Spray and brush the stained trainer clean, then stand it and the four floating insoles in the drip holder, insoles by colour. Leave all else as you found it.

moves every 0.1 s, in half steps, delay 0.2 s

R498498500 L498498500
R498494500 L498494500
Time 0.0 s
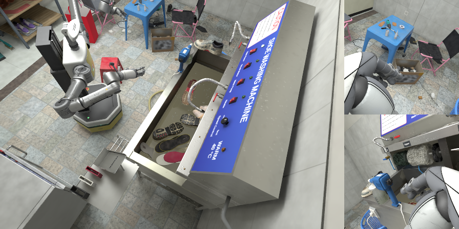C560 R453767496515551585599489489104t509490633i525612635m507613635r489613631e353765404 L414782665577564500520476405104t509510633i525388635m506387635r489387631e305733677

R498484500e502484500 L498484502e500486500
R498468502e500468500 L498470502e502470500
R496456501e502460500 L498458502e500460500
R498448502e504460501 L496448499e498458498
R498450500e504460501 L498452500e500458498
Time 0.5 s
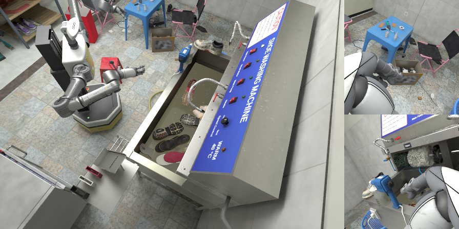C560 R453761496515551585599489489104t509490633i525612635m507613635r489613631e353759405 L414776665577564500520476405104t509510633i525388635m506387635r489387631e305728677

R498458500e502460500 L498458502e502460500
R498460502e500460500 L498460502e502460500
R498460502e502460500 L498460502e500458500
R496456499e502460500 L498458500e500458498
R498458500e500460500 L498460500e500460500
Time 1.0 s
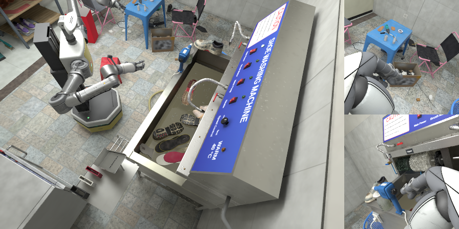C560 R453750496515551585599489489104t509490633i525612635m507613635r489613631e354750405 L414765665577564500520476405104t509510633i525388635m506387635r489387631e304719677

R498462502e502462500 L498464500e502460500
R498462502e502462500 L498464502e502460500
R498460502e500460500 L498460502e500460500
R496466499e500462500 L496466501e502460500
R496478499e498468500 L496478499e504466501
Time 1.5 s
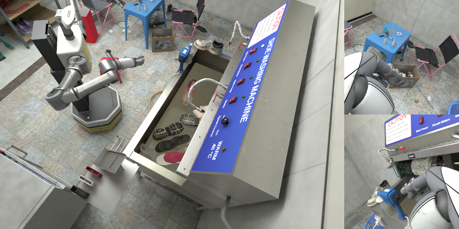C560 R453738496515551585599489489104t509490633i525612635m507613635r489613631e354737405 L414753665577564500520476405104t509510633i525388635m506387635r489387631e304706677

hold
hold
hold
L498496502
hold
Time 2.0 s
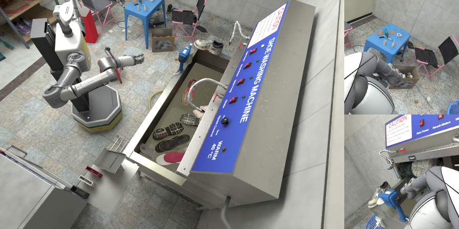C560 R453736496515551585599489489104t509490633i525612635m507613635r489613631e353733405 L414751665577564500520476405104t509510633i525388635m506387635r489387631e305702677

B501500499
B507500494
B516500486
B525499478
B533498471
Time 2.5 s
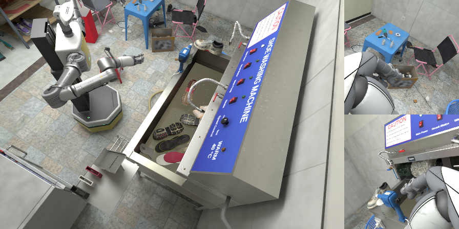C560 R454735494517551584599488487104t509490633i525612635m507613635r489613631e354733405 L418750664577564498518476405104t509510633i525388635m506387635r489387631e311702678

R504500501 B542498465
B549498458
B554497453
B558496449
B561496446
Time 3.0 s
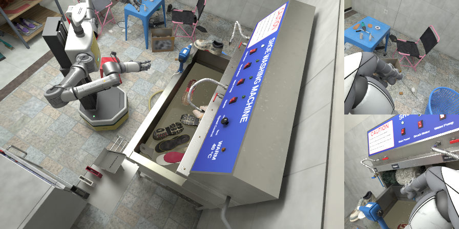C560 R468735481527551582596489475104t509490633i525612635m507613635r489613631e356733405 L453750654576564489506475403104t509510633i525388635m506387635r489387631e341702681

B564496444
B565496443
B564496445
B561496447
B558496449
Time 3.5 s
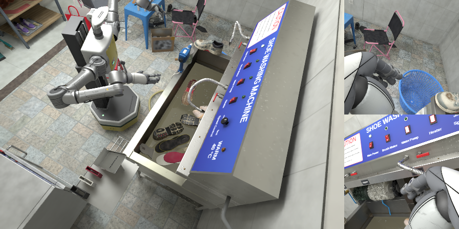C560 R485735456543551574589489456104t509490633i525612635m507613635r489613631e359733404 L507751628572564473486475404104t509510633i525388635m506387635r489387631e402702678

B553496453
B548497458
B540498465
B532499472
B524499479
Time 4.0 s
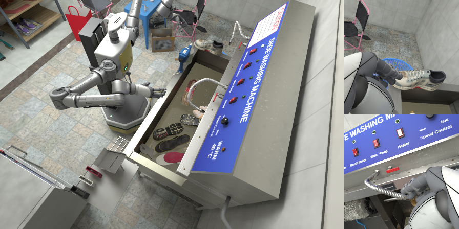C560 R495736431556551566580489441104t509490633i525612635m507613635r489613631e362733403 L547750597566564461470476408104t509510633i525388635m506387635r489387631e455702664

B515500487
B506500494
hold
hold
hold
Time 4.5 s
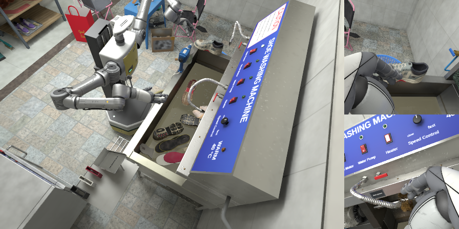C560 R497735423559551562576489437104t509490633i525612635m507613635r489613631e363733403 L558750586564564457464476410104t509510633i525388635m506387635r489387631e473702657

hold
R516524540515490514500t500501500i500499500m500498500r500498500 L508512547502492511500t500498501i500502501m500502500r500502500
R524546577531480527500t501505501i500495501m500495500r500495500 L510524592502486519500t501495501i500505501m500505500r500505500
R526548588530478531500t501508501i500492501m500492500r500492500 L512530597496486520500i500504500r500505500
R520540576525482528500t502510500i500490500m500490500r500490500 L508530575492488517500t501496500i500502499m500505500r500505500e519582551
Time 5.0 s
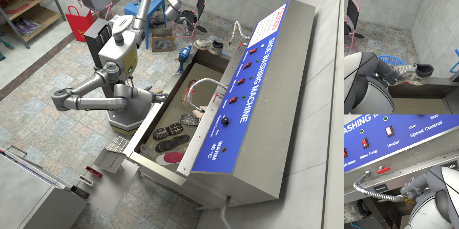C560 R499740431549548572581503442103t509492633i525610635m507611635r489611631e369733399 L559753596561569461471474408101t509508634i525391636m506389635r489389631e475710663

R514536567523484526500t500504500i500497500m500499500r500495500 L503528560490488516500e492536527
R510544574526482530500t500514501i500494501m500496500r500495500 L500530557484488517500i500496498e451488508
R509550590529480537500t500500499i500500499r500499500 L499534561473488519500t500499500i500492498e431470499
R508552602527478543500t500502500i500498500m500495500r500497500 L503538554462486516500t500492501i500496499m500503500e436482500
R505552608527478547500i500499499m500496500r500498500 L511538543453484510500t500499500i501494498m500501500
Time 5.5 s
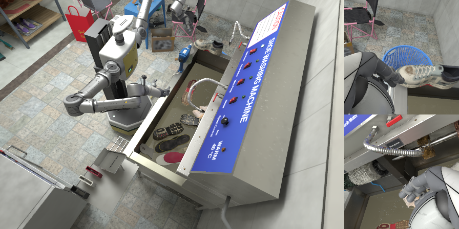C560 R503752454522538590583540462079t511506635i525600636m506602635r489601631e388733391 L561762613554572456486457411092t510503634i524396637m506394635r489394631e468717670

R497552608524480550500t500509500i500496500m500497500 L523532527444482504500t500501500i500500499m500499500
R489552606519482551500t501523499i499489501m500494500e615508490 L529522517438480501500i500502499m500499500
R483552605517482555500t500499500i500499500m500499500 L537510510435476496500m500499500
R477550604512484556500i500502500m500501500 L545500508436472492500
R472552600508486557500 L554492508437470490500
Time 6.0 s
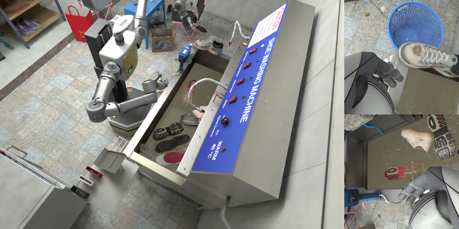C560 R501766483490520598558581489061t513517634i524593636m506596635r489599631e419737386 L568768619561544434502416445092t510503634i525394635m506395635r489394631e460718672

R468552599505488561500e624510525 L559486509437466490500
R464554597499490561500e621506535 L562480516439462491500
R461558596495494560500e621512545 L565478520441460491500
R458562591489498559500e616510552 L566478527442460491500
R454564586484500556500e611508561 L565478533444458492500
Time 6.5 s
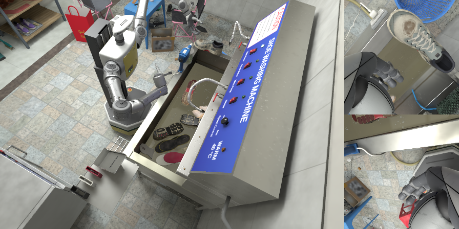C560 R493779508474506596510599496078t511504634i525598636m506598635r489599631e446739391 L584764623582506443504400496092t510503634i524394635m506394635r489394631e462724675

R455568582480504555500e607510571 L563478538444454494500
R456572580476508552500e602510578 L562480544444454496500
R459576577474512545500 L561486548446454496500
R461576573473516541500 L558488552447452497500
R464580572472522535500 L552490550447452497500
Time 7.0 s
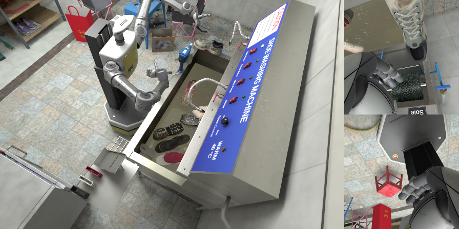C560 R482798532475508596459589482078t511504634i525598636m506598635r489599631e476743408 L604758637597482485491412546092t510503634i524394635m506394635r489394631e469731677

R468582573471526530500 L548494551447452499500
R475582574472530525500e567512607 L544496553447452499500
R481580576475534521500e559512613 L540502552447450497500
R491576578478540516500e549520611 L534504548449450497500
R499570580482546508500 L531504544449450497500
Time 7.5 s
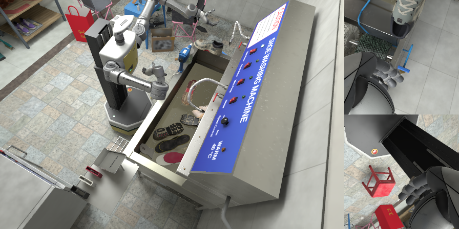C560 R475822553492527596429566475078t511504634i525598636m506598635r489599631e498748434 L618758656591487538462442572092t510503634i524394635m506394635r489394631e479737677

R511556580489550504500 L524508538448450495500
R522540578498552502500 L521510535450450493500
R531524572504554499500 L516512530450450493500
R540510568509556498500 L511514523450448493500
R548494560515556497500 L508516512451448491500
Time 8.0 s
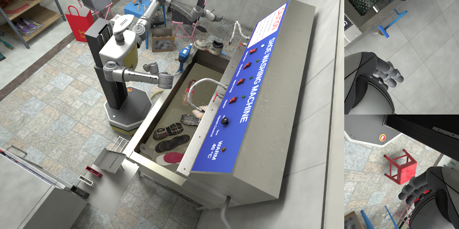C560 R480839577534537586419558508078t511504634i525598636m506598635r489599631e509759465 L625764672559516579423481561092t510503634i524394635m506394635r489394631e493736671

R556480553522558495500 L505516505453448490500
R562468542524560495500 L501518494455448488500
R565460531526560495500 L499520485456446486500e555498463
R566454518529560496500 L497522477456444486500e554494459
R566452506531558497500 L495520468458444485500
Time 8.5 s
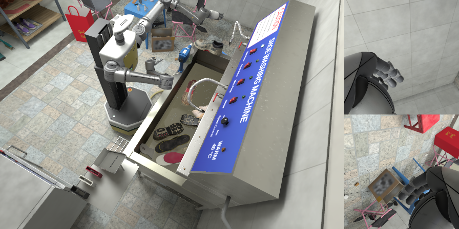C560 R495835589572525565434554552078t511504634i525598636m506598635r489599631e509772472 L624771676523547585403505524092t510503634i524394635m506394635r489394631e503737666

R567448492532558495500e486566509 L491522457458444485500
R565448482532560495500 L491524447460444485500
R562448471531560497500 L489526438462440486500
R560450460531558497500 L487528430464440488500
R556452449532558495500 L483530418466438488500e558504439
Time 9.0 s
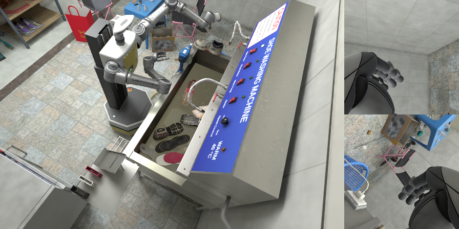C560 R515821586598510519479532593078t511504634i525598636m506598635r489599631e505793476 L619781665486578561410515460092t510503634i524394635m506394635r489394631e518736653

R552454440532558495500 L481532410469438491500e555500434
R548458433532560495500 L477534399471436494500e556504430
R540464429529558496500 L476534396474436496500e552514432
R526476448519538496500 L485522427484458499500e535514450
R509490475507516497500
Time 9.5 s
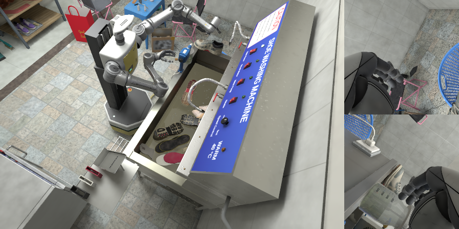C560 R527811571596510474525506597078t511504634i525598636m506598635r489599631e501805479 L613790644468592525445504417092t510503634i524394635m506394635r489394631e528736641

L498498489
hold
hold
hold
R501496496
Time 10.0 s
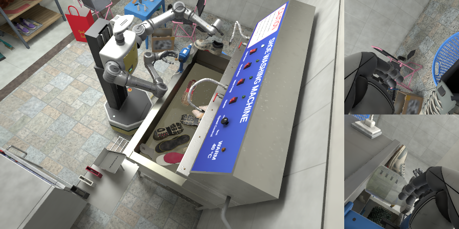C560 R529809566593511464536500593078t511504634i525598636m506598635r489599631e499808480 L612793637466593517455500411092t510503634i524394635m506394635r489394631e532738636

R499494496 L497494495
hold
hold
hold
hold
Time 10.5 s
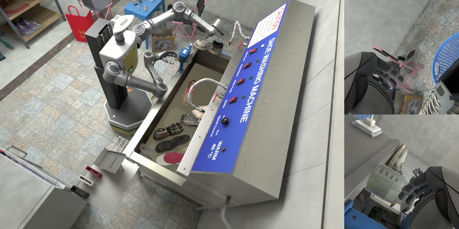C560 R529809565593510464537500593078t511504634i525598636m506598635r489599631e499808479 L612792637466593517455500411092t510503634i524394635m506394635r489394631e532737636

R516502491t500501500i500499500m500498500r500498500 L519532488t500499500i500503500m500502500r500503500
R532504485t501503500i500497500m500495500r500495500 L540568478t501496500i500505500m500505500r500505500
R541506480r500495500e506486471 L547582473i500505500r500505500
R541504482t501503500i500497500 L542578476500500498500t501496500i500505500m500505500r500505500
R534502485i500500499 L526570485t501496500i500505500m500505500r500505500
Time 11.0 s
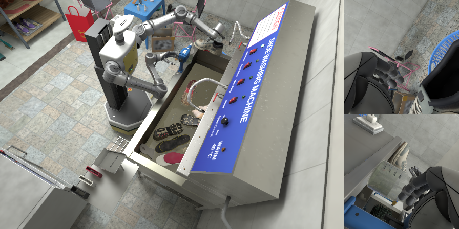C560 R534810563592511463537500593075t511505634i525596636m506595635r489596631e499808477 L618802634466592517455499411087t510501634i524398635m506398635r489397631e536742631

R530502484t500512500i500494500m500496500 L512560492t501496500i500505500m500505500r500505500
R527502488t500501500i500499500m500499500 L505542495t501496500i500505500m500505500r500505500
R523502489t500506500i500495500m500498500 L501526496t501496500i500505500m500505500r500505500
R521500490t499495500i500502500m500502500 L498508498t501496500i500505500m500505500r500505500
R519500490 Lt501496500i500505500m500505500r500505500
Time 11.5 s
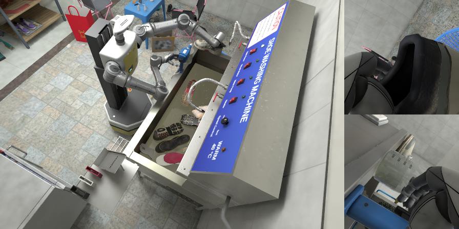C560 R543811559593510464537500593064t512512634i525592636m506592635r489594631e500805470 L624818631466593517455500411073t511495634i524406635m506405635r489405631e543754622

Lt501496500i500505500m500505500r500505500
R501498496e504490501 Lt500501500i501500500m500505500r500505500
Re504492501 Lt500501500m500505500r500505500e505500489
Li500499500m500505500r499500500
Lt501491500i500504500m500501500r500501500
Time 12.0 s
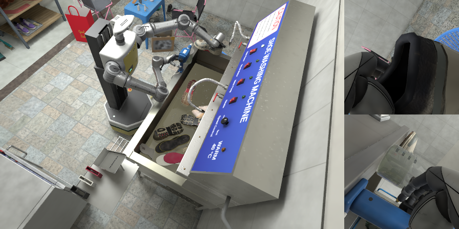C560 R547811558593510464537500593069t512508634i525593636m506593635r489594631e501803468 L624819631466593517455500411066t511493634i525409635m506413635r489412631e543754621

Lt502475498i499513499m500504499r500503500
Lt503461493i499521497m500509497r500505499
Lt503459491i498522497m500512497r500506499
Lt503458490i498525496m500514497r500507499
L494496499500502500500t503459490i498526495m500515497
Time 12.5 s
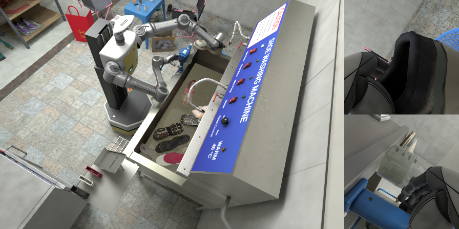C560 R547811558593510464537500593069t512508634i525593636m506593635r489594631e501803468 L624819631466593517455500411060t512488634i525411635m506414635r489413631e543754621

L477488493499516504500t503461490i499526495r500507500
L458482485498532508500t503462490
L457476480497546512500t502462490r500506499
L470474477499554516500t502462491r500507499
L497472477498558520500t502462491
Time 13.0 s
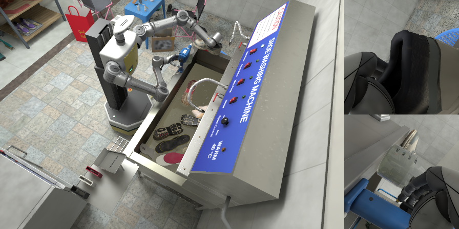C560 R547811558593510464537500593069t512508634i525593636m506593635r489594631e501803468 L619818629466592522441497419054t513485634i526414635m507417635r489416632e539750628

L515478479497558522500t502462490e498488498
L523480480498556520500t502462490i498523496e502490492
L523480480498556518500t502462490e504496493
L521478480498558518500t502462490e506500493
L519480480498558520500t502462490e504498491
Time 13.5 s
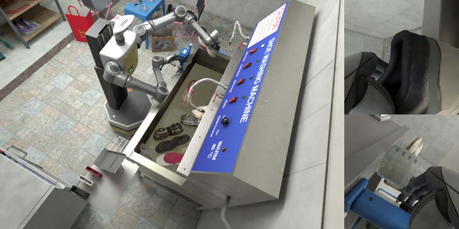C560 R547811558593510464537500593069t512508634i525593636m506593635r489594631e501803468 L621812624467586539410483461053t513485634i526414635m507417635r489417631e535744634

L520480482498556520500t502462490e505496487
L520480482498556518500t502462490
L521478480498558518500t502462490
L516480481498558518500t501462490
L509480486500558518500t501462490
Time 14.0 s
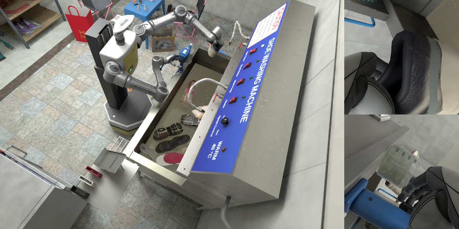C560 R547811558593510464537500593069t512508634i525593636m506593635r489594631e501803468 L628808620478581554409463518053t513485634i526414635m507417635r489417631e536743632

L498478491502558517500t501462490
L479476504505558515500t501462490
L458474515507558514500t501462490e473482537
L437474527510558510500t501462490e457476558
L421474534512558509500t501462490e441476571
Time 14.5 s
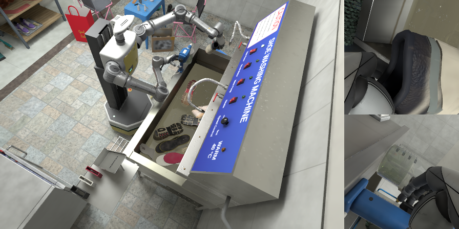C560 R547811558593510464537500593069t512508634i525593636m506593635r489594631e501803468 L628804619496578562435451557053t513485634i526414635m507417635r489417631e535742634

L409474540514558509500t501462490
L407474543514558509500t501462490
L406474545514556509500t501462490
L406474545514556511500t501462490
L406474545514558511500t501462490
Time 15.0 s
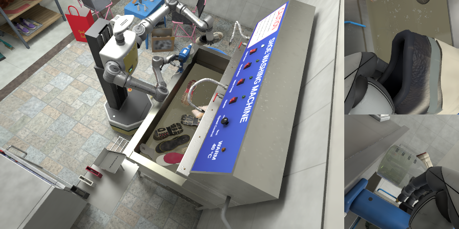C560 R547811558593510464537500593069t512508634i525593636m506593635r489594631e501803468 L608798629527571565477439576053t513485634i526414635m507417635r489417631e517736654

L406474545514558509500t500462490
L406474545514556509500t500462490
L408474547516556510500t500462490
L408474547514558509500t500462490
L407474549514558509500t500462490r501507499
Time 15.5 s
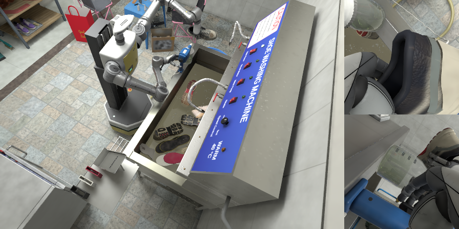C560 R547811558593510464537500593069t512508634i525593636m506593635r489594631e501803467 L585791641554567552523429567053t513485634i526414635m507417635r489417631e493734670

L409474550514556509500t500462490e408514527
L414476545514552509500t500462490e415520522
L447484527509534506500t500462490
L480492508t500462490
Lt500462490
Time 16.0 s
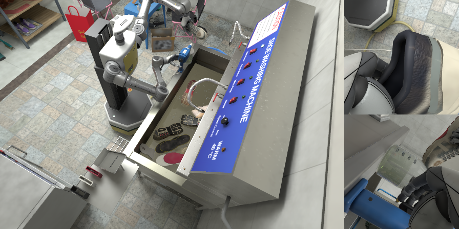C560 R546811558593510464537500593069t512508634i525593636m506593635r489594631e501803467 L563785653570566526557426535053t513485634i526414635m507417635r489417631e465737680

Lt500462490
Lt500462490
Lt500462490
R496498501 L494496501t500462490
R493498503 L493494503t500462490
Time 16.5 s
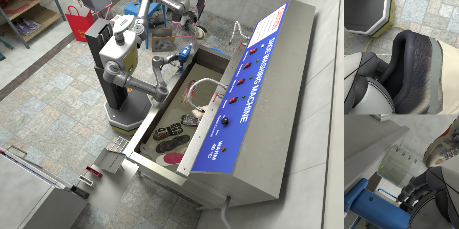C560 R547811558593510464537500593069t512508634i525593636m506593635r489594631e501803467 L563786653570567526558426535053t513485634i526414635m507417635r489417631e465737680

L493494503t499462490
Lt499462490
Lt499462490
Lt499462490
Rt500499500m500499500r500499500 Lt499462490
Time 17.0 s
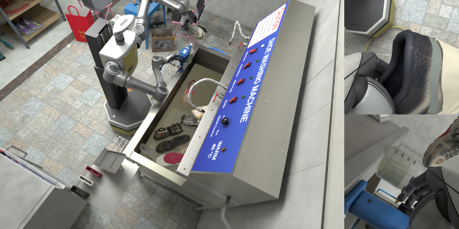C560 R546811558593510464537500593069t512508634i525593636m506593635r489594631e501804468 L562785654570567526558426535053t513485634i526414635m507417635r489417631e464737680

R496496499t500502500i500496500m500495500r500495500 Lt499462490
Rt501506500i500493500m500492500r500492500 L498498498t499462490
Rt502509500i500490500m500490500r500490500 L501500496t499462490
Rt502509500i500489500m500489500r500489500 L501500496t499462490
Rt502509500m500500499r500493500 L498500498t499462490
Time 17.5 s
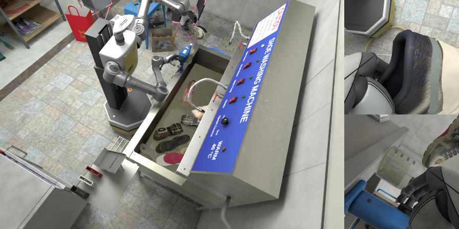C560 R546811558593510464537500593061t512511634i525588636m506588635r489588631e501804468 L562786654570567526558426535053t513485634i526414635m507417635r489417631e464737680

Rt500502499i500498499m500499499r500499500 L498500498t499462490
Rt501518497i499492499m500496499r500498499 L499498496t499462490
Rt503532492i499483496m500490498r500495499 L499498496t499462490
Rt503539489i498477495m500487497 Lt499462490
Rt503537489i499480495m500490497r500494499 Lt499462490
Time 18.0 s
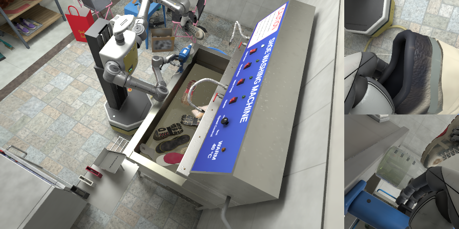C560 R546811558593510464537500593050t513517634i525583635m506584635r489584631e501803468 L563787654570567526558426535053t513485634i526414635m507417635r489417631e465737680

Rt503539488i498479495m500488498r500494499 Lt499462490
R497498503t503538488 L498498500t499462490
Rt503538487i498480495 Lt499462490
Rt503539487 Lt499462490
Rt503540487r500496500 Lt499462490
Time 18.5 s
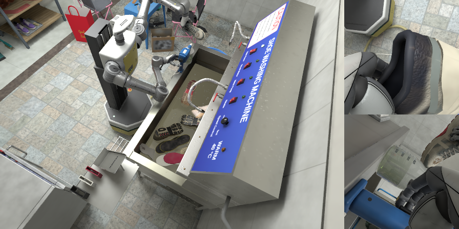C560 R546811558592510463537500593041t514520634i524577635m507578635r489578631e501804468 L563787653570567526558426535053t513485634i526414635m507417635r489417631e465737680

Rt503540487 Lt499462490
Rt503540487 Lt499462490
Rt503540487r500495499 Lt498462490
Rt503540487 Lt498462490
Rt503540487 L498496498t498462490
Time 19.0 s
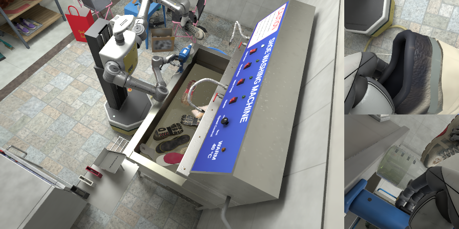C560 R546811558592510463537500593041t514520634i525577635m507578635r489578631e501804468 L563787653570567526558426535053t513485634i526414635m507417635r489417631e465737680

Rt503540487 Lt498462490
Rt503540487 Lt498462490
Rt503540487 Lt498462490
Rt503540487 Lt498462490
R498498500500500500500t502540487 Lt498462490
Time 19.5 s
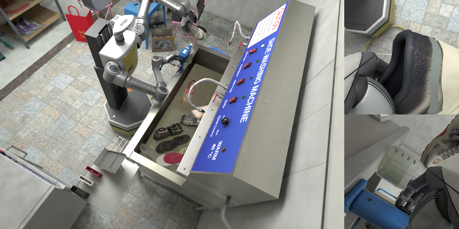C560 R546811558592510463537500593041t514520634i525577635m507578635r489578631e501804468 L564787653570567526558426535053t513485634i526414635m507417635r489417631e466737680

Rt502540487 Lt498462490
Rt502539487 Lt498462490
Rt502540487 Lt498462490
R498498500500500500500t502540487 Lt498462490
Rt502540487 Lt498462490
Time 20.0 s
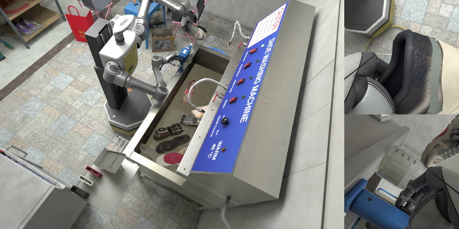C560 R546811558592510463537501593041t514520634i525578635m507578635r489578631e501804468 L564787653570567526558426535053t513485634i526414635m507417635r489417631e466737680

Rt502539487 Lt498462490
Rt502539487 Lt498462490
Rt501532491i499485497m499492498r500496499 L499496494t498462490
Rt500513498i500494499m500497499r500498500 L520494465498496498500t498462490
R498498502t500499500i500501500m501500500r500501500 L541492433499490496500t498462490
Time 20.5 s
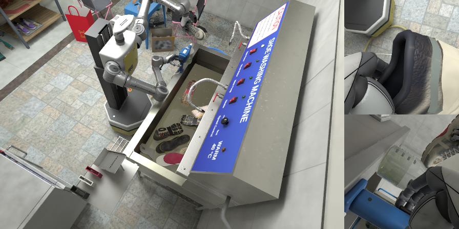C560 R546811558592510463537501593041t514520634i525578635m507578635r489578631e501804468 L564787653570567526558426535053t513485634i526414635m507417635r489417631e466737680

Rm500501500 L553492415499486496500t498462490
Rt500501500 L554492412497486497500t498462490
Rt500502500i500498500m500499500r500499500 L554490412497488497500t498462490
R495496495t500501499i500500499m500500499r500501500 L552488413497488495500t498462490
Rt500498499i500504499m500504499r500504499 L552490413497488495500t497462490
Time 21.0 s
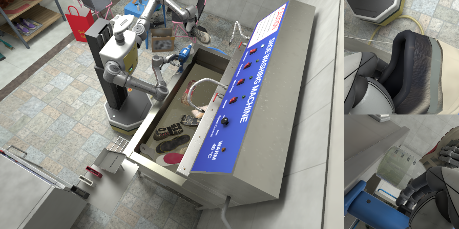C560 R546811559592510463537501593051t513515634i525582635m506582635r489582632e501804469 L576787635568566533552426542053t513485634i526414635m507417635r489417631e483734675

R493496496t499495499i499508499m500508499r500508499 L552492413497488495500t497462490
R470490508t499492500i499511500m500511499r500511499 L553490415497488495500t497462490e582490444
R440484520i499511500m500510500r500511500 L551490415497488497500t497462490e579488438
R424476528500498498500t499497501i500504501m500504501r500504500 L550492413495486497500t497462490e578492433
R423468534501498494500i501499501m500499501e512476556 L548496412494486499500t497462490e575498430
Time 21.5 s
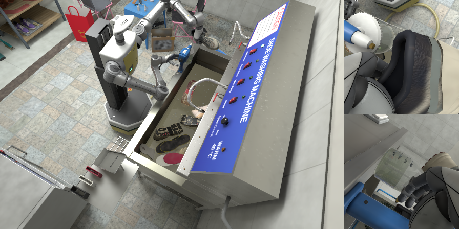C560 R540810560592510463537501593070t512509633i524595635m507595635r489595631e501805472 L593785609564566540545426550053t513485634i526414635m507417635r489417631e510731658

R446438541499492485500t500501500i501496500e525438553 L542500409491486504500t497462490e569500427
R473404547495484474500r500499500e538390541 L535502405486484507500t497462490e563502426
R490386547496480471500i500499500e540352531 L525508405481482512500t497462490e557504427
R494382546497478469500e527374516 L517512403478482516500t497462490
R505378532497478469500 L508516406475480519500t497462490
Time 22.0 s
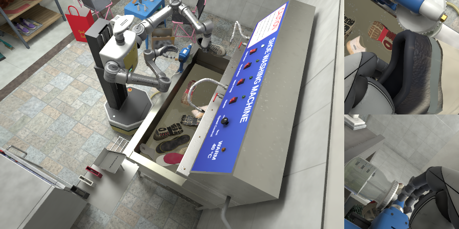C560 R529793571596497472528498596069t512509634i525593635m507594636r489595631e506792482 L603787587554572543540433562053t513485634i526414635m507417635r489417631e525730642

R521378509496482472500 L502520406473480523500t497462490
R539392470498490481500e507424432 L500524406472480525500t497462490
R555410436500500492500e501438410 L500526408472480525500t497462490
R564426412500506498500e494450394 L500524408470480524500t497462490
R566438404500508502500e485458392 L499526410470480524500t497462490
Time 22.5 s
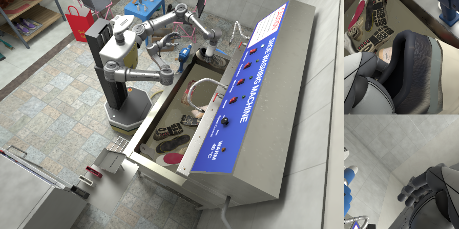C560 R537760571596475485515496599069t512509634i525593636m507594636r489595631e510761473 L604795558526592529538462585053t513485634i526414635m507417635r489417631e539736621

R567442402499508504500e478464393 L501524410470478524500t497462490e527542442
R567442400501510504500e473470400 L501528410470478524500t497462490
R565440400501510504500e468466405 L504518415473482521500t497462490r499507498
R565446402501510504500e464468412 L506516424480486516500t497462490
R565442402501510504500 L514502436488490510500t497462490
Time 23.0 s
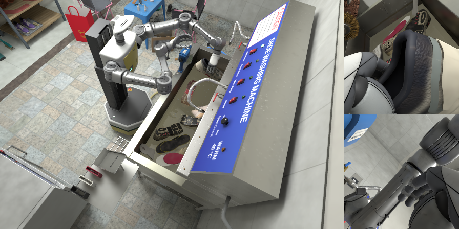C560 R554745547595478478522496597069t512509634i525593636m507594636r489595631e505752450 L604803535501600508526492596053t513485634i526415635m507418635r489417631e545743609

R565442402501510504500 L517490450493496503500t497462490r500506499
R567442400501510504500 L510488472t497462490
R567442402501510504500e461472444 L502490490t497462490
R564440403501510504500e461468453 Lt496462490
R564442403501510504500e465472462 Lt496462490
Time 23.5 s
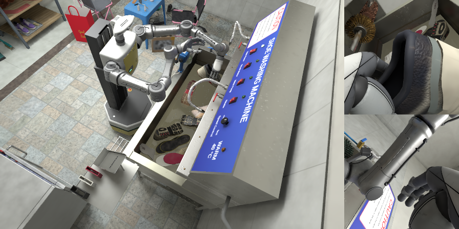C560 R573731519593483469531497595069t512509634i525593636m507594636r489595631e495744430 L608804521493600500521501598053t513485634i526415635m507418635r489418631e548749595

R567444402501510504500 Lt496462490
R565444402501508504500 Lt496462490
R565444402501508504500 Lt496462490
R565442402501510504500 Lt496462490
R567442402501510504500 Lt496462490
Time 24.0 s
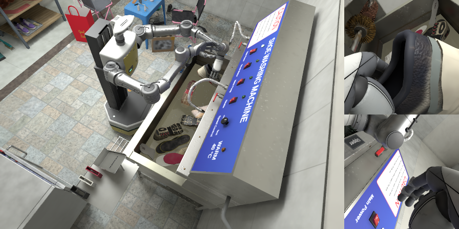C560 R591716492591487460540498592069t512509634i525593636m507594636r489595631e485735420 L608804522494600500521501598053t513485634i526415635m507418635r489418631e548749595

R566442404499510506500e495464513 Lt496462490
R566442404499510506500e499460522 Lt496462490
R561446409501508504500e504466528 Lt496462490m500511497
R540466441502506502500 Lt496462490
R513486480 Lt495462490
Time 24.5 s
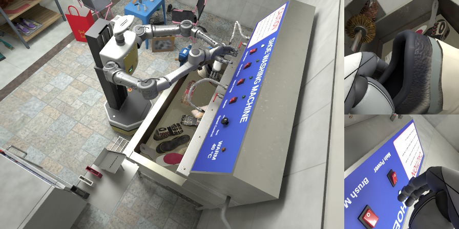C560 R610701464587492452548500588069t512509634i525593636m507594636r489594631e482726421 L608803522494600500521501598053t513485634i526415635m507418635r489418631e548749595

Lt495462490
Lt495462490
Lt495462490
R496500499 Lt495462490
R496500499 L496496501t495462490
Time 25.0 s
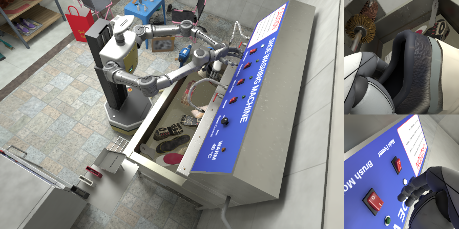C560 R614698459587493451550500587069t512509634i525593636m507594636r489594631e482722424 L608803522494600500521501598053t513485634i526415635m507418635r489418631e548749595

R498502500 Lt495462490
Lt495462490
Lt495462490r501506499
Lt495462490
Lt495462490
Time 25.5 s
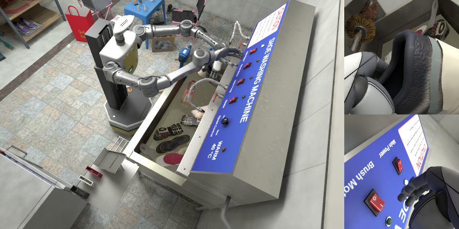C560 R614699459587493451550500587069t512509634i525593636m507594636r489594631e483723424 L608804522494600500521501598053t513485634i526415635m507418635r489418631e548749595

R510502492t501504500i500498500m500497500r500496500 Lt495462490
R544510475t501505500i500496500m500495500r500495500 Lt495462490
R560516468t501505501i500496500m500495500r500495500 Lt495462490
R548514476t501505501i500495500m500495500r500495500 Lt495462490
R523506487t501504500i500495500m500495500r500495500 Lt495462490
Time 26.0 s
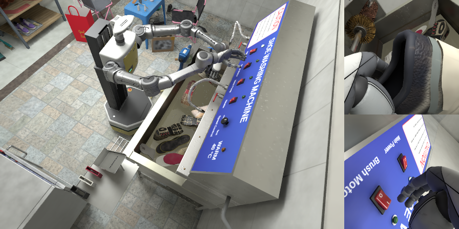C560 R621700456587493450550500587062t512512634i525591636m507590636r489591631e485724426 L608803522494600500521501598053t513485634i526415635m507418635r490417631e548749595

R506502493i500495500m500495500r500495500 Lt495462490
R499502494t501503500i501495500m500495500r500495500 Lt494462489
R492500498t501504500m500494500r500495500 Lt494462489
R467496509i501495500m500494500r500495500 Lt494462490
R430486530t501504500i501495500m500494500r500495500 Lt494462490
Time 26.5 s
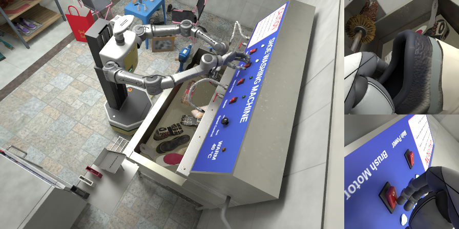C560 R625701454587493451549500587050t513518634i524585635m507583636r489583631e489727430 L608803522494600500521501598053t513485634i526415635m507418635r490417631e548749595

R408494547498498502500t501504500i500495500m500494500r500495500 Lt494462490
R411532558495494503500t501504500i500495500m500494500r500496500 Lt494462490
R429572562492492507500t501504500i500495500m500494500r500496500e483520468 Lt494462490
R450600559492492508500t501504500i500495500m500494500r500496500e495532476 Lt494462490
R457612558492492508500t501504500i500495500m500494500r500496500 Lt494462490
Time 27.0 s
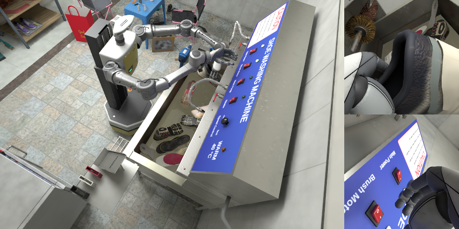C560 R606708467588493454546504589034t514524634i525576635m507572636r489575631e480727418 L607803522494600500521501598053t513485634i526415635m507418635r490417631e548749595

R457616558492490508500t501504500i500495500m500494500r500496500 Lt494462490
R457614556492490508500t501504500i500495500m500494500r500496500 Lt494462490
R459614555492490508500t501504500i500495500m500494500r500496500 Lt494462490
R466618552492490510500t501504500i500495500m500494500r500496500e516552500 Lt494462490
R478622544492490510500t501504500i500495500m500494500r500496500e520554504 Lt494462490
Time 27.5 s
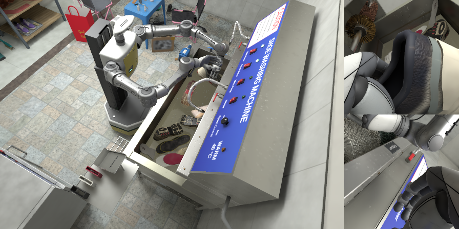C560 R596736481592497461539513591022t515529634i525569636m507564636r489570631e481737414 L608804522494600500521501598053t513485634i526415635m507418635r490417631e548749595

R488626536490490510500t501504500i500495500m500494499r500496500 Lt494462490
R498628528490488510500t501504500i500494500m500495499r500496500 Lt494462490
R504630521492488510500t501504500i500494500r500496500 Lt494462490
R506628518492488510500t501504500i500494500r500496500 Lt494462489
R508628518490488510500t501504500i500494499r500496500e515572518 Lt494462489e501504488
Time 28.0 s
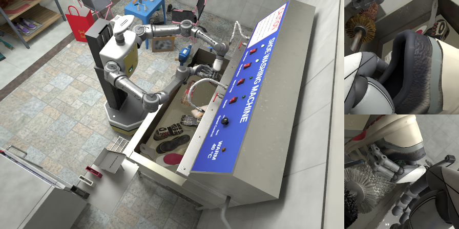C560 R594771492595502470528524593007t516535634i525562636m507555635r489564631e485753415 L608804522494600500521501598053t513485634i526415635m507418635r490417631e548749595

R508628518490488510500t501504500r500496500e516572522 Lt494462490
R508628520490490510500t501504501i500498500r500495500e511574523 Lt494462490
R508628518490490510500t501504500r500496500e512578529 Lt494462490
R514624521492490510500t501505500e513576536 Lt494462490
R522612529492490508500t500504499i499497499m500499500e516572547 Lt494462490
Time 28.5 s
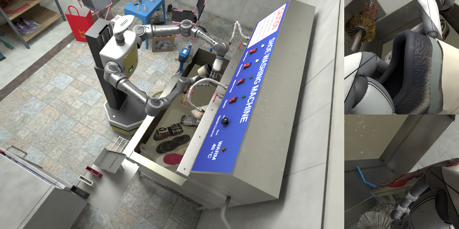C560 R597807497597509480516535592000t517541635i525555635m507555635r489557631e489773419 L608804522494600500521501598053t513485634i526415635m507418635r490417631e548749595

R535590538495492505500t501515494i498491496m500496498e523566562 Lt494462490
R547562547t503527487i496484492m499492496 Lt494462490
R554542553t502523490i497487494m499494497 Lt494462490
R557534556500500502500t502512495i499492497m500497499 Lt494462490
R552518542500500498500t500502499i501496499m500501501 L498492498t494462490
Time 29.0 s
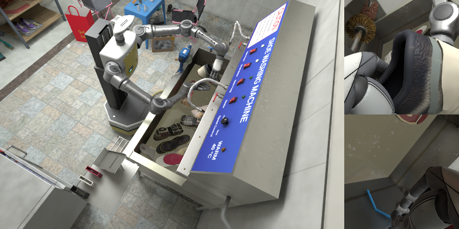C560 R607833508598513485508540591000t518547633i523555635m506553634r489556631e494791433 L608804522494600500521501598053t513485634i526415635m507418635r490417631e548749595

R537494516500500492500t500499500i500498500 L505486495t494462490
R526476493499500485500 L510482490t494462490
R523468487498500483500i500498499 L513482488t494462490
R519474488499500487500 L512484490t494462490
R514478493500500492500 L510484494t494462490
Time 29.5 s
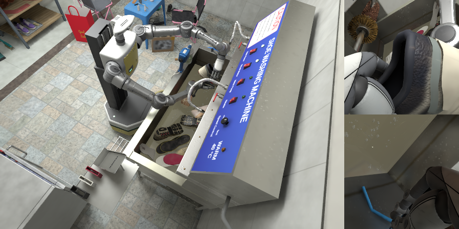C560 R619834513599507485511541591000t518544634i525555636m506553635r489556631e498801449 L610802521494600500521502598053t513485634i526415635m507418635r490417631e548749592

R511482494 L505486495t494462489
R507486497 L503486497t494462489
R505486497 L500490498t494462489
R505484497i499498499 L496490499t503460490m499510497r499505500
L494492501t503461490
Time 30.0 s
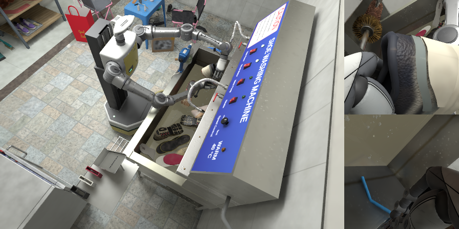C560 R623831513599502486512541591000t518544634i526555636m506553635r489557631e497804453 L614799520494600500521502598053t513485634i525415635m507419635r490419631e548749583

R503488497 L492494498t503461490
R502490492 L491496494t503461490r500506499
R500490490t500502499 L490494492t503461490
R498488489 L488494491t503461490
Lt503461490
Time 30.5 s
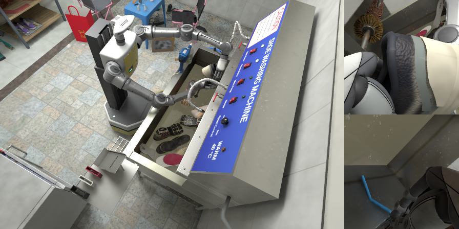C560 R623831512599502486512541590000t518544634i525555635m506553635r489557631e497804452 L614799519494600500520502598052t513485634i524415635m506419635r489420631e548749582

Lt503461490
R504490501t500503500i499497499 L495496503t503461490
R504488501t500503500 Lt503461490
R504488499 Lt503461490
Rt500503499 L492494500t503461490m500509498
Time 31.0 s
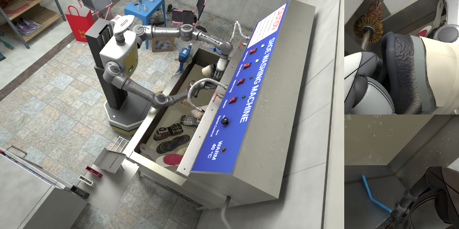C560 R622831512599502486512541590000t518544634i525555635m506553635r489557631e497804452 L614799519494600500520502598052t513485634i524415635m506419635r489420631e548749582

Rt500503499 Lt503461490
Lt503461490
R500488498 Lt503461490
Lt503461490
Lt503460490
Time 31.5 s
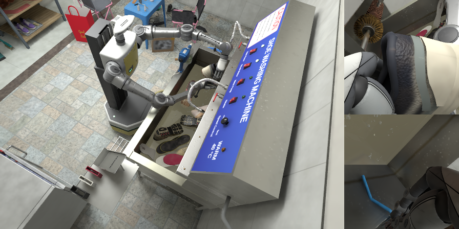C560 R622831512599502486512541590000t518545634i525555635m506553635r489558632e497804452 L614799519494600500520502598052t513485634i524415635m507419635r489420631e548749582

Rt500502499 Lt503460490
R504488499 L494494501t503460490
R506486501 L493492503t502460490
L494494501t502461490
R505488495 L493494496t502461490
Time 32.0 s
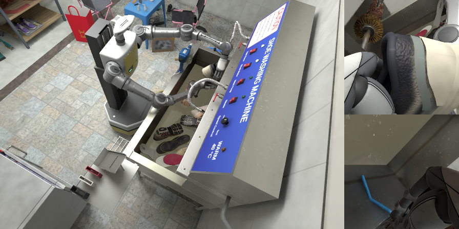C560 R623830513599502486512541590000t518544634i525555635m506553635r489558631e497804453 L614798519494600500520501598052t513485634i524415635m507419635r489421631e548749582

R504488491 L492494492t502461490
R503488488 L488494491t502461490
R500488490 L487494493t502461490r499503500
R502488492 L489494495t502461490m500508498
R505486497 L492494500t502461490
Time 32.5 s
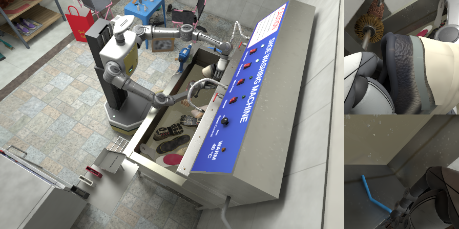C560 R623830512599502486512541590000t518544634i525555635m506553635r489557631e497804452 L614798518494600500520501598052t513485634i524415635m507420635r489421631e548749581

R506486499 L493494505t502461490r500502499
R508488502 L495494505t502461490
R508488502 L493496505t502461490
R503490497 L488496499t502461490r500505499
R493494494502502502500 L482498496t502461490
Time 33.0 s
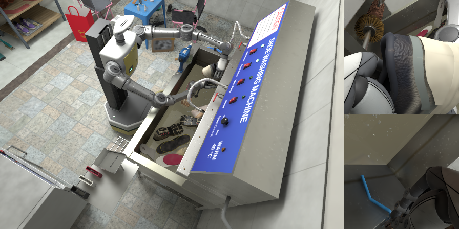C560 R623830513599502486512541590000t518544634i525555635m506553635r489557631e497804453 L615798519494600500520502598052t513485634i524414635m507420635r489421631e548749581

R480506500502502509500 L473506500t502461490
R467518511503502513500 L465516509t502460490e504504538
R458532515503500515500 L466522517t502460490
R452526506503500515500 L470520516t502460490r500505499
R435488469 L480510508t502461490
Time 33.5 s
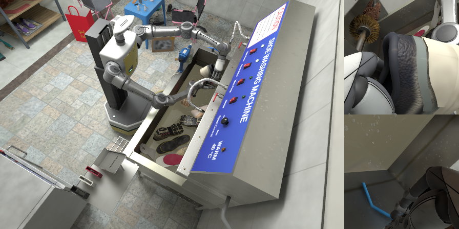C560 R618834514599508485510541591000t518544634i525555635m506553635r489556631e498801450 L610802520494600500521501598052t513485634i525414635m507419635r489420631e548749589

R420444437 Lt502461489
R420416425502502500500 Lt502461489
R434398436505504497500 Lt501461490
R458382458508508493500 Lt501461490
R477368473508510490500e489424465 Lt501461490
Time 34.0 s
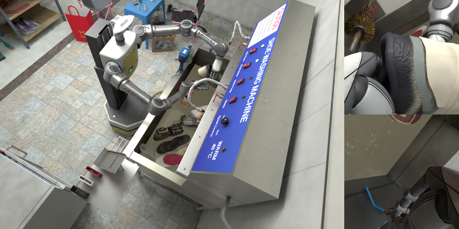C560 R600824502598513484509539592000t518544634i525555635m506553635r489556631e493787429 L607804521494600500521501598052t513485634i525414635m507419635r489420631e548749596

R486362479508512490500e493418476 Lt501461490
R486362479510512490500e492424480 Lt501461489
R486362479511512488500e488430481 Lt501461489
R486360479511512488500 Lt501461490
R488362479510512490500 Lt501461490
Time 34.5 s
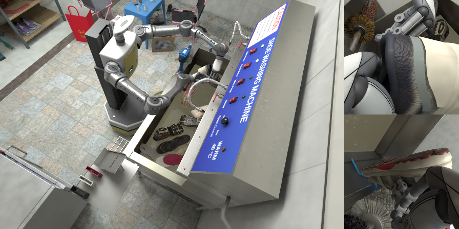C560 R594785494597506475523529593000t518544634i525555635m506553635r489556631e487761416 L607804522494600500521501598052t513485634i525414635m507419635r489420631e548749596

R493366478508512490500 L496496501t501461490
R502366474506512491500 Lt501461489
R511368470504512493500e488422510 Lt501461489
R524368466499512494500e488416518 Lt501461490
R535372463495512495500e492416529 L493494503t501461490
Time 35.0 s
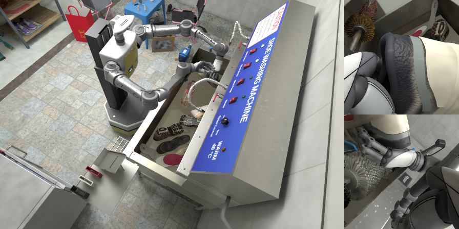C560 R594749487593500464535520592000t518544634i525555635m506553635r489556631e483740415 L607804522494600500521501598052t513485634i525414635m507419635r489420631e548749596

R542376458493512496500 L480496508t501461490
R546380457492512498500 L464500517t501461489
R546380457492512498500 L443502524500498498500t501461489e491488561
R550388458492510498500 L427500527503498497500t501461489e482478572
R563428454492508498500 L417492515508496492500t501461490e478466563
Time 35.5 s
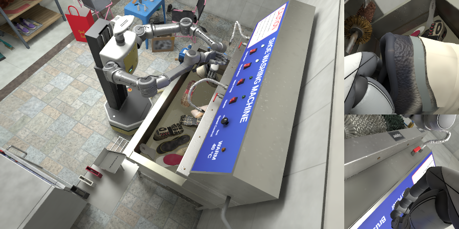C560 R607715475589495454545524586000t518544634i525555635m506553635r489556631e480717425 L600805525494600500520501598052t513485634i525414635m507419635r489420631e546747606

R576472451494506499500t500503499 L417484496511494488500t501461490e479454540
R575508455 L421476477514492483500t501461489
R561524462 L423470467517492479500t501461489
R538520476 L422464462517490477500t501461489
R518508485t500503499i500499500 L424464465517490477500t501461489
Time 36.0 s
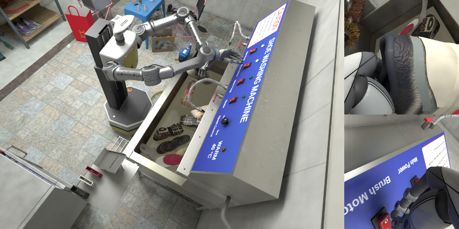C560 R625708464587493451549527583000t517544634i525554635m506553635r489556631e488715438 L580802524508599512514487598052t513485634i525414635m507419635r489420631e540733618

R510508490 L424466463517490477500t501461489
R504508493t501503499 L429470460517490477500t501461489e488442452
R479496504i500501501 L431470460519490478500t501461489
R451480518i500501500 L427470459519490478500t501461489i498523495r501506499
R420460536 L425468461518490475500t501461489
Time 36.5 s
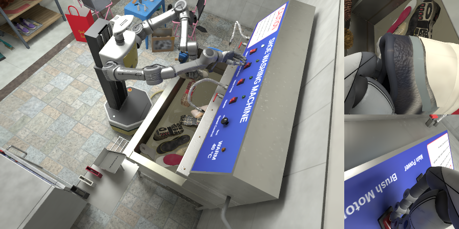C560 R626708463587493451549527583000t517543634i525553635m506553635r489556631e489716439 L563794516525593527501472596052t513485634i525414635m507419635r489419631e536720612

R402448544e452450477 L429468468517490477500t501461489
R399448548e448446485 L455478482511494486500t501461490r500506499
R413456542 Lt501461490
R453478527 Lt501461489
R490496510 Lt501461489
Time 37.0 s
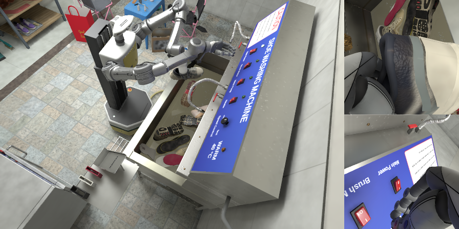C560 R602695474587492451549527583000t517544634i525555635m506553635r489556631e474703431 L548788509538583542488460591052t513485634i525414635m507419635r489419631e532708595

Lt501461489
Lt501461489
Lt501461489
Ri499498500 Lt501461490
R495496503t500504500i499497500 Lt501461490
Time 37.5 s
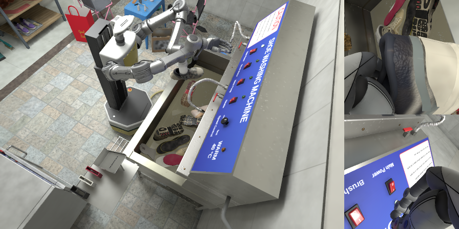C560 R601695475587493451549527583000t517544634i525555635m506553635r489556631e473702432 L549788509538583541488460591052t513485634i525414635m507419635r489419631e532708595

Lt501461489
Lt501461489
R496498501 Lt501461489
Rt500503499i500498499 Lt501461490
Rm501500500 Lt501461490
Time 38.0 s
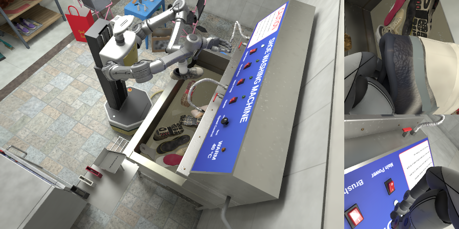C560 R601695476587493451549528583000t517544635i525555636m506554635r489556631e473702432 L549788509538583541488460591052t513485634i525414635m507419635r489419631e532708595

Lt501461489
Rt500504499i499497499 Lt501461489
Lt501461489
Lt501461490
Rt500503499 Lt501461490
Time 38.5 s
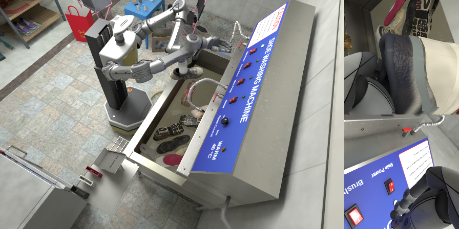C560 R601695476587493451549527583000t518545634i525556636m507554635r489556631e473702432 L549788509538583541488460591052t513485634i525414635m507419635r489419631e532708595

Ri500497499 Lt501461489
Lt501461489
Lt501461489
Lt501461490
Lt501461490
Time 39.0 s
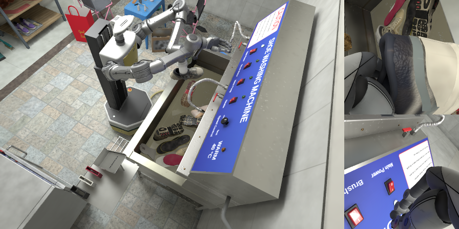C560 R601695476587493451549527583000t518545634i526555636m507554635r489556631e473702432 L549788509538583541488460591052t513485634i525414635m507419635r489419631e532708595

Lt501461489
Rt500503499 Lt501461489
Rt500503499 Lt501461489
Rt500503499 Lt501461490
Rt500503499 Lt501461490 B500500499
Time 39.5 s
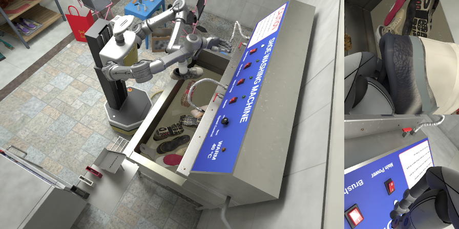C560 R601695476587493451549527583000t518545634i526555636m507554635r489556631e473702432 L549788509538583541488460591052t513485634i525414635m507419635r489419631e532708595

Rt500503499 Lt501461489 B501500494
Rt500503499 Lt501461489 B502501485
Ri499497499 Lt501461489 B504501476
Lt501461490 B505501468
Lt501461490 B506501461
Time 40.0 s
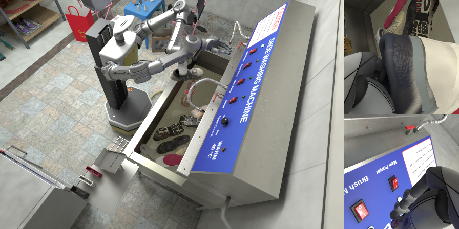C560 R599695468585493447552528581000t518545634i526555636m507554635r489556631e469702429 L548788504539583540492460591052t513485634i525414635m507419635r489419631e535708590

Lt501461489 B507502453
Lt501461489 B508502445
Lt501461489 B509502439
Lt501461490 B510502433
Lt501461490 B511502429
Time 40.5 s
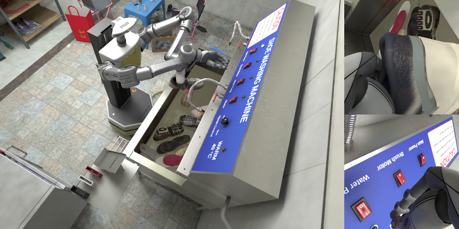C560 R586695434573493433567528569000t518544634i525555636m507554635r489556631e452702420 L543788478546583532509460591052t513485634i525414635m507419635r489419631e546708565

Lt501461489 B512502425
Lt501461489 B512502422
Lt501461489 B512502420
Lt501461490 B513502418
Lt501461490 B513502417
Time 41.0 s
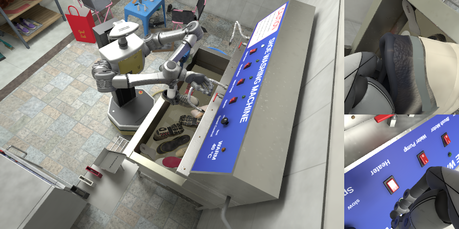C560 R559695391554493416582528550000t518544634i525555636m507554635r489556631e428702413 L529788445552583519532460586052t513485634i525414635m507419635r489419631e553708534

Lt501461490 B512502419
Lt501461489 B512502421
Lt501461489 B512502423
Lt501461489 B511502427
Lt501461490 B511502431
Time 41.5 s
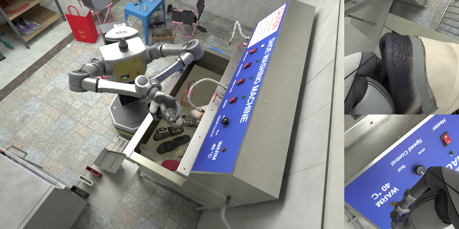C560 R508695349523493403594527520000t518544634i525555636m507554635r489556631e389702413 L497788410556583501559460570052t513485634i525414635m507419635r489419631e549708481

Lt501461490 B510502436
Lt501461490 B509502442
Lt501461489 B507501449
Lt501461489 B506501456
Lt501461490 B506501463
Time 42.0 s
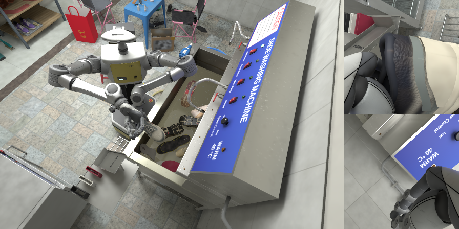C560 R469695332502493400596527500000t518544634i525555636m507554635r489556631e369702419 L472788394555583489572460556052t513485634i525414635m507419635r489419631e539708454

Lt501461490 B505501471
Lt501461490 B503501481
Lt501461489 B501501490
Lt501461489
Lt501461490
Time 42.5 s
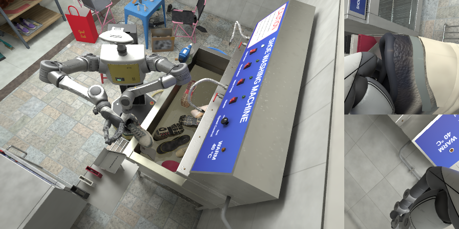C560 R448695326491493401596527489000t518544634i525555636m507554635r489556631e356702425 L458788388553583483578460548052t513485634i525414635m507419635r489419631e530708438

Lt501461490
Lt501461490
Lt501461489
Lt501461489
Lt501461490
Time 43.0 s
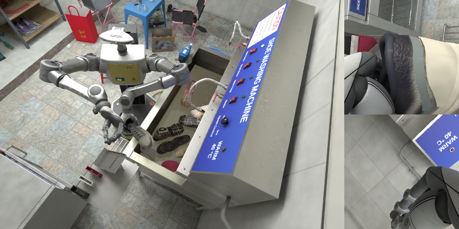C560 R448695327490493401595527489000t518544634i525555636m507554635r489556631e356702426 L458788388553583482578460548052t513485634i525414635m507419635r489419631e529708438

Lt501461490
Lt501461490
Lt501461489
Lt501461489
Lt501461490
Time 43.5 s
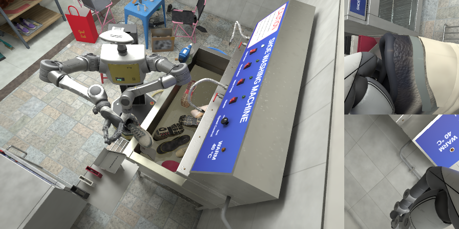C560 R448695327490493401595528489000t518544634i525555636m507554635r489556631e356702426 L458788388553583482578460548052t513485634i525414635m507419635r489419631e529708438

Lt501461490
Lt501461490
Lt501461489
Lt501461489
Lt501461490
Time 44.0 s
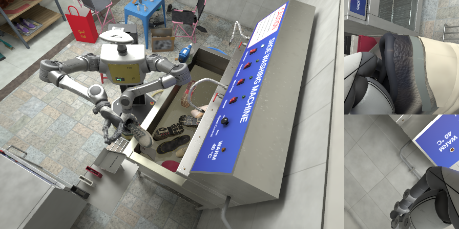C560 R448695327490493401595527489000t518544634i525555636m507554635r489556631e356702426 L458788388553583482578460548052t513485634i525414635m507419635r489419631e529708438

Lt501461490
Lt501461490
Lt501461489
Lt501461489
Lt501461490
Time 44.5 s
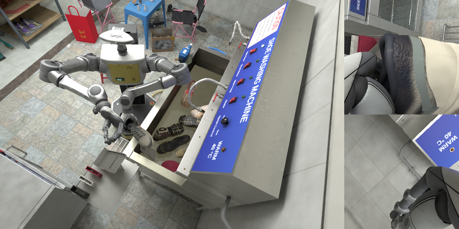C560 R448695327490493401595527489000t518544634i525555636m507554635r489556631e356702426 L458788388553583482578460548052t513485634i525414635m507419635r489419631e529708438

Lt501461490
Lt501461490
Lt501461490
Lt501461490
Lt501461489
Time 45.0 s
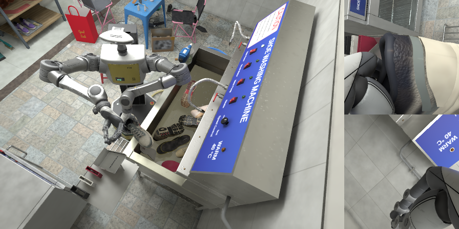C560 R448695327490493401595527489000t518544634i525555636m507554635r489556631e356702426 L458788388553583482578460548052t513485634i525414635m507419635r489419631e529708438

Lt501461489
Lt501461490
Lt501461490
Lt501461490
Lt501461490
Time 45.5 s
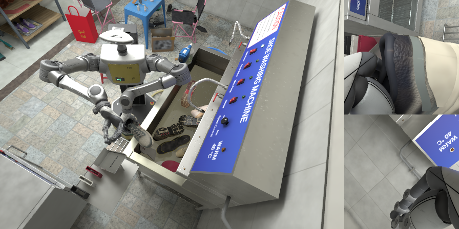C560 R448695327490493401595527489000t518544634i525555636m507554635r489556631e356702426 L458788388553583482578460548052t513485634i525414635m507419635r489419631e529708438

Lt501461490
Lt501461490
Lt501461490
Lt501461490
Lt501461490
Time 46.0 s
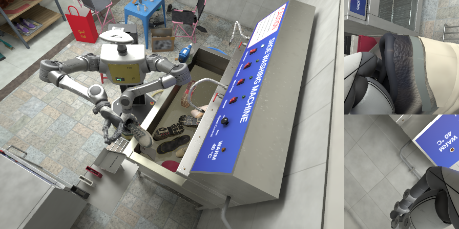C560 R448695327490493401595527489000t518544634i525555636m507554635r489556631e356702426 L458788388553583482578460548052t513485634i525414635m507419635r489419631e529708438

Lt501461490
Lt501461490
Lt501461490
Lt501461490
Lt501461490
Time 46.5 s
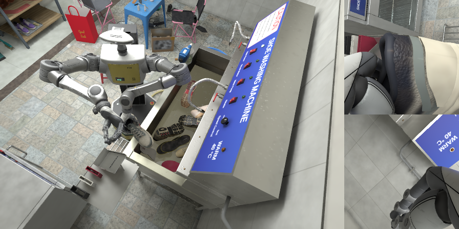C560 R448695327490493401595527489000t518544634i525555636m507554635r489556631e356702426 L458788388553583482578460548052t513485634i525414635m507419635r489419631e529708438

Lt501461490
Lt501461490
Lt501461490
Lt501461490
Lt501461490
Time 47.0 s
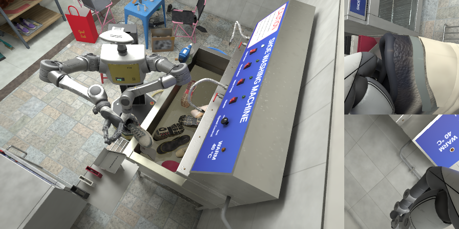C560 R448695327490493401595527489000t518544634i525555636m507554635r489556631e356702426 L458788388553583482578460548052t513485634i525414635m507419635r489419631e529708438

Lt501461490
Lt501461490
Lt501461490
Lt501461490
Lt501461490
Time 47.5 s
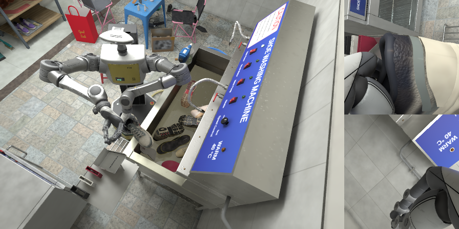C560 R448695327490493401595527489000t518544634i525555636m507554635r489556631e356702426 L458788388553583482578460548052t513485634i525414635m507419635r489419631e529708438

Lt501461490
Lt501461490
Lt501461490
Lt501461490
Lt501461490
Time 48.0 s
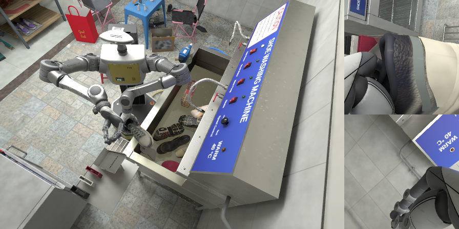C560 R448695327490493401595527489000t518544634i525555636m507554635r489556631e356702426 L458788388553583482578460548052t513485634i525414635m507419635r489419631e529708438

Lt501461490
Lt501461490
Lt501461490
Lt501461490
Lt501461490
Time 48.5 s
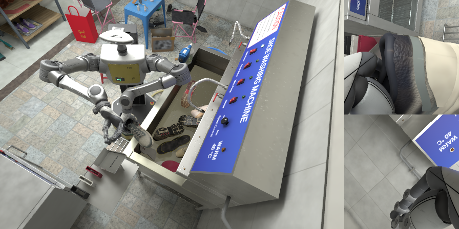C560 R448695327490493401595527489000t518544634i525555636m507554635r489556631e356702426 L458788388553583482578460548052t513485634i525414635m507419635r489419631e529708438

Lt501461490
Lt501461490
Lt501461490
Lt501461490
Lt501461490
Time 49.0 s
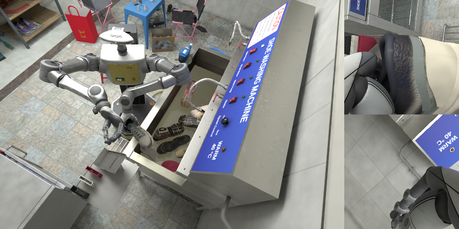C560 R448695327490493401595527489000t518544634i525555636m507554635r489556631e356702426 L458788388553583482578460548052t513485634i525414635m507419635r489419631e529708438

Lt501461490
Lt501461490
Lt501461490
Lt501461490
Lt501461490
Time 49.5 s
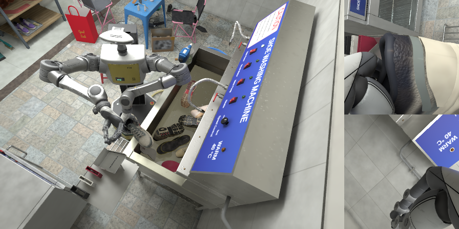C560 R448695327490493401595527489000t518544634i525555636m507554635r489556631e356702426 L458788388553583482578460548052t513485634i525414635m507419635r489419631e529708438

Lt501461490
Lt501461490
Lt501461490
Lt501461490
Lt501461490
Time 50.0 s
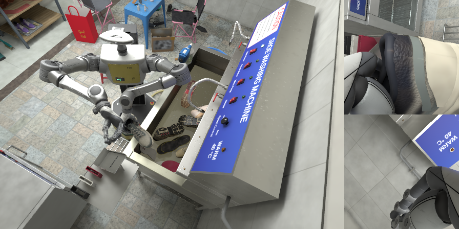C560 R448695327490493401595527489000t518544634i525555636m507554635r489556631e356702426 L458788388553583482578460548052t513485634i525414635m507419635r489419631e529708438

Lt501461489
Lt501461489
Lt501461490
Lt501461490
Lt501461490
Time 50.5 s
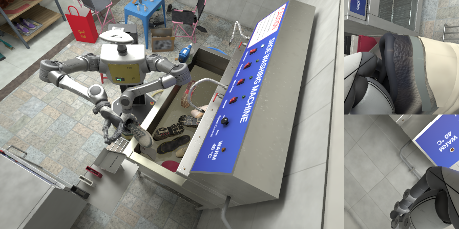C560 R448695327490493401595527489000t518544634i525555636m507554635r489556631e356702426 L458788388553583482578460548052t513485634i525414635m507419635r489419631e529708438

Lt501461489
Lt501461489
Lt501461490
Lt501461490
Lt501461490
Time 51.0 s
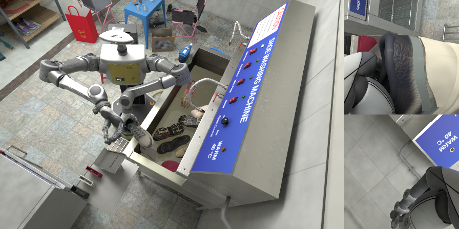C560 R448695327490493401595527489000t518544634i525555636m507554635r489556631e356702426 L458788388553583482578460548052t513485634i525414635m507419635r489419631e529708438

Lt501461489
Lt501461489
Lt501461489
Lt501461490
Lt501461490
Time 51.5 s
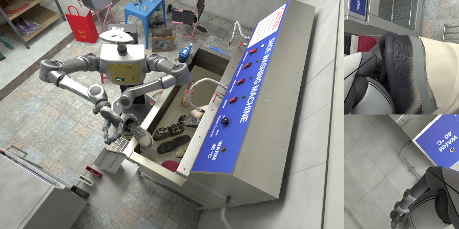C560 R448695327490493401595527489000t518544634i525555636m507554635r489556631e356702426 L458788388553583482578460548052t513485634i525414635m507419635r489419631e529708438

Lt501461489
Lt501461489
Lt501461489
Lt501461489
Lt501461489
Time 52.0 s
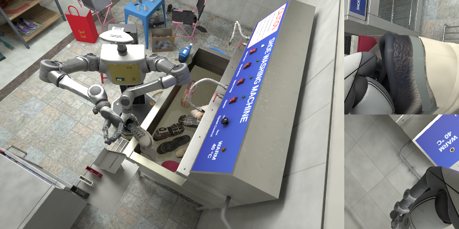C560 R448695327490493401595527489000t518544634i525555636m507554635r489556631e356702426 L458788388553583482578460548052t513485634i525414635m507419635r489419631e529708438

Lt501461489
Lt501461489
Lt501461489
Lt501461489
Lt501461489
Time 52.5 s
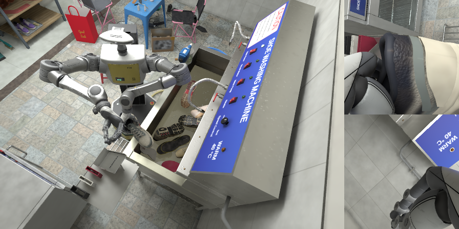C560 R448695327490493401595527489000t518544634i525555636m507554635r489556631e356702426 L458788388553583482578460548052t513485634i525414635m507419635r489419631e529708438

Lt501461489
Lt501461489
Lt501461489
Lt501461489
Lt501461489
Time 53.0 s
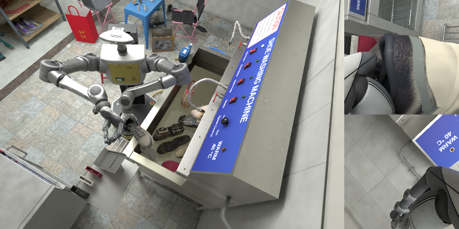C560 R448695327490493401595527489000t518544634i525555636m507554635r489556631e356702426 L458788388553583482578460548052t513485634i525414635m507419635r489419631e529708438

Lt501461489
Lt501461489
Lt501461489
Lt501461489
Lt501461489
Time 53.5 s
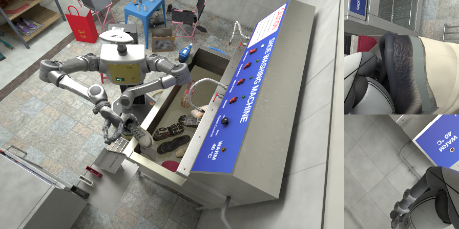C560 R448695327490493401595527489000t518544634i525555636m507554635r489556631e356702426 L458788388553583482578460548052t513485634i525414635m507419635r489419631e529708438

Lt501461489
Lt501461489
Lt501461489
Lt501461489
Lt501461489
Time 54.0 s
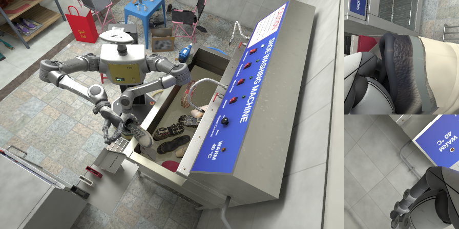C560 R448695327490493401595527489000t518544634i525555636m507554635r489556631e356702426 L458788388553583482578460548052t513485634i525414635m507419635r489419631e529708438

Lt501461489
Lt501461489
Lt501461489
Lt501461489r499505499
Lt501461489
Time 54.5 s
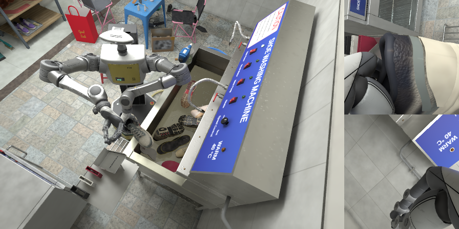C560 R448695327490493401595527489000t518544634i525555636m507554635r489556631e356702426 L458788388553583482578460548052t513485634i525414635m507419635r489419631e529708438

Lt501461489
Lt501461489
Lt501461489
Lt501461489
Lt501461489
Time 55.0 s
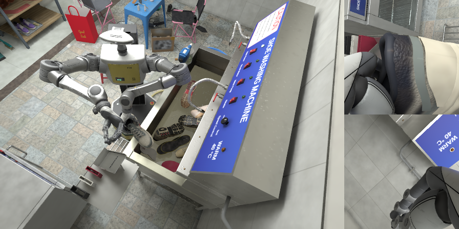C560 R448695327490493401595527489000t518544634i525555636m507554635r489556631e356702426 L458788388553583482578460548052t513485634i525414635m507419635r488419631e529708438

Lt501461489
Lt501461489
Lt501461489
Lt501461489
Lt501461489
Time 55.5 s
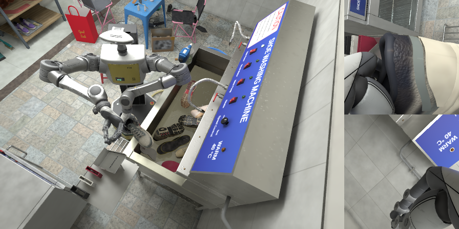C560 R448695327490493401595527489000t518544634i525555636m507554635r489556631e356702426 L458788388553583482578460548052t513485634i525414635m507419635r488419631e529708438

Lt501461489
Lt501461489
Lt500461489
Lt500461489
Lt500461489
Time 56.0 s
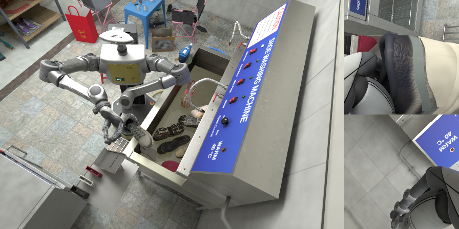C560 R448695327490493401595527489000t518544634i525555636m507554635r489556631e356702426 L458788388553583482578460548052t513485634i525414635m507419635r488419631e529708438

Lt500461489
Lt500461489
Lt500461489r501506499
Lt500461489
Lt500461489
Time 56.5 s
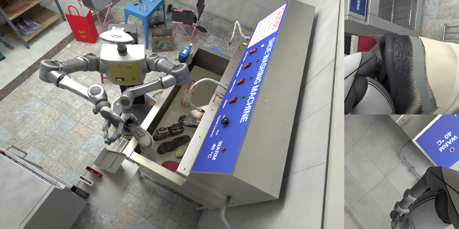C560 R448695327490493401595527489000t518544634i525555636m507554635r489556631e356702426 L458788388553583482578460548052t513485634i525414635m507419635r489419631e529708438

Lt500461489
Lt500461489
Lt500461489
Lt500461489
Lt500461489
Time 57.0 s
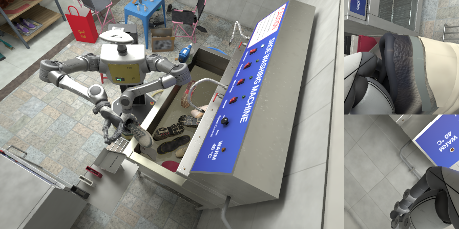C560 R448695327490493401595527489000t518544634i525555636m507554635r489556631e356702426 L458788388553583482578460548052t513485634i525414635m507419635r489419631e529708438

Lt500461489
Lt500461489
Lt500461489
Lt500461489
Lt500461489
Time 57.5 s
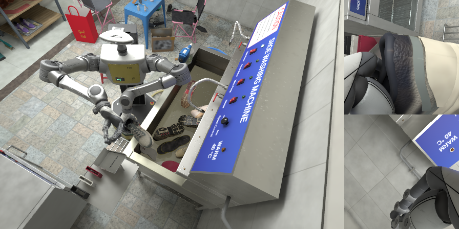C560 R448695327490493401595527489000t518544634i525555636m507554635r489556631e356702426 L458788388553583482578460548052t513485634i525414635m507419635r489419631e529708438

Lt500461489
Lt500461489
Lt500461489
Lt500461489
Lt500461489
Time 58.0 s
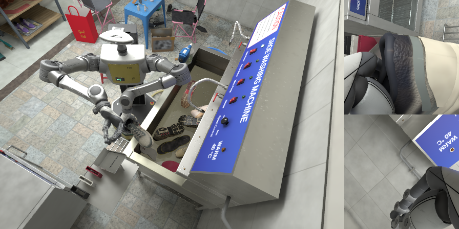C560 R448695327490493401595527489000t518544634i525555636m507554635r489556631e356702426 L458788388553583482578460548052t513485634i525414635m507419635r489419631e529708438

Lt500461489
Lt500461489
Lt500461489
Lt500461489
Lt500461489
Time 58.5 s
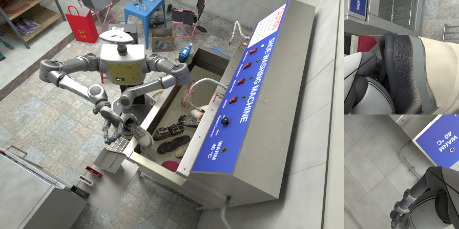C560 R448695327490493401595527489000t518544634i525555636m507554635r489556631e356702426 L458788388553583482578460548052t513485634i525414635m507419635r489419631e529708438

R486500499505508487500t500502499i499499499m500501500r500501500 L481488484485498495500t500461489
R455504490515522460500t499494500i501507500m500509500r500509501 L443472441455490482500t500461489
R428508482523532440500t497485500i502516500m500514501r500512500 L410458407430486474500t500461489
R415510477527536432500t497482500i502519500m499515500r500516500 L394454393421486470500t500461489
R419508478527538432500t498486500i499515500m499514500r500510499e487528485 L397458391419486470500t500461489e325520458
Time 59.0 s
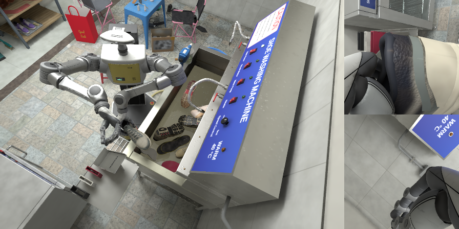C560 R442696325479503402597510480000t517542634i525558636m507559635r489560632e354704424 L451784379560573469573465559052t513485634i525414635m507418635r489419631e521707435

R425508479525538432500r500510500e490522490 L405464391422486471500t500461489e321540465
R427506480525538432500r500505500 L417480394438486474500t500461489e334564472
R423508477527538434500m500502500 L435512396464484476500t500461489e360588474
R422508481527538434500 L464538410485484482500t500461489e401596476
R419512484527538434500 L500550436496490491500t500461489e451578479
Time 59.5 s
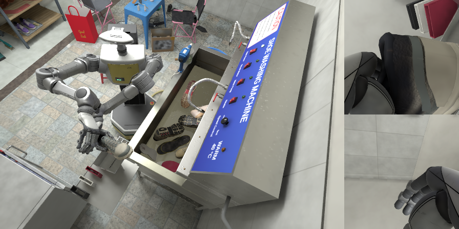C560 R419701319464547419573461444034t514526634i525576636m506575635r489576631e349711421 L426775348581527447556494583053t513485634i525414635m507418635r489419631e477714425

R416514492529538435500 L520550463499498496500t500461489e490556481
R412518499531536435500 L526544483t500461489e505538485
R409522505531536433500 L513542499t500461489
R402526507531536435500 L488540510t500461489r499505499
R400532507533536435500 L470542516t500461489
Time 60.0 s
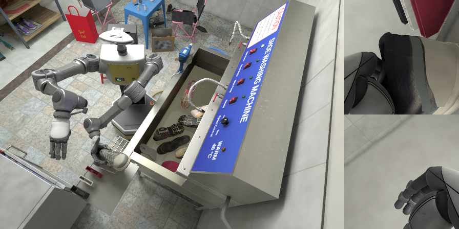C560 R396708317483584448518451415034t514525634i525576636m506576635r489576631e343715421 L427789335586521453550493587052t513485634i525414635m507418635r489419631e464731420

R400532509533536435500 L465540519t500461489
R402532509533536435500e460520514 L469540520t500461489
R403532512533534435500e463518512 L471538520t500461489
R422524510526528448500e472518508 L476530517t500461489
R462512506514514474500 L488514510t500461489
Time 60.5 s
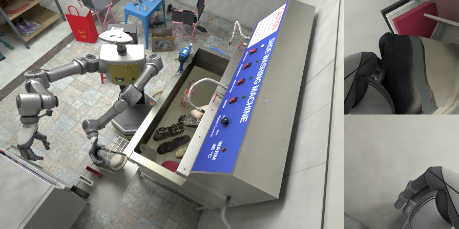C560 R370718319528593474465485408035t514525634i525576636m506576635r489576631e330720425 L419801339585521452550493586053t513485634i525414635m507419635r489419631e458740420

R495500505503504495500 Lt500461489
Lt500461489
R502498502 L499500504t500461489
Lt500461489
Lt500461489
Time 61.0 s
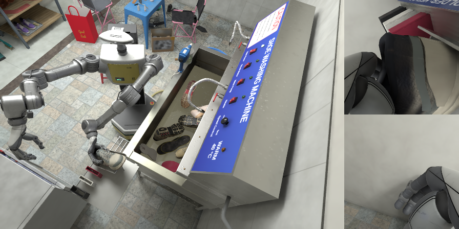C560 R363720320542588479455500411035t514525634i525576636m506576635r489576631e325722426 L417804340585521452550493586052t513485634i525414635m507419635r488419631e455744420

R502500500 Lt500461489
Lt500461489
Lt500461489
Lt500461489
Lt500461489
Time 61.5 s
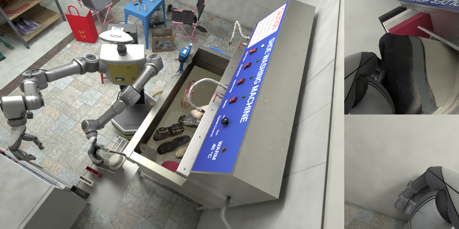C560 R363720320542588479455500411035t514525634i525576636m506576635r489576631e326723426 L417804340585521452550493586052t513485634i525414635m507419635r488419631e455744420

R502498502 Lt500461489
Lt500461489r501505500e513534488
Lt500461489e531562478
Lt500461489e536580477
Lt500461489r500506499e532586483
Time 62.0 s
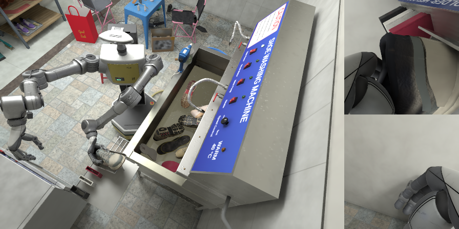C560 R362720320542588479455500411035t514525634i525576636m506576635r489576631e326723426 L417804340585521452550493586052t513485634i525414635m507419635r489419632e459749418

Lt500461489e525590487
Lt500461489e518594494
Lt500461489e510594500
Lt500461489e503568505
Lt499461489
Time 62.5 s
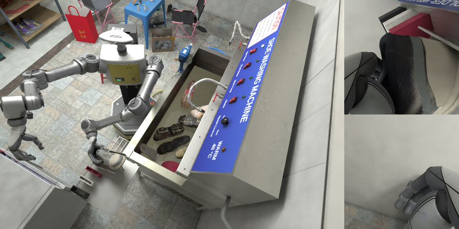C560 R362721320542588479455500411035t514525634i525576636m506576635r489576631e326723426 L417804340585521452550493586052t513485634i525414635m507419635r489419632e467771415

Lt499461489
Lt499461489r500506499
Lt499461489
Lt499470494i499517497m499507499r500505499
Lt499490499i500506500m500502500r500502500
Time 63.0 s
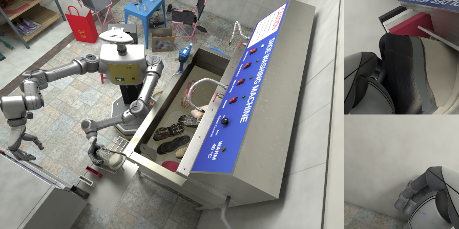C560 R362720320542588479455500411035t514525634i525576636m506576635r489576631e326723426 L417804340585521452550493586052t513485634i524414635m507419635r489420632e467775415

L497500503t500501500i500499500m500499500r500499500
L497498505
L497498505t500499500i500499500m500499500r500499500
L497498505t500499500m500499500r500499500
L492492507t500500499i500498500m500497500r500497500
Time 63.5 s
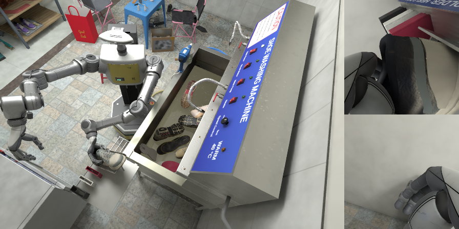C560 R362721320542588479455500411035t514525634i525576636m506576635r489576631e326723426 L416804340585521452550493586058t512489634i524412636m507417635r489418632e467775415

L473464519t500503499i500494499m500493499r500492500
L458436534500502502500t499505499i500490499m500489499r500488500
L468424550497516516500t499507500i500489500m500489500r500487499
L497428559493532531500t499508500i500490500m500489500r500488499
L538444561492546545500t499508500i500490500m500490500r500489500
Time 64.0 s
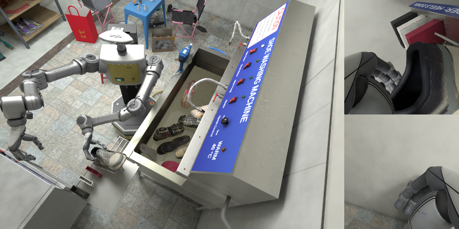C560 R362721320542588479455500411035t514525634i525576636m506576635r489576631e326723426 L409793346582524448555496584074t511494633i525402635m507406635r489406632e466770415

L570464562492550556500t498509501i500490500m500489500r500489500e688516490
L611500565501530562500t499508501i500495501m500489501r500489500e694554514
L641538566515506563500t499508500i500496500m500491501r500491500e684582538
L656568555529480555500m500495500r500495500e652592554
L660586545539462545500e620586561
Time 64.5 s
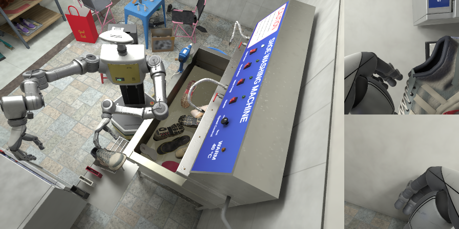C560 R363720320542588479455500411035t514525634i525576636m506576635r489576631e326723426 L429790362541556428570531564102t509507634i525389635m507389636r489389631e513778415

L661596539545454538500e608576569
L664600538547452537500e605570580
L664600538545452538500e608564595
L663604540540450540500e605558609
L662612537533446538500e595554619
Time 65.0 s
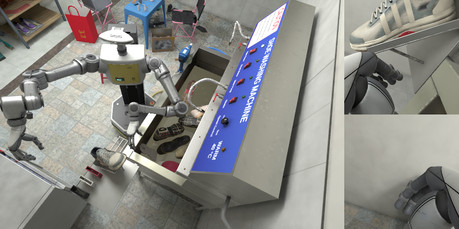C560 R362721320542588479455500411035t514525634i525576636m506576635r489576631e326723426 L467814373533589467533522592104t509510633i525390636m507387635r489387632e539795430

L654618534525442536500e579552624
L647626530515438536500e562554626
L639634528507436532500e543554622
L619638526505442526500e522554605
L593640524502454521500e504556587
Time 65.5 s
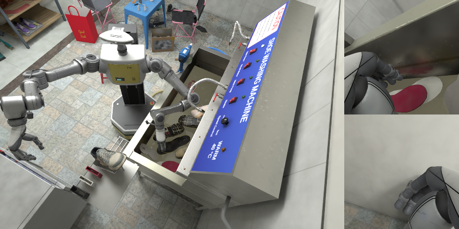C560 R363720320542588479455500411035t514525634i525576636m506576635r489576631e326723426 L507846383504600501477500597104t509510633i525390636m507387635r489387632e564810463

L551640521500472510500e485560560
R500498502 L515628516500488502500e472556535
L498578510e476536515
L495526505e489514504
Le497504497
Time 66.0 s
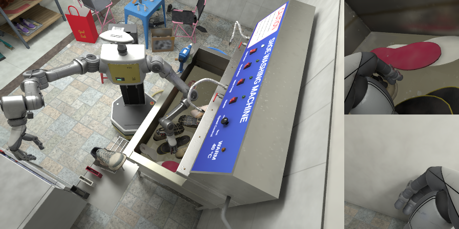C560 R363720320542588479455500411035t514525634i525576636m506576635r489576631e326723426 L523883388491600503450493587104t509510633i525390636m507387635r489387632e564826484

hold
hold
L500498500
L500498498
L501498496
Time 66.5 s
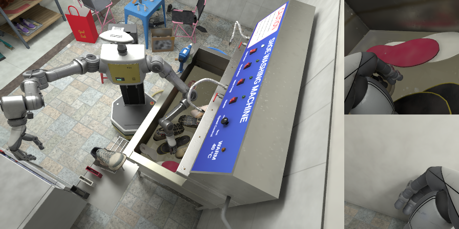C560 R363720320542588479455500411035t514525634i525576636m506576635r489576631e326723426 L523883388491600502451494587104t509510633i525390636m507387635r489387632e563826484

hold
hold
hold
L501530515
L504560528498498500500
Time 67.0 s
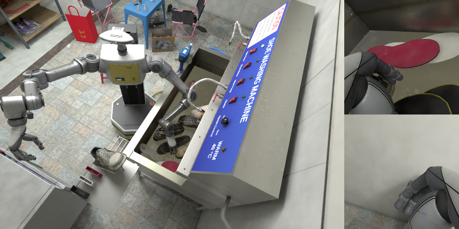C560 R363720320542588479455500411035t514525634i525576636m506576635r489576631e326723426 L523883387491600502451494587104t509510633i525390636m507387635r489387632e563826484

L501564523
L499548512
L499526504
L500508502
hold
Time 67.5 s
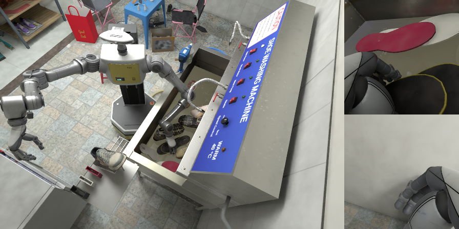C560 R363720320542588479455500411035t514525634i525576636m506576635r489576631e326723426 L523896391491600501450494586104t509510633i525390636m507387635r489387632e560831489

hold
Lr499499499
hold
hold
Lr499498500
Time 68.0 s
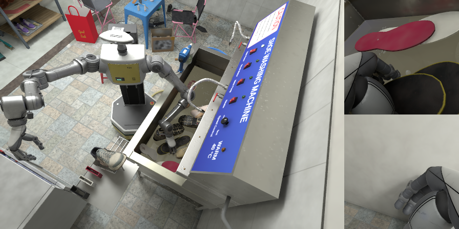C560 R363720320542588479455500411035t514525634i525576636m506576635r489576631e326723426 L524896391491600501450494586104t509510633i525390636m507387635r489387631e560832489

hold
hold
R538514504517496496500 L500498502t501494501i500501500m500503500r500505500
R576530506532492493500 Lt501493501i500503500m500505500r500506500
R595536504537490492500 L500500500i500502500
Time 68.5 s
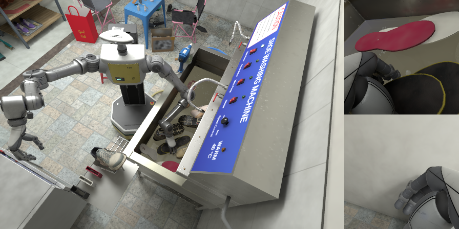C560 R363721320542588480455502411035t514525634i525576636m506576635r489576631e326723426 L524896391491600501450494586104t509510633i525390636m507387635r488386631e560832489

R593534506537490492500 L498500500t500501500i500494498m500505500r501506500
R588532509533490491500 Lt500501500m500505500r500506500
R588534511527492488500 L496496501m500505500r500506500
R588536511519494486500 Lm500505500r500506500
R588538511514494483500e538518484 L496498499m500505500r500506500
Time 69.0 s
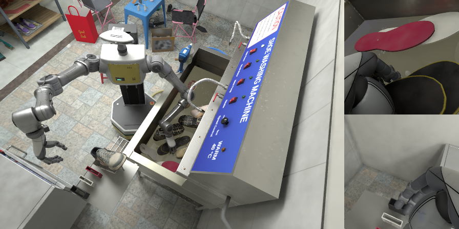C560 R389731322551585514465535413035t514525634i525576636m506576635r489576631e349721416 L523896391491600501450494586097t509507634i524392636m507395635r489396631e560832489

R586538511508494481500e513526488 Lm500505500r500506500
R585538513502496480500e495536487 Lm500505500r500501500
R583538512497498477500e480544487 L498498500m500505500
R583538512493498474500e476548489 L496498499m500505500
R585538513491498474500 Lm500505500
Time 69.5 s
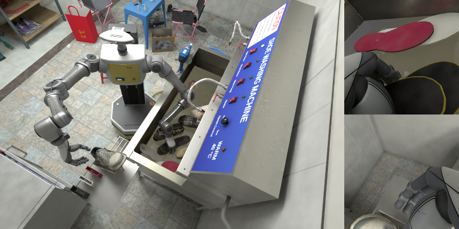C560 R416742325565573523478547415035t514525634i525576636m506576635r489576631e354729411 L523897391491600501450494586094t509507633i524391636m507404635r488401631e559832489

R585538513491500474500 L496496501m500505500e502494492
R587538513492500472500 L498494502m500505500e504492491
R585538513490498471500 L500486500m500505500e504494493
R585540513490498473500 L503454495t500496501i501498500m500501500r500501500
R585538513490500473500 L505412487500500502500t500491502i500501501m500501500r500502500
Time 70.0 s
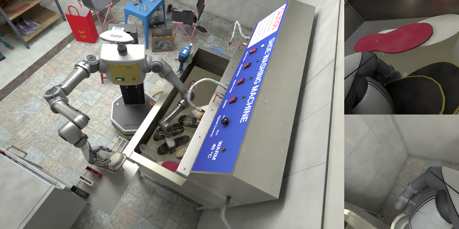C560 R438751327579559520489545411035t514525634i525576636m506576635r489576631e350739409 L522896391491600501450494586091t509507633i524391636m507409635r488401631e560831488

R587538513490500473500 L505364479497500503500t500490502e535446473
R581536512491500474500 L501328469490502508500t500492501e538434465
R549522509494500482500 L482320451473502521500t500495500e528450475
L464328433458502532500t500496500r500502500e510478484
L454334422446500533500t500496500i500501500m500501499e488504479
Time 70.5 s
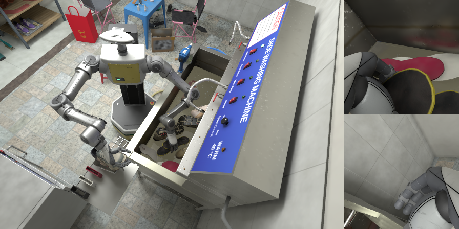C560 R462761329590541517499539408035t514525634i525576636m506576635r489576631e354754405 L522864384486599495451498587084t510501635i524392636m507411636r488402631e567821483

L447340417440496530500t500495500i500502500m500502499e468526466
L446342412437490517500t500495501e447538443
L444342410436484504500t500494501m500501500r500502500e426540418
L444344412436478494500t500493501i500498499e409534400
L442344411437474488500t500493501e399518390
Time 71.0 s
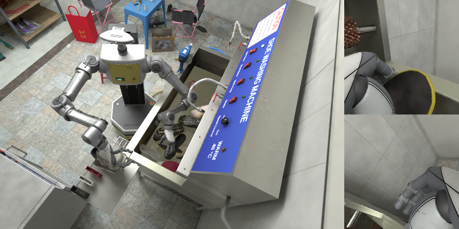C560 R462761329590540516500538407035t514525634i525576636m506576635r489576631e354756405 L509819360466578447445529578082t510502634i524395637m507412635r488403631e563822475

L440344411438472484500t500493500e392500384
L443354416440474485500t500494500r500502500e398484394
L460408448461484491500t499495500e435486434
L483466484484494497500t499495501
Lt499494501i501500499m500502500
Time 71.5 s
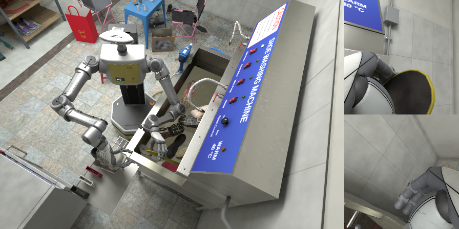C560 R462761329590540516500538408035t514525634i525576636m506576635r489576631e354756405 L495779335489541410437568538080t510500634i524395637m507413635r488404631e538824447

Lt499493501
R505500505t500502500i500497500m500498500r500499500 L500498502500500500500t499492500r500502500
R529510519496502501500t501505500i500494500m500495500r500495500 L499496506515492495500t499489500i500500499m500502500
R557518537493504503500t501505500i500494500 L500494510531486490500t499489500i500500499
R571520548491504502500t501505500i500494500m500495500r500495500 L499494514537484488500t499490501i500501499r500502500
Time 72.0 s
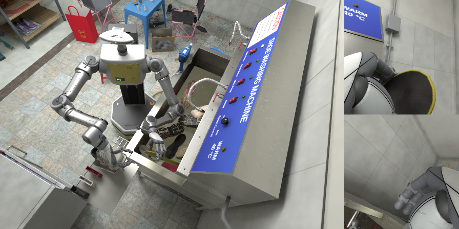C560 R463761329590540516499538407033t515526634i525575636m506575635r489576631e354756405 L495777335492540409437569536077t510499634i525396637m507415635r488406631e534823444

R574522547491504502500t501504500i500494500m500495500r500495500e536514494 L499494514536484487500t499491501i500502499m500501500e481458457
R577530533494502501500t501504500i500494500m500495500r500495500e551516493 L500494508524488491500t499491501i500502499r500503500
R578534519t501504500i500494500m500495500r500495500 Lt499490500i500501499
R549522509t501504500i500493500m500495500r500495500 Lt499490500i500500499
R517504506t501504500i500493500m500495500r500495500 Lt499490500i500499499
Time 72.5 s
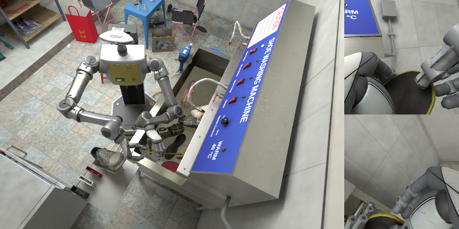C560 R483769339590543510496531405017t516533634i525565636m506567635r489567631e362759403 L496777338507563423438564546074t511497635i525398638m507416635r488407631e530815435

Rt501504500i500493499m500495499r500495500 Lt498491500i500499499
Rt501504500i500498499m500495500r500495500 Lt498492500i500499499r500502500
Rt501504500m500495500r500495500 L498498502t498491500i500500499m500501500
Rt500499500m500496500r500495500 Lt498491500i500500499
Rt500502499i499496499m500500499r500494500 Lt498491500i500500499m500502500r500502500
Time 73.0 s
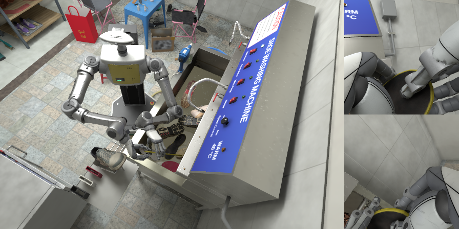C560 R487771339590543510496531405005t517539634i526559636m506560635r489560631e367761403 L496777338507563423438564546072t511495634i524399638m507417635r488408631e530815434

Rt501507498i499494499m500499499r500498499 Lt498491500i501500498
Rt501514495i498492497m500498498r500498499 Lt499496500i500499500m500501500r500501500
R498498502t502519494i498491497m500496498r500496498 Lt500501500m500499500r500499500
R496498501t502518494r500496498 L499496504i500499500m500498500
Rt501517494 Lt500501500
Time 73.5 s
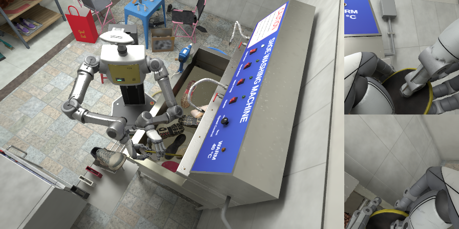C560 R488771339590543510496531405002t517539634i525557635m506558635r489558632e367761403 L496777338507563423438563546070t511494634i525398638m507418635r488408631e530815434

R471474504501494496500t501516494i498491496 L507496522500504502500t500500501m500498500r500498500
R423434506500484490500t501515494 L522498550500510508500t500501500m500498500r500498500
R374400505495490493500t501515495 L539542558501516515500t500502500m500494500r500494500
R344390503487506503500t501515495r500499500e383442532 L550616542502526521500t499506499i499496499m500487500r500488500e568582619
R333394498483518511500t501515495e384434542 L556670527500532527500t498510499i500493498m500482500r500486500e569590652
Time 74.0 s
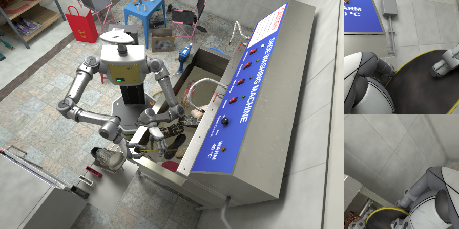C560 R473759340591539515503530405000t517541634i524557635m506557634r489556631e354757405 L500781345498564423438560551077t510499634i525398637m507414635r488405631e536820442

R331394494482524515500t501515494e393436550 L561686522502534529500i500492498m500482500e555580661
R331396494482526515500t501515494r500498499e404440557 L560686523504532528500i500494499m500485501r500493500e541560650
R329394495482526515500t500515495e415442561 L560686527507530526500m500491500r500496500e533538628
R328398493484526517500t500515495e425448561 L558674543522524519500e550500599
R329400487484526519500t500515495i499490496e440452559 L557648568546514506500i500499500e580446565
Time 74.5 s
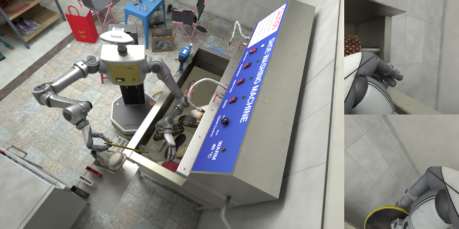C560 R433735338587549492482515403000t517541634i524557635m506557634r489557631e330743416 L513824351464562430442544569103t509509633i525388635m507391636r488390631e549837475

R336426464486524526500t500515495e466460542 L551618585564504489500m500499500e594406529
R346470425491520539500t500515494e504468509 L543588593574498479500
R373524388501516551500t500515494 L534580587580490472500
R412572362510512559500t500515494 L523586573579480468500
R444596365513508554500t500515494 L500592537561466466500
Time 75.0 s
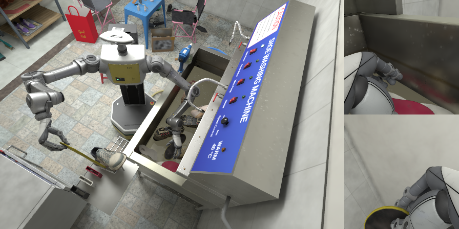C560 R389719325567568469461497408000t517541634i525557635m506557634r489557631e318731428 L527859373463588470447506584104t509509633i525388635m507388635r488388631e569823490

R461598389514504540500t500515495 L470594487532450464500e409562392
R465582417512502527500t500515495 L449584460512448464500
R477546456507502516500t500515495 L459546471503468476500
Rt500515495 L482512490
Rt500515495m500498500
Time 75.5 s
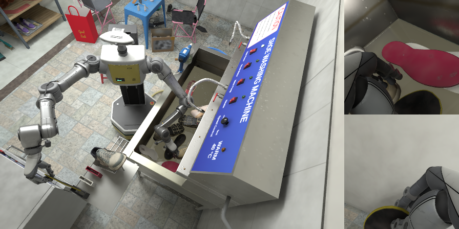C560 R374744294536591479461495408000t517541634i525557635m506557634r489557631e348733412 L523885375496600498418497557104t509509633i525388635m507388635r488388631e552830467

R500496508498502502500t500515495
Rt500515495 Li500501500
Rt500515495m500498499
R500498502t500515495
Rt500515495
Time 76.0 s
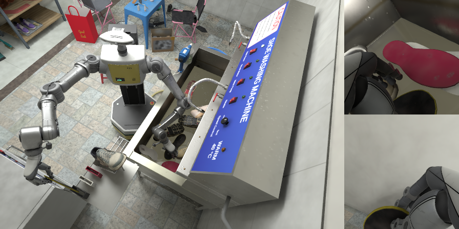C560 R373744295534591478460493409000t517541634i525557635m506557635r489557631e348733412 L523884375497600498418498557104t509509633i525389635m507388635r488388631e552830466

R501502504498502498500t500515495 L499504504502518502500
R501512504498506498500t500515495 L499518504503544503500
R504524501500508498500t499515494i497490496 L498534508505556505500
R508532500502506500500t499515494 L501542513505552505500e534478524
R511542496505502505500t499515495 L503540513501536504500
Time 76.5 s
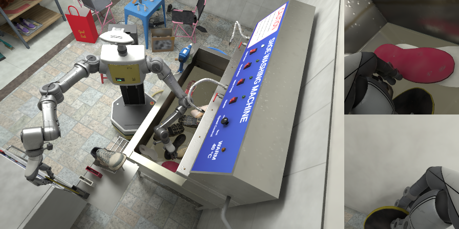C560 R374747294535591477456494410000t517541634i525557635m507558635r489557631e346735411 L522888376495600502435495576104t509509633i525389635m507388635r488388631e556827470

R512550492507500506500t499514495 L502532509500516502500
R513554487507500506500t499514495 L488522516
R510558484507500506500t499514495 L471510530496500499500
R507558487507500506500t499514495 L477504540493500496500
R504556491505500503500t499514495e544522487 L498506538489500494500
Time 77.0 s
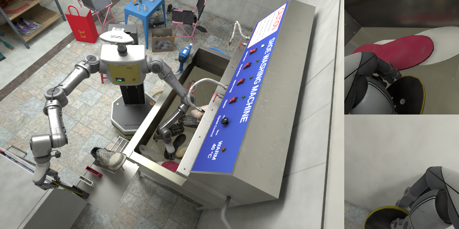C560 R377761291530594482456497410000t517541634i524557636m507558635r489557631e354740408 L520896380494600503449494586104t509509633i525389635m507388635r488388631e559828475

R501540496503500503500t499514495 L509504526491500494500
R500516502t499514495 L505502513
Rt499514495
Rt499514495
Rt499514495
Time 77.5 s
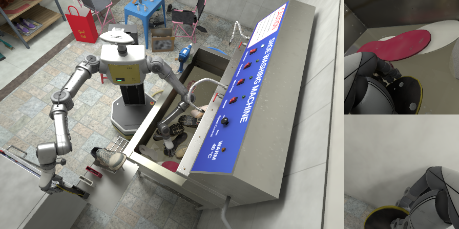C560 R378770289528595485456499410000t517541634i524557636m507558635r489557631e358743406 L520897386498600497449501586104t509509633i525389635m507388635r488388631e560830481

Rt498514495
Rt498514495
R498498508t498514495
Rt498514495
Rt498514495
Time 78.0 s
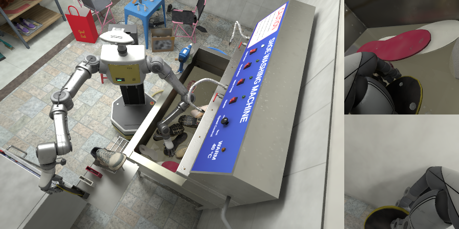C560 R378770289528595485456499410000t517541634i524557636m507558635r489557631e358743406 L520897386497600498449501586104t509509633i525389635m507388635r488388631e560830481

Rt498514495
Rt498514495
Rt498514495
Rt498514495 L497496503502498502500
Rt498514495 L488492510509496506500
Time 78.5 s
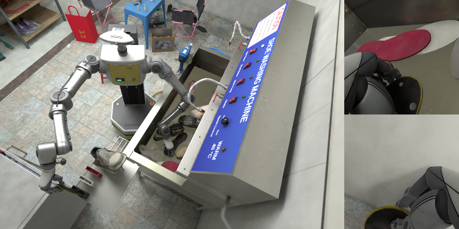C560 R378770289528595485456499410000t517541634i524557636m507558635r489557631e357743406 L520897386497600498449501586104t509509633i525389635m507388635r488388631e560830481

Rt498514495 L484490515513494507500
R499498506t498514495 L502494517505494503500
Rt498514495 L520500519497496497500e513492515
Rt497514495 L527504524493500494500e515494526
Rt497514495 L523502524491500494500e512498529
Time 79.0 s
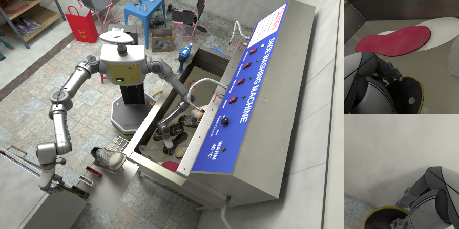C560 R378770289528595485456499410000t517541634i524557636m507558635r489557631e357743406 L520897390494600502445496583104t509509633i525389635m507388635r488388631e561829481

Rt497514495 L513502515
Rt497514494
Rt497514494
Rt497514495 L500498502
Rt498510497i499492497m500499500 Lt501496500i500504500m500502500r500503500
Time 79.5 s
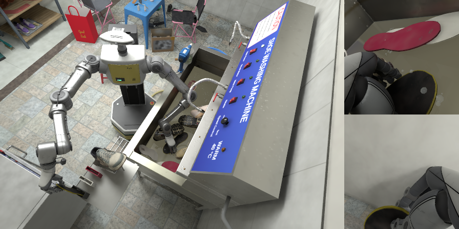C560 R378770289528595485456499410000t517541634i524557636m507557635r489557631e357743406 L524897392497600498445500584104t509509633i525389635m507388635r488388631e563828486

Rt499503499i500498499r500499500 L502498502497498503500t501494501i500507501m500505500r500506500
Rt500500499i500501500m500501500r500501500 L502498502492496507500t501494500m500505500
R499500506t500500499 L503498503492496508500t501495500i500506500m500505500r500506500
Rt500500499i500501500m500502500r500502500 L503496503492496508500t500501500i501500500m500505500r500506500
R499502504t500499500i500501500r500502500 Lt500501500i500499500m500505500r500506500
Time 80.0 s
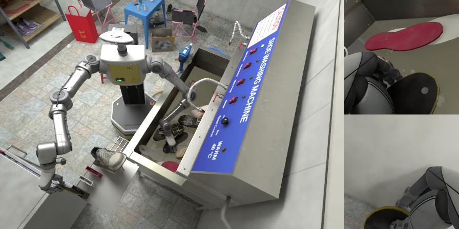C560 R378770289528595485456499410003t517539634i525558636m507558635r489557631e357743406 L524897393494600495444501583094t510504634i525394636m507393635r488394631e563829487

R499498504t500498500i500504500m500504500r500504500 Lm500505500r500506500
R494482507t499493501i499510500m500508500r500509500 L502498502m500505500r500506500
R487460512t498490501i500512500m500511501r500512500 Lt500498500i500501500m500501500r500501500
R486432519500500498500t498488501i500512500m500512501r500513500 L501498504t500492501i500504500m500501500
R494414527501498496500i501509500m500509500r500510500 L501496504t500489502i500505501m500501500r500500501
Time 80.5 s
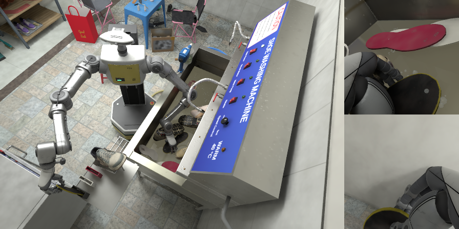C560 R376766290528595485456499410018t516533634i524567636m507566635r489567631e357742407 L525897393491599492442501582093t509506633i525394635m507399635r489402631e564829490

R529418543506494493500t499496500 L502494502t500490501m500503500r500502500
R565432557508490490500i500502500m500503500 L500482500t500491501i500504501r500502500
R586444564509490486500e494466511 L499444496t500492501r500501500
R593452563510490482500e500470510 L496400491498500502500t500493501r500501500
R599464563511488480500 L494354482497500505500t500493501e535438473
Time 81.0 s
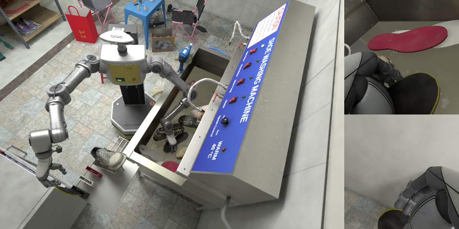C560 R386748299535593490461505408035t514525634i525576636m507576635r488576631e357733409 L525894393491599492442501582088t510501634i525397636m507398635r489401631e565828490

R606480560511488476500 L488324469493500513500e537426463
R609500555510490472500 L476322442483500529500e525438460
R610518549509490469500 L463334416473502539500e509464461
R609532542507492467500 L455340406458500532500e487492454
R608544538508492465500 L450342409445496517500e469516446
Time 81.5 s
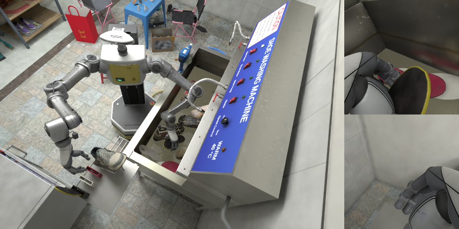C560 R415742315554584502472520406035t514525634i525576636m507576636r488577631e354729411 L521853382475595482442500581086t510500634i525398636m507399635r488401631e573814484

R609550536508492463500 L446340412435490498500e449534432
R609552536506494462500 L445342416429486487500e434540418
R609554534507494460500 L443342416426484482500e422536409
R607556534507494460500 L441342415425482479500e413524403
R609554534506494462500 L441344415423482479500t499495500r500502500e409510400
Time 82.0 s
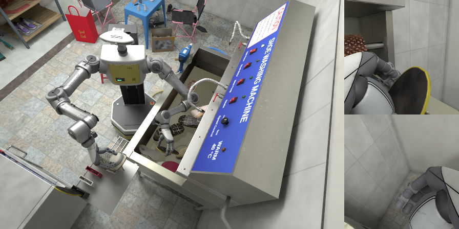C560 R446753324577563510487532406035t514525634i525576636m507576636r489577631e353741408 L507810356474571434437539567084t510499634i525398636m507399635r489401631e564817468

R599550534505496466500 L445362423431484481500t499495500e417496410
R559530521505498479500 L465420455458492487500t499495500
R518508510 L484470488483498494500t499495500i500502500m500503500
R501498506 Lt499495500
Lt499495500i500503500
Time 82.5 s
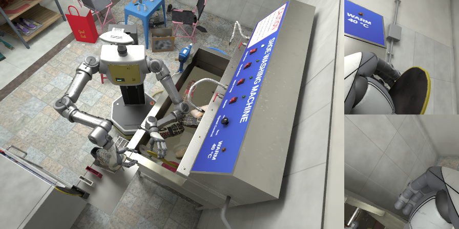C560 R469764330590540516500538408035t514525634i525576636m507576636r489577631e358757404 L496777337492530405440575529083t510499634i525399636m507399635r489402631e544818446

Lt499494500m500504500
Lt499494501
R498500500 L498500500t499493501r500501500
R498500500 Lt499493501i500502500
R498500500 L498498502t499493500
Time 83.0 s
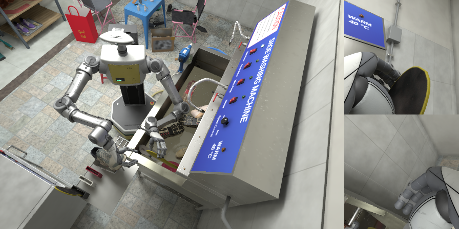C560 R469764331590540516500538408035t514525634i525576636m507576636r489577631e358758404 L496777337492529405440575528082t511499634i525400636m507401635r489403631e544818446

Lt499493500r500502500
Lt499494500
Lt499494500
R504498509498500500500t501504500i500497500m500497500r500498500 L499498504502496498500t499491500i500504500m500504500
R519502525493504503500t501506500i500494500m500494500r500495500 L498494510514484493500t499489500m500505500r500502500
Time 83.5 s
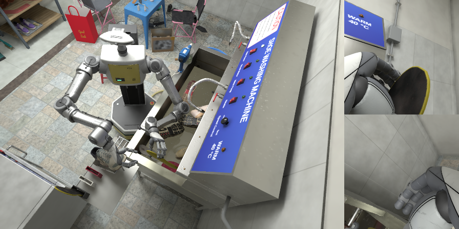C560 R469764330590540516500538408035t514525634i525576636m507576636r489577631e358758404 L496777336492529405440575528081t511498634i525401636m507401635r489404631e543818446

R533506538491510504500t501506500 L497490514527472488500t499489500i500504500
R537506545489512504500t501505500i500494500m500494500r500495500 L495490515532466485500t499488500i500505500m500506500
R544512542491510504500t501504500i500494500m500494500r500495500 L495492513530470486500t499488500r500503500e461472455
R563524528t501504500i500494500m500494500r500495500 L496494507518484492500t499489500i500505500
R569530513t501504500i500494500m500494500r500495500 L499496504t498489500
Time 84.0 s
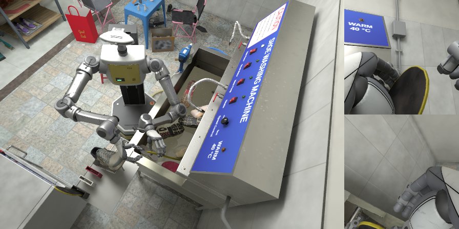C560 R478767338590544506491531405020t516533634i525568636m507568636r489570631e360759404 L497777339516548414441575531077t511496634i525403635m507402635r489404631e536814437

R544520506t501504500i500494500m500494500r500495500 L502500502500498500500t498489500
R512504503498500500500t501504500i500494500m500494500r500495500 Lt498489500
Rt501504500i500493500m500494500r500495500 Lt498489500r500502500
Rt501504500i500494499m500494499r500495500 L497496503t498487500i500505501m500506500
Rt500501500i500498499m500498499r500494500 Lt498487500
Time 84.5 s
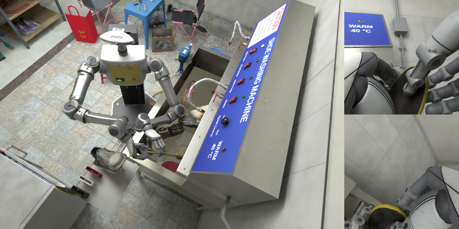C560 R488771339590544506491530405006t516538634i525560636m507560636r489563631e368762403 L497777340519550415441575531076t511495634i525404635m507404635r489405631e535813436

Rt501506498i499497498r500492500 Lt498487499r500503500
Rt501511496i499496498m500498498r500493500 Lt498487500i500504500
Rt501512496i499494498m499496498r500496499 Lt498487500
R497496505t501511496 L497496503t497488500
Rt501510497r500497499 L497494503t497488500
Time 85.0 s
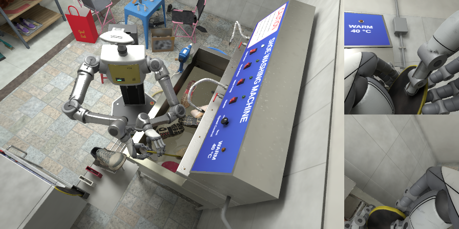C560 R487771339590544506491530405003t517539634i525557635m507559636r488555632e368762403 L497777340519550415441575531073t511495634i525405636m507406636r489406631e535813436

R497496503t500507498i499496499r500499499 Lt497488499
Rt500508497m500496498 L500498502t497487499m500502499
Rt501510497i499496498r500498499 Lt497487499
Rt500508497r501500500 Lt497488500
R497496503t501511497i499495498m500495498 Lt499495500i500501500m500501500r500501500
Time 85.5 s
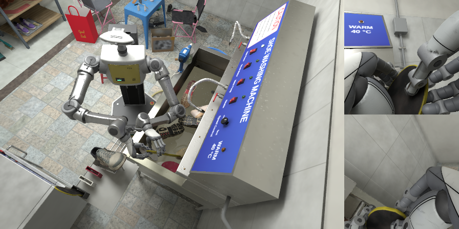C560 R487771340590544505491530405002t517539634i525557636m506559636r488554631e367762403 L497776340519550415441575531073t511495634i525405636m507407635r489405631e535813436

R495496503t501512496i499494498r500499500 L497496503t500501500i499500500m500500501r500499500
R496494501t500511496i499495498 L497496505i500499500m500499501
R496494501t500511496 Lt500501500m500499500r500499500
R493494503t500511497 L499496504i500499500m500498500r500499500
R489492502t500511496i499495498 L499496506t500501500i500499500m500497500r500498500
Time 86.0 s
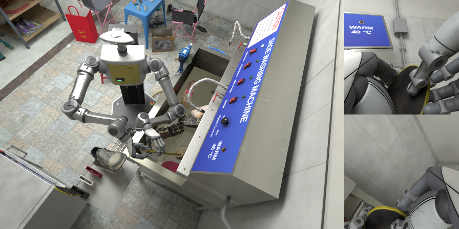C560 R487770340589544506491530405002t517540634i525556635m507558636r488554631e367762403 L497776341519550415441575531076t511497633i525403635m507406636r489404631e535813436

R443466498512504503500t500513496i499494498m500495497r501498499 L509508524511506498500t499505500i499495500m500493500r500493500
R380430496525506508500t501514495i498493497m500494497e428434513 L524528550527514498500t499508500i499491500m500490500r500489500
R342396502518508504500t501515495i498492497e394424526 L548570551546522496500t498510500i499489500m499488500r500489500e575508559
R338380512501510496500t500515494e381442537 L569618531561530493500i500491500m499490500r500491500e591502579
R342376510487514493500t500516495i498490497e380456545 L583650514569534495500t500503500i500497500r500496500e592492584
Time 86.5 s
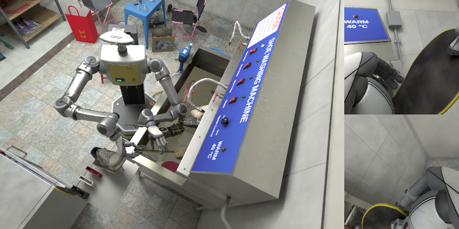C560 R470761339589546507487540409000t517541634i525557635m507557635r489553631e358755404 L500781347513561422445570545092t510504633i525394635m507397636r489395631e539814439

R344376511482514490500t500516494i498490496m499496498e386464555 L586660509571536495500e581480577
R344374511478514489500t500516494e393470560 L583662504564538496500e564476561
R340374510477514491500t500516494e404472565 L580664499557538500500t500499500i500501500e545476545
R335392495479514502500t500516494e423468561 L577668492551536503500e525482524
R330418471482514518500t500516494i499490496e448464552 L574668488542536505500e508488502
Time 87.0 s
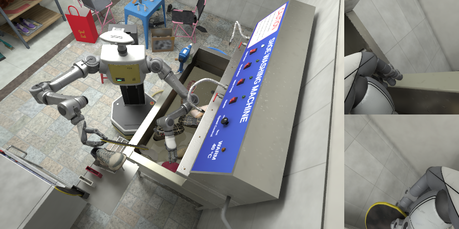C560 R428727341592538489477528407000t517541634i524557636m506556635r489554631e326743418 L522825352500595470472529592104t509509633i525389635m506390636r489389631e562811459

R344472437489514543500t500516494e489464522 L571670483536536506500
R365530405498512567500t500516494e534468485 L572670479528536502500
R386572383504510583500t500516494e571472458 L566666471509536496500
R399588380507510588500t500516494e592478446 L555656465488536489500
R432564420505510562500t500516494 L536608477484526488500
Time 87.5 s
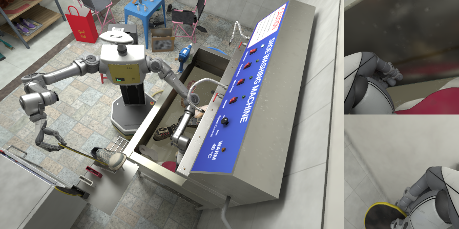C560 R386721325571566475461506408000t517541634i525557635m506556635r489554631e317734428 L541871349493600506506494600103t509508633i525389635m506390636r489389631e563808459

R471524471500506529500t500516494m500497498 L514540491490510492500
Rt500516494
Rt500516494m500497499
Rt500516494
Rt500516494 L498502500
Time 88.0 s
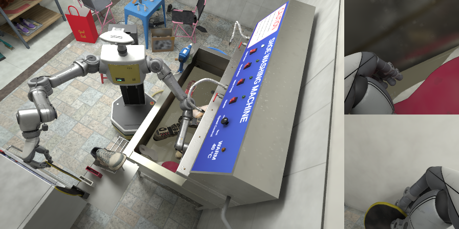C560 R373732311541588475457494410000t517541634i525557635m506556635r489554631e330731420 L547889344499600499521501598103t509508633i525389635m506390636r489389631e555814454

Rt500516494
R502500500t500516494 L498500500
R502502498t500516494r500497498
Rt500516494
Rt500516494
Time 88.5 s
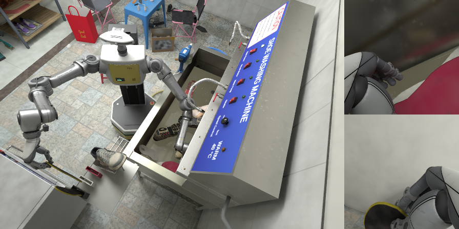C560 R373733310541588475457494410000t517541634i525557635m506556635r489554631e330731420 L547890344499600499521501598103t509508633i525389635m506390636r489389631e555815454

Rt500516494r500498499 L500498502
Rt500516494
R500500500t500515495i498491497m500498499 L498504502502500502500t501496500i500503500m500501499r500503500
R501510484502498502500t499513495i498492497 L493524503502498509500t501493500i500506500m500504499r500506500
R503522468503496507500t499512496r500498499 L489540502501498513500i500506500
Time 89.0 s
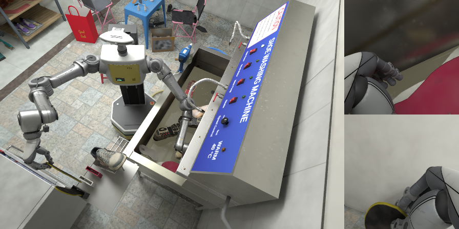C560 R373733309541588475457494410000t517541634i525557636m507556635r489554631e331731419 L547891344499600499521501598102t509508633i525390635m506390636r489389631e554815453

R504526462502494509500t499512496m500499499 L493532503t501494500i500505500m500506500r500506500
R504526464501494506500t499512496i499493497 L500514502t501493500i500506500m500506500r500506500
R505522468501496506500t499511496r500499499 L502502502500500500500t501493500i500506500m500506500r500506500
R504522470501496506500t499511496 L502498502t501493500i500506500m500506500r500506500
R508522475501498506500t499511497i498494498 L502500502t501493500i500506500m500506500r500506500
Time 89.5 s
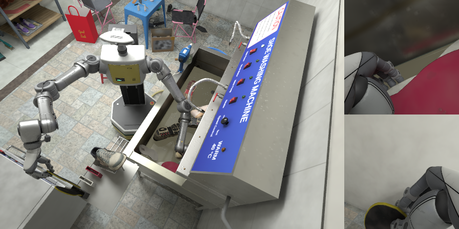C560 R374740300537590479461494408000t517540634i525557635m507557635r489555631e340733415 L546898344493600500520502598084t511498633i525399635m506397635r489398631e550817451

R510522482501500506500t499511497 L502500502t500498500i500501500m500506500r500506500
R508520490501500506500t499511497m500499500 L502500502m500506501r500505500
R507520495501500504500t499511496r500499499 L502500502t500495501i500503501m500501501r500501500
R507522497501500504500t499510496i499493497 L503500505t501490501i500505501m500502501r500501500
R506524499t499510496 L503500505t501485500i500508500m500503500r500502500
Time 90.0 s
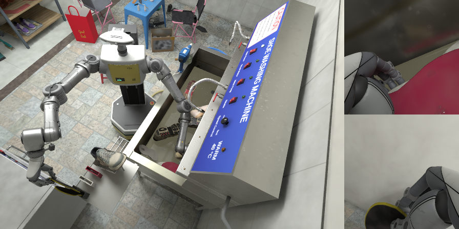C560 R376746294532593481463494407001t517541634i525558636m507557635r489555631e351734410 L546898343493600500520502598077t511495633i525403635m507402635r489405631e550817450

R508526502501500504500t499510496r500499500 L503500503t501485500r500502500
R506528501501500504500t499510497 L503500503t501486500
R510528502501500504500t499510497 L502496502500498498500t501487500i499507500
R512530503501500504500t499510497i499494498r500498499 L499490504499498494500t501487499
R512530503503500505500t499510497 L496472507497498485500t501488499m500503500
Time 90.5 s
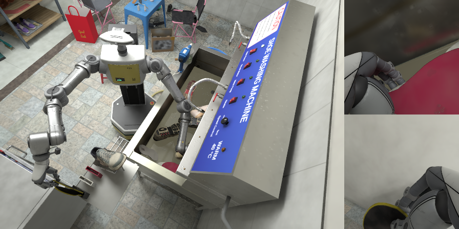C560 R378753293529594482463493407001t517540634i525557635m507557636r489556631e352737409 L547898343493600500520501598072t512492634i525405635m507403635r489405631e549817450

R509530504503500505500t499510497e518510494 L493456515497496477500t501488499i500507500m500504500r500502500
R507528506t499510497e507510495 L493446531496486471500t500488499i500508500
R503524505500500502500t499510497 L492444547497474469500t500489500
R503524505t498510497 L491446561498464473500t500489500
R503524505500500502500t498510497 L490456572499458477500t500489500r500502500
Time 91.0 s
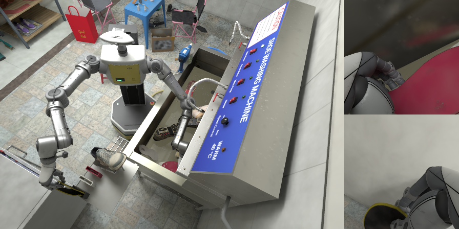C560 R381763293524596484464494407001t517540634i525557636m507557636r489556631e352741408 L547887350515599498509501600068t512489634i525406635m507404635r489406631e558818461

R503526503t498510497 L489468577502452482500t500489499
R502522502t498510497 L487480577503450488500t500490499
R501512504t498510496 L485494566503456497500t500490499
R499502504500500500500t498510496 L488504555502464502500t500490499
Rt498510496 L495514540498476508500t500490499r500503500
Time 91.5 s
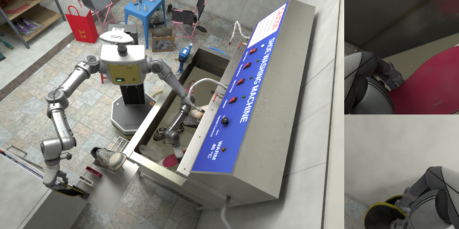C560 R382768293524596484464493407001t517540634i525557636m507557636r489556631e350744408 L545879367528596506471502596066t512488634i525407635m507405635r489406631e559825470

Rt498510497 L498520526498488510500t500491499
Rt498510497 L501512515499494506500t500491499
Rt498510497 Lt500489499i499509500m499505500
Rt498510497 Lt500489499
Rt498510497 Lt500489500r500502500
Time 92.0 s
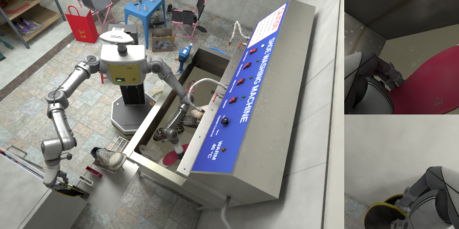C560 R382768293523596484464493407001t517540634i525557636m507557636r489556631e350744408 L544883375521597508456502590065t513487634i525407635m507405635r489407631e557830476

Rt498510497m500498499 Lt500489500i500508500
Rt498510497 Lt500489499m500503500
R499498506t498510497 Lt500489499r500502500
R496496509t498510496 L500496502t500489499
R494494509t498510496r500499500 L500494502t499489499
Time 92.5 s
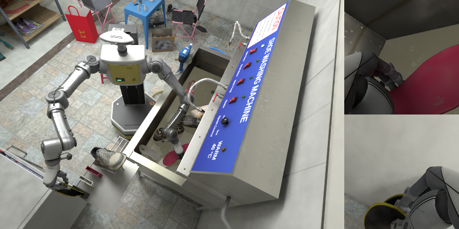C560 R382768293523596484464493407001t517540634i525557636m507557635r489556631e350744408 L544883375521597509456501590062t513486634i525409636m506407635r489408631e557830476

Rt498510496i498493497 Lt499489499
Rt498510496 Lt499489499
Rt498511497 L500498502t499489499
Rt498511497 Lt499489499
R499498504t498511497 Lt499489499
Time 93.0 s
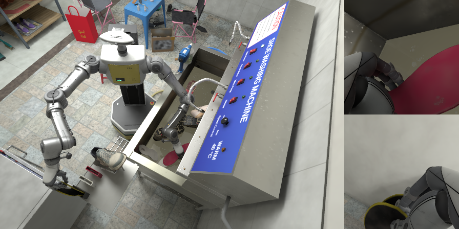C560 R381768294523596484464493407001t517540634i524557635m507557635r489556631e349744408 L544882375521597509456501590061t513486634i525409636m506407635r489409631e558830476

Rt498511497 Lt499489499
Rt498510497 Lt499490499
Rt498510497r500498499 Lt499490499r500502500
Rt498510496 Lt499490499
Rt498510496 Lt498490499
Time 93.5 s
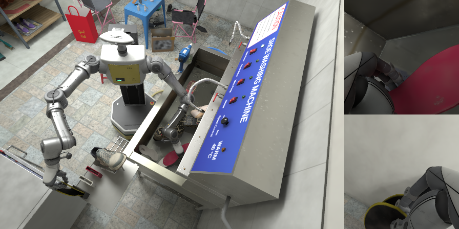C560 R381768294523596484464493407001t517540634i524557635m507557635r489556631e349744408 L544882375521597509456501590061t513486634i525409636m506407635r489409631e558830476

Rt498510496 Lt498490499
Rt498510497 Lt498490499
Rt498511497r500499500 Lt498490499
Rt498511497 Lt498490499
Rt498511496i499494498 Lt498490499m501502500
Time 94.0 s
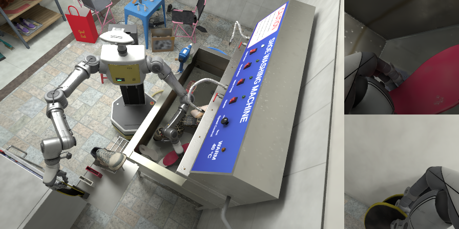C560 R381768294523596484464493407001t517540634i524557635m507557635r489555631e349744408 L544882375521597509456501590061t513486634i525409636m506408635r488409631e558830476

Rt498510496r500498499 Lt498490499
Rt497510496 Lt498490499
Rt497510497 Lt498488498i499507499m500503499
Rt497510497 Lt498488498
Rt497510497m500499500 Lt498488499
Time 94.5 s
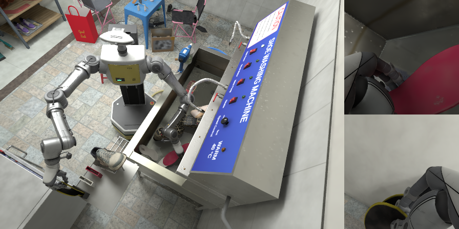C560 R381768294523596484464493407001t517540634i524557636m507557635r489555631e349744408 L544882375521597509456501590061t513486634i525410636m507408635r488409631e558830476

Rt497510497 Lt498489499
Rt497510497 Lt498489499i500507500
Rt497510496 Lt498489499
Rt497510496 Lt497489499
Rt497510496 Lt497489499
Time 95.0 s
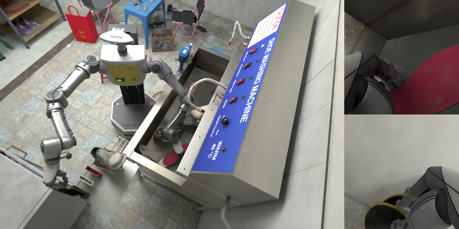C560 R381768294523596484464493407001t517540634i524557636m507557636r489555631e349744408 L544882375521597509456501590060t513485634i525410635m507408635r488409631e558830476

Rt497510497 Lt497489499
Rt497510497 Lt497489498
Rt497510497 Lt497489498
Rt497510497 Lt497489498
Rt497510497i500494498 Lt497489499
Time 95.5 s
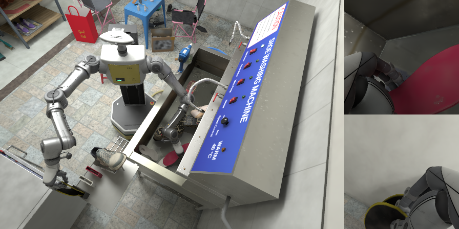C560 R381768294523596484464493407001t517540634i524557636m507557636r489555631e349744408 L544882375521597509456501590060t513485634i525410635m507408635r488409631e558830476

Rt497510497 Lt497489499
Rt497510497 Lt497489499r501502500
Rt497510497r500498499 Lt497489499
Rt497510496 Lt497489499
Rt497510496 Lt497489499
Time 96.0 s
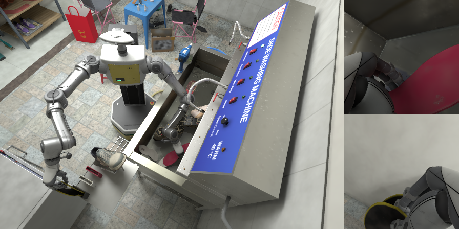C560 R381768294523596484464493407001t517540634i526557636m507557636r489555631e349744408 L544882375521597509456501590060t513485634i525410635m507408635r489410631e558830476

Rt497510496 Lt497489499
Rt497510497 Lt497489499
Rt497510497 Lt497489499
Rt497510497 Lt497489498m499503500
Rt497510497 Lt497489498
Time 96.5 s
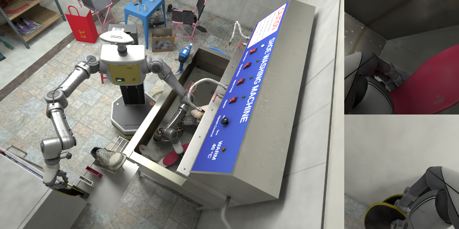C560 R381768294523596484464493407001t517540634i526557636m507557636r489555631e349744408 L544882375521597509456501590060t513485634i525410635m507408635r489410631e558830476

Rt497510497 Lt497489498
Rt497510497 Lt496489499
Rt497510497 Lt496489499
Rt497510496 Lt496489499
Rt497510496 Lt496489499m500502500
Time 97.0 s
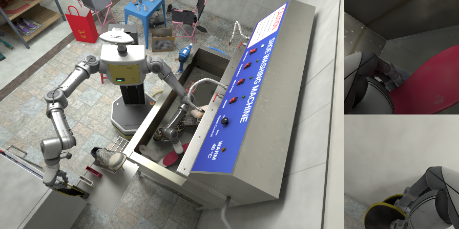C560 R381768294523596484464493407001t517540634i526557636m507557636r489555631e349744408 L544882375521597509456501590059t513485634i525410635m507408635r489410631e558830476

Rt497510497 Lt496489498
Rt497510497 Lt496489498
Rt497510497 Lt496489499
Rt497510497 Lt496489499
Rt497510497 Lt496490499r499502500
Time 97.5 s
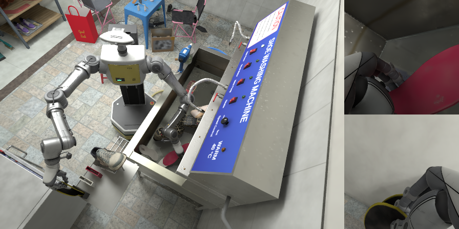C560 R381768294523596484464493407001t517540634i526557636m507557636r489555631e349744408 L544882375521597509456501590059t513485634i525410635m507408635r489410631e558830476

Rt497510497 Lt496489499
Rt497510497 Lt496489499
Rt497510496 Lt496489499
Rt497510496 Lt496489498
Rt497510497 Lt496489498
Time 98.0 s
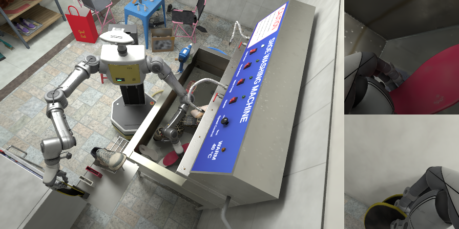C560 R381768294523596484464493407001t517540634i526557636m507557636r489555631e349744408 L544882375521597509456501590059t513485634i525410635m507408635r488410631e558830476

Rt497510497 Lt496489498
Rt497510497 Lt495489499
Rt497510497 Lt495490499
Rt497510497 Lt495490499r501502500
Rt497510497 Lt495489498
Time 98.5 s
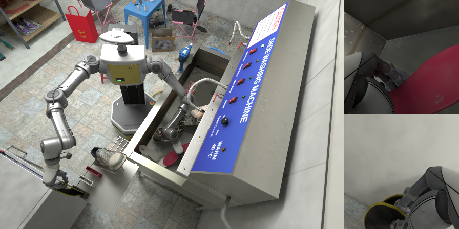C560 R381768294523596484464493407001t517540634i526557636m507557636r489555631e349744408 L544882375521597509456501590059t513485634i525410635m507408635r488410631e558830476

Rt497510497 Lt495489498
Rt497510497 Lt495489498
Rt497510497 Lt495489499
Rt497510496 Lt495489499
Rt497510496 Lt495489499
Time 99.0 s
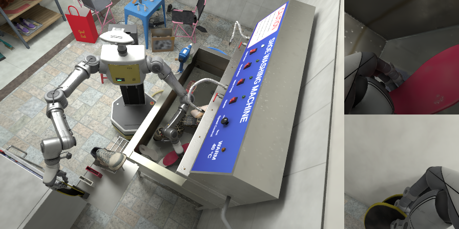C560 R381768294523596484464493407001t517540634i526557636m507557636r489555631e349744408 L544882375521597509456501590059t513485634i525410635m507408635r489410631e558830476

Rt497510497i498494498 Lt495489498m501502500
Rt497510497 Lt495489498
Rt497510497 Lt495489498
Rt497510497 Lt495489499
Rt497510497 Lt495489499
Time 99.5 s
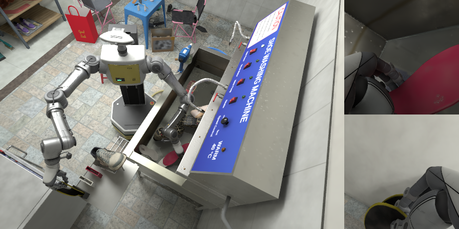C560 R381768294523596484464493407001t517540634i525557636m507557636r489555631e349744408 L544882375521597509456501590059t513485634i525410635m508408635r489410631e558830476

Rt497510497 Lt495489499
Rt497510497 Lt495489499
Rt497510497 Lt495489498
Rt497510497 Lt495489498m499502500
Rt497510497 Lt495489498
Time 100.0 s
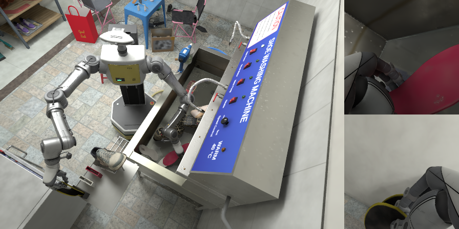C560 R381768294523596484464493407001t517540634i525557636m507557636r489555631e349744408 L544882375521597509456501590059t513485634i525410635m508408635r489410631e558830476

Rt497510496m499499499 Lt495489499
Rt497510496 Lt495489499
Rt497510496 Lt495489499
Rt497510497 Lt495489499
Rt497510497 Lt495489498
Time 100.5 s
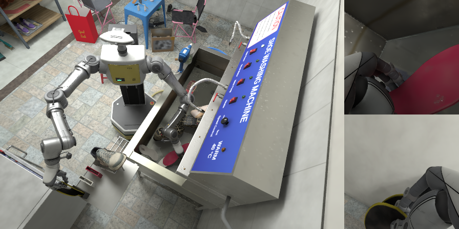C560 R381768294523596484464493407001t517540634i525557636m506557635r489555631e349744408 L544882375521597509456501590059t513485634i525410635m507408635r489410631e558830476

Rt496510497 Lt495489498
Rt496510497 Lt494489498
Rt496510497 Lt494489499
Rt496510497 Lt494489499
Rt496510497 Lt494489499
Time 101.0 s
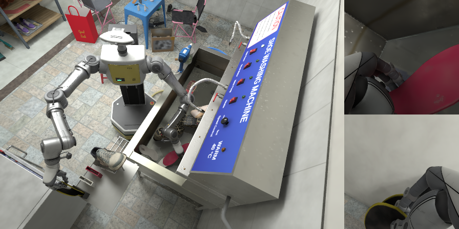C560 R381768294523596484464493407001t517540634i525557636m506557635r489555631e349744408 L544882375521597509456501590059t513485634i525410635m507408635r489410631e558830476

Rt496510497 Lt494489498
Rt496510497 Lt494489498
Rt496510497 Lt494489498
Rt496510497 Lt494489499
Rt496510497 Lt494489499
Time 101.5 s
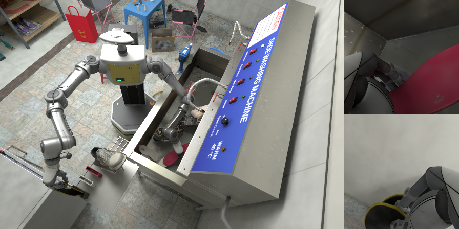C560 R381768294523596484464493407001t517540634i525557636m506557635r489555631e349744408 L544882375521597509456501590059t513485634i525410635m507408635r489410631e558830476

Rt496510496 Lt494489499m500502500
Rt496510496 Lt494489498
Rt496510496r500498499 Lt494489498
Rt496510497 Lt494489498
Rt496510497 Lt494489499
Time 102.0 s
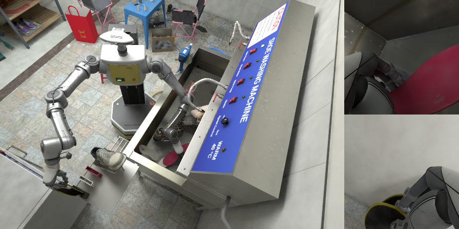C560 R381768294523596484464493407001t517540634i525557636m506557635r489555631e349744408 L544882375521597509456501590059t513485634i525410635m507408635r489410631e558830476

Rt496510497 Lt494489499
Rt496510497 Lt494489499
Rt496510496 Lt494489498
Rt496510496 Lt494489498
Rt496510496 Lt494489498r499501500
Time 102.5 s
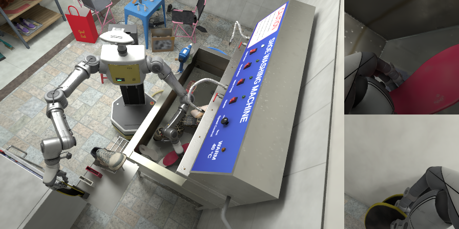C560 R381768294523596484464493407001t517540634i525557636m506557635r489555630e349744408 L544882375521597509456501590059t513485634i525410635m507408635r489410631e558830476

Rt496510497 Lt494489498
Rt496510497 Lt494489499
Rt496510497 Lt494489499
Rt496510497 Lt494489499
Rt496510497 Lt494489498
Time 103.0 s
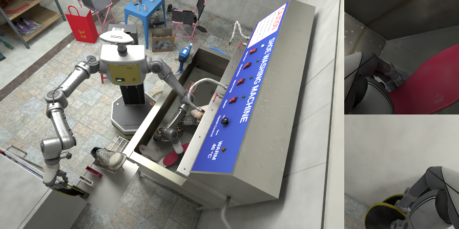C560 R381768294523596484464493407001t517540634i525557636m506557635r489555630e349744408 L544882375521597509456501590059t513485634i525410635m507408635r488410631e558830476

Rt496510496 Lt494489498
Rt496510496m501500500 Lt494489498
Rt496510496 Lt494489498r501502500
Rt496509497 Lt495491499r501501500
Rt498504499i500498499r500499500 L500500502t498496500i500503500m500501500r500501500
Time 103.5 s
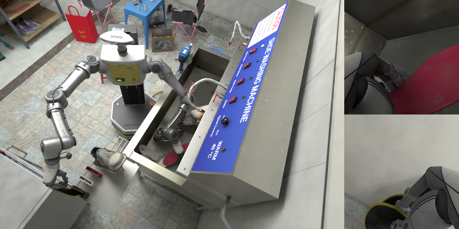C560 R381768294523596484464493407001t517540634i525557636m507557635r489555630e349744408 L544882375521597509456501590059t513485634i525410635m507408635r488410631e558830476

R499500504t500500501i500501500m499500500r500501500 L500504502t500500501i500499500m500499500r499500500
Rt500499500m499501500 L498506502t500501500r499499500
R499502504i500501500r500501500 L498506502i500499500
Rt500499499i500501500m500502500r500501500 Lt500500499i500499500m500499500r500498500
Rt500498500i500502500m500503500r500503500 Lt500501500i500498500m500498500r500497500
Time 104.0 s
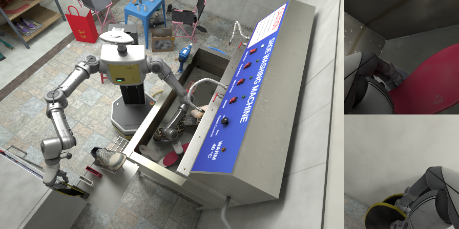C560 R381768294523596484464493407004t516538634i525559636m506558635r489556630e349744408 L544884375521597509456501590063t512487634i525409635m507407635r488409631e557830476

R499500504t499494500i500506500m500507500r500507500 Lt499506500i500494500m500494500r500494500
R499502504t499494500i500509499m500508500r500510500 L498496502t498512500i500491500m500491500r500492500
R497494505t499496500i500507499r500509501 L498494502t498513500i500490500m499489500r501490500
R494482507t500499500 Lt498512500i500490500m499489500r501489500
R492470507t500502500 L494488499t498510500i499493501m499489500r500489500
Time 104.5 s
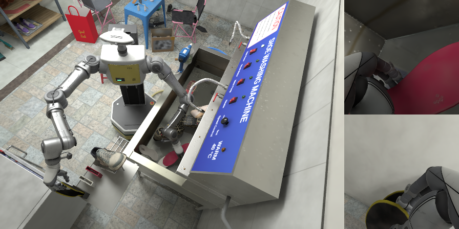C560 R381769294523596484464493407017t516532634i525566635m506565635r489564630e349745408 L544884375521597509456501590079t511495634i525401636m507400635r488402632e557830476

R490464506 L487478493t499508499i499494500m500493500r500491500
R490458508 L474480486i500495499r500494500
R489454512i500499500 L464486478502498500500i500497499
R490448518 L457496472502496498500e467504454
R489440520 L455504472502496498500t500501500e464504451
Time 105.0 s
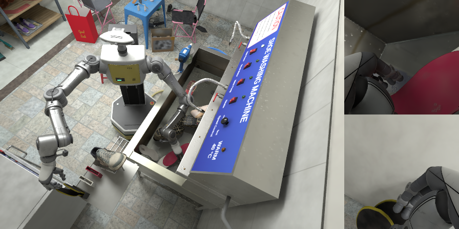C560 R379759295523596484464493407018t516534634i525568635m506567635r489567631e349740409 L539880372520597509455501589104t509509633i525391636m506388636r489387632e554831472

R489438522 L453508471502496498500
R489438522 L455508472502496498500
R492458519 L468504479500496498500
R496482509
hold
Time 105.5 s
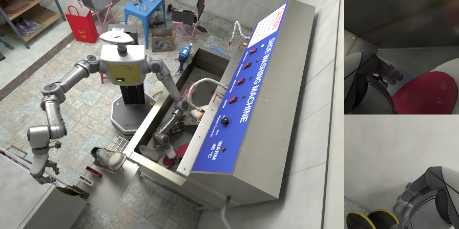C560 R377744300524596484464493407017t516534634i525567635m506567635r489567631e349733411 L528882365522597512452500588104t509510633i525390636m506388636r489387632e544832461

hold
R501498504
Re511494498 L500498502
hold
hold
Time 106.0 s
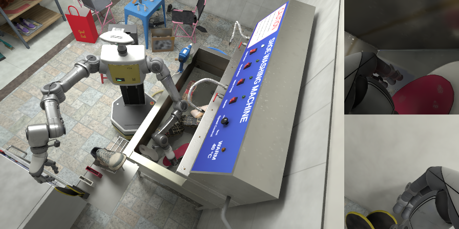C560 R377744300524596484464493407017t516534634i525567635m506567635r489567631e349732411 L527883364522597512452500587104t509510633i525390636m506388636r489387632e544832461

R530506523499500496500t499497500i500504500m500504500r500504500 L497516505494506501500t500497501i501500500m500502500r500502500
R560512542496502489500t499493500i500507500m500507500r500507500 L494532509488510499500t501495501i500503500m500505500r500505500
R573514551495502487500t499492500i500508500m500508500r500509500 L496528509490508500500i500503500
R573514549495500487500m500506500r500506500 L501514504t501496500i500501499m500505500r500504500
R574516547495500487500 L503508503t501497500m500505500r500504500
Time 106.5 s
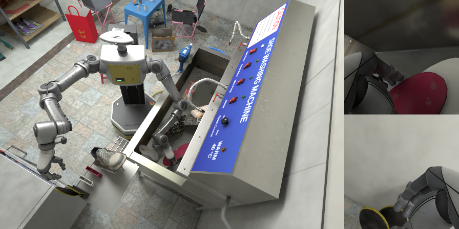C560 R385746305528594482462493408026t515530634i525572635m506572635r488572631e344733413 L527887365522597506456505589098t509506634i525394637m506391635r489391632e545834464

R574518545497500485500e487514501 Lt500499500i500492498r500504500
R574516547497500485500 L502498502t500502500m500505500r500504500
R574514547499502485500 Lm500505500r500504500
R574516547501502486500 L502496502r500504500
R574516547501500486500 L503498503t500497501i500499500m500499500r500501500
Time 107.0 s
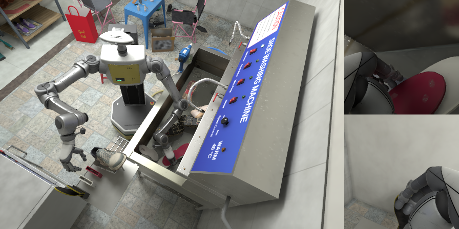C560 R406750317539589477461493408034t514526634i525575635m506576635r488577631e337737414 L527889365522597505456505590095t509505634i525390636m506397635r489396632e545835466

R572516544503500484500e516508491 Lt500491502i500503501m500499500r500499500
R570514544506502483500e521506490 L502496502t500490502m500500499
R572512544508502483500 L502496502t500494501m500503500
R572516544509502486500 L502496502t499498500m500505500
R572516544510502484500 L502494502t499499499
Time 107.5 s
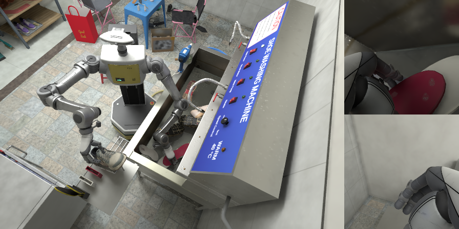C560 R429755329552583479458503409034t514526634i525575635m506576635r488577631e341740412 L528888366522597505456505590091t510501635i525392636m506396635r489398632e545835466

R572514544512500482500 L500490502t499498500
R570514544514500485500 L500474502t499498500
R572514544514502485500e537510488 L498452502t499497500i500501500m500504500r500501500
R572516544514502483500e537512488 L496420501t499497500e516472483
R570514544514502483500e539516488 L494392499t499497500e520464476
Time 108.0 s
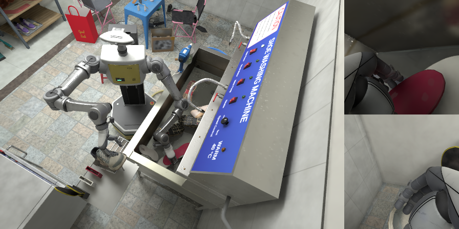C560 R447759340563577486458517411034t514526634i525575635m506576635r488577631e348743408 L528885366522597505456505590090t510501635i525392636m506398635r489398632e546834466

R568514544514502483500e541520489 L488374497498498500500t499496500i500501500m500504500r500501500e517464471
R570516544512502482500e543522489 L482368498491498502500t499496500e510468472
R572516544512502482500e543522489 L468374497476494505500t498496500m500504500r500502500e500484482
R567514541512502484500 L454384496461488508500t500495500i500502500m500502500r500503500e490500488
R539506527508500492500 L446396496452486512500t500496500i500502500e479514491
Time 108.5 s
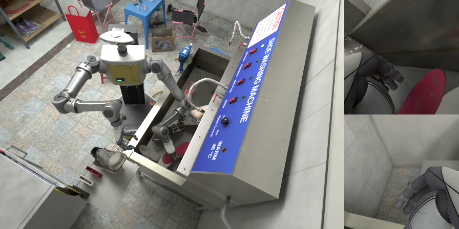C560 R468763351574567493461535415034t514526634i525575635m506576635r488577631e359747405 L525854365521598499455510589084t511498634i524394636m506402635r489399632e551826461

R510500510503500497500 L452422496457488511500t500501499i500499499m500503500e477518495
L474462498t500500499i500501499m500505500r500504500
L490492500494498501500t500498499i500502499m500505500r500504500
Lt501496500i500504500m500505500r500504500
Lt501495500i500504500m500505500r500505500
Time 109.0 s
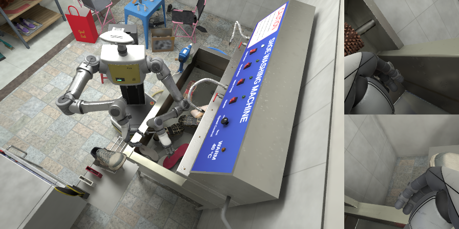C560 R475765356578563496462541417034t514526634i525575635m506576635r488577631e364749404 L515835363515595471446532578078t511495634i524396636m506406635r489403632e548828460

R498498502 Lt501495500i500505500m500505500r500505500
Lt501495500m500505500r500505500
R497498503 Lt501495500i500504500m500505500r500505500
Lt501495500i500505500m500505500r500505500
Lm500505500r500505500
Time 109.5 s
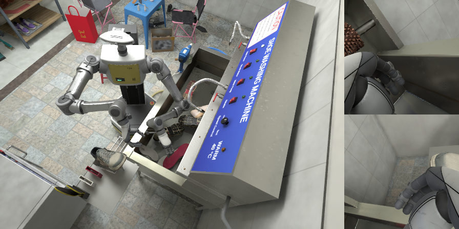C560 R476765356578563496462541417034t514526634i525575635m506576635r488577631e364750404 L515835363515594471446532577064t512488634i524402635m506414635r489411632e548829460

Lt501496500i501505500m500505500r500505500
Lt501496500i501505500m500505500r500505500
Li500505500m500505500r500505500
Lt500497501i500505500m500505500r500505500
Lt500497501i500505500m500505500r500506500
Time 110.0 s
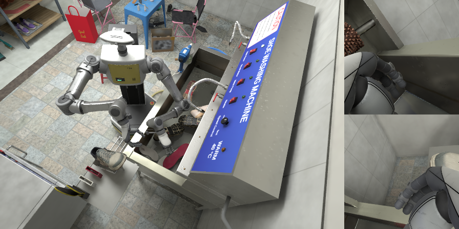C560 R476765356578563496462541417034t514526634i525575635m506576635r488577631e364750404 L515835363515594471446532577050t513482634i525410635m506422635r489418632e548829460

Lt501497500i500505500m500505500r500506500
Lt501495500i500505500m500505500r500506500
Lt501495500i500505500m500505500r500506500
Lt501496500i500505500m500505500r500506500
Lt501495500i500505500m500505500r500506500
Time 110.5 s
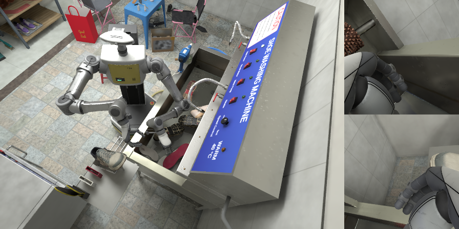C560 R476765356578563496462541417034t514526634i525575635m506576635r488577631e364750404 L515835363515594471446532577037t514477634i525417635m506429635r489427632e548829460

Lt501495500i500505500m500505500r500506500
Li500505500m500505500r500506500
Lt501495500i500505500m500505500r500506500
Lt501495500i500505500m500505500r499506500
Lt501495500i500505500m500505500r499506500
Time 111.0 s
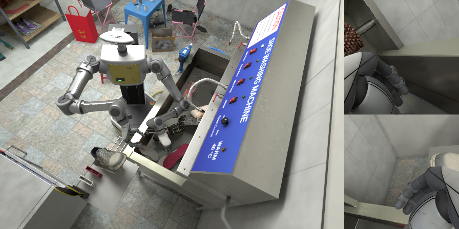C560 R476765356578563496462541417034t514526634i525575635m506576635r488577631e364750404 L515835363515594471446532577022t515470634i525426636m506438636r489437632e548829460

Lt501495500i500505500m500505500r500506500
Lt501495500i500505500m500505500
Lt501495500i500506500
Lt501495500i500506500
Lt501496500i500506500
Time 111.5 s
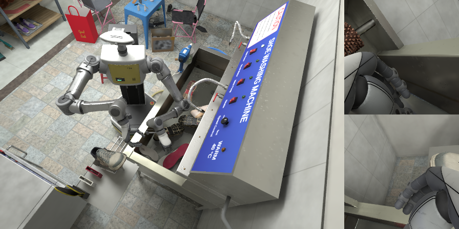C560 R476765356578563496462541417034t514526634i525575635m506576635r488577631e364750404 L515835363515594471446532577006t517462634i525434636m506445636r489445632e548829460

L502506502502500498500t500503500i500501500m500491500r500492499
L510524502511498494500t499507500i500495500m500487500
L518542504518498492500t498511500i500491500m500484500r500488500
L520548504520498492500t498511500i500489500m500487500r500487500
L521548505520498492500t498511500i500489500m500488500r500486500
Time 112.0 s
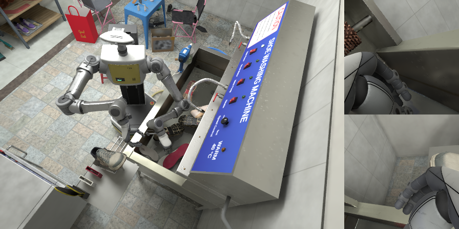C560 R475765356578563496462541417034t514526634i525575635m506576635r488577631e364750404 L517841363518596478446528579015t516465634i525434636m506434636r489437631e547829460

L520548504518498492500t498511500i500488500m500489500r500486500
L518548504516498491500t498512500i500488500m500489500r500487500e499496494
R498498502 L518546504516498493500t498512500i500489500m500489500r500487500
L518542504513498495500t498512500i500489500m500489500r500488500
L514540503511500496500t498511500i500489500m500489500r500488500
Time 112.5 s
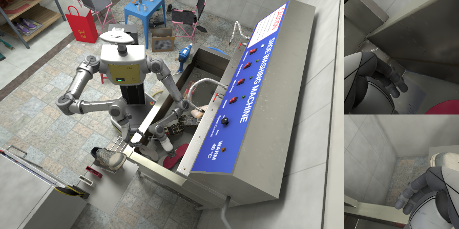C560 R475765356578563496462541417034t514526634i525575635m506576635r488577631e364750404 L523855365525597495446518582051t513482634i525416636m506416636r489416631e547829459

L512540503509500496500t498511500i500489500m500489500r500489500
L511538505507498495500t498511500i500489500m500489500r500489500
L509536504505498497500t498511500i500489500m500489500r500489500
L510534502504500499500t498511499i500489500m500489500r500490500
L510534502504500499500m500492500r500492500
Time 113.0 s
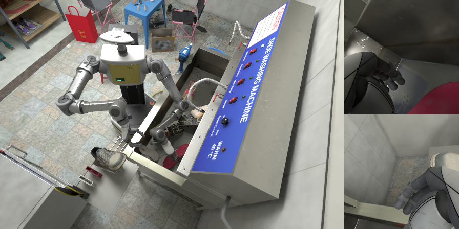C560 R476765356578563496462541417034t514526634i525575635m506576635r488577631e364750404 L527865365529596503446514583082t511498635i525400636m506400636r489399631e546830460

L509534504503500497500r500496500
L507530504502500498500
hold
L500502502500500500500
hold
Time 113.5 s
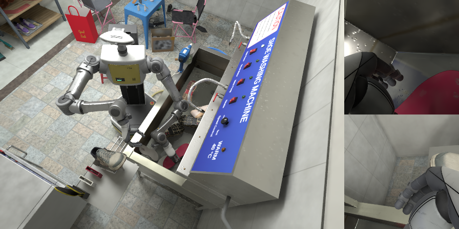C560 R476765356578563496462541417034t514526634i525575635m506576635r488577631e364750404 L530874366530595507446511583100t509507634i525391636m506391636r489390631e545832461

hold
L519516514503498503500t500497500i500502500m500502500r500503500e510496508
L540536525505496503500t501495500i500504500m500504500r500505500e518498520
L540544525503496503500r500505500
L527538516502498502500i500503500m500504500
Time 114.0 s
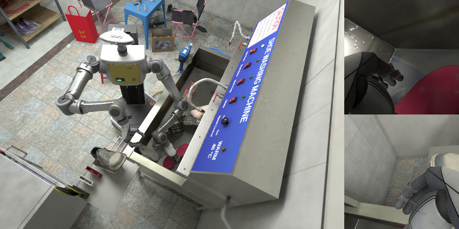C560 R475765356578563496462541417034t514526634i525575635m506576635r488577631e364750404 L533877368529595509445509583097t509505634i525392636m506392636r489392631e546832462

L512522509t500497501i499500500m500501500
Lt500492501i500503500m500502500
L498498502t500499500i500501500
Lt500498500i501500500m500501500
L496498501t499498500i500500501m500501500
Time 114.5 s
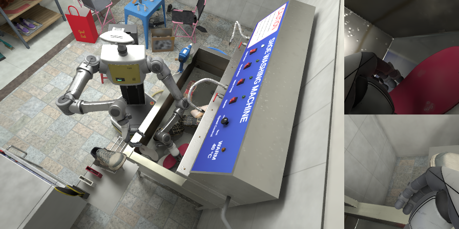C560 R475765356578563496462541417034t514526634i525575635m506576635r488577631e364750404 L538884371527596510444507582084t511497635i525397636m506396636r489395631e548833467

L491500496500498498500t499499500i500499500m500499500r500499500
L486504491t499505500i500497500m500496500r500497500
L482504488498498498500t498510499i500495499m500494500r500495500
L482504488498498498500
L482504488498498498500
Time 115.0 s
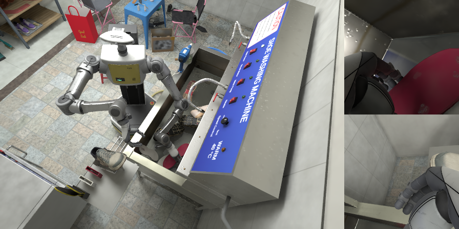C560 R476765356578563496462541417034t514526634i525575635m506576635r488577631e364750404 L536885369528595511443507582090t510500635i525394636m506394636r489394631e546834465

L484504490499496496500
L489502495
hold
hold
Lt500498500i500501500m500501500r500502500
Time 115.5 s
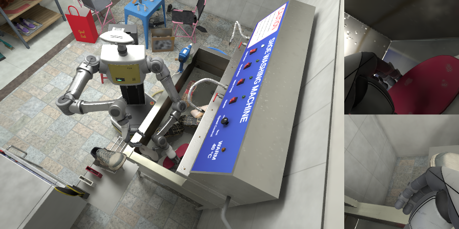C560 R475765356578563496462541417034t514526634i525575635m506576635r488577631e364749404 L532887367530595511441510580100t509507634i525391636m506391636r489391631e541835462

Lt501495500i500505500m500504500r500505500
hold
Lt501495500i500504500m500504500r500505500
Lt501495500i500504500m500504500r500505500
Lt501495500i500504500m500504500r500505500
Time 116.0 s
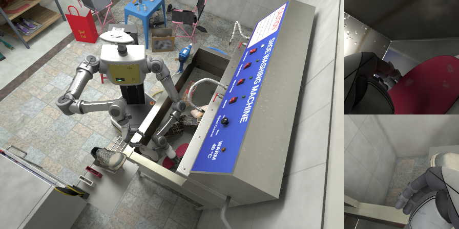C560 R476765356578563496462541417034t514526634i525575635m506576635r488577631e364749404 L533887367530595511441510580090t510501634i525396636m506395636r489396631e541835462

Lt501495500i500504500m500504500r500505500
Lt500499500i500499500m500504500r500505500
Lm500505500r500505500
Lm500505500r500505500
Lm500505500r500505500
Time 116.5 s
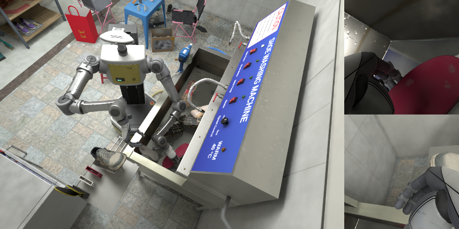C560 R476765356578563496462541417034t514526634i525575635m506576635r488577631e364750404 L533887367530595511441510580082t511497634i525398635m506400636r489403631e541835462

Lm500505500r500505500
Lt500495500i500502500m500500499r500499500
Lt501490501i500504501r500497500
Lt501489501m500499500
Lt500491500i500505500m500504500r499500500
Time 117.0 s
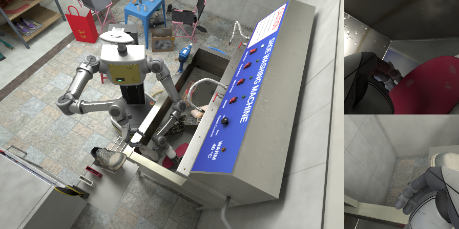C560 R476765356578563496462541417034t514526634i525575635m506576635r488577631e364749404 L533887367530595511441510580080t511497634i525399636m506404635r489407631e541835462

Lt500494500r500501500
Lt500494500m500505500
Lt500494500
Lt499493500
L498492500t500492500i499505501m500504500r500502500
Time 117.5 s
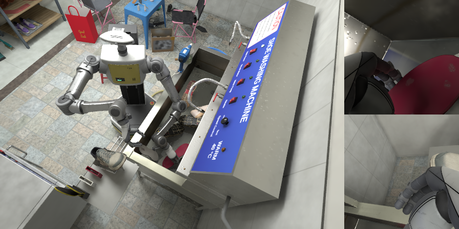C560 R476765356578563496462541417034t514526634i525575635m506576635r488577631e364749404 L533887367530595511441510580076t511494634i525400635m506404635r489406631e541835462

L498484500t500492500
L500464502t499492500r500502500
L500440502t499492500e516482491
L499414504t499492500i500504500e521472486
L499394504500500500500t499492500e522468484
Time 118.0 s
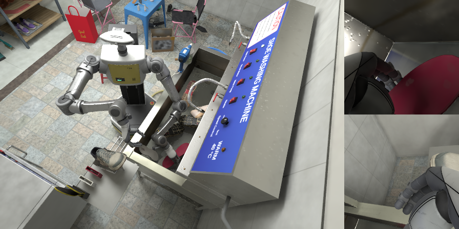C560 R476765356578563496462541417034t514526634i525575635m506576635r488577631e364750404 L533880367530595510441510580074t511493634i525401636m506405636r489408631e543833461

L500380502492500500500t499493500e523470487
L498382502484502500500t499493500e524474493
L495400497467504501500t499492500i500504500m500504500r500501500e522486511
L494422490452504504500t499492500e520500529
L492440488446504505500t498493499i500504500e516512538
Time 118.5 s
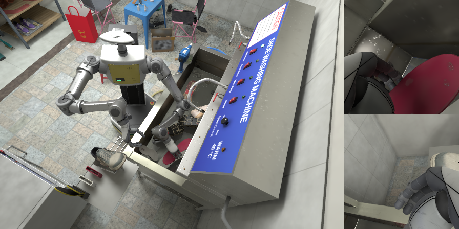C560 R476765356578563496462541417034t514526634i525575635m506576635r488577631e364750404 L533853366530596500442518580072t512492634i525402636m506406636r489408631e549827460

L490448488444504504500t498493499r500501500e514518540
L486452489443506506500t498493499e509520541
L484448488445508508500t498492500i500505500m500505499e504520538
L475436491447510517500t498491500r500502500e501518531
L465424492451514526500t498491500e497516524
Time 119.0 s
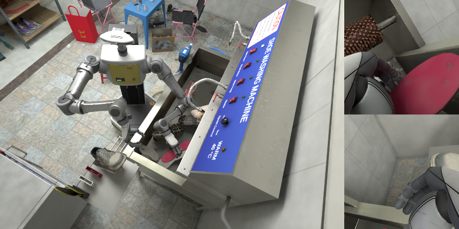C560 R476765356578563496462541417034t514526634i525575635m506576635r488577631e364750404 L530837361523585453444551565070t512491633i525403635m506407636r489409631e554829469

L456414494458518534500t498491500e495512513
L449408497465520539500t498491500e493508505
L445404498468522542500t498492500r500501500e489508495
L443402498470524543500t497492500e484510490
L443404498471524541500t497492500e479512485
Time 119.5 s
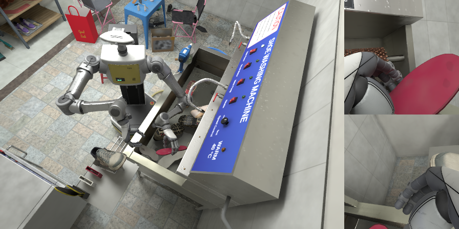C560 R476765356578563496462541417034t514526634i525575635m506576635r488577631e364750404 L516812358488560421434554552068t512491634i525404635m506408635r489410631e553833474

L447410497471522539500t497492500e473514482
L467444499482514525500t497492499
Lt497492499
Lt496493499i499504500
L500498502498500500500t496493500
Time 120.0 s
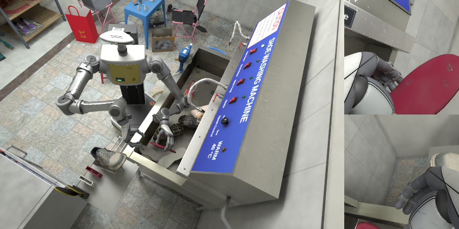C560 R475765356578563496462541417034t514526634i525575635m506576635r488577631e364750404 L505793357461539416428545554068t512490634i525404635m506408635r489411631e549835471

Lt496493500m501504500
Lt496493500
R503500503t500502500m500499500r500498500 Lt496491499i500504500m500504500r500502500
R530514511494502507500t501505500i500496500m500495500r500495500 Lt496491499
R558530515491506512500r500495500 Lt496491499
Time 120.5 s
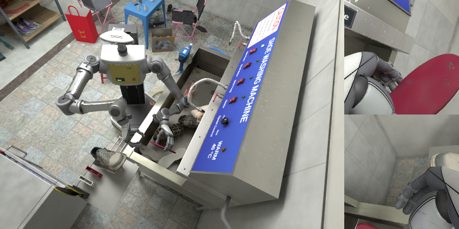C560 R476765356578563496462541417034t514526634i525575635m506576635r488577631e364750404 L505793357461538416429545553067t512490634i525405635m507409635r489411631e549835472

R572546510494504509500m500495500r500495500 Lt496492499
R565552502497502503500t500503500i500496500m500495500r500495500 Lt496492500
R535534499t500503500m500495500r500495500 Lt496492500
R508510500i500496500m500495500r500495500 Lt496492500
Rt500503500i500496500m500495500r500495500 Lt496492499
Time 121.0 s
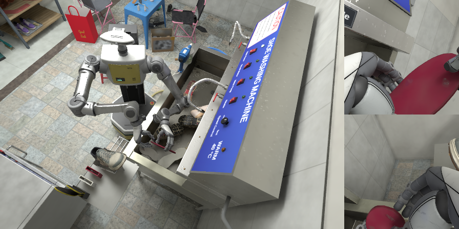C560 R491775357573568491458535417023t515531634i525570635m506569635r489569631e379752403 L506794356462538416428545553066t512490634i525406635m506409635r489412631e549836472

Rt500503500i500496500m500495500r500495500 Lt496492499
Rt500503500i500496500m500495500r500495500 Lt496492499
Rt501503500i500496500m500495500r500495500 Lt496492499
Rt501503500i500496500m500495500r500495500 L498498502t496492500
Rt501504500i500496500m500495500r500495500 Lt496492500
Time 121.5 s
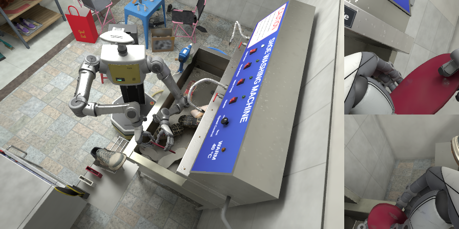C560 R491776357574567491458535417012t516535634i525564635m506561635r489561631e380753403 L505793357461538416429545553066t512489634i525406635m506409635r489412631e549835472

Ri500496500m500496500r500496500 Lt496492500
Rt500499500i500496500m500500499 Lt496492499
Ri500495500m500500499 Lt496492499
Rt500501500i500498500m500498499r500499500 Lt496492499
Rt501509498i499498499m500496499r500497500 Lt496493499
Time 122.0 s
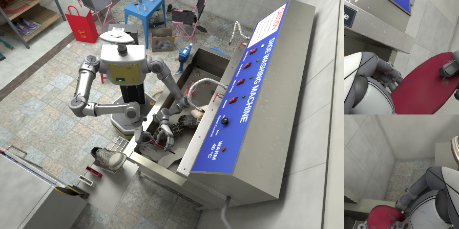C560 R491776357574567491458535417005t516537634i525558635m506558636r489555632e380753403 L505794357461538416429545553065t512489634i525406635m506409635r489412631e549836472

Rt502516495i498496497m500495498 Lt496493499
R498496502t502519494i498493497m500494498 Lt496493500
Rt501516494i498492496m500494497 Lt496492500
Rt501515495m499493497 Lt496492500m501504500
Rt501515495 Lt496491499
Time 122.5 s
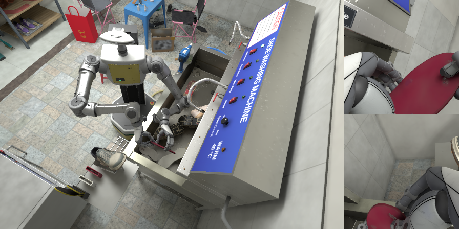C560 R491776356573567491458535417001t517540634i524558635m507557636r489553632e380753403 L505794357461538416428545553067t512490634i525405635m506409636r489412631e549836472

Rt501514495i499492497r500497498 Lt496491499
Rt501515495 Lt496491499i500505501r500501500
R496496501t500515495 Lt498495500i500503501m500502500r500501500
Rt500515495 Lt500499500i500501500m500501500r500501500
R496496501t500515495r500499500 L499498504t500500501i500500499m500500499r500500499
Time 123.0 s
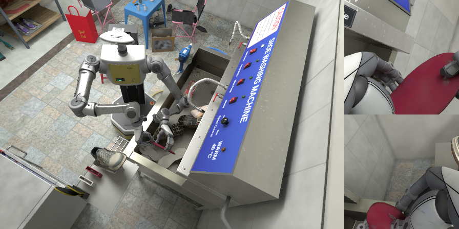C560 R491776356573567491458535416000t517540634i524557635m506555635r488552631e380753403 L505794356461538416428545553070t512492634i525404635m507408636r489411632e549835472

Rt500515495 Lt500499500m500500499r500499500
R496494501t500515495 L499496504t500499500i500499500m500499500
Rt500515494r500498499 L499496504t500499500r500498500
R495494503t500515494 L499496504t500503500i500496500m500496500r500495500
R495494503t500515494 L499496504t499507500i499493500m500491499r500488500
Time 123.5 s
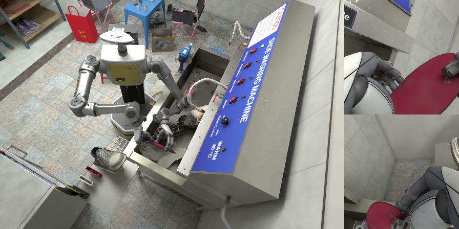C560 R491775356573567491458535417000t517540634i524557635m506555635r488552631e380753403 L505793357461538416428545553075t511494634i525401635m507405636r489409631e549835472

R478484507493496494500t499515495e467498499 L499496506t498511500i499490500m499487499r500486500
R448466515483486486500t499515495r501499500 L501496506r500488500
R416450518477484485500t499515495 L505496522503500497500i500498500m499495500r500493500
R397440512478488487500t499515495i499493497 L517496545510500494500t500501500
R392434505481492494500t499515495e391490519 L521518544519500488500t500499500
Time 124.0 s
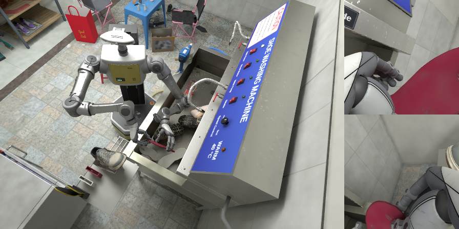C560 R483770358578562490465530411000t517540634i524557635m506555635r489552631e372753403 L506793358461538416429545553098t509506634i525391635m506392635r489394631e550835472

R390432496485498501500t499515495r500498499e398472527 L513560515531502480500e543464511
R385432491487502503500t499515495e405466532 L503590488538502476500e531462488
R384432489489502504500t498514495e410468538 L498600479540502474500e518464475
R382432488489502506500t498514495e413470542 L496598479543502473500
R383430491489502506500t498514495e418468548 L498596481543504473500
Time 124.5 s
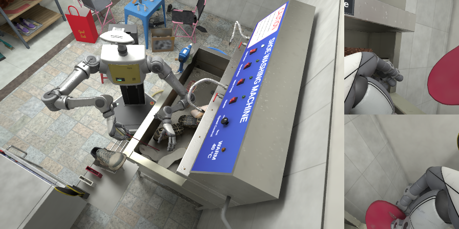C560 R451751357579558482468515407000t517540634i525558635m506555635r489552631e338747412 L510812362470567432438541567097t509505634i525392635m506392635r489392632e560827475

R385430491489502506500t498514495r500499500 L498596481543504473500
R385432491489504506500t498515495 L500596482543502473500
R385432491489504506500t498514495 L503592484541502472500
R386432489489504504500t498514495e439476556 L510584492541502472500
R386434487489502506500t498514495 L518574502539502472500
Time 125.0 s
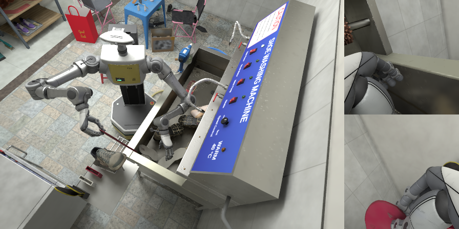C560 R422734354576560474465504407000t517540634i525558635m506555635r489552631e320741423 L511837358488591461447528580097t509505634i525392635m506392635r489392632e559822467

R385438483490504510500t497514495 L526564510539502472500e490478463
R396462463495504521500t497514495 L535560516539502470500
R416496436502506535500t497514495 L542556522537502469500
R449534417509506545500t497514495 L538564521532502474500
R486568407516506550500t497514495 L528576514522500482500
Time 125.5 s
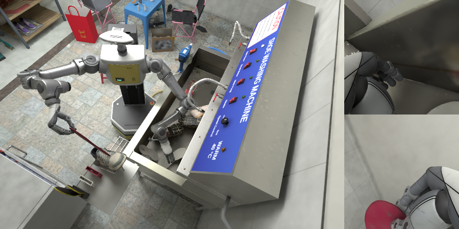C560 R392721347567567468463493408000t517540634i525558635m506555635r489552631e307735436 L519857361514599496454510588097t509505634i525392635m506392635r489392632e555817457

R514584415519508545500t497514495m500494497 L516582510513500488500e480520496
R529586433515508532500t497514495e578504441 L507582506e481522502
R525566458510506519500t497514495 L501558504
R512532484505504507500t497514495i499493498 L499524504
Rt496514495
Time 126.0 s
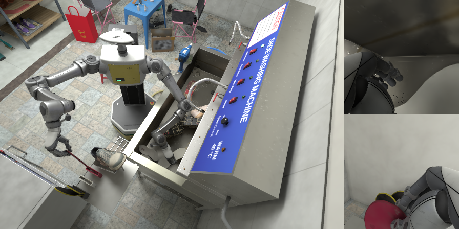C560 R389741325537590478461493408000t517540634i525558635m506555635r489552631e323734423 L525878365527596512456502590097t509505634i525392635m506392635r489392632e551820455

Rt496514495
Rt496514495
Rt496514495
Rt496514495
R504498501t496514495 L500498502
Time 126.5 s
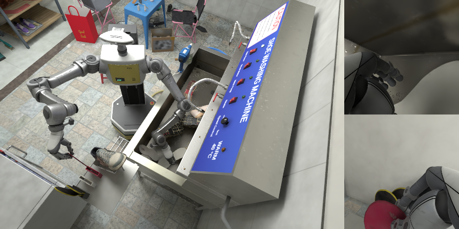C560 R390744324535591478460494409000t517540634i525557635m506555635r489552631e326734421 L525880365527596511456502590097t509505634i525392635m506392635r489392632e551822456

Rt496514495i499494497
Rt496514495
Rt496514494
Rt496514495
Rt496514495 L500500502t500499500i500503500m500502500r500501500
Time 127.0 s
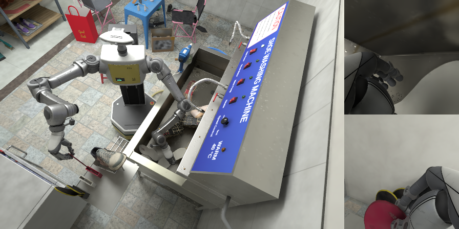C560 R391744324535591478460493409000t517540634i525558635m506555635r489552631e327734421 L525880365527596511456502590097t509505634i525392635m506392635r489392632e551822456

R500504502501494506500t496514495 L505510503t501496500i500506500m500505500r500504500
R500512502503486513500t495514495 L513520507496500499500i500506500
R506528499505488513500t495514495 L514524509t501496500m500505500r500504500
R515546497504494509500t495514495 L514524509496500501500t500497500i500503500m500502500r500503500
R523564497502498511500t495514495 L511522506t500499500i500500501r500500499
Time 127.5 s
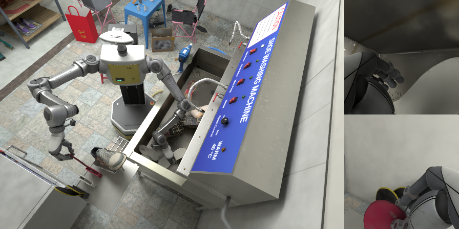C560 R390746324531593482466493406000t517540634i525558635m506555635r489552631e327734420 L527883366527596510456504590088t510501634i525398635m506396635r489395632e551823457

R528574502499500512500t495514495 L509518504m500501500r500501500
R523574505499502512500t495514495e511526486 L507516504i500499500r500501500
R517570506498500508500t495514495e504526491 L507516506
R507542506t495514495
R501514504t495514495 L502502502
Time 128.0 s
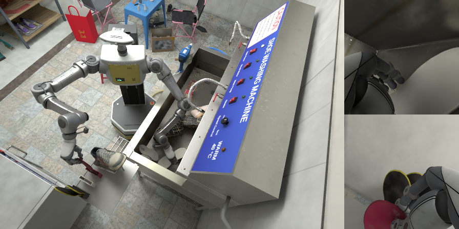C560 R396764323521596483468491406000t517540634i525558635m506555635r489552631e330740417 L529889367526596508456504590085t510500634i525399636m506399635r489398631e551825460

R499500504500500500500t495514495
Rt495514495
Rt495514495 L500498502
Rt494514495
R498496502t494514495i499495498
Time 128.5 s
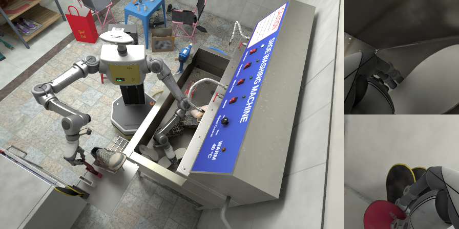C560 R397768324520596483468490406000t517540634i525558635m506555635r489552631e329743417 L530890367526596508456505590085t510500634i525398635m506399635r489398631e551826461

R497496503t494514495
R497496503t494514495m500494496r500498499
Rt494514495
Rt494514495
Rt494514495m499494497
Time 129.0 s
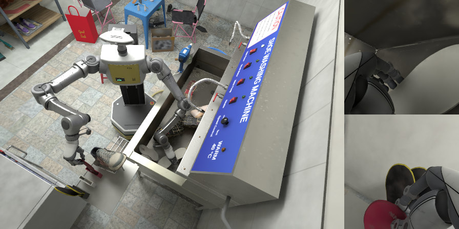C560 R396768324520596483468490406000t517540634i525558635m507555635r489552631e329743417 L530890367526596508456505590085t510500634i525398635m506399635r489398631e551826461

Rt496508497i499497499m499497498r500499500 Lt500497500i500504500m500503500r500503500
Rt500501500i500499500m500499500r500499500 L502496502t501496500i500506500m500505500r500505500
R500500502t500499500i500501500m501500500r500501500 Lt501496500m500505500r500505500
Rm501501500 L502498502t501496500i500506500m500505500r500505500
Rt500500499i500501500r500502500 L502498502t501496500i500506500m500505500r500505500
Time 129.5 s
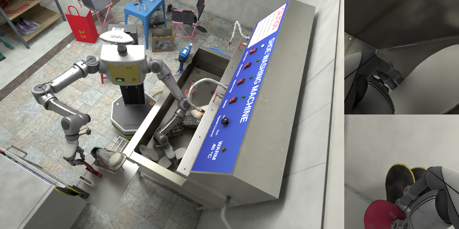C560 R396768324520596483468490406002t517539634i525558635m507556635r489552631e329743417 L530890367526596508456505590078t511497634i525403635m506402635r489402631e551825461

Rt500499500i500501500m500502500r500502500 L503496503t501496500i500506500m500505500r500505500
R499500504t499496500i500505500m500505500r500506500 Lt501496500i500505500m501505500r500505500
Rt499491500i500509500m499512500r500509500 L502496502t500501500i500501500m501505500r500505500
R495484505t498489500i500512500m499514500r500512500 L502496502t500501500m500505500r500505500
R490452510t498489500i500512500m499514500r500514500 L503496503m500505500r500505500
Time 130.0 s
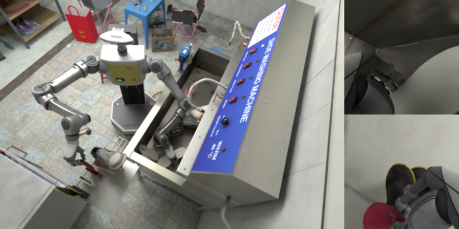C560 R396769324520596483468490406012t516535634i525564635m507562635r489558631e329743417 L531890367526596508456505590067t511493634i525409635m507410635r489410631e552825461

R490426516498502500500t499494500 Lm500505500r500505500
R501416525494506499500t500498500r500511500 L503496503m500505500r500499500
R524422532487512495500 Lm500505500
R553436538479518491500e521474498 L502498502t500497500i500501500m499500500r500501500
R575454543478520487500 L502496502t501492500i500504500m500501499r500501500
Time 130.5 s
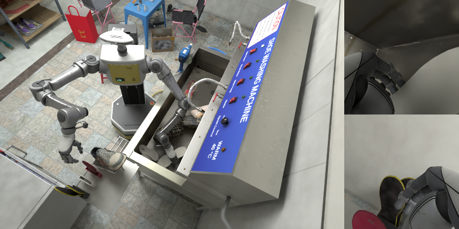C560 R396753328521595479465487407035t514525634i525575635m506576635r489574631e329737418 L531889368526596508456505590067t511495634i525409635m507416635r489412631e553825462

R587474544485516484500 L503496503t501490500i500505500
R590494538494512480500 L502494502t500491500i500505500m500504499r500501500
R591510534505506477500e550506476 L500490502t500492500r500502500
R589518534512502474500e548510478 L498474502498500500500t500492500m500505499
R587522533514498472500e544520477 L497446503496500501500t500492500
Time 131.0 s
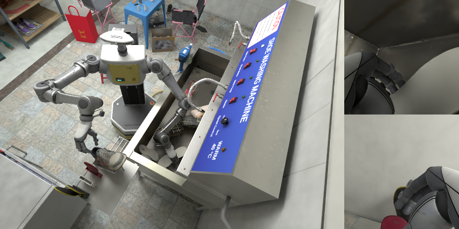C560 R420746338532588464448484416034t514525634i525576635m506576635r489577631e340734414 L532888368526596508456505590062t512492634i525411635m506416635r489413632e553825462

R585528531516496473500e542524478 L490416510484502509500t500492500m500504500r500502500
R586532529516496473500e544526479 L478394518467504519500t500493500e547476545
R587532531516496473500 L473382521455506527500t499493500e552480563
R585532531519494471500 L478376518452506532500t499493500m500503499e551480568
R584534529519494471500 L482376508453508537500t499493500r500502500e541484564
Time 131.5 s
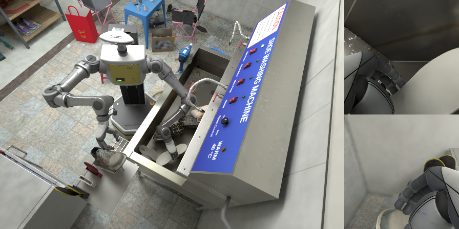C560 R443753345552582476449507414034t514525634i525576635m506576635r489577631e349738410 L528869369517598490456516589061t512492634i525412635m506417636r489414632e560820467

R584534527519496471500 L480376500453508539500t499493500e527492555
R584534527518496473500 L475378492453506539500t499492500i500505500m500504500e511508543
R584534529516496473500 L473382484451502538500t499492500e492526527
R566528525513496476500 L468386477451500538500t499492500e475544513
R532514513507498487500 L467388472451498538500t499492500i499503500r500502499e457560499
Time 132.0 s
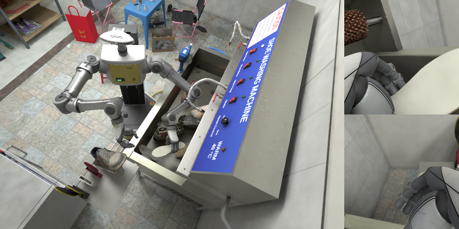C560 R471763354574567493459536416034t514525634i525576635m506576635r489577631e363750404 L520832367480581445450540577059t512491634i525414636m506418636r489415632e570819484

L464388470449498538500t499492500m500503499e440570485
L464390470449496538500t499492500e422576473
L471412475459498530500t498492500r500501500
L485456486478498516500t498493499
L495486497t498493499m500503499
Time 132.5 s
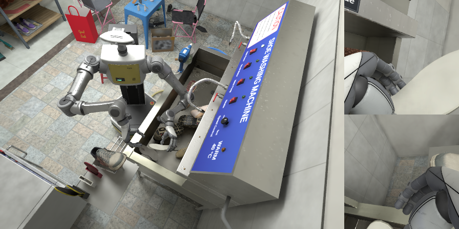C560 R475765355578562496462541417034t514525634i525576635m506576635r489577631e365753404 L511802358461542418434549557057t512490634i524414636m506419635r489416631e555834481

Lt498493499
L498498502498500500500t498493499
Lt497494500
Lt497494500i500503499
Lt497494500
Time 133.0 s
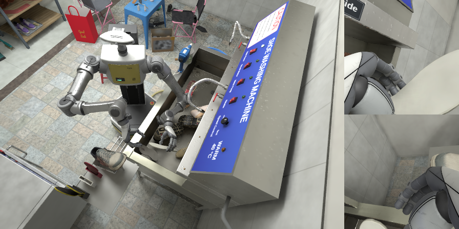C560 R475765355578563496462541417034t514525634i525576635m506576635r489577631e365753404 L511801358460538417433550555057t512489633i524414636m506419635r489416631e553836480

Lt497491499i500505499m500505499
Lt497491500
Lt497491499i500504500
Lt497492499
Lt497492499
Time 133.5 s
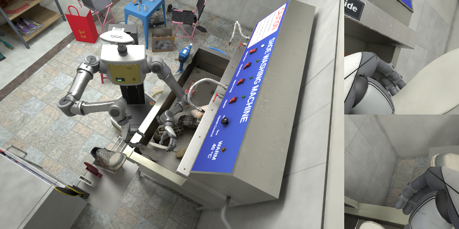C560 R475765355578563496462541417034t514525634i525576635m506576635r489577631e365753404 L511801357460538416433550555056t512489634i525415635m506420635r489417631e553837480

Lt496492500
R502500502t500501500m500499500r500499500 Lt496492500
R520522502504504499500t501504500i500496500m500496500r500495500 Lt496492500
R540548503506510499500m500495500 L498498502t496492499r500501500
R557560500504508501500t501504500m500495500r500495500 Lt496492499
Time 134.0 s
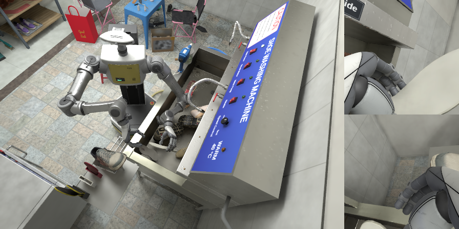C560 R476765355578562495462542417034t514526634i525576635m506575635r489576631e365753404 L511801357460538416433550555055t512489634i525415635m506420635r489417631e553837480

R564556500t500503500i500496500m500495500r500495500 L498498502t496492499
R541534501t500503500m500495500r500495500 Lt496492500
R512510503t500503500i500496500m500495500r500495500 Lt496492500
Rt500503500i500496500m500495500r500495500 Lt496492500
Rt500503500i500496500m500495500r500495500 Lt496492499
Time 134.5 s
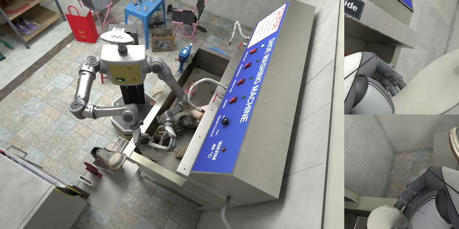C560 R490778355577563494458544420021t515531634i525569635m506567635r489568631e378759403 L511801357460538416433550555055t512489634i525416635m506420635r489417631e553837480

Rt500503500i500496500m500495500r500495500 Lt496492499
Rt501503500i500496500m500495500r500495500 Lt496492499
Rt501503500i500496500m500495500r500495500 Lt496493499
Rt501503500i500496500m500495500r500495500 Lt496493499
R498498502t501504500i500496500m500496500r500496500 Lt496493499m501503500
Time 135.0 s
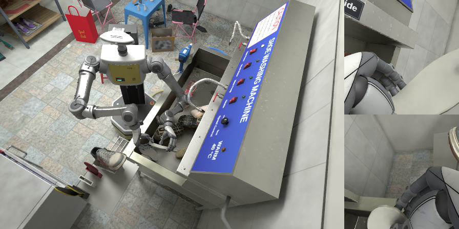C560 R489778355578563494458544420009t516536634i525563635m506559635r489560631e378760403 L511801357460538416433550555054t512488634i525416635m506420635r489417631e553837480

Ri500496500m500499500r500497500 Lt496493499
Rt500499500i500495500 Lt496493500
Rt500501500m500499499 Lt496493500
Rt501507498i499498499m500496498r500497500 Lt496493499m500504499
Rt502515496i498496498m500495498 Lt496493499
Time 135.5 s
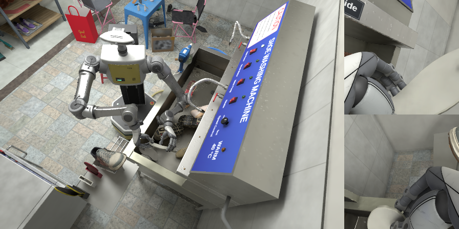C560 R489778355578563494458544420005t516536634i525557636m506557636r489555631e378760403 L511801357460538416433550555054t512488634i525416635m507420636r489417631e553837480

R500498502t502519494i498494497m500494498 Lt496493499
Rt502517494 Lt496493499
Rt501516494i499491496m499493497r500497498 Lt496492499
Rt501516495 Lt496492499
Rt501516495 Lt496491500
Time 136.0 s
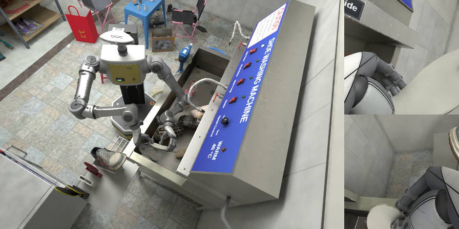C560 R489778355578563494458544420001t517540634i525557635m507556636r489553632e378760403 L511801357460538416432550555056t512489634i525415635m507420636r489417631e553837480

Rt501516494i498493497r500498499 Lt497492500i500503500m500503500
Rt501516494r500499500 Lt499497500i500501500m500501500
R498498502t501516494 L499496504t500499500i500501500m500501500r500500499
R496496501t501516495i498492497 Lt500500499i500500499m500500499r500499500
Rt501515495r500498499 L499496506i500500499r500499500
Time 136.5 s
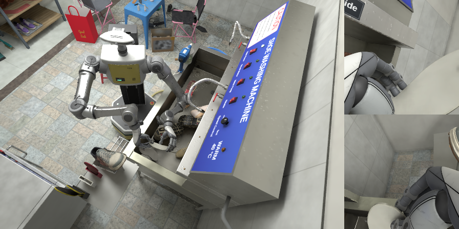C560 R489778355578563494458544420000t517540634i525557635m506555635r488552631e378760403 L511801357460538416432549555059t512491634i525413636m507418636r489417631e553837480

R496494501t501515495 Lt500499500i500499500m500499500r500499500
R496494501t500515494 L499496504t500501500i500498500m500498500r500497500
Rt500515494 L499496504t499505501i500494501m500492500r500491500
R492492500501500496500t500515494 L501496506t499508500i500491500m500486499r500488500
R475466482502492480500t500515494 L516488520t499509500i500489500m500484499r500487500
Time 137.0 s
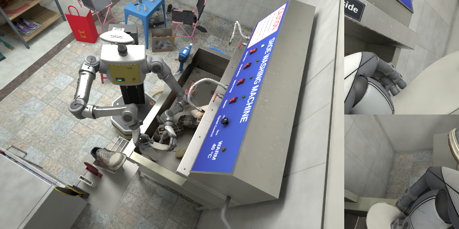C560 R489777354578563494458544420000t517540634i524557635m506555635r488552631e378759403 L511800358460538416433550555065t511494633i525410635m507415636r489412631e553836480

R453436461502484464500t500515495e433520500 L533478536t499508500i500490500m500486500r500488500
R429420462498484463500t500515495r501499500e413512504 L540474543t499506500i500491500m499490500r500490500e544472542
R409420478493486474500t500515495 L540474543r500494500
R395432504487492495500t499515495 L527484528t500500501i500498500
R384440524482498515500t499515495 Lt500498500
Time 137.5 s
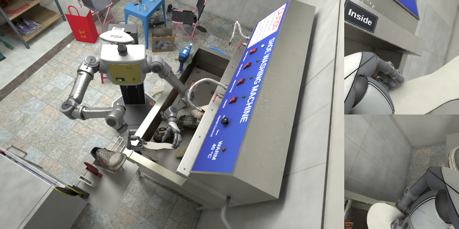C560 R478764348590544502477551417000t517540634i524557635m506555635r489552631e365761403 L518796365460538417433550555093t510505633i525396635m507396635r489395631e559833487

R376446532481502522500t499515495e406452528 L500498502
R376446534478502524500t499515495e408448535
R378448535478502526500t499515495e411450542
R378448535480502526500t499515495
R375448536480502526500t499515495
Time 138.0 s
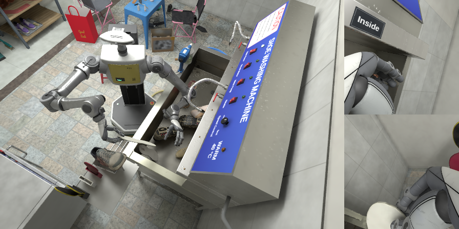C560 R446749354583556494472532409000t517540634i524557635m506555635r489552631e339753410 L521795368460538417433550555093t510503634i525395635m506395635r489394631e563831491

R375448536480502526500t499515495
R378448535480502526500t499515495
R378450533480502526500t499515495
R376454524483502531500t499515495
R377460510486502536500t498515495e447468564
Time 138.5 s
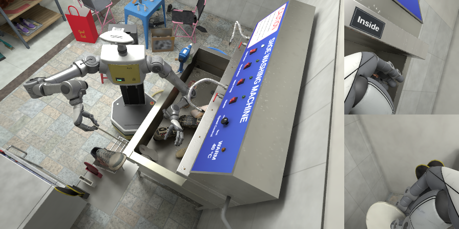C560 R413736363567571479465506407000t517540634i524557635m506555635r489552631e316742426 L521795368460538416433550555093t510504633i525395635m506395635r489394631e563831491

R387478473492502545500t498515495i499492497 L500498502
R404500434501502551500t498515495
R434522401511502554500t498515495
R458538382517502555500t498515494
R476546378518504551500t498515494
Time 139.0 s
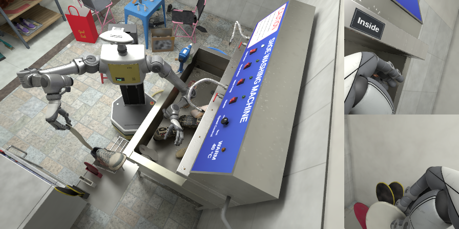C560 R380732352530592476467486407000t517540634i524557635m506555635r489552631e310734434 L521795368460538416433550555093t510504633i525395635m506395635r489394631e563831491

R485544380515504542500t498515494e597494433
R501532392505506513500t498515495
R521520404495508478500t498515495
R531514413487510456500t498515495 L497496503
R536510420485510448500t498515495
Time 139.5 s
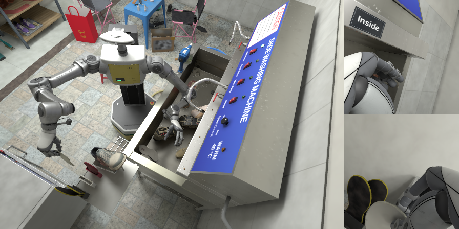C560 R377742322512598486466491406000t517540634i524557635m506555635r489552631e331735418 L521795368460538416433550555093t510504633i525395635m506395635r489394631e563831491

R528506449490508463500t497515495
Rt497515495
R504500501t497515495
R499498504496500499500t497515495
Rt497515495
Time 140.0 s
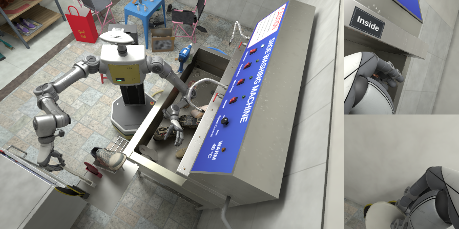C560 R383743310535591478459494409000t517540634i524557635m506555635r489552631e335740414 L521795368460538416433550555093t510504633i525395635m506395635r489394631e563831491

R500500500t497515495
Rt497515495
Rt497515495
Rt497515495
R499498504t497515494 L502498502
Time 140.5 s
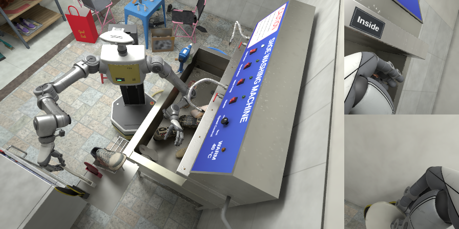C560 R383744310535591477460493409000t517540634i524557635m506555635r489552631e335740414 L521795368460538416433550555093t510504633i525395635m506395635r489394631e563831491

Rt497515494i499493497
Rt496515494
Rt496515495
Rt496515495
R500500502500498500500t496515495
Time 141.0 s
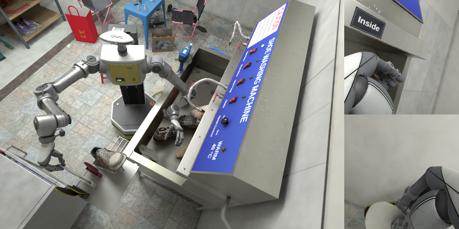C560 R383744310535591477459493409000t517540634i525557635m506555635r489552631e335740414 L521795368460538416433550555093t510504633i525395635m506395635r489394631e563831491

R502504502498496502500t496515494
R502508502497494503500t496515494
R500510502497492503500t496515494
R504520501497494503500t496515495
R511538498501498506500t496515495e505514495
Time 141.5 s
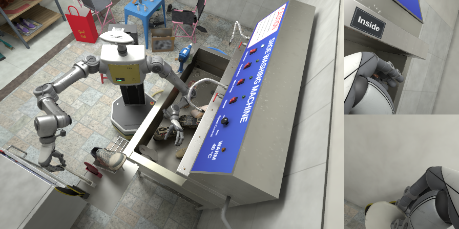C560 R383745310534591477463491408000t517540634i525557635m506555635r489552631e334741414 L521795368460538416433550555093t510504633i525395635m506395635r489394631e563831491

R517558496502500509500t496515495e510518490
R527568500501500513500t496515494
R526574504499500512500t496515494
R519574506498500510500t496515494
R511558506499500506500t495515495
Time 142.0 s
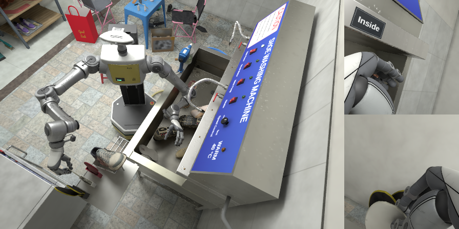C560 R388759309527594478465488407000t517540634i525557635m506555635r489552631e334746413 L521795368460538416433550555093t510504633i525395635m506395635r489394631e563831491

R503528505t495515495
Rt495515495
Rt495515495
Rt495515494
Rt495515494
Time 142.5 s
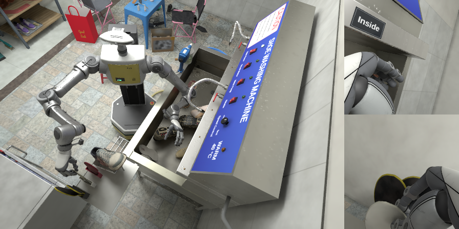C560 R390769309523595478466487407000t517540634i525557635m506555635r489552631e333752413 L521795368460538416433550555093t510504633i525395635m506395635r489394631e563831491

Rt495515494
R498498502t495515495
Rt495514495
Rt495514495
Rt495515495
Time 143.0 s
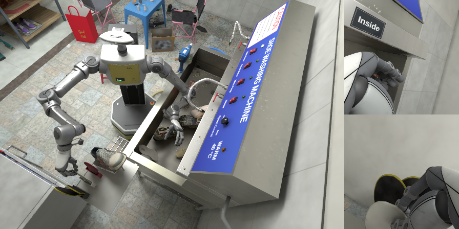C560 R390769309523595478466487407000t517540634i525557635m506555635r489552631e333752413 L521795368460538416433550555093t510504633i525395635m506395635r489394631e563831491

Rt495515495
Rt496512496i499494498m500496498
Rt498504498i500498499m500498499r500499500
Rt500499500i500501500m500501500r500501500
hold
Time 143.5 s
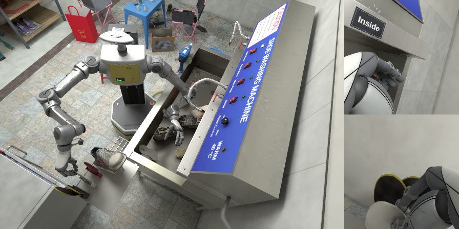C560 R390769309523595478466487407000t517540634i525558635m506555635r489552631e333752413 L521795368460538416433550555093t510504633i525395635m506395635r489394631e563831491

Ri500501500m500501500r500501500
Rt500500499i500501500m500501500r500501500
Rt500498500i500503500m500503500r500503500
Rt499494500i500508500m500509500r500507499
Rt498490500i500511500m500514500r500511499
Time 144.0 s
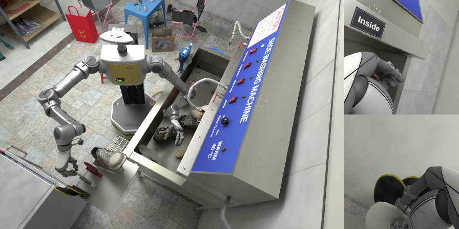C560 R390769309523595478466487407005t516537634i525560635m506557636r489555632e333752413 L521795368460538416433550555093t510504633i525395635m506395635r489394631e563831491

Rt498488500i500512500m500514500r500515500
Rt498489500i500511500m500513500r500516501
Rt499494500
Rt500498500m500504500r500507500
Rt500501500
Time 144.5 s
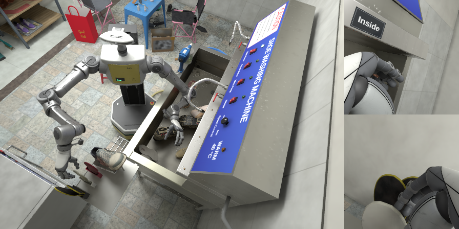C560 R390769309523595478466487407035t514524634i525575635m506575635r489573631e333752413 L521795368460538416433550555093t510504633i525395635m506395635r489394631e563831491

hold
R500500502
hold
R498500502
R497498503
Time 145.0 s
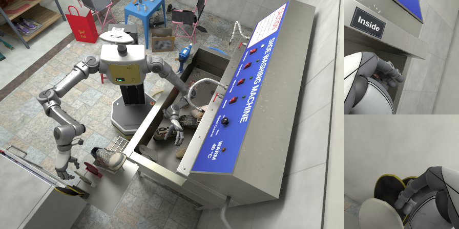C560 R390770309523595478466487407037t514524634i525577635m506577635r489577631e334752413 L521795368460538416433550555093t510504633i525395635m506395635r489394631e563831491

R492478508
R487452513
R480426524e491460512
R472414533
R463418549
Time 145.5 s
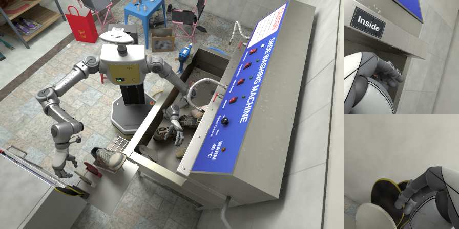C560 R388763311523595478466487407037t514524634i525577635m506577635r489577631e333750413 L521795368460538416433550555093t510504633i525395635m506395635r489394631e563831491

R456432562
R450442569
R452446569
R469466547
R488486518
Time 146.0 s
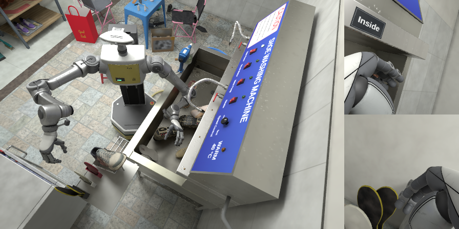C560 R376743327523595477466486407037t514524634i525577635m506577635r489577631e320739424 L521795368460538416433550555093t510504633i525395635m506395635r489394631e563831491

R500498502
hold
hold
hold
R499498504
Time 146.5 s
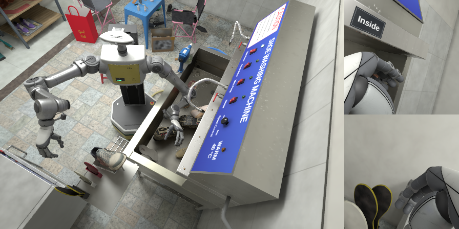C560 R375741329523595478466487407037t514524634i525577635m506577635r489577631e319739425 L521795367460538416433550555093t510504633i525395635m506395635r489394631e563831491

hold
hold
R499498504
hold
hold
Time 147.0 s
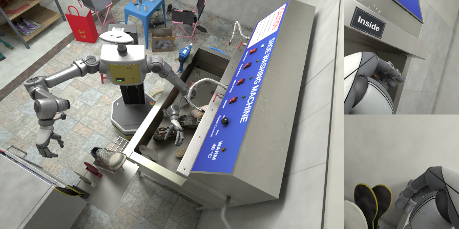C560 R375741330523595478466487407037t514524634i525577635m506577635r489577631e318739425 L521795368460538416433550555093t510504633i525395635m506395635r489394631e563831491

hold
hold
hold
hold
hold
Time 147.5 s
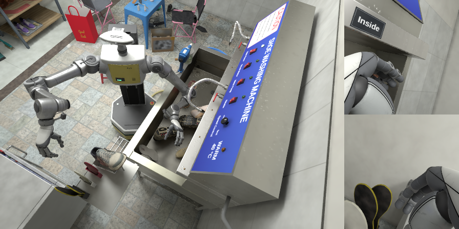C560 R375741330523595478466487407037t514524634i525577635m506577635r489577631e318739425 L521795368460538416433550555093t510504633i525395635m506395635r489394631e563831491

hold
hold
hold
hold
hold
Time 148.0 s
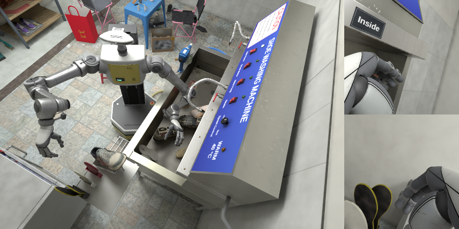C560 R375741330523595478466487407037t514524634i525577635m506577635r489577631e318739425 L521795368460538416433550555093t510504633i525395635m506395635r489394631e563831491

done
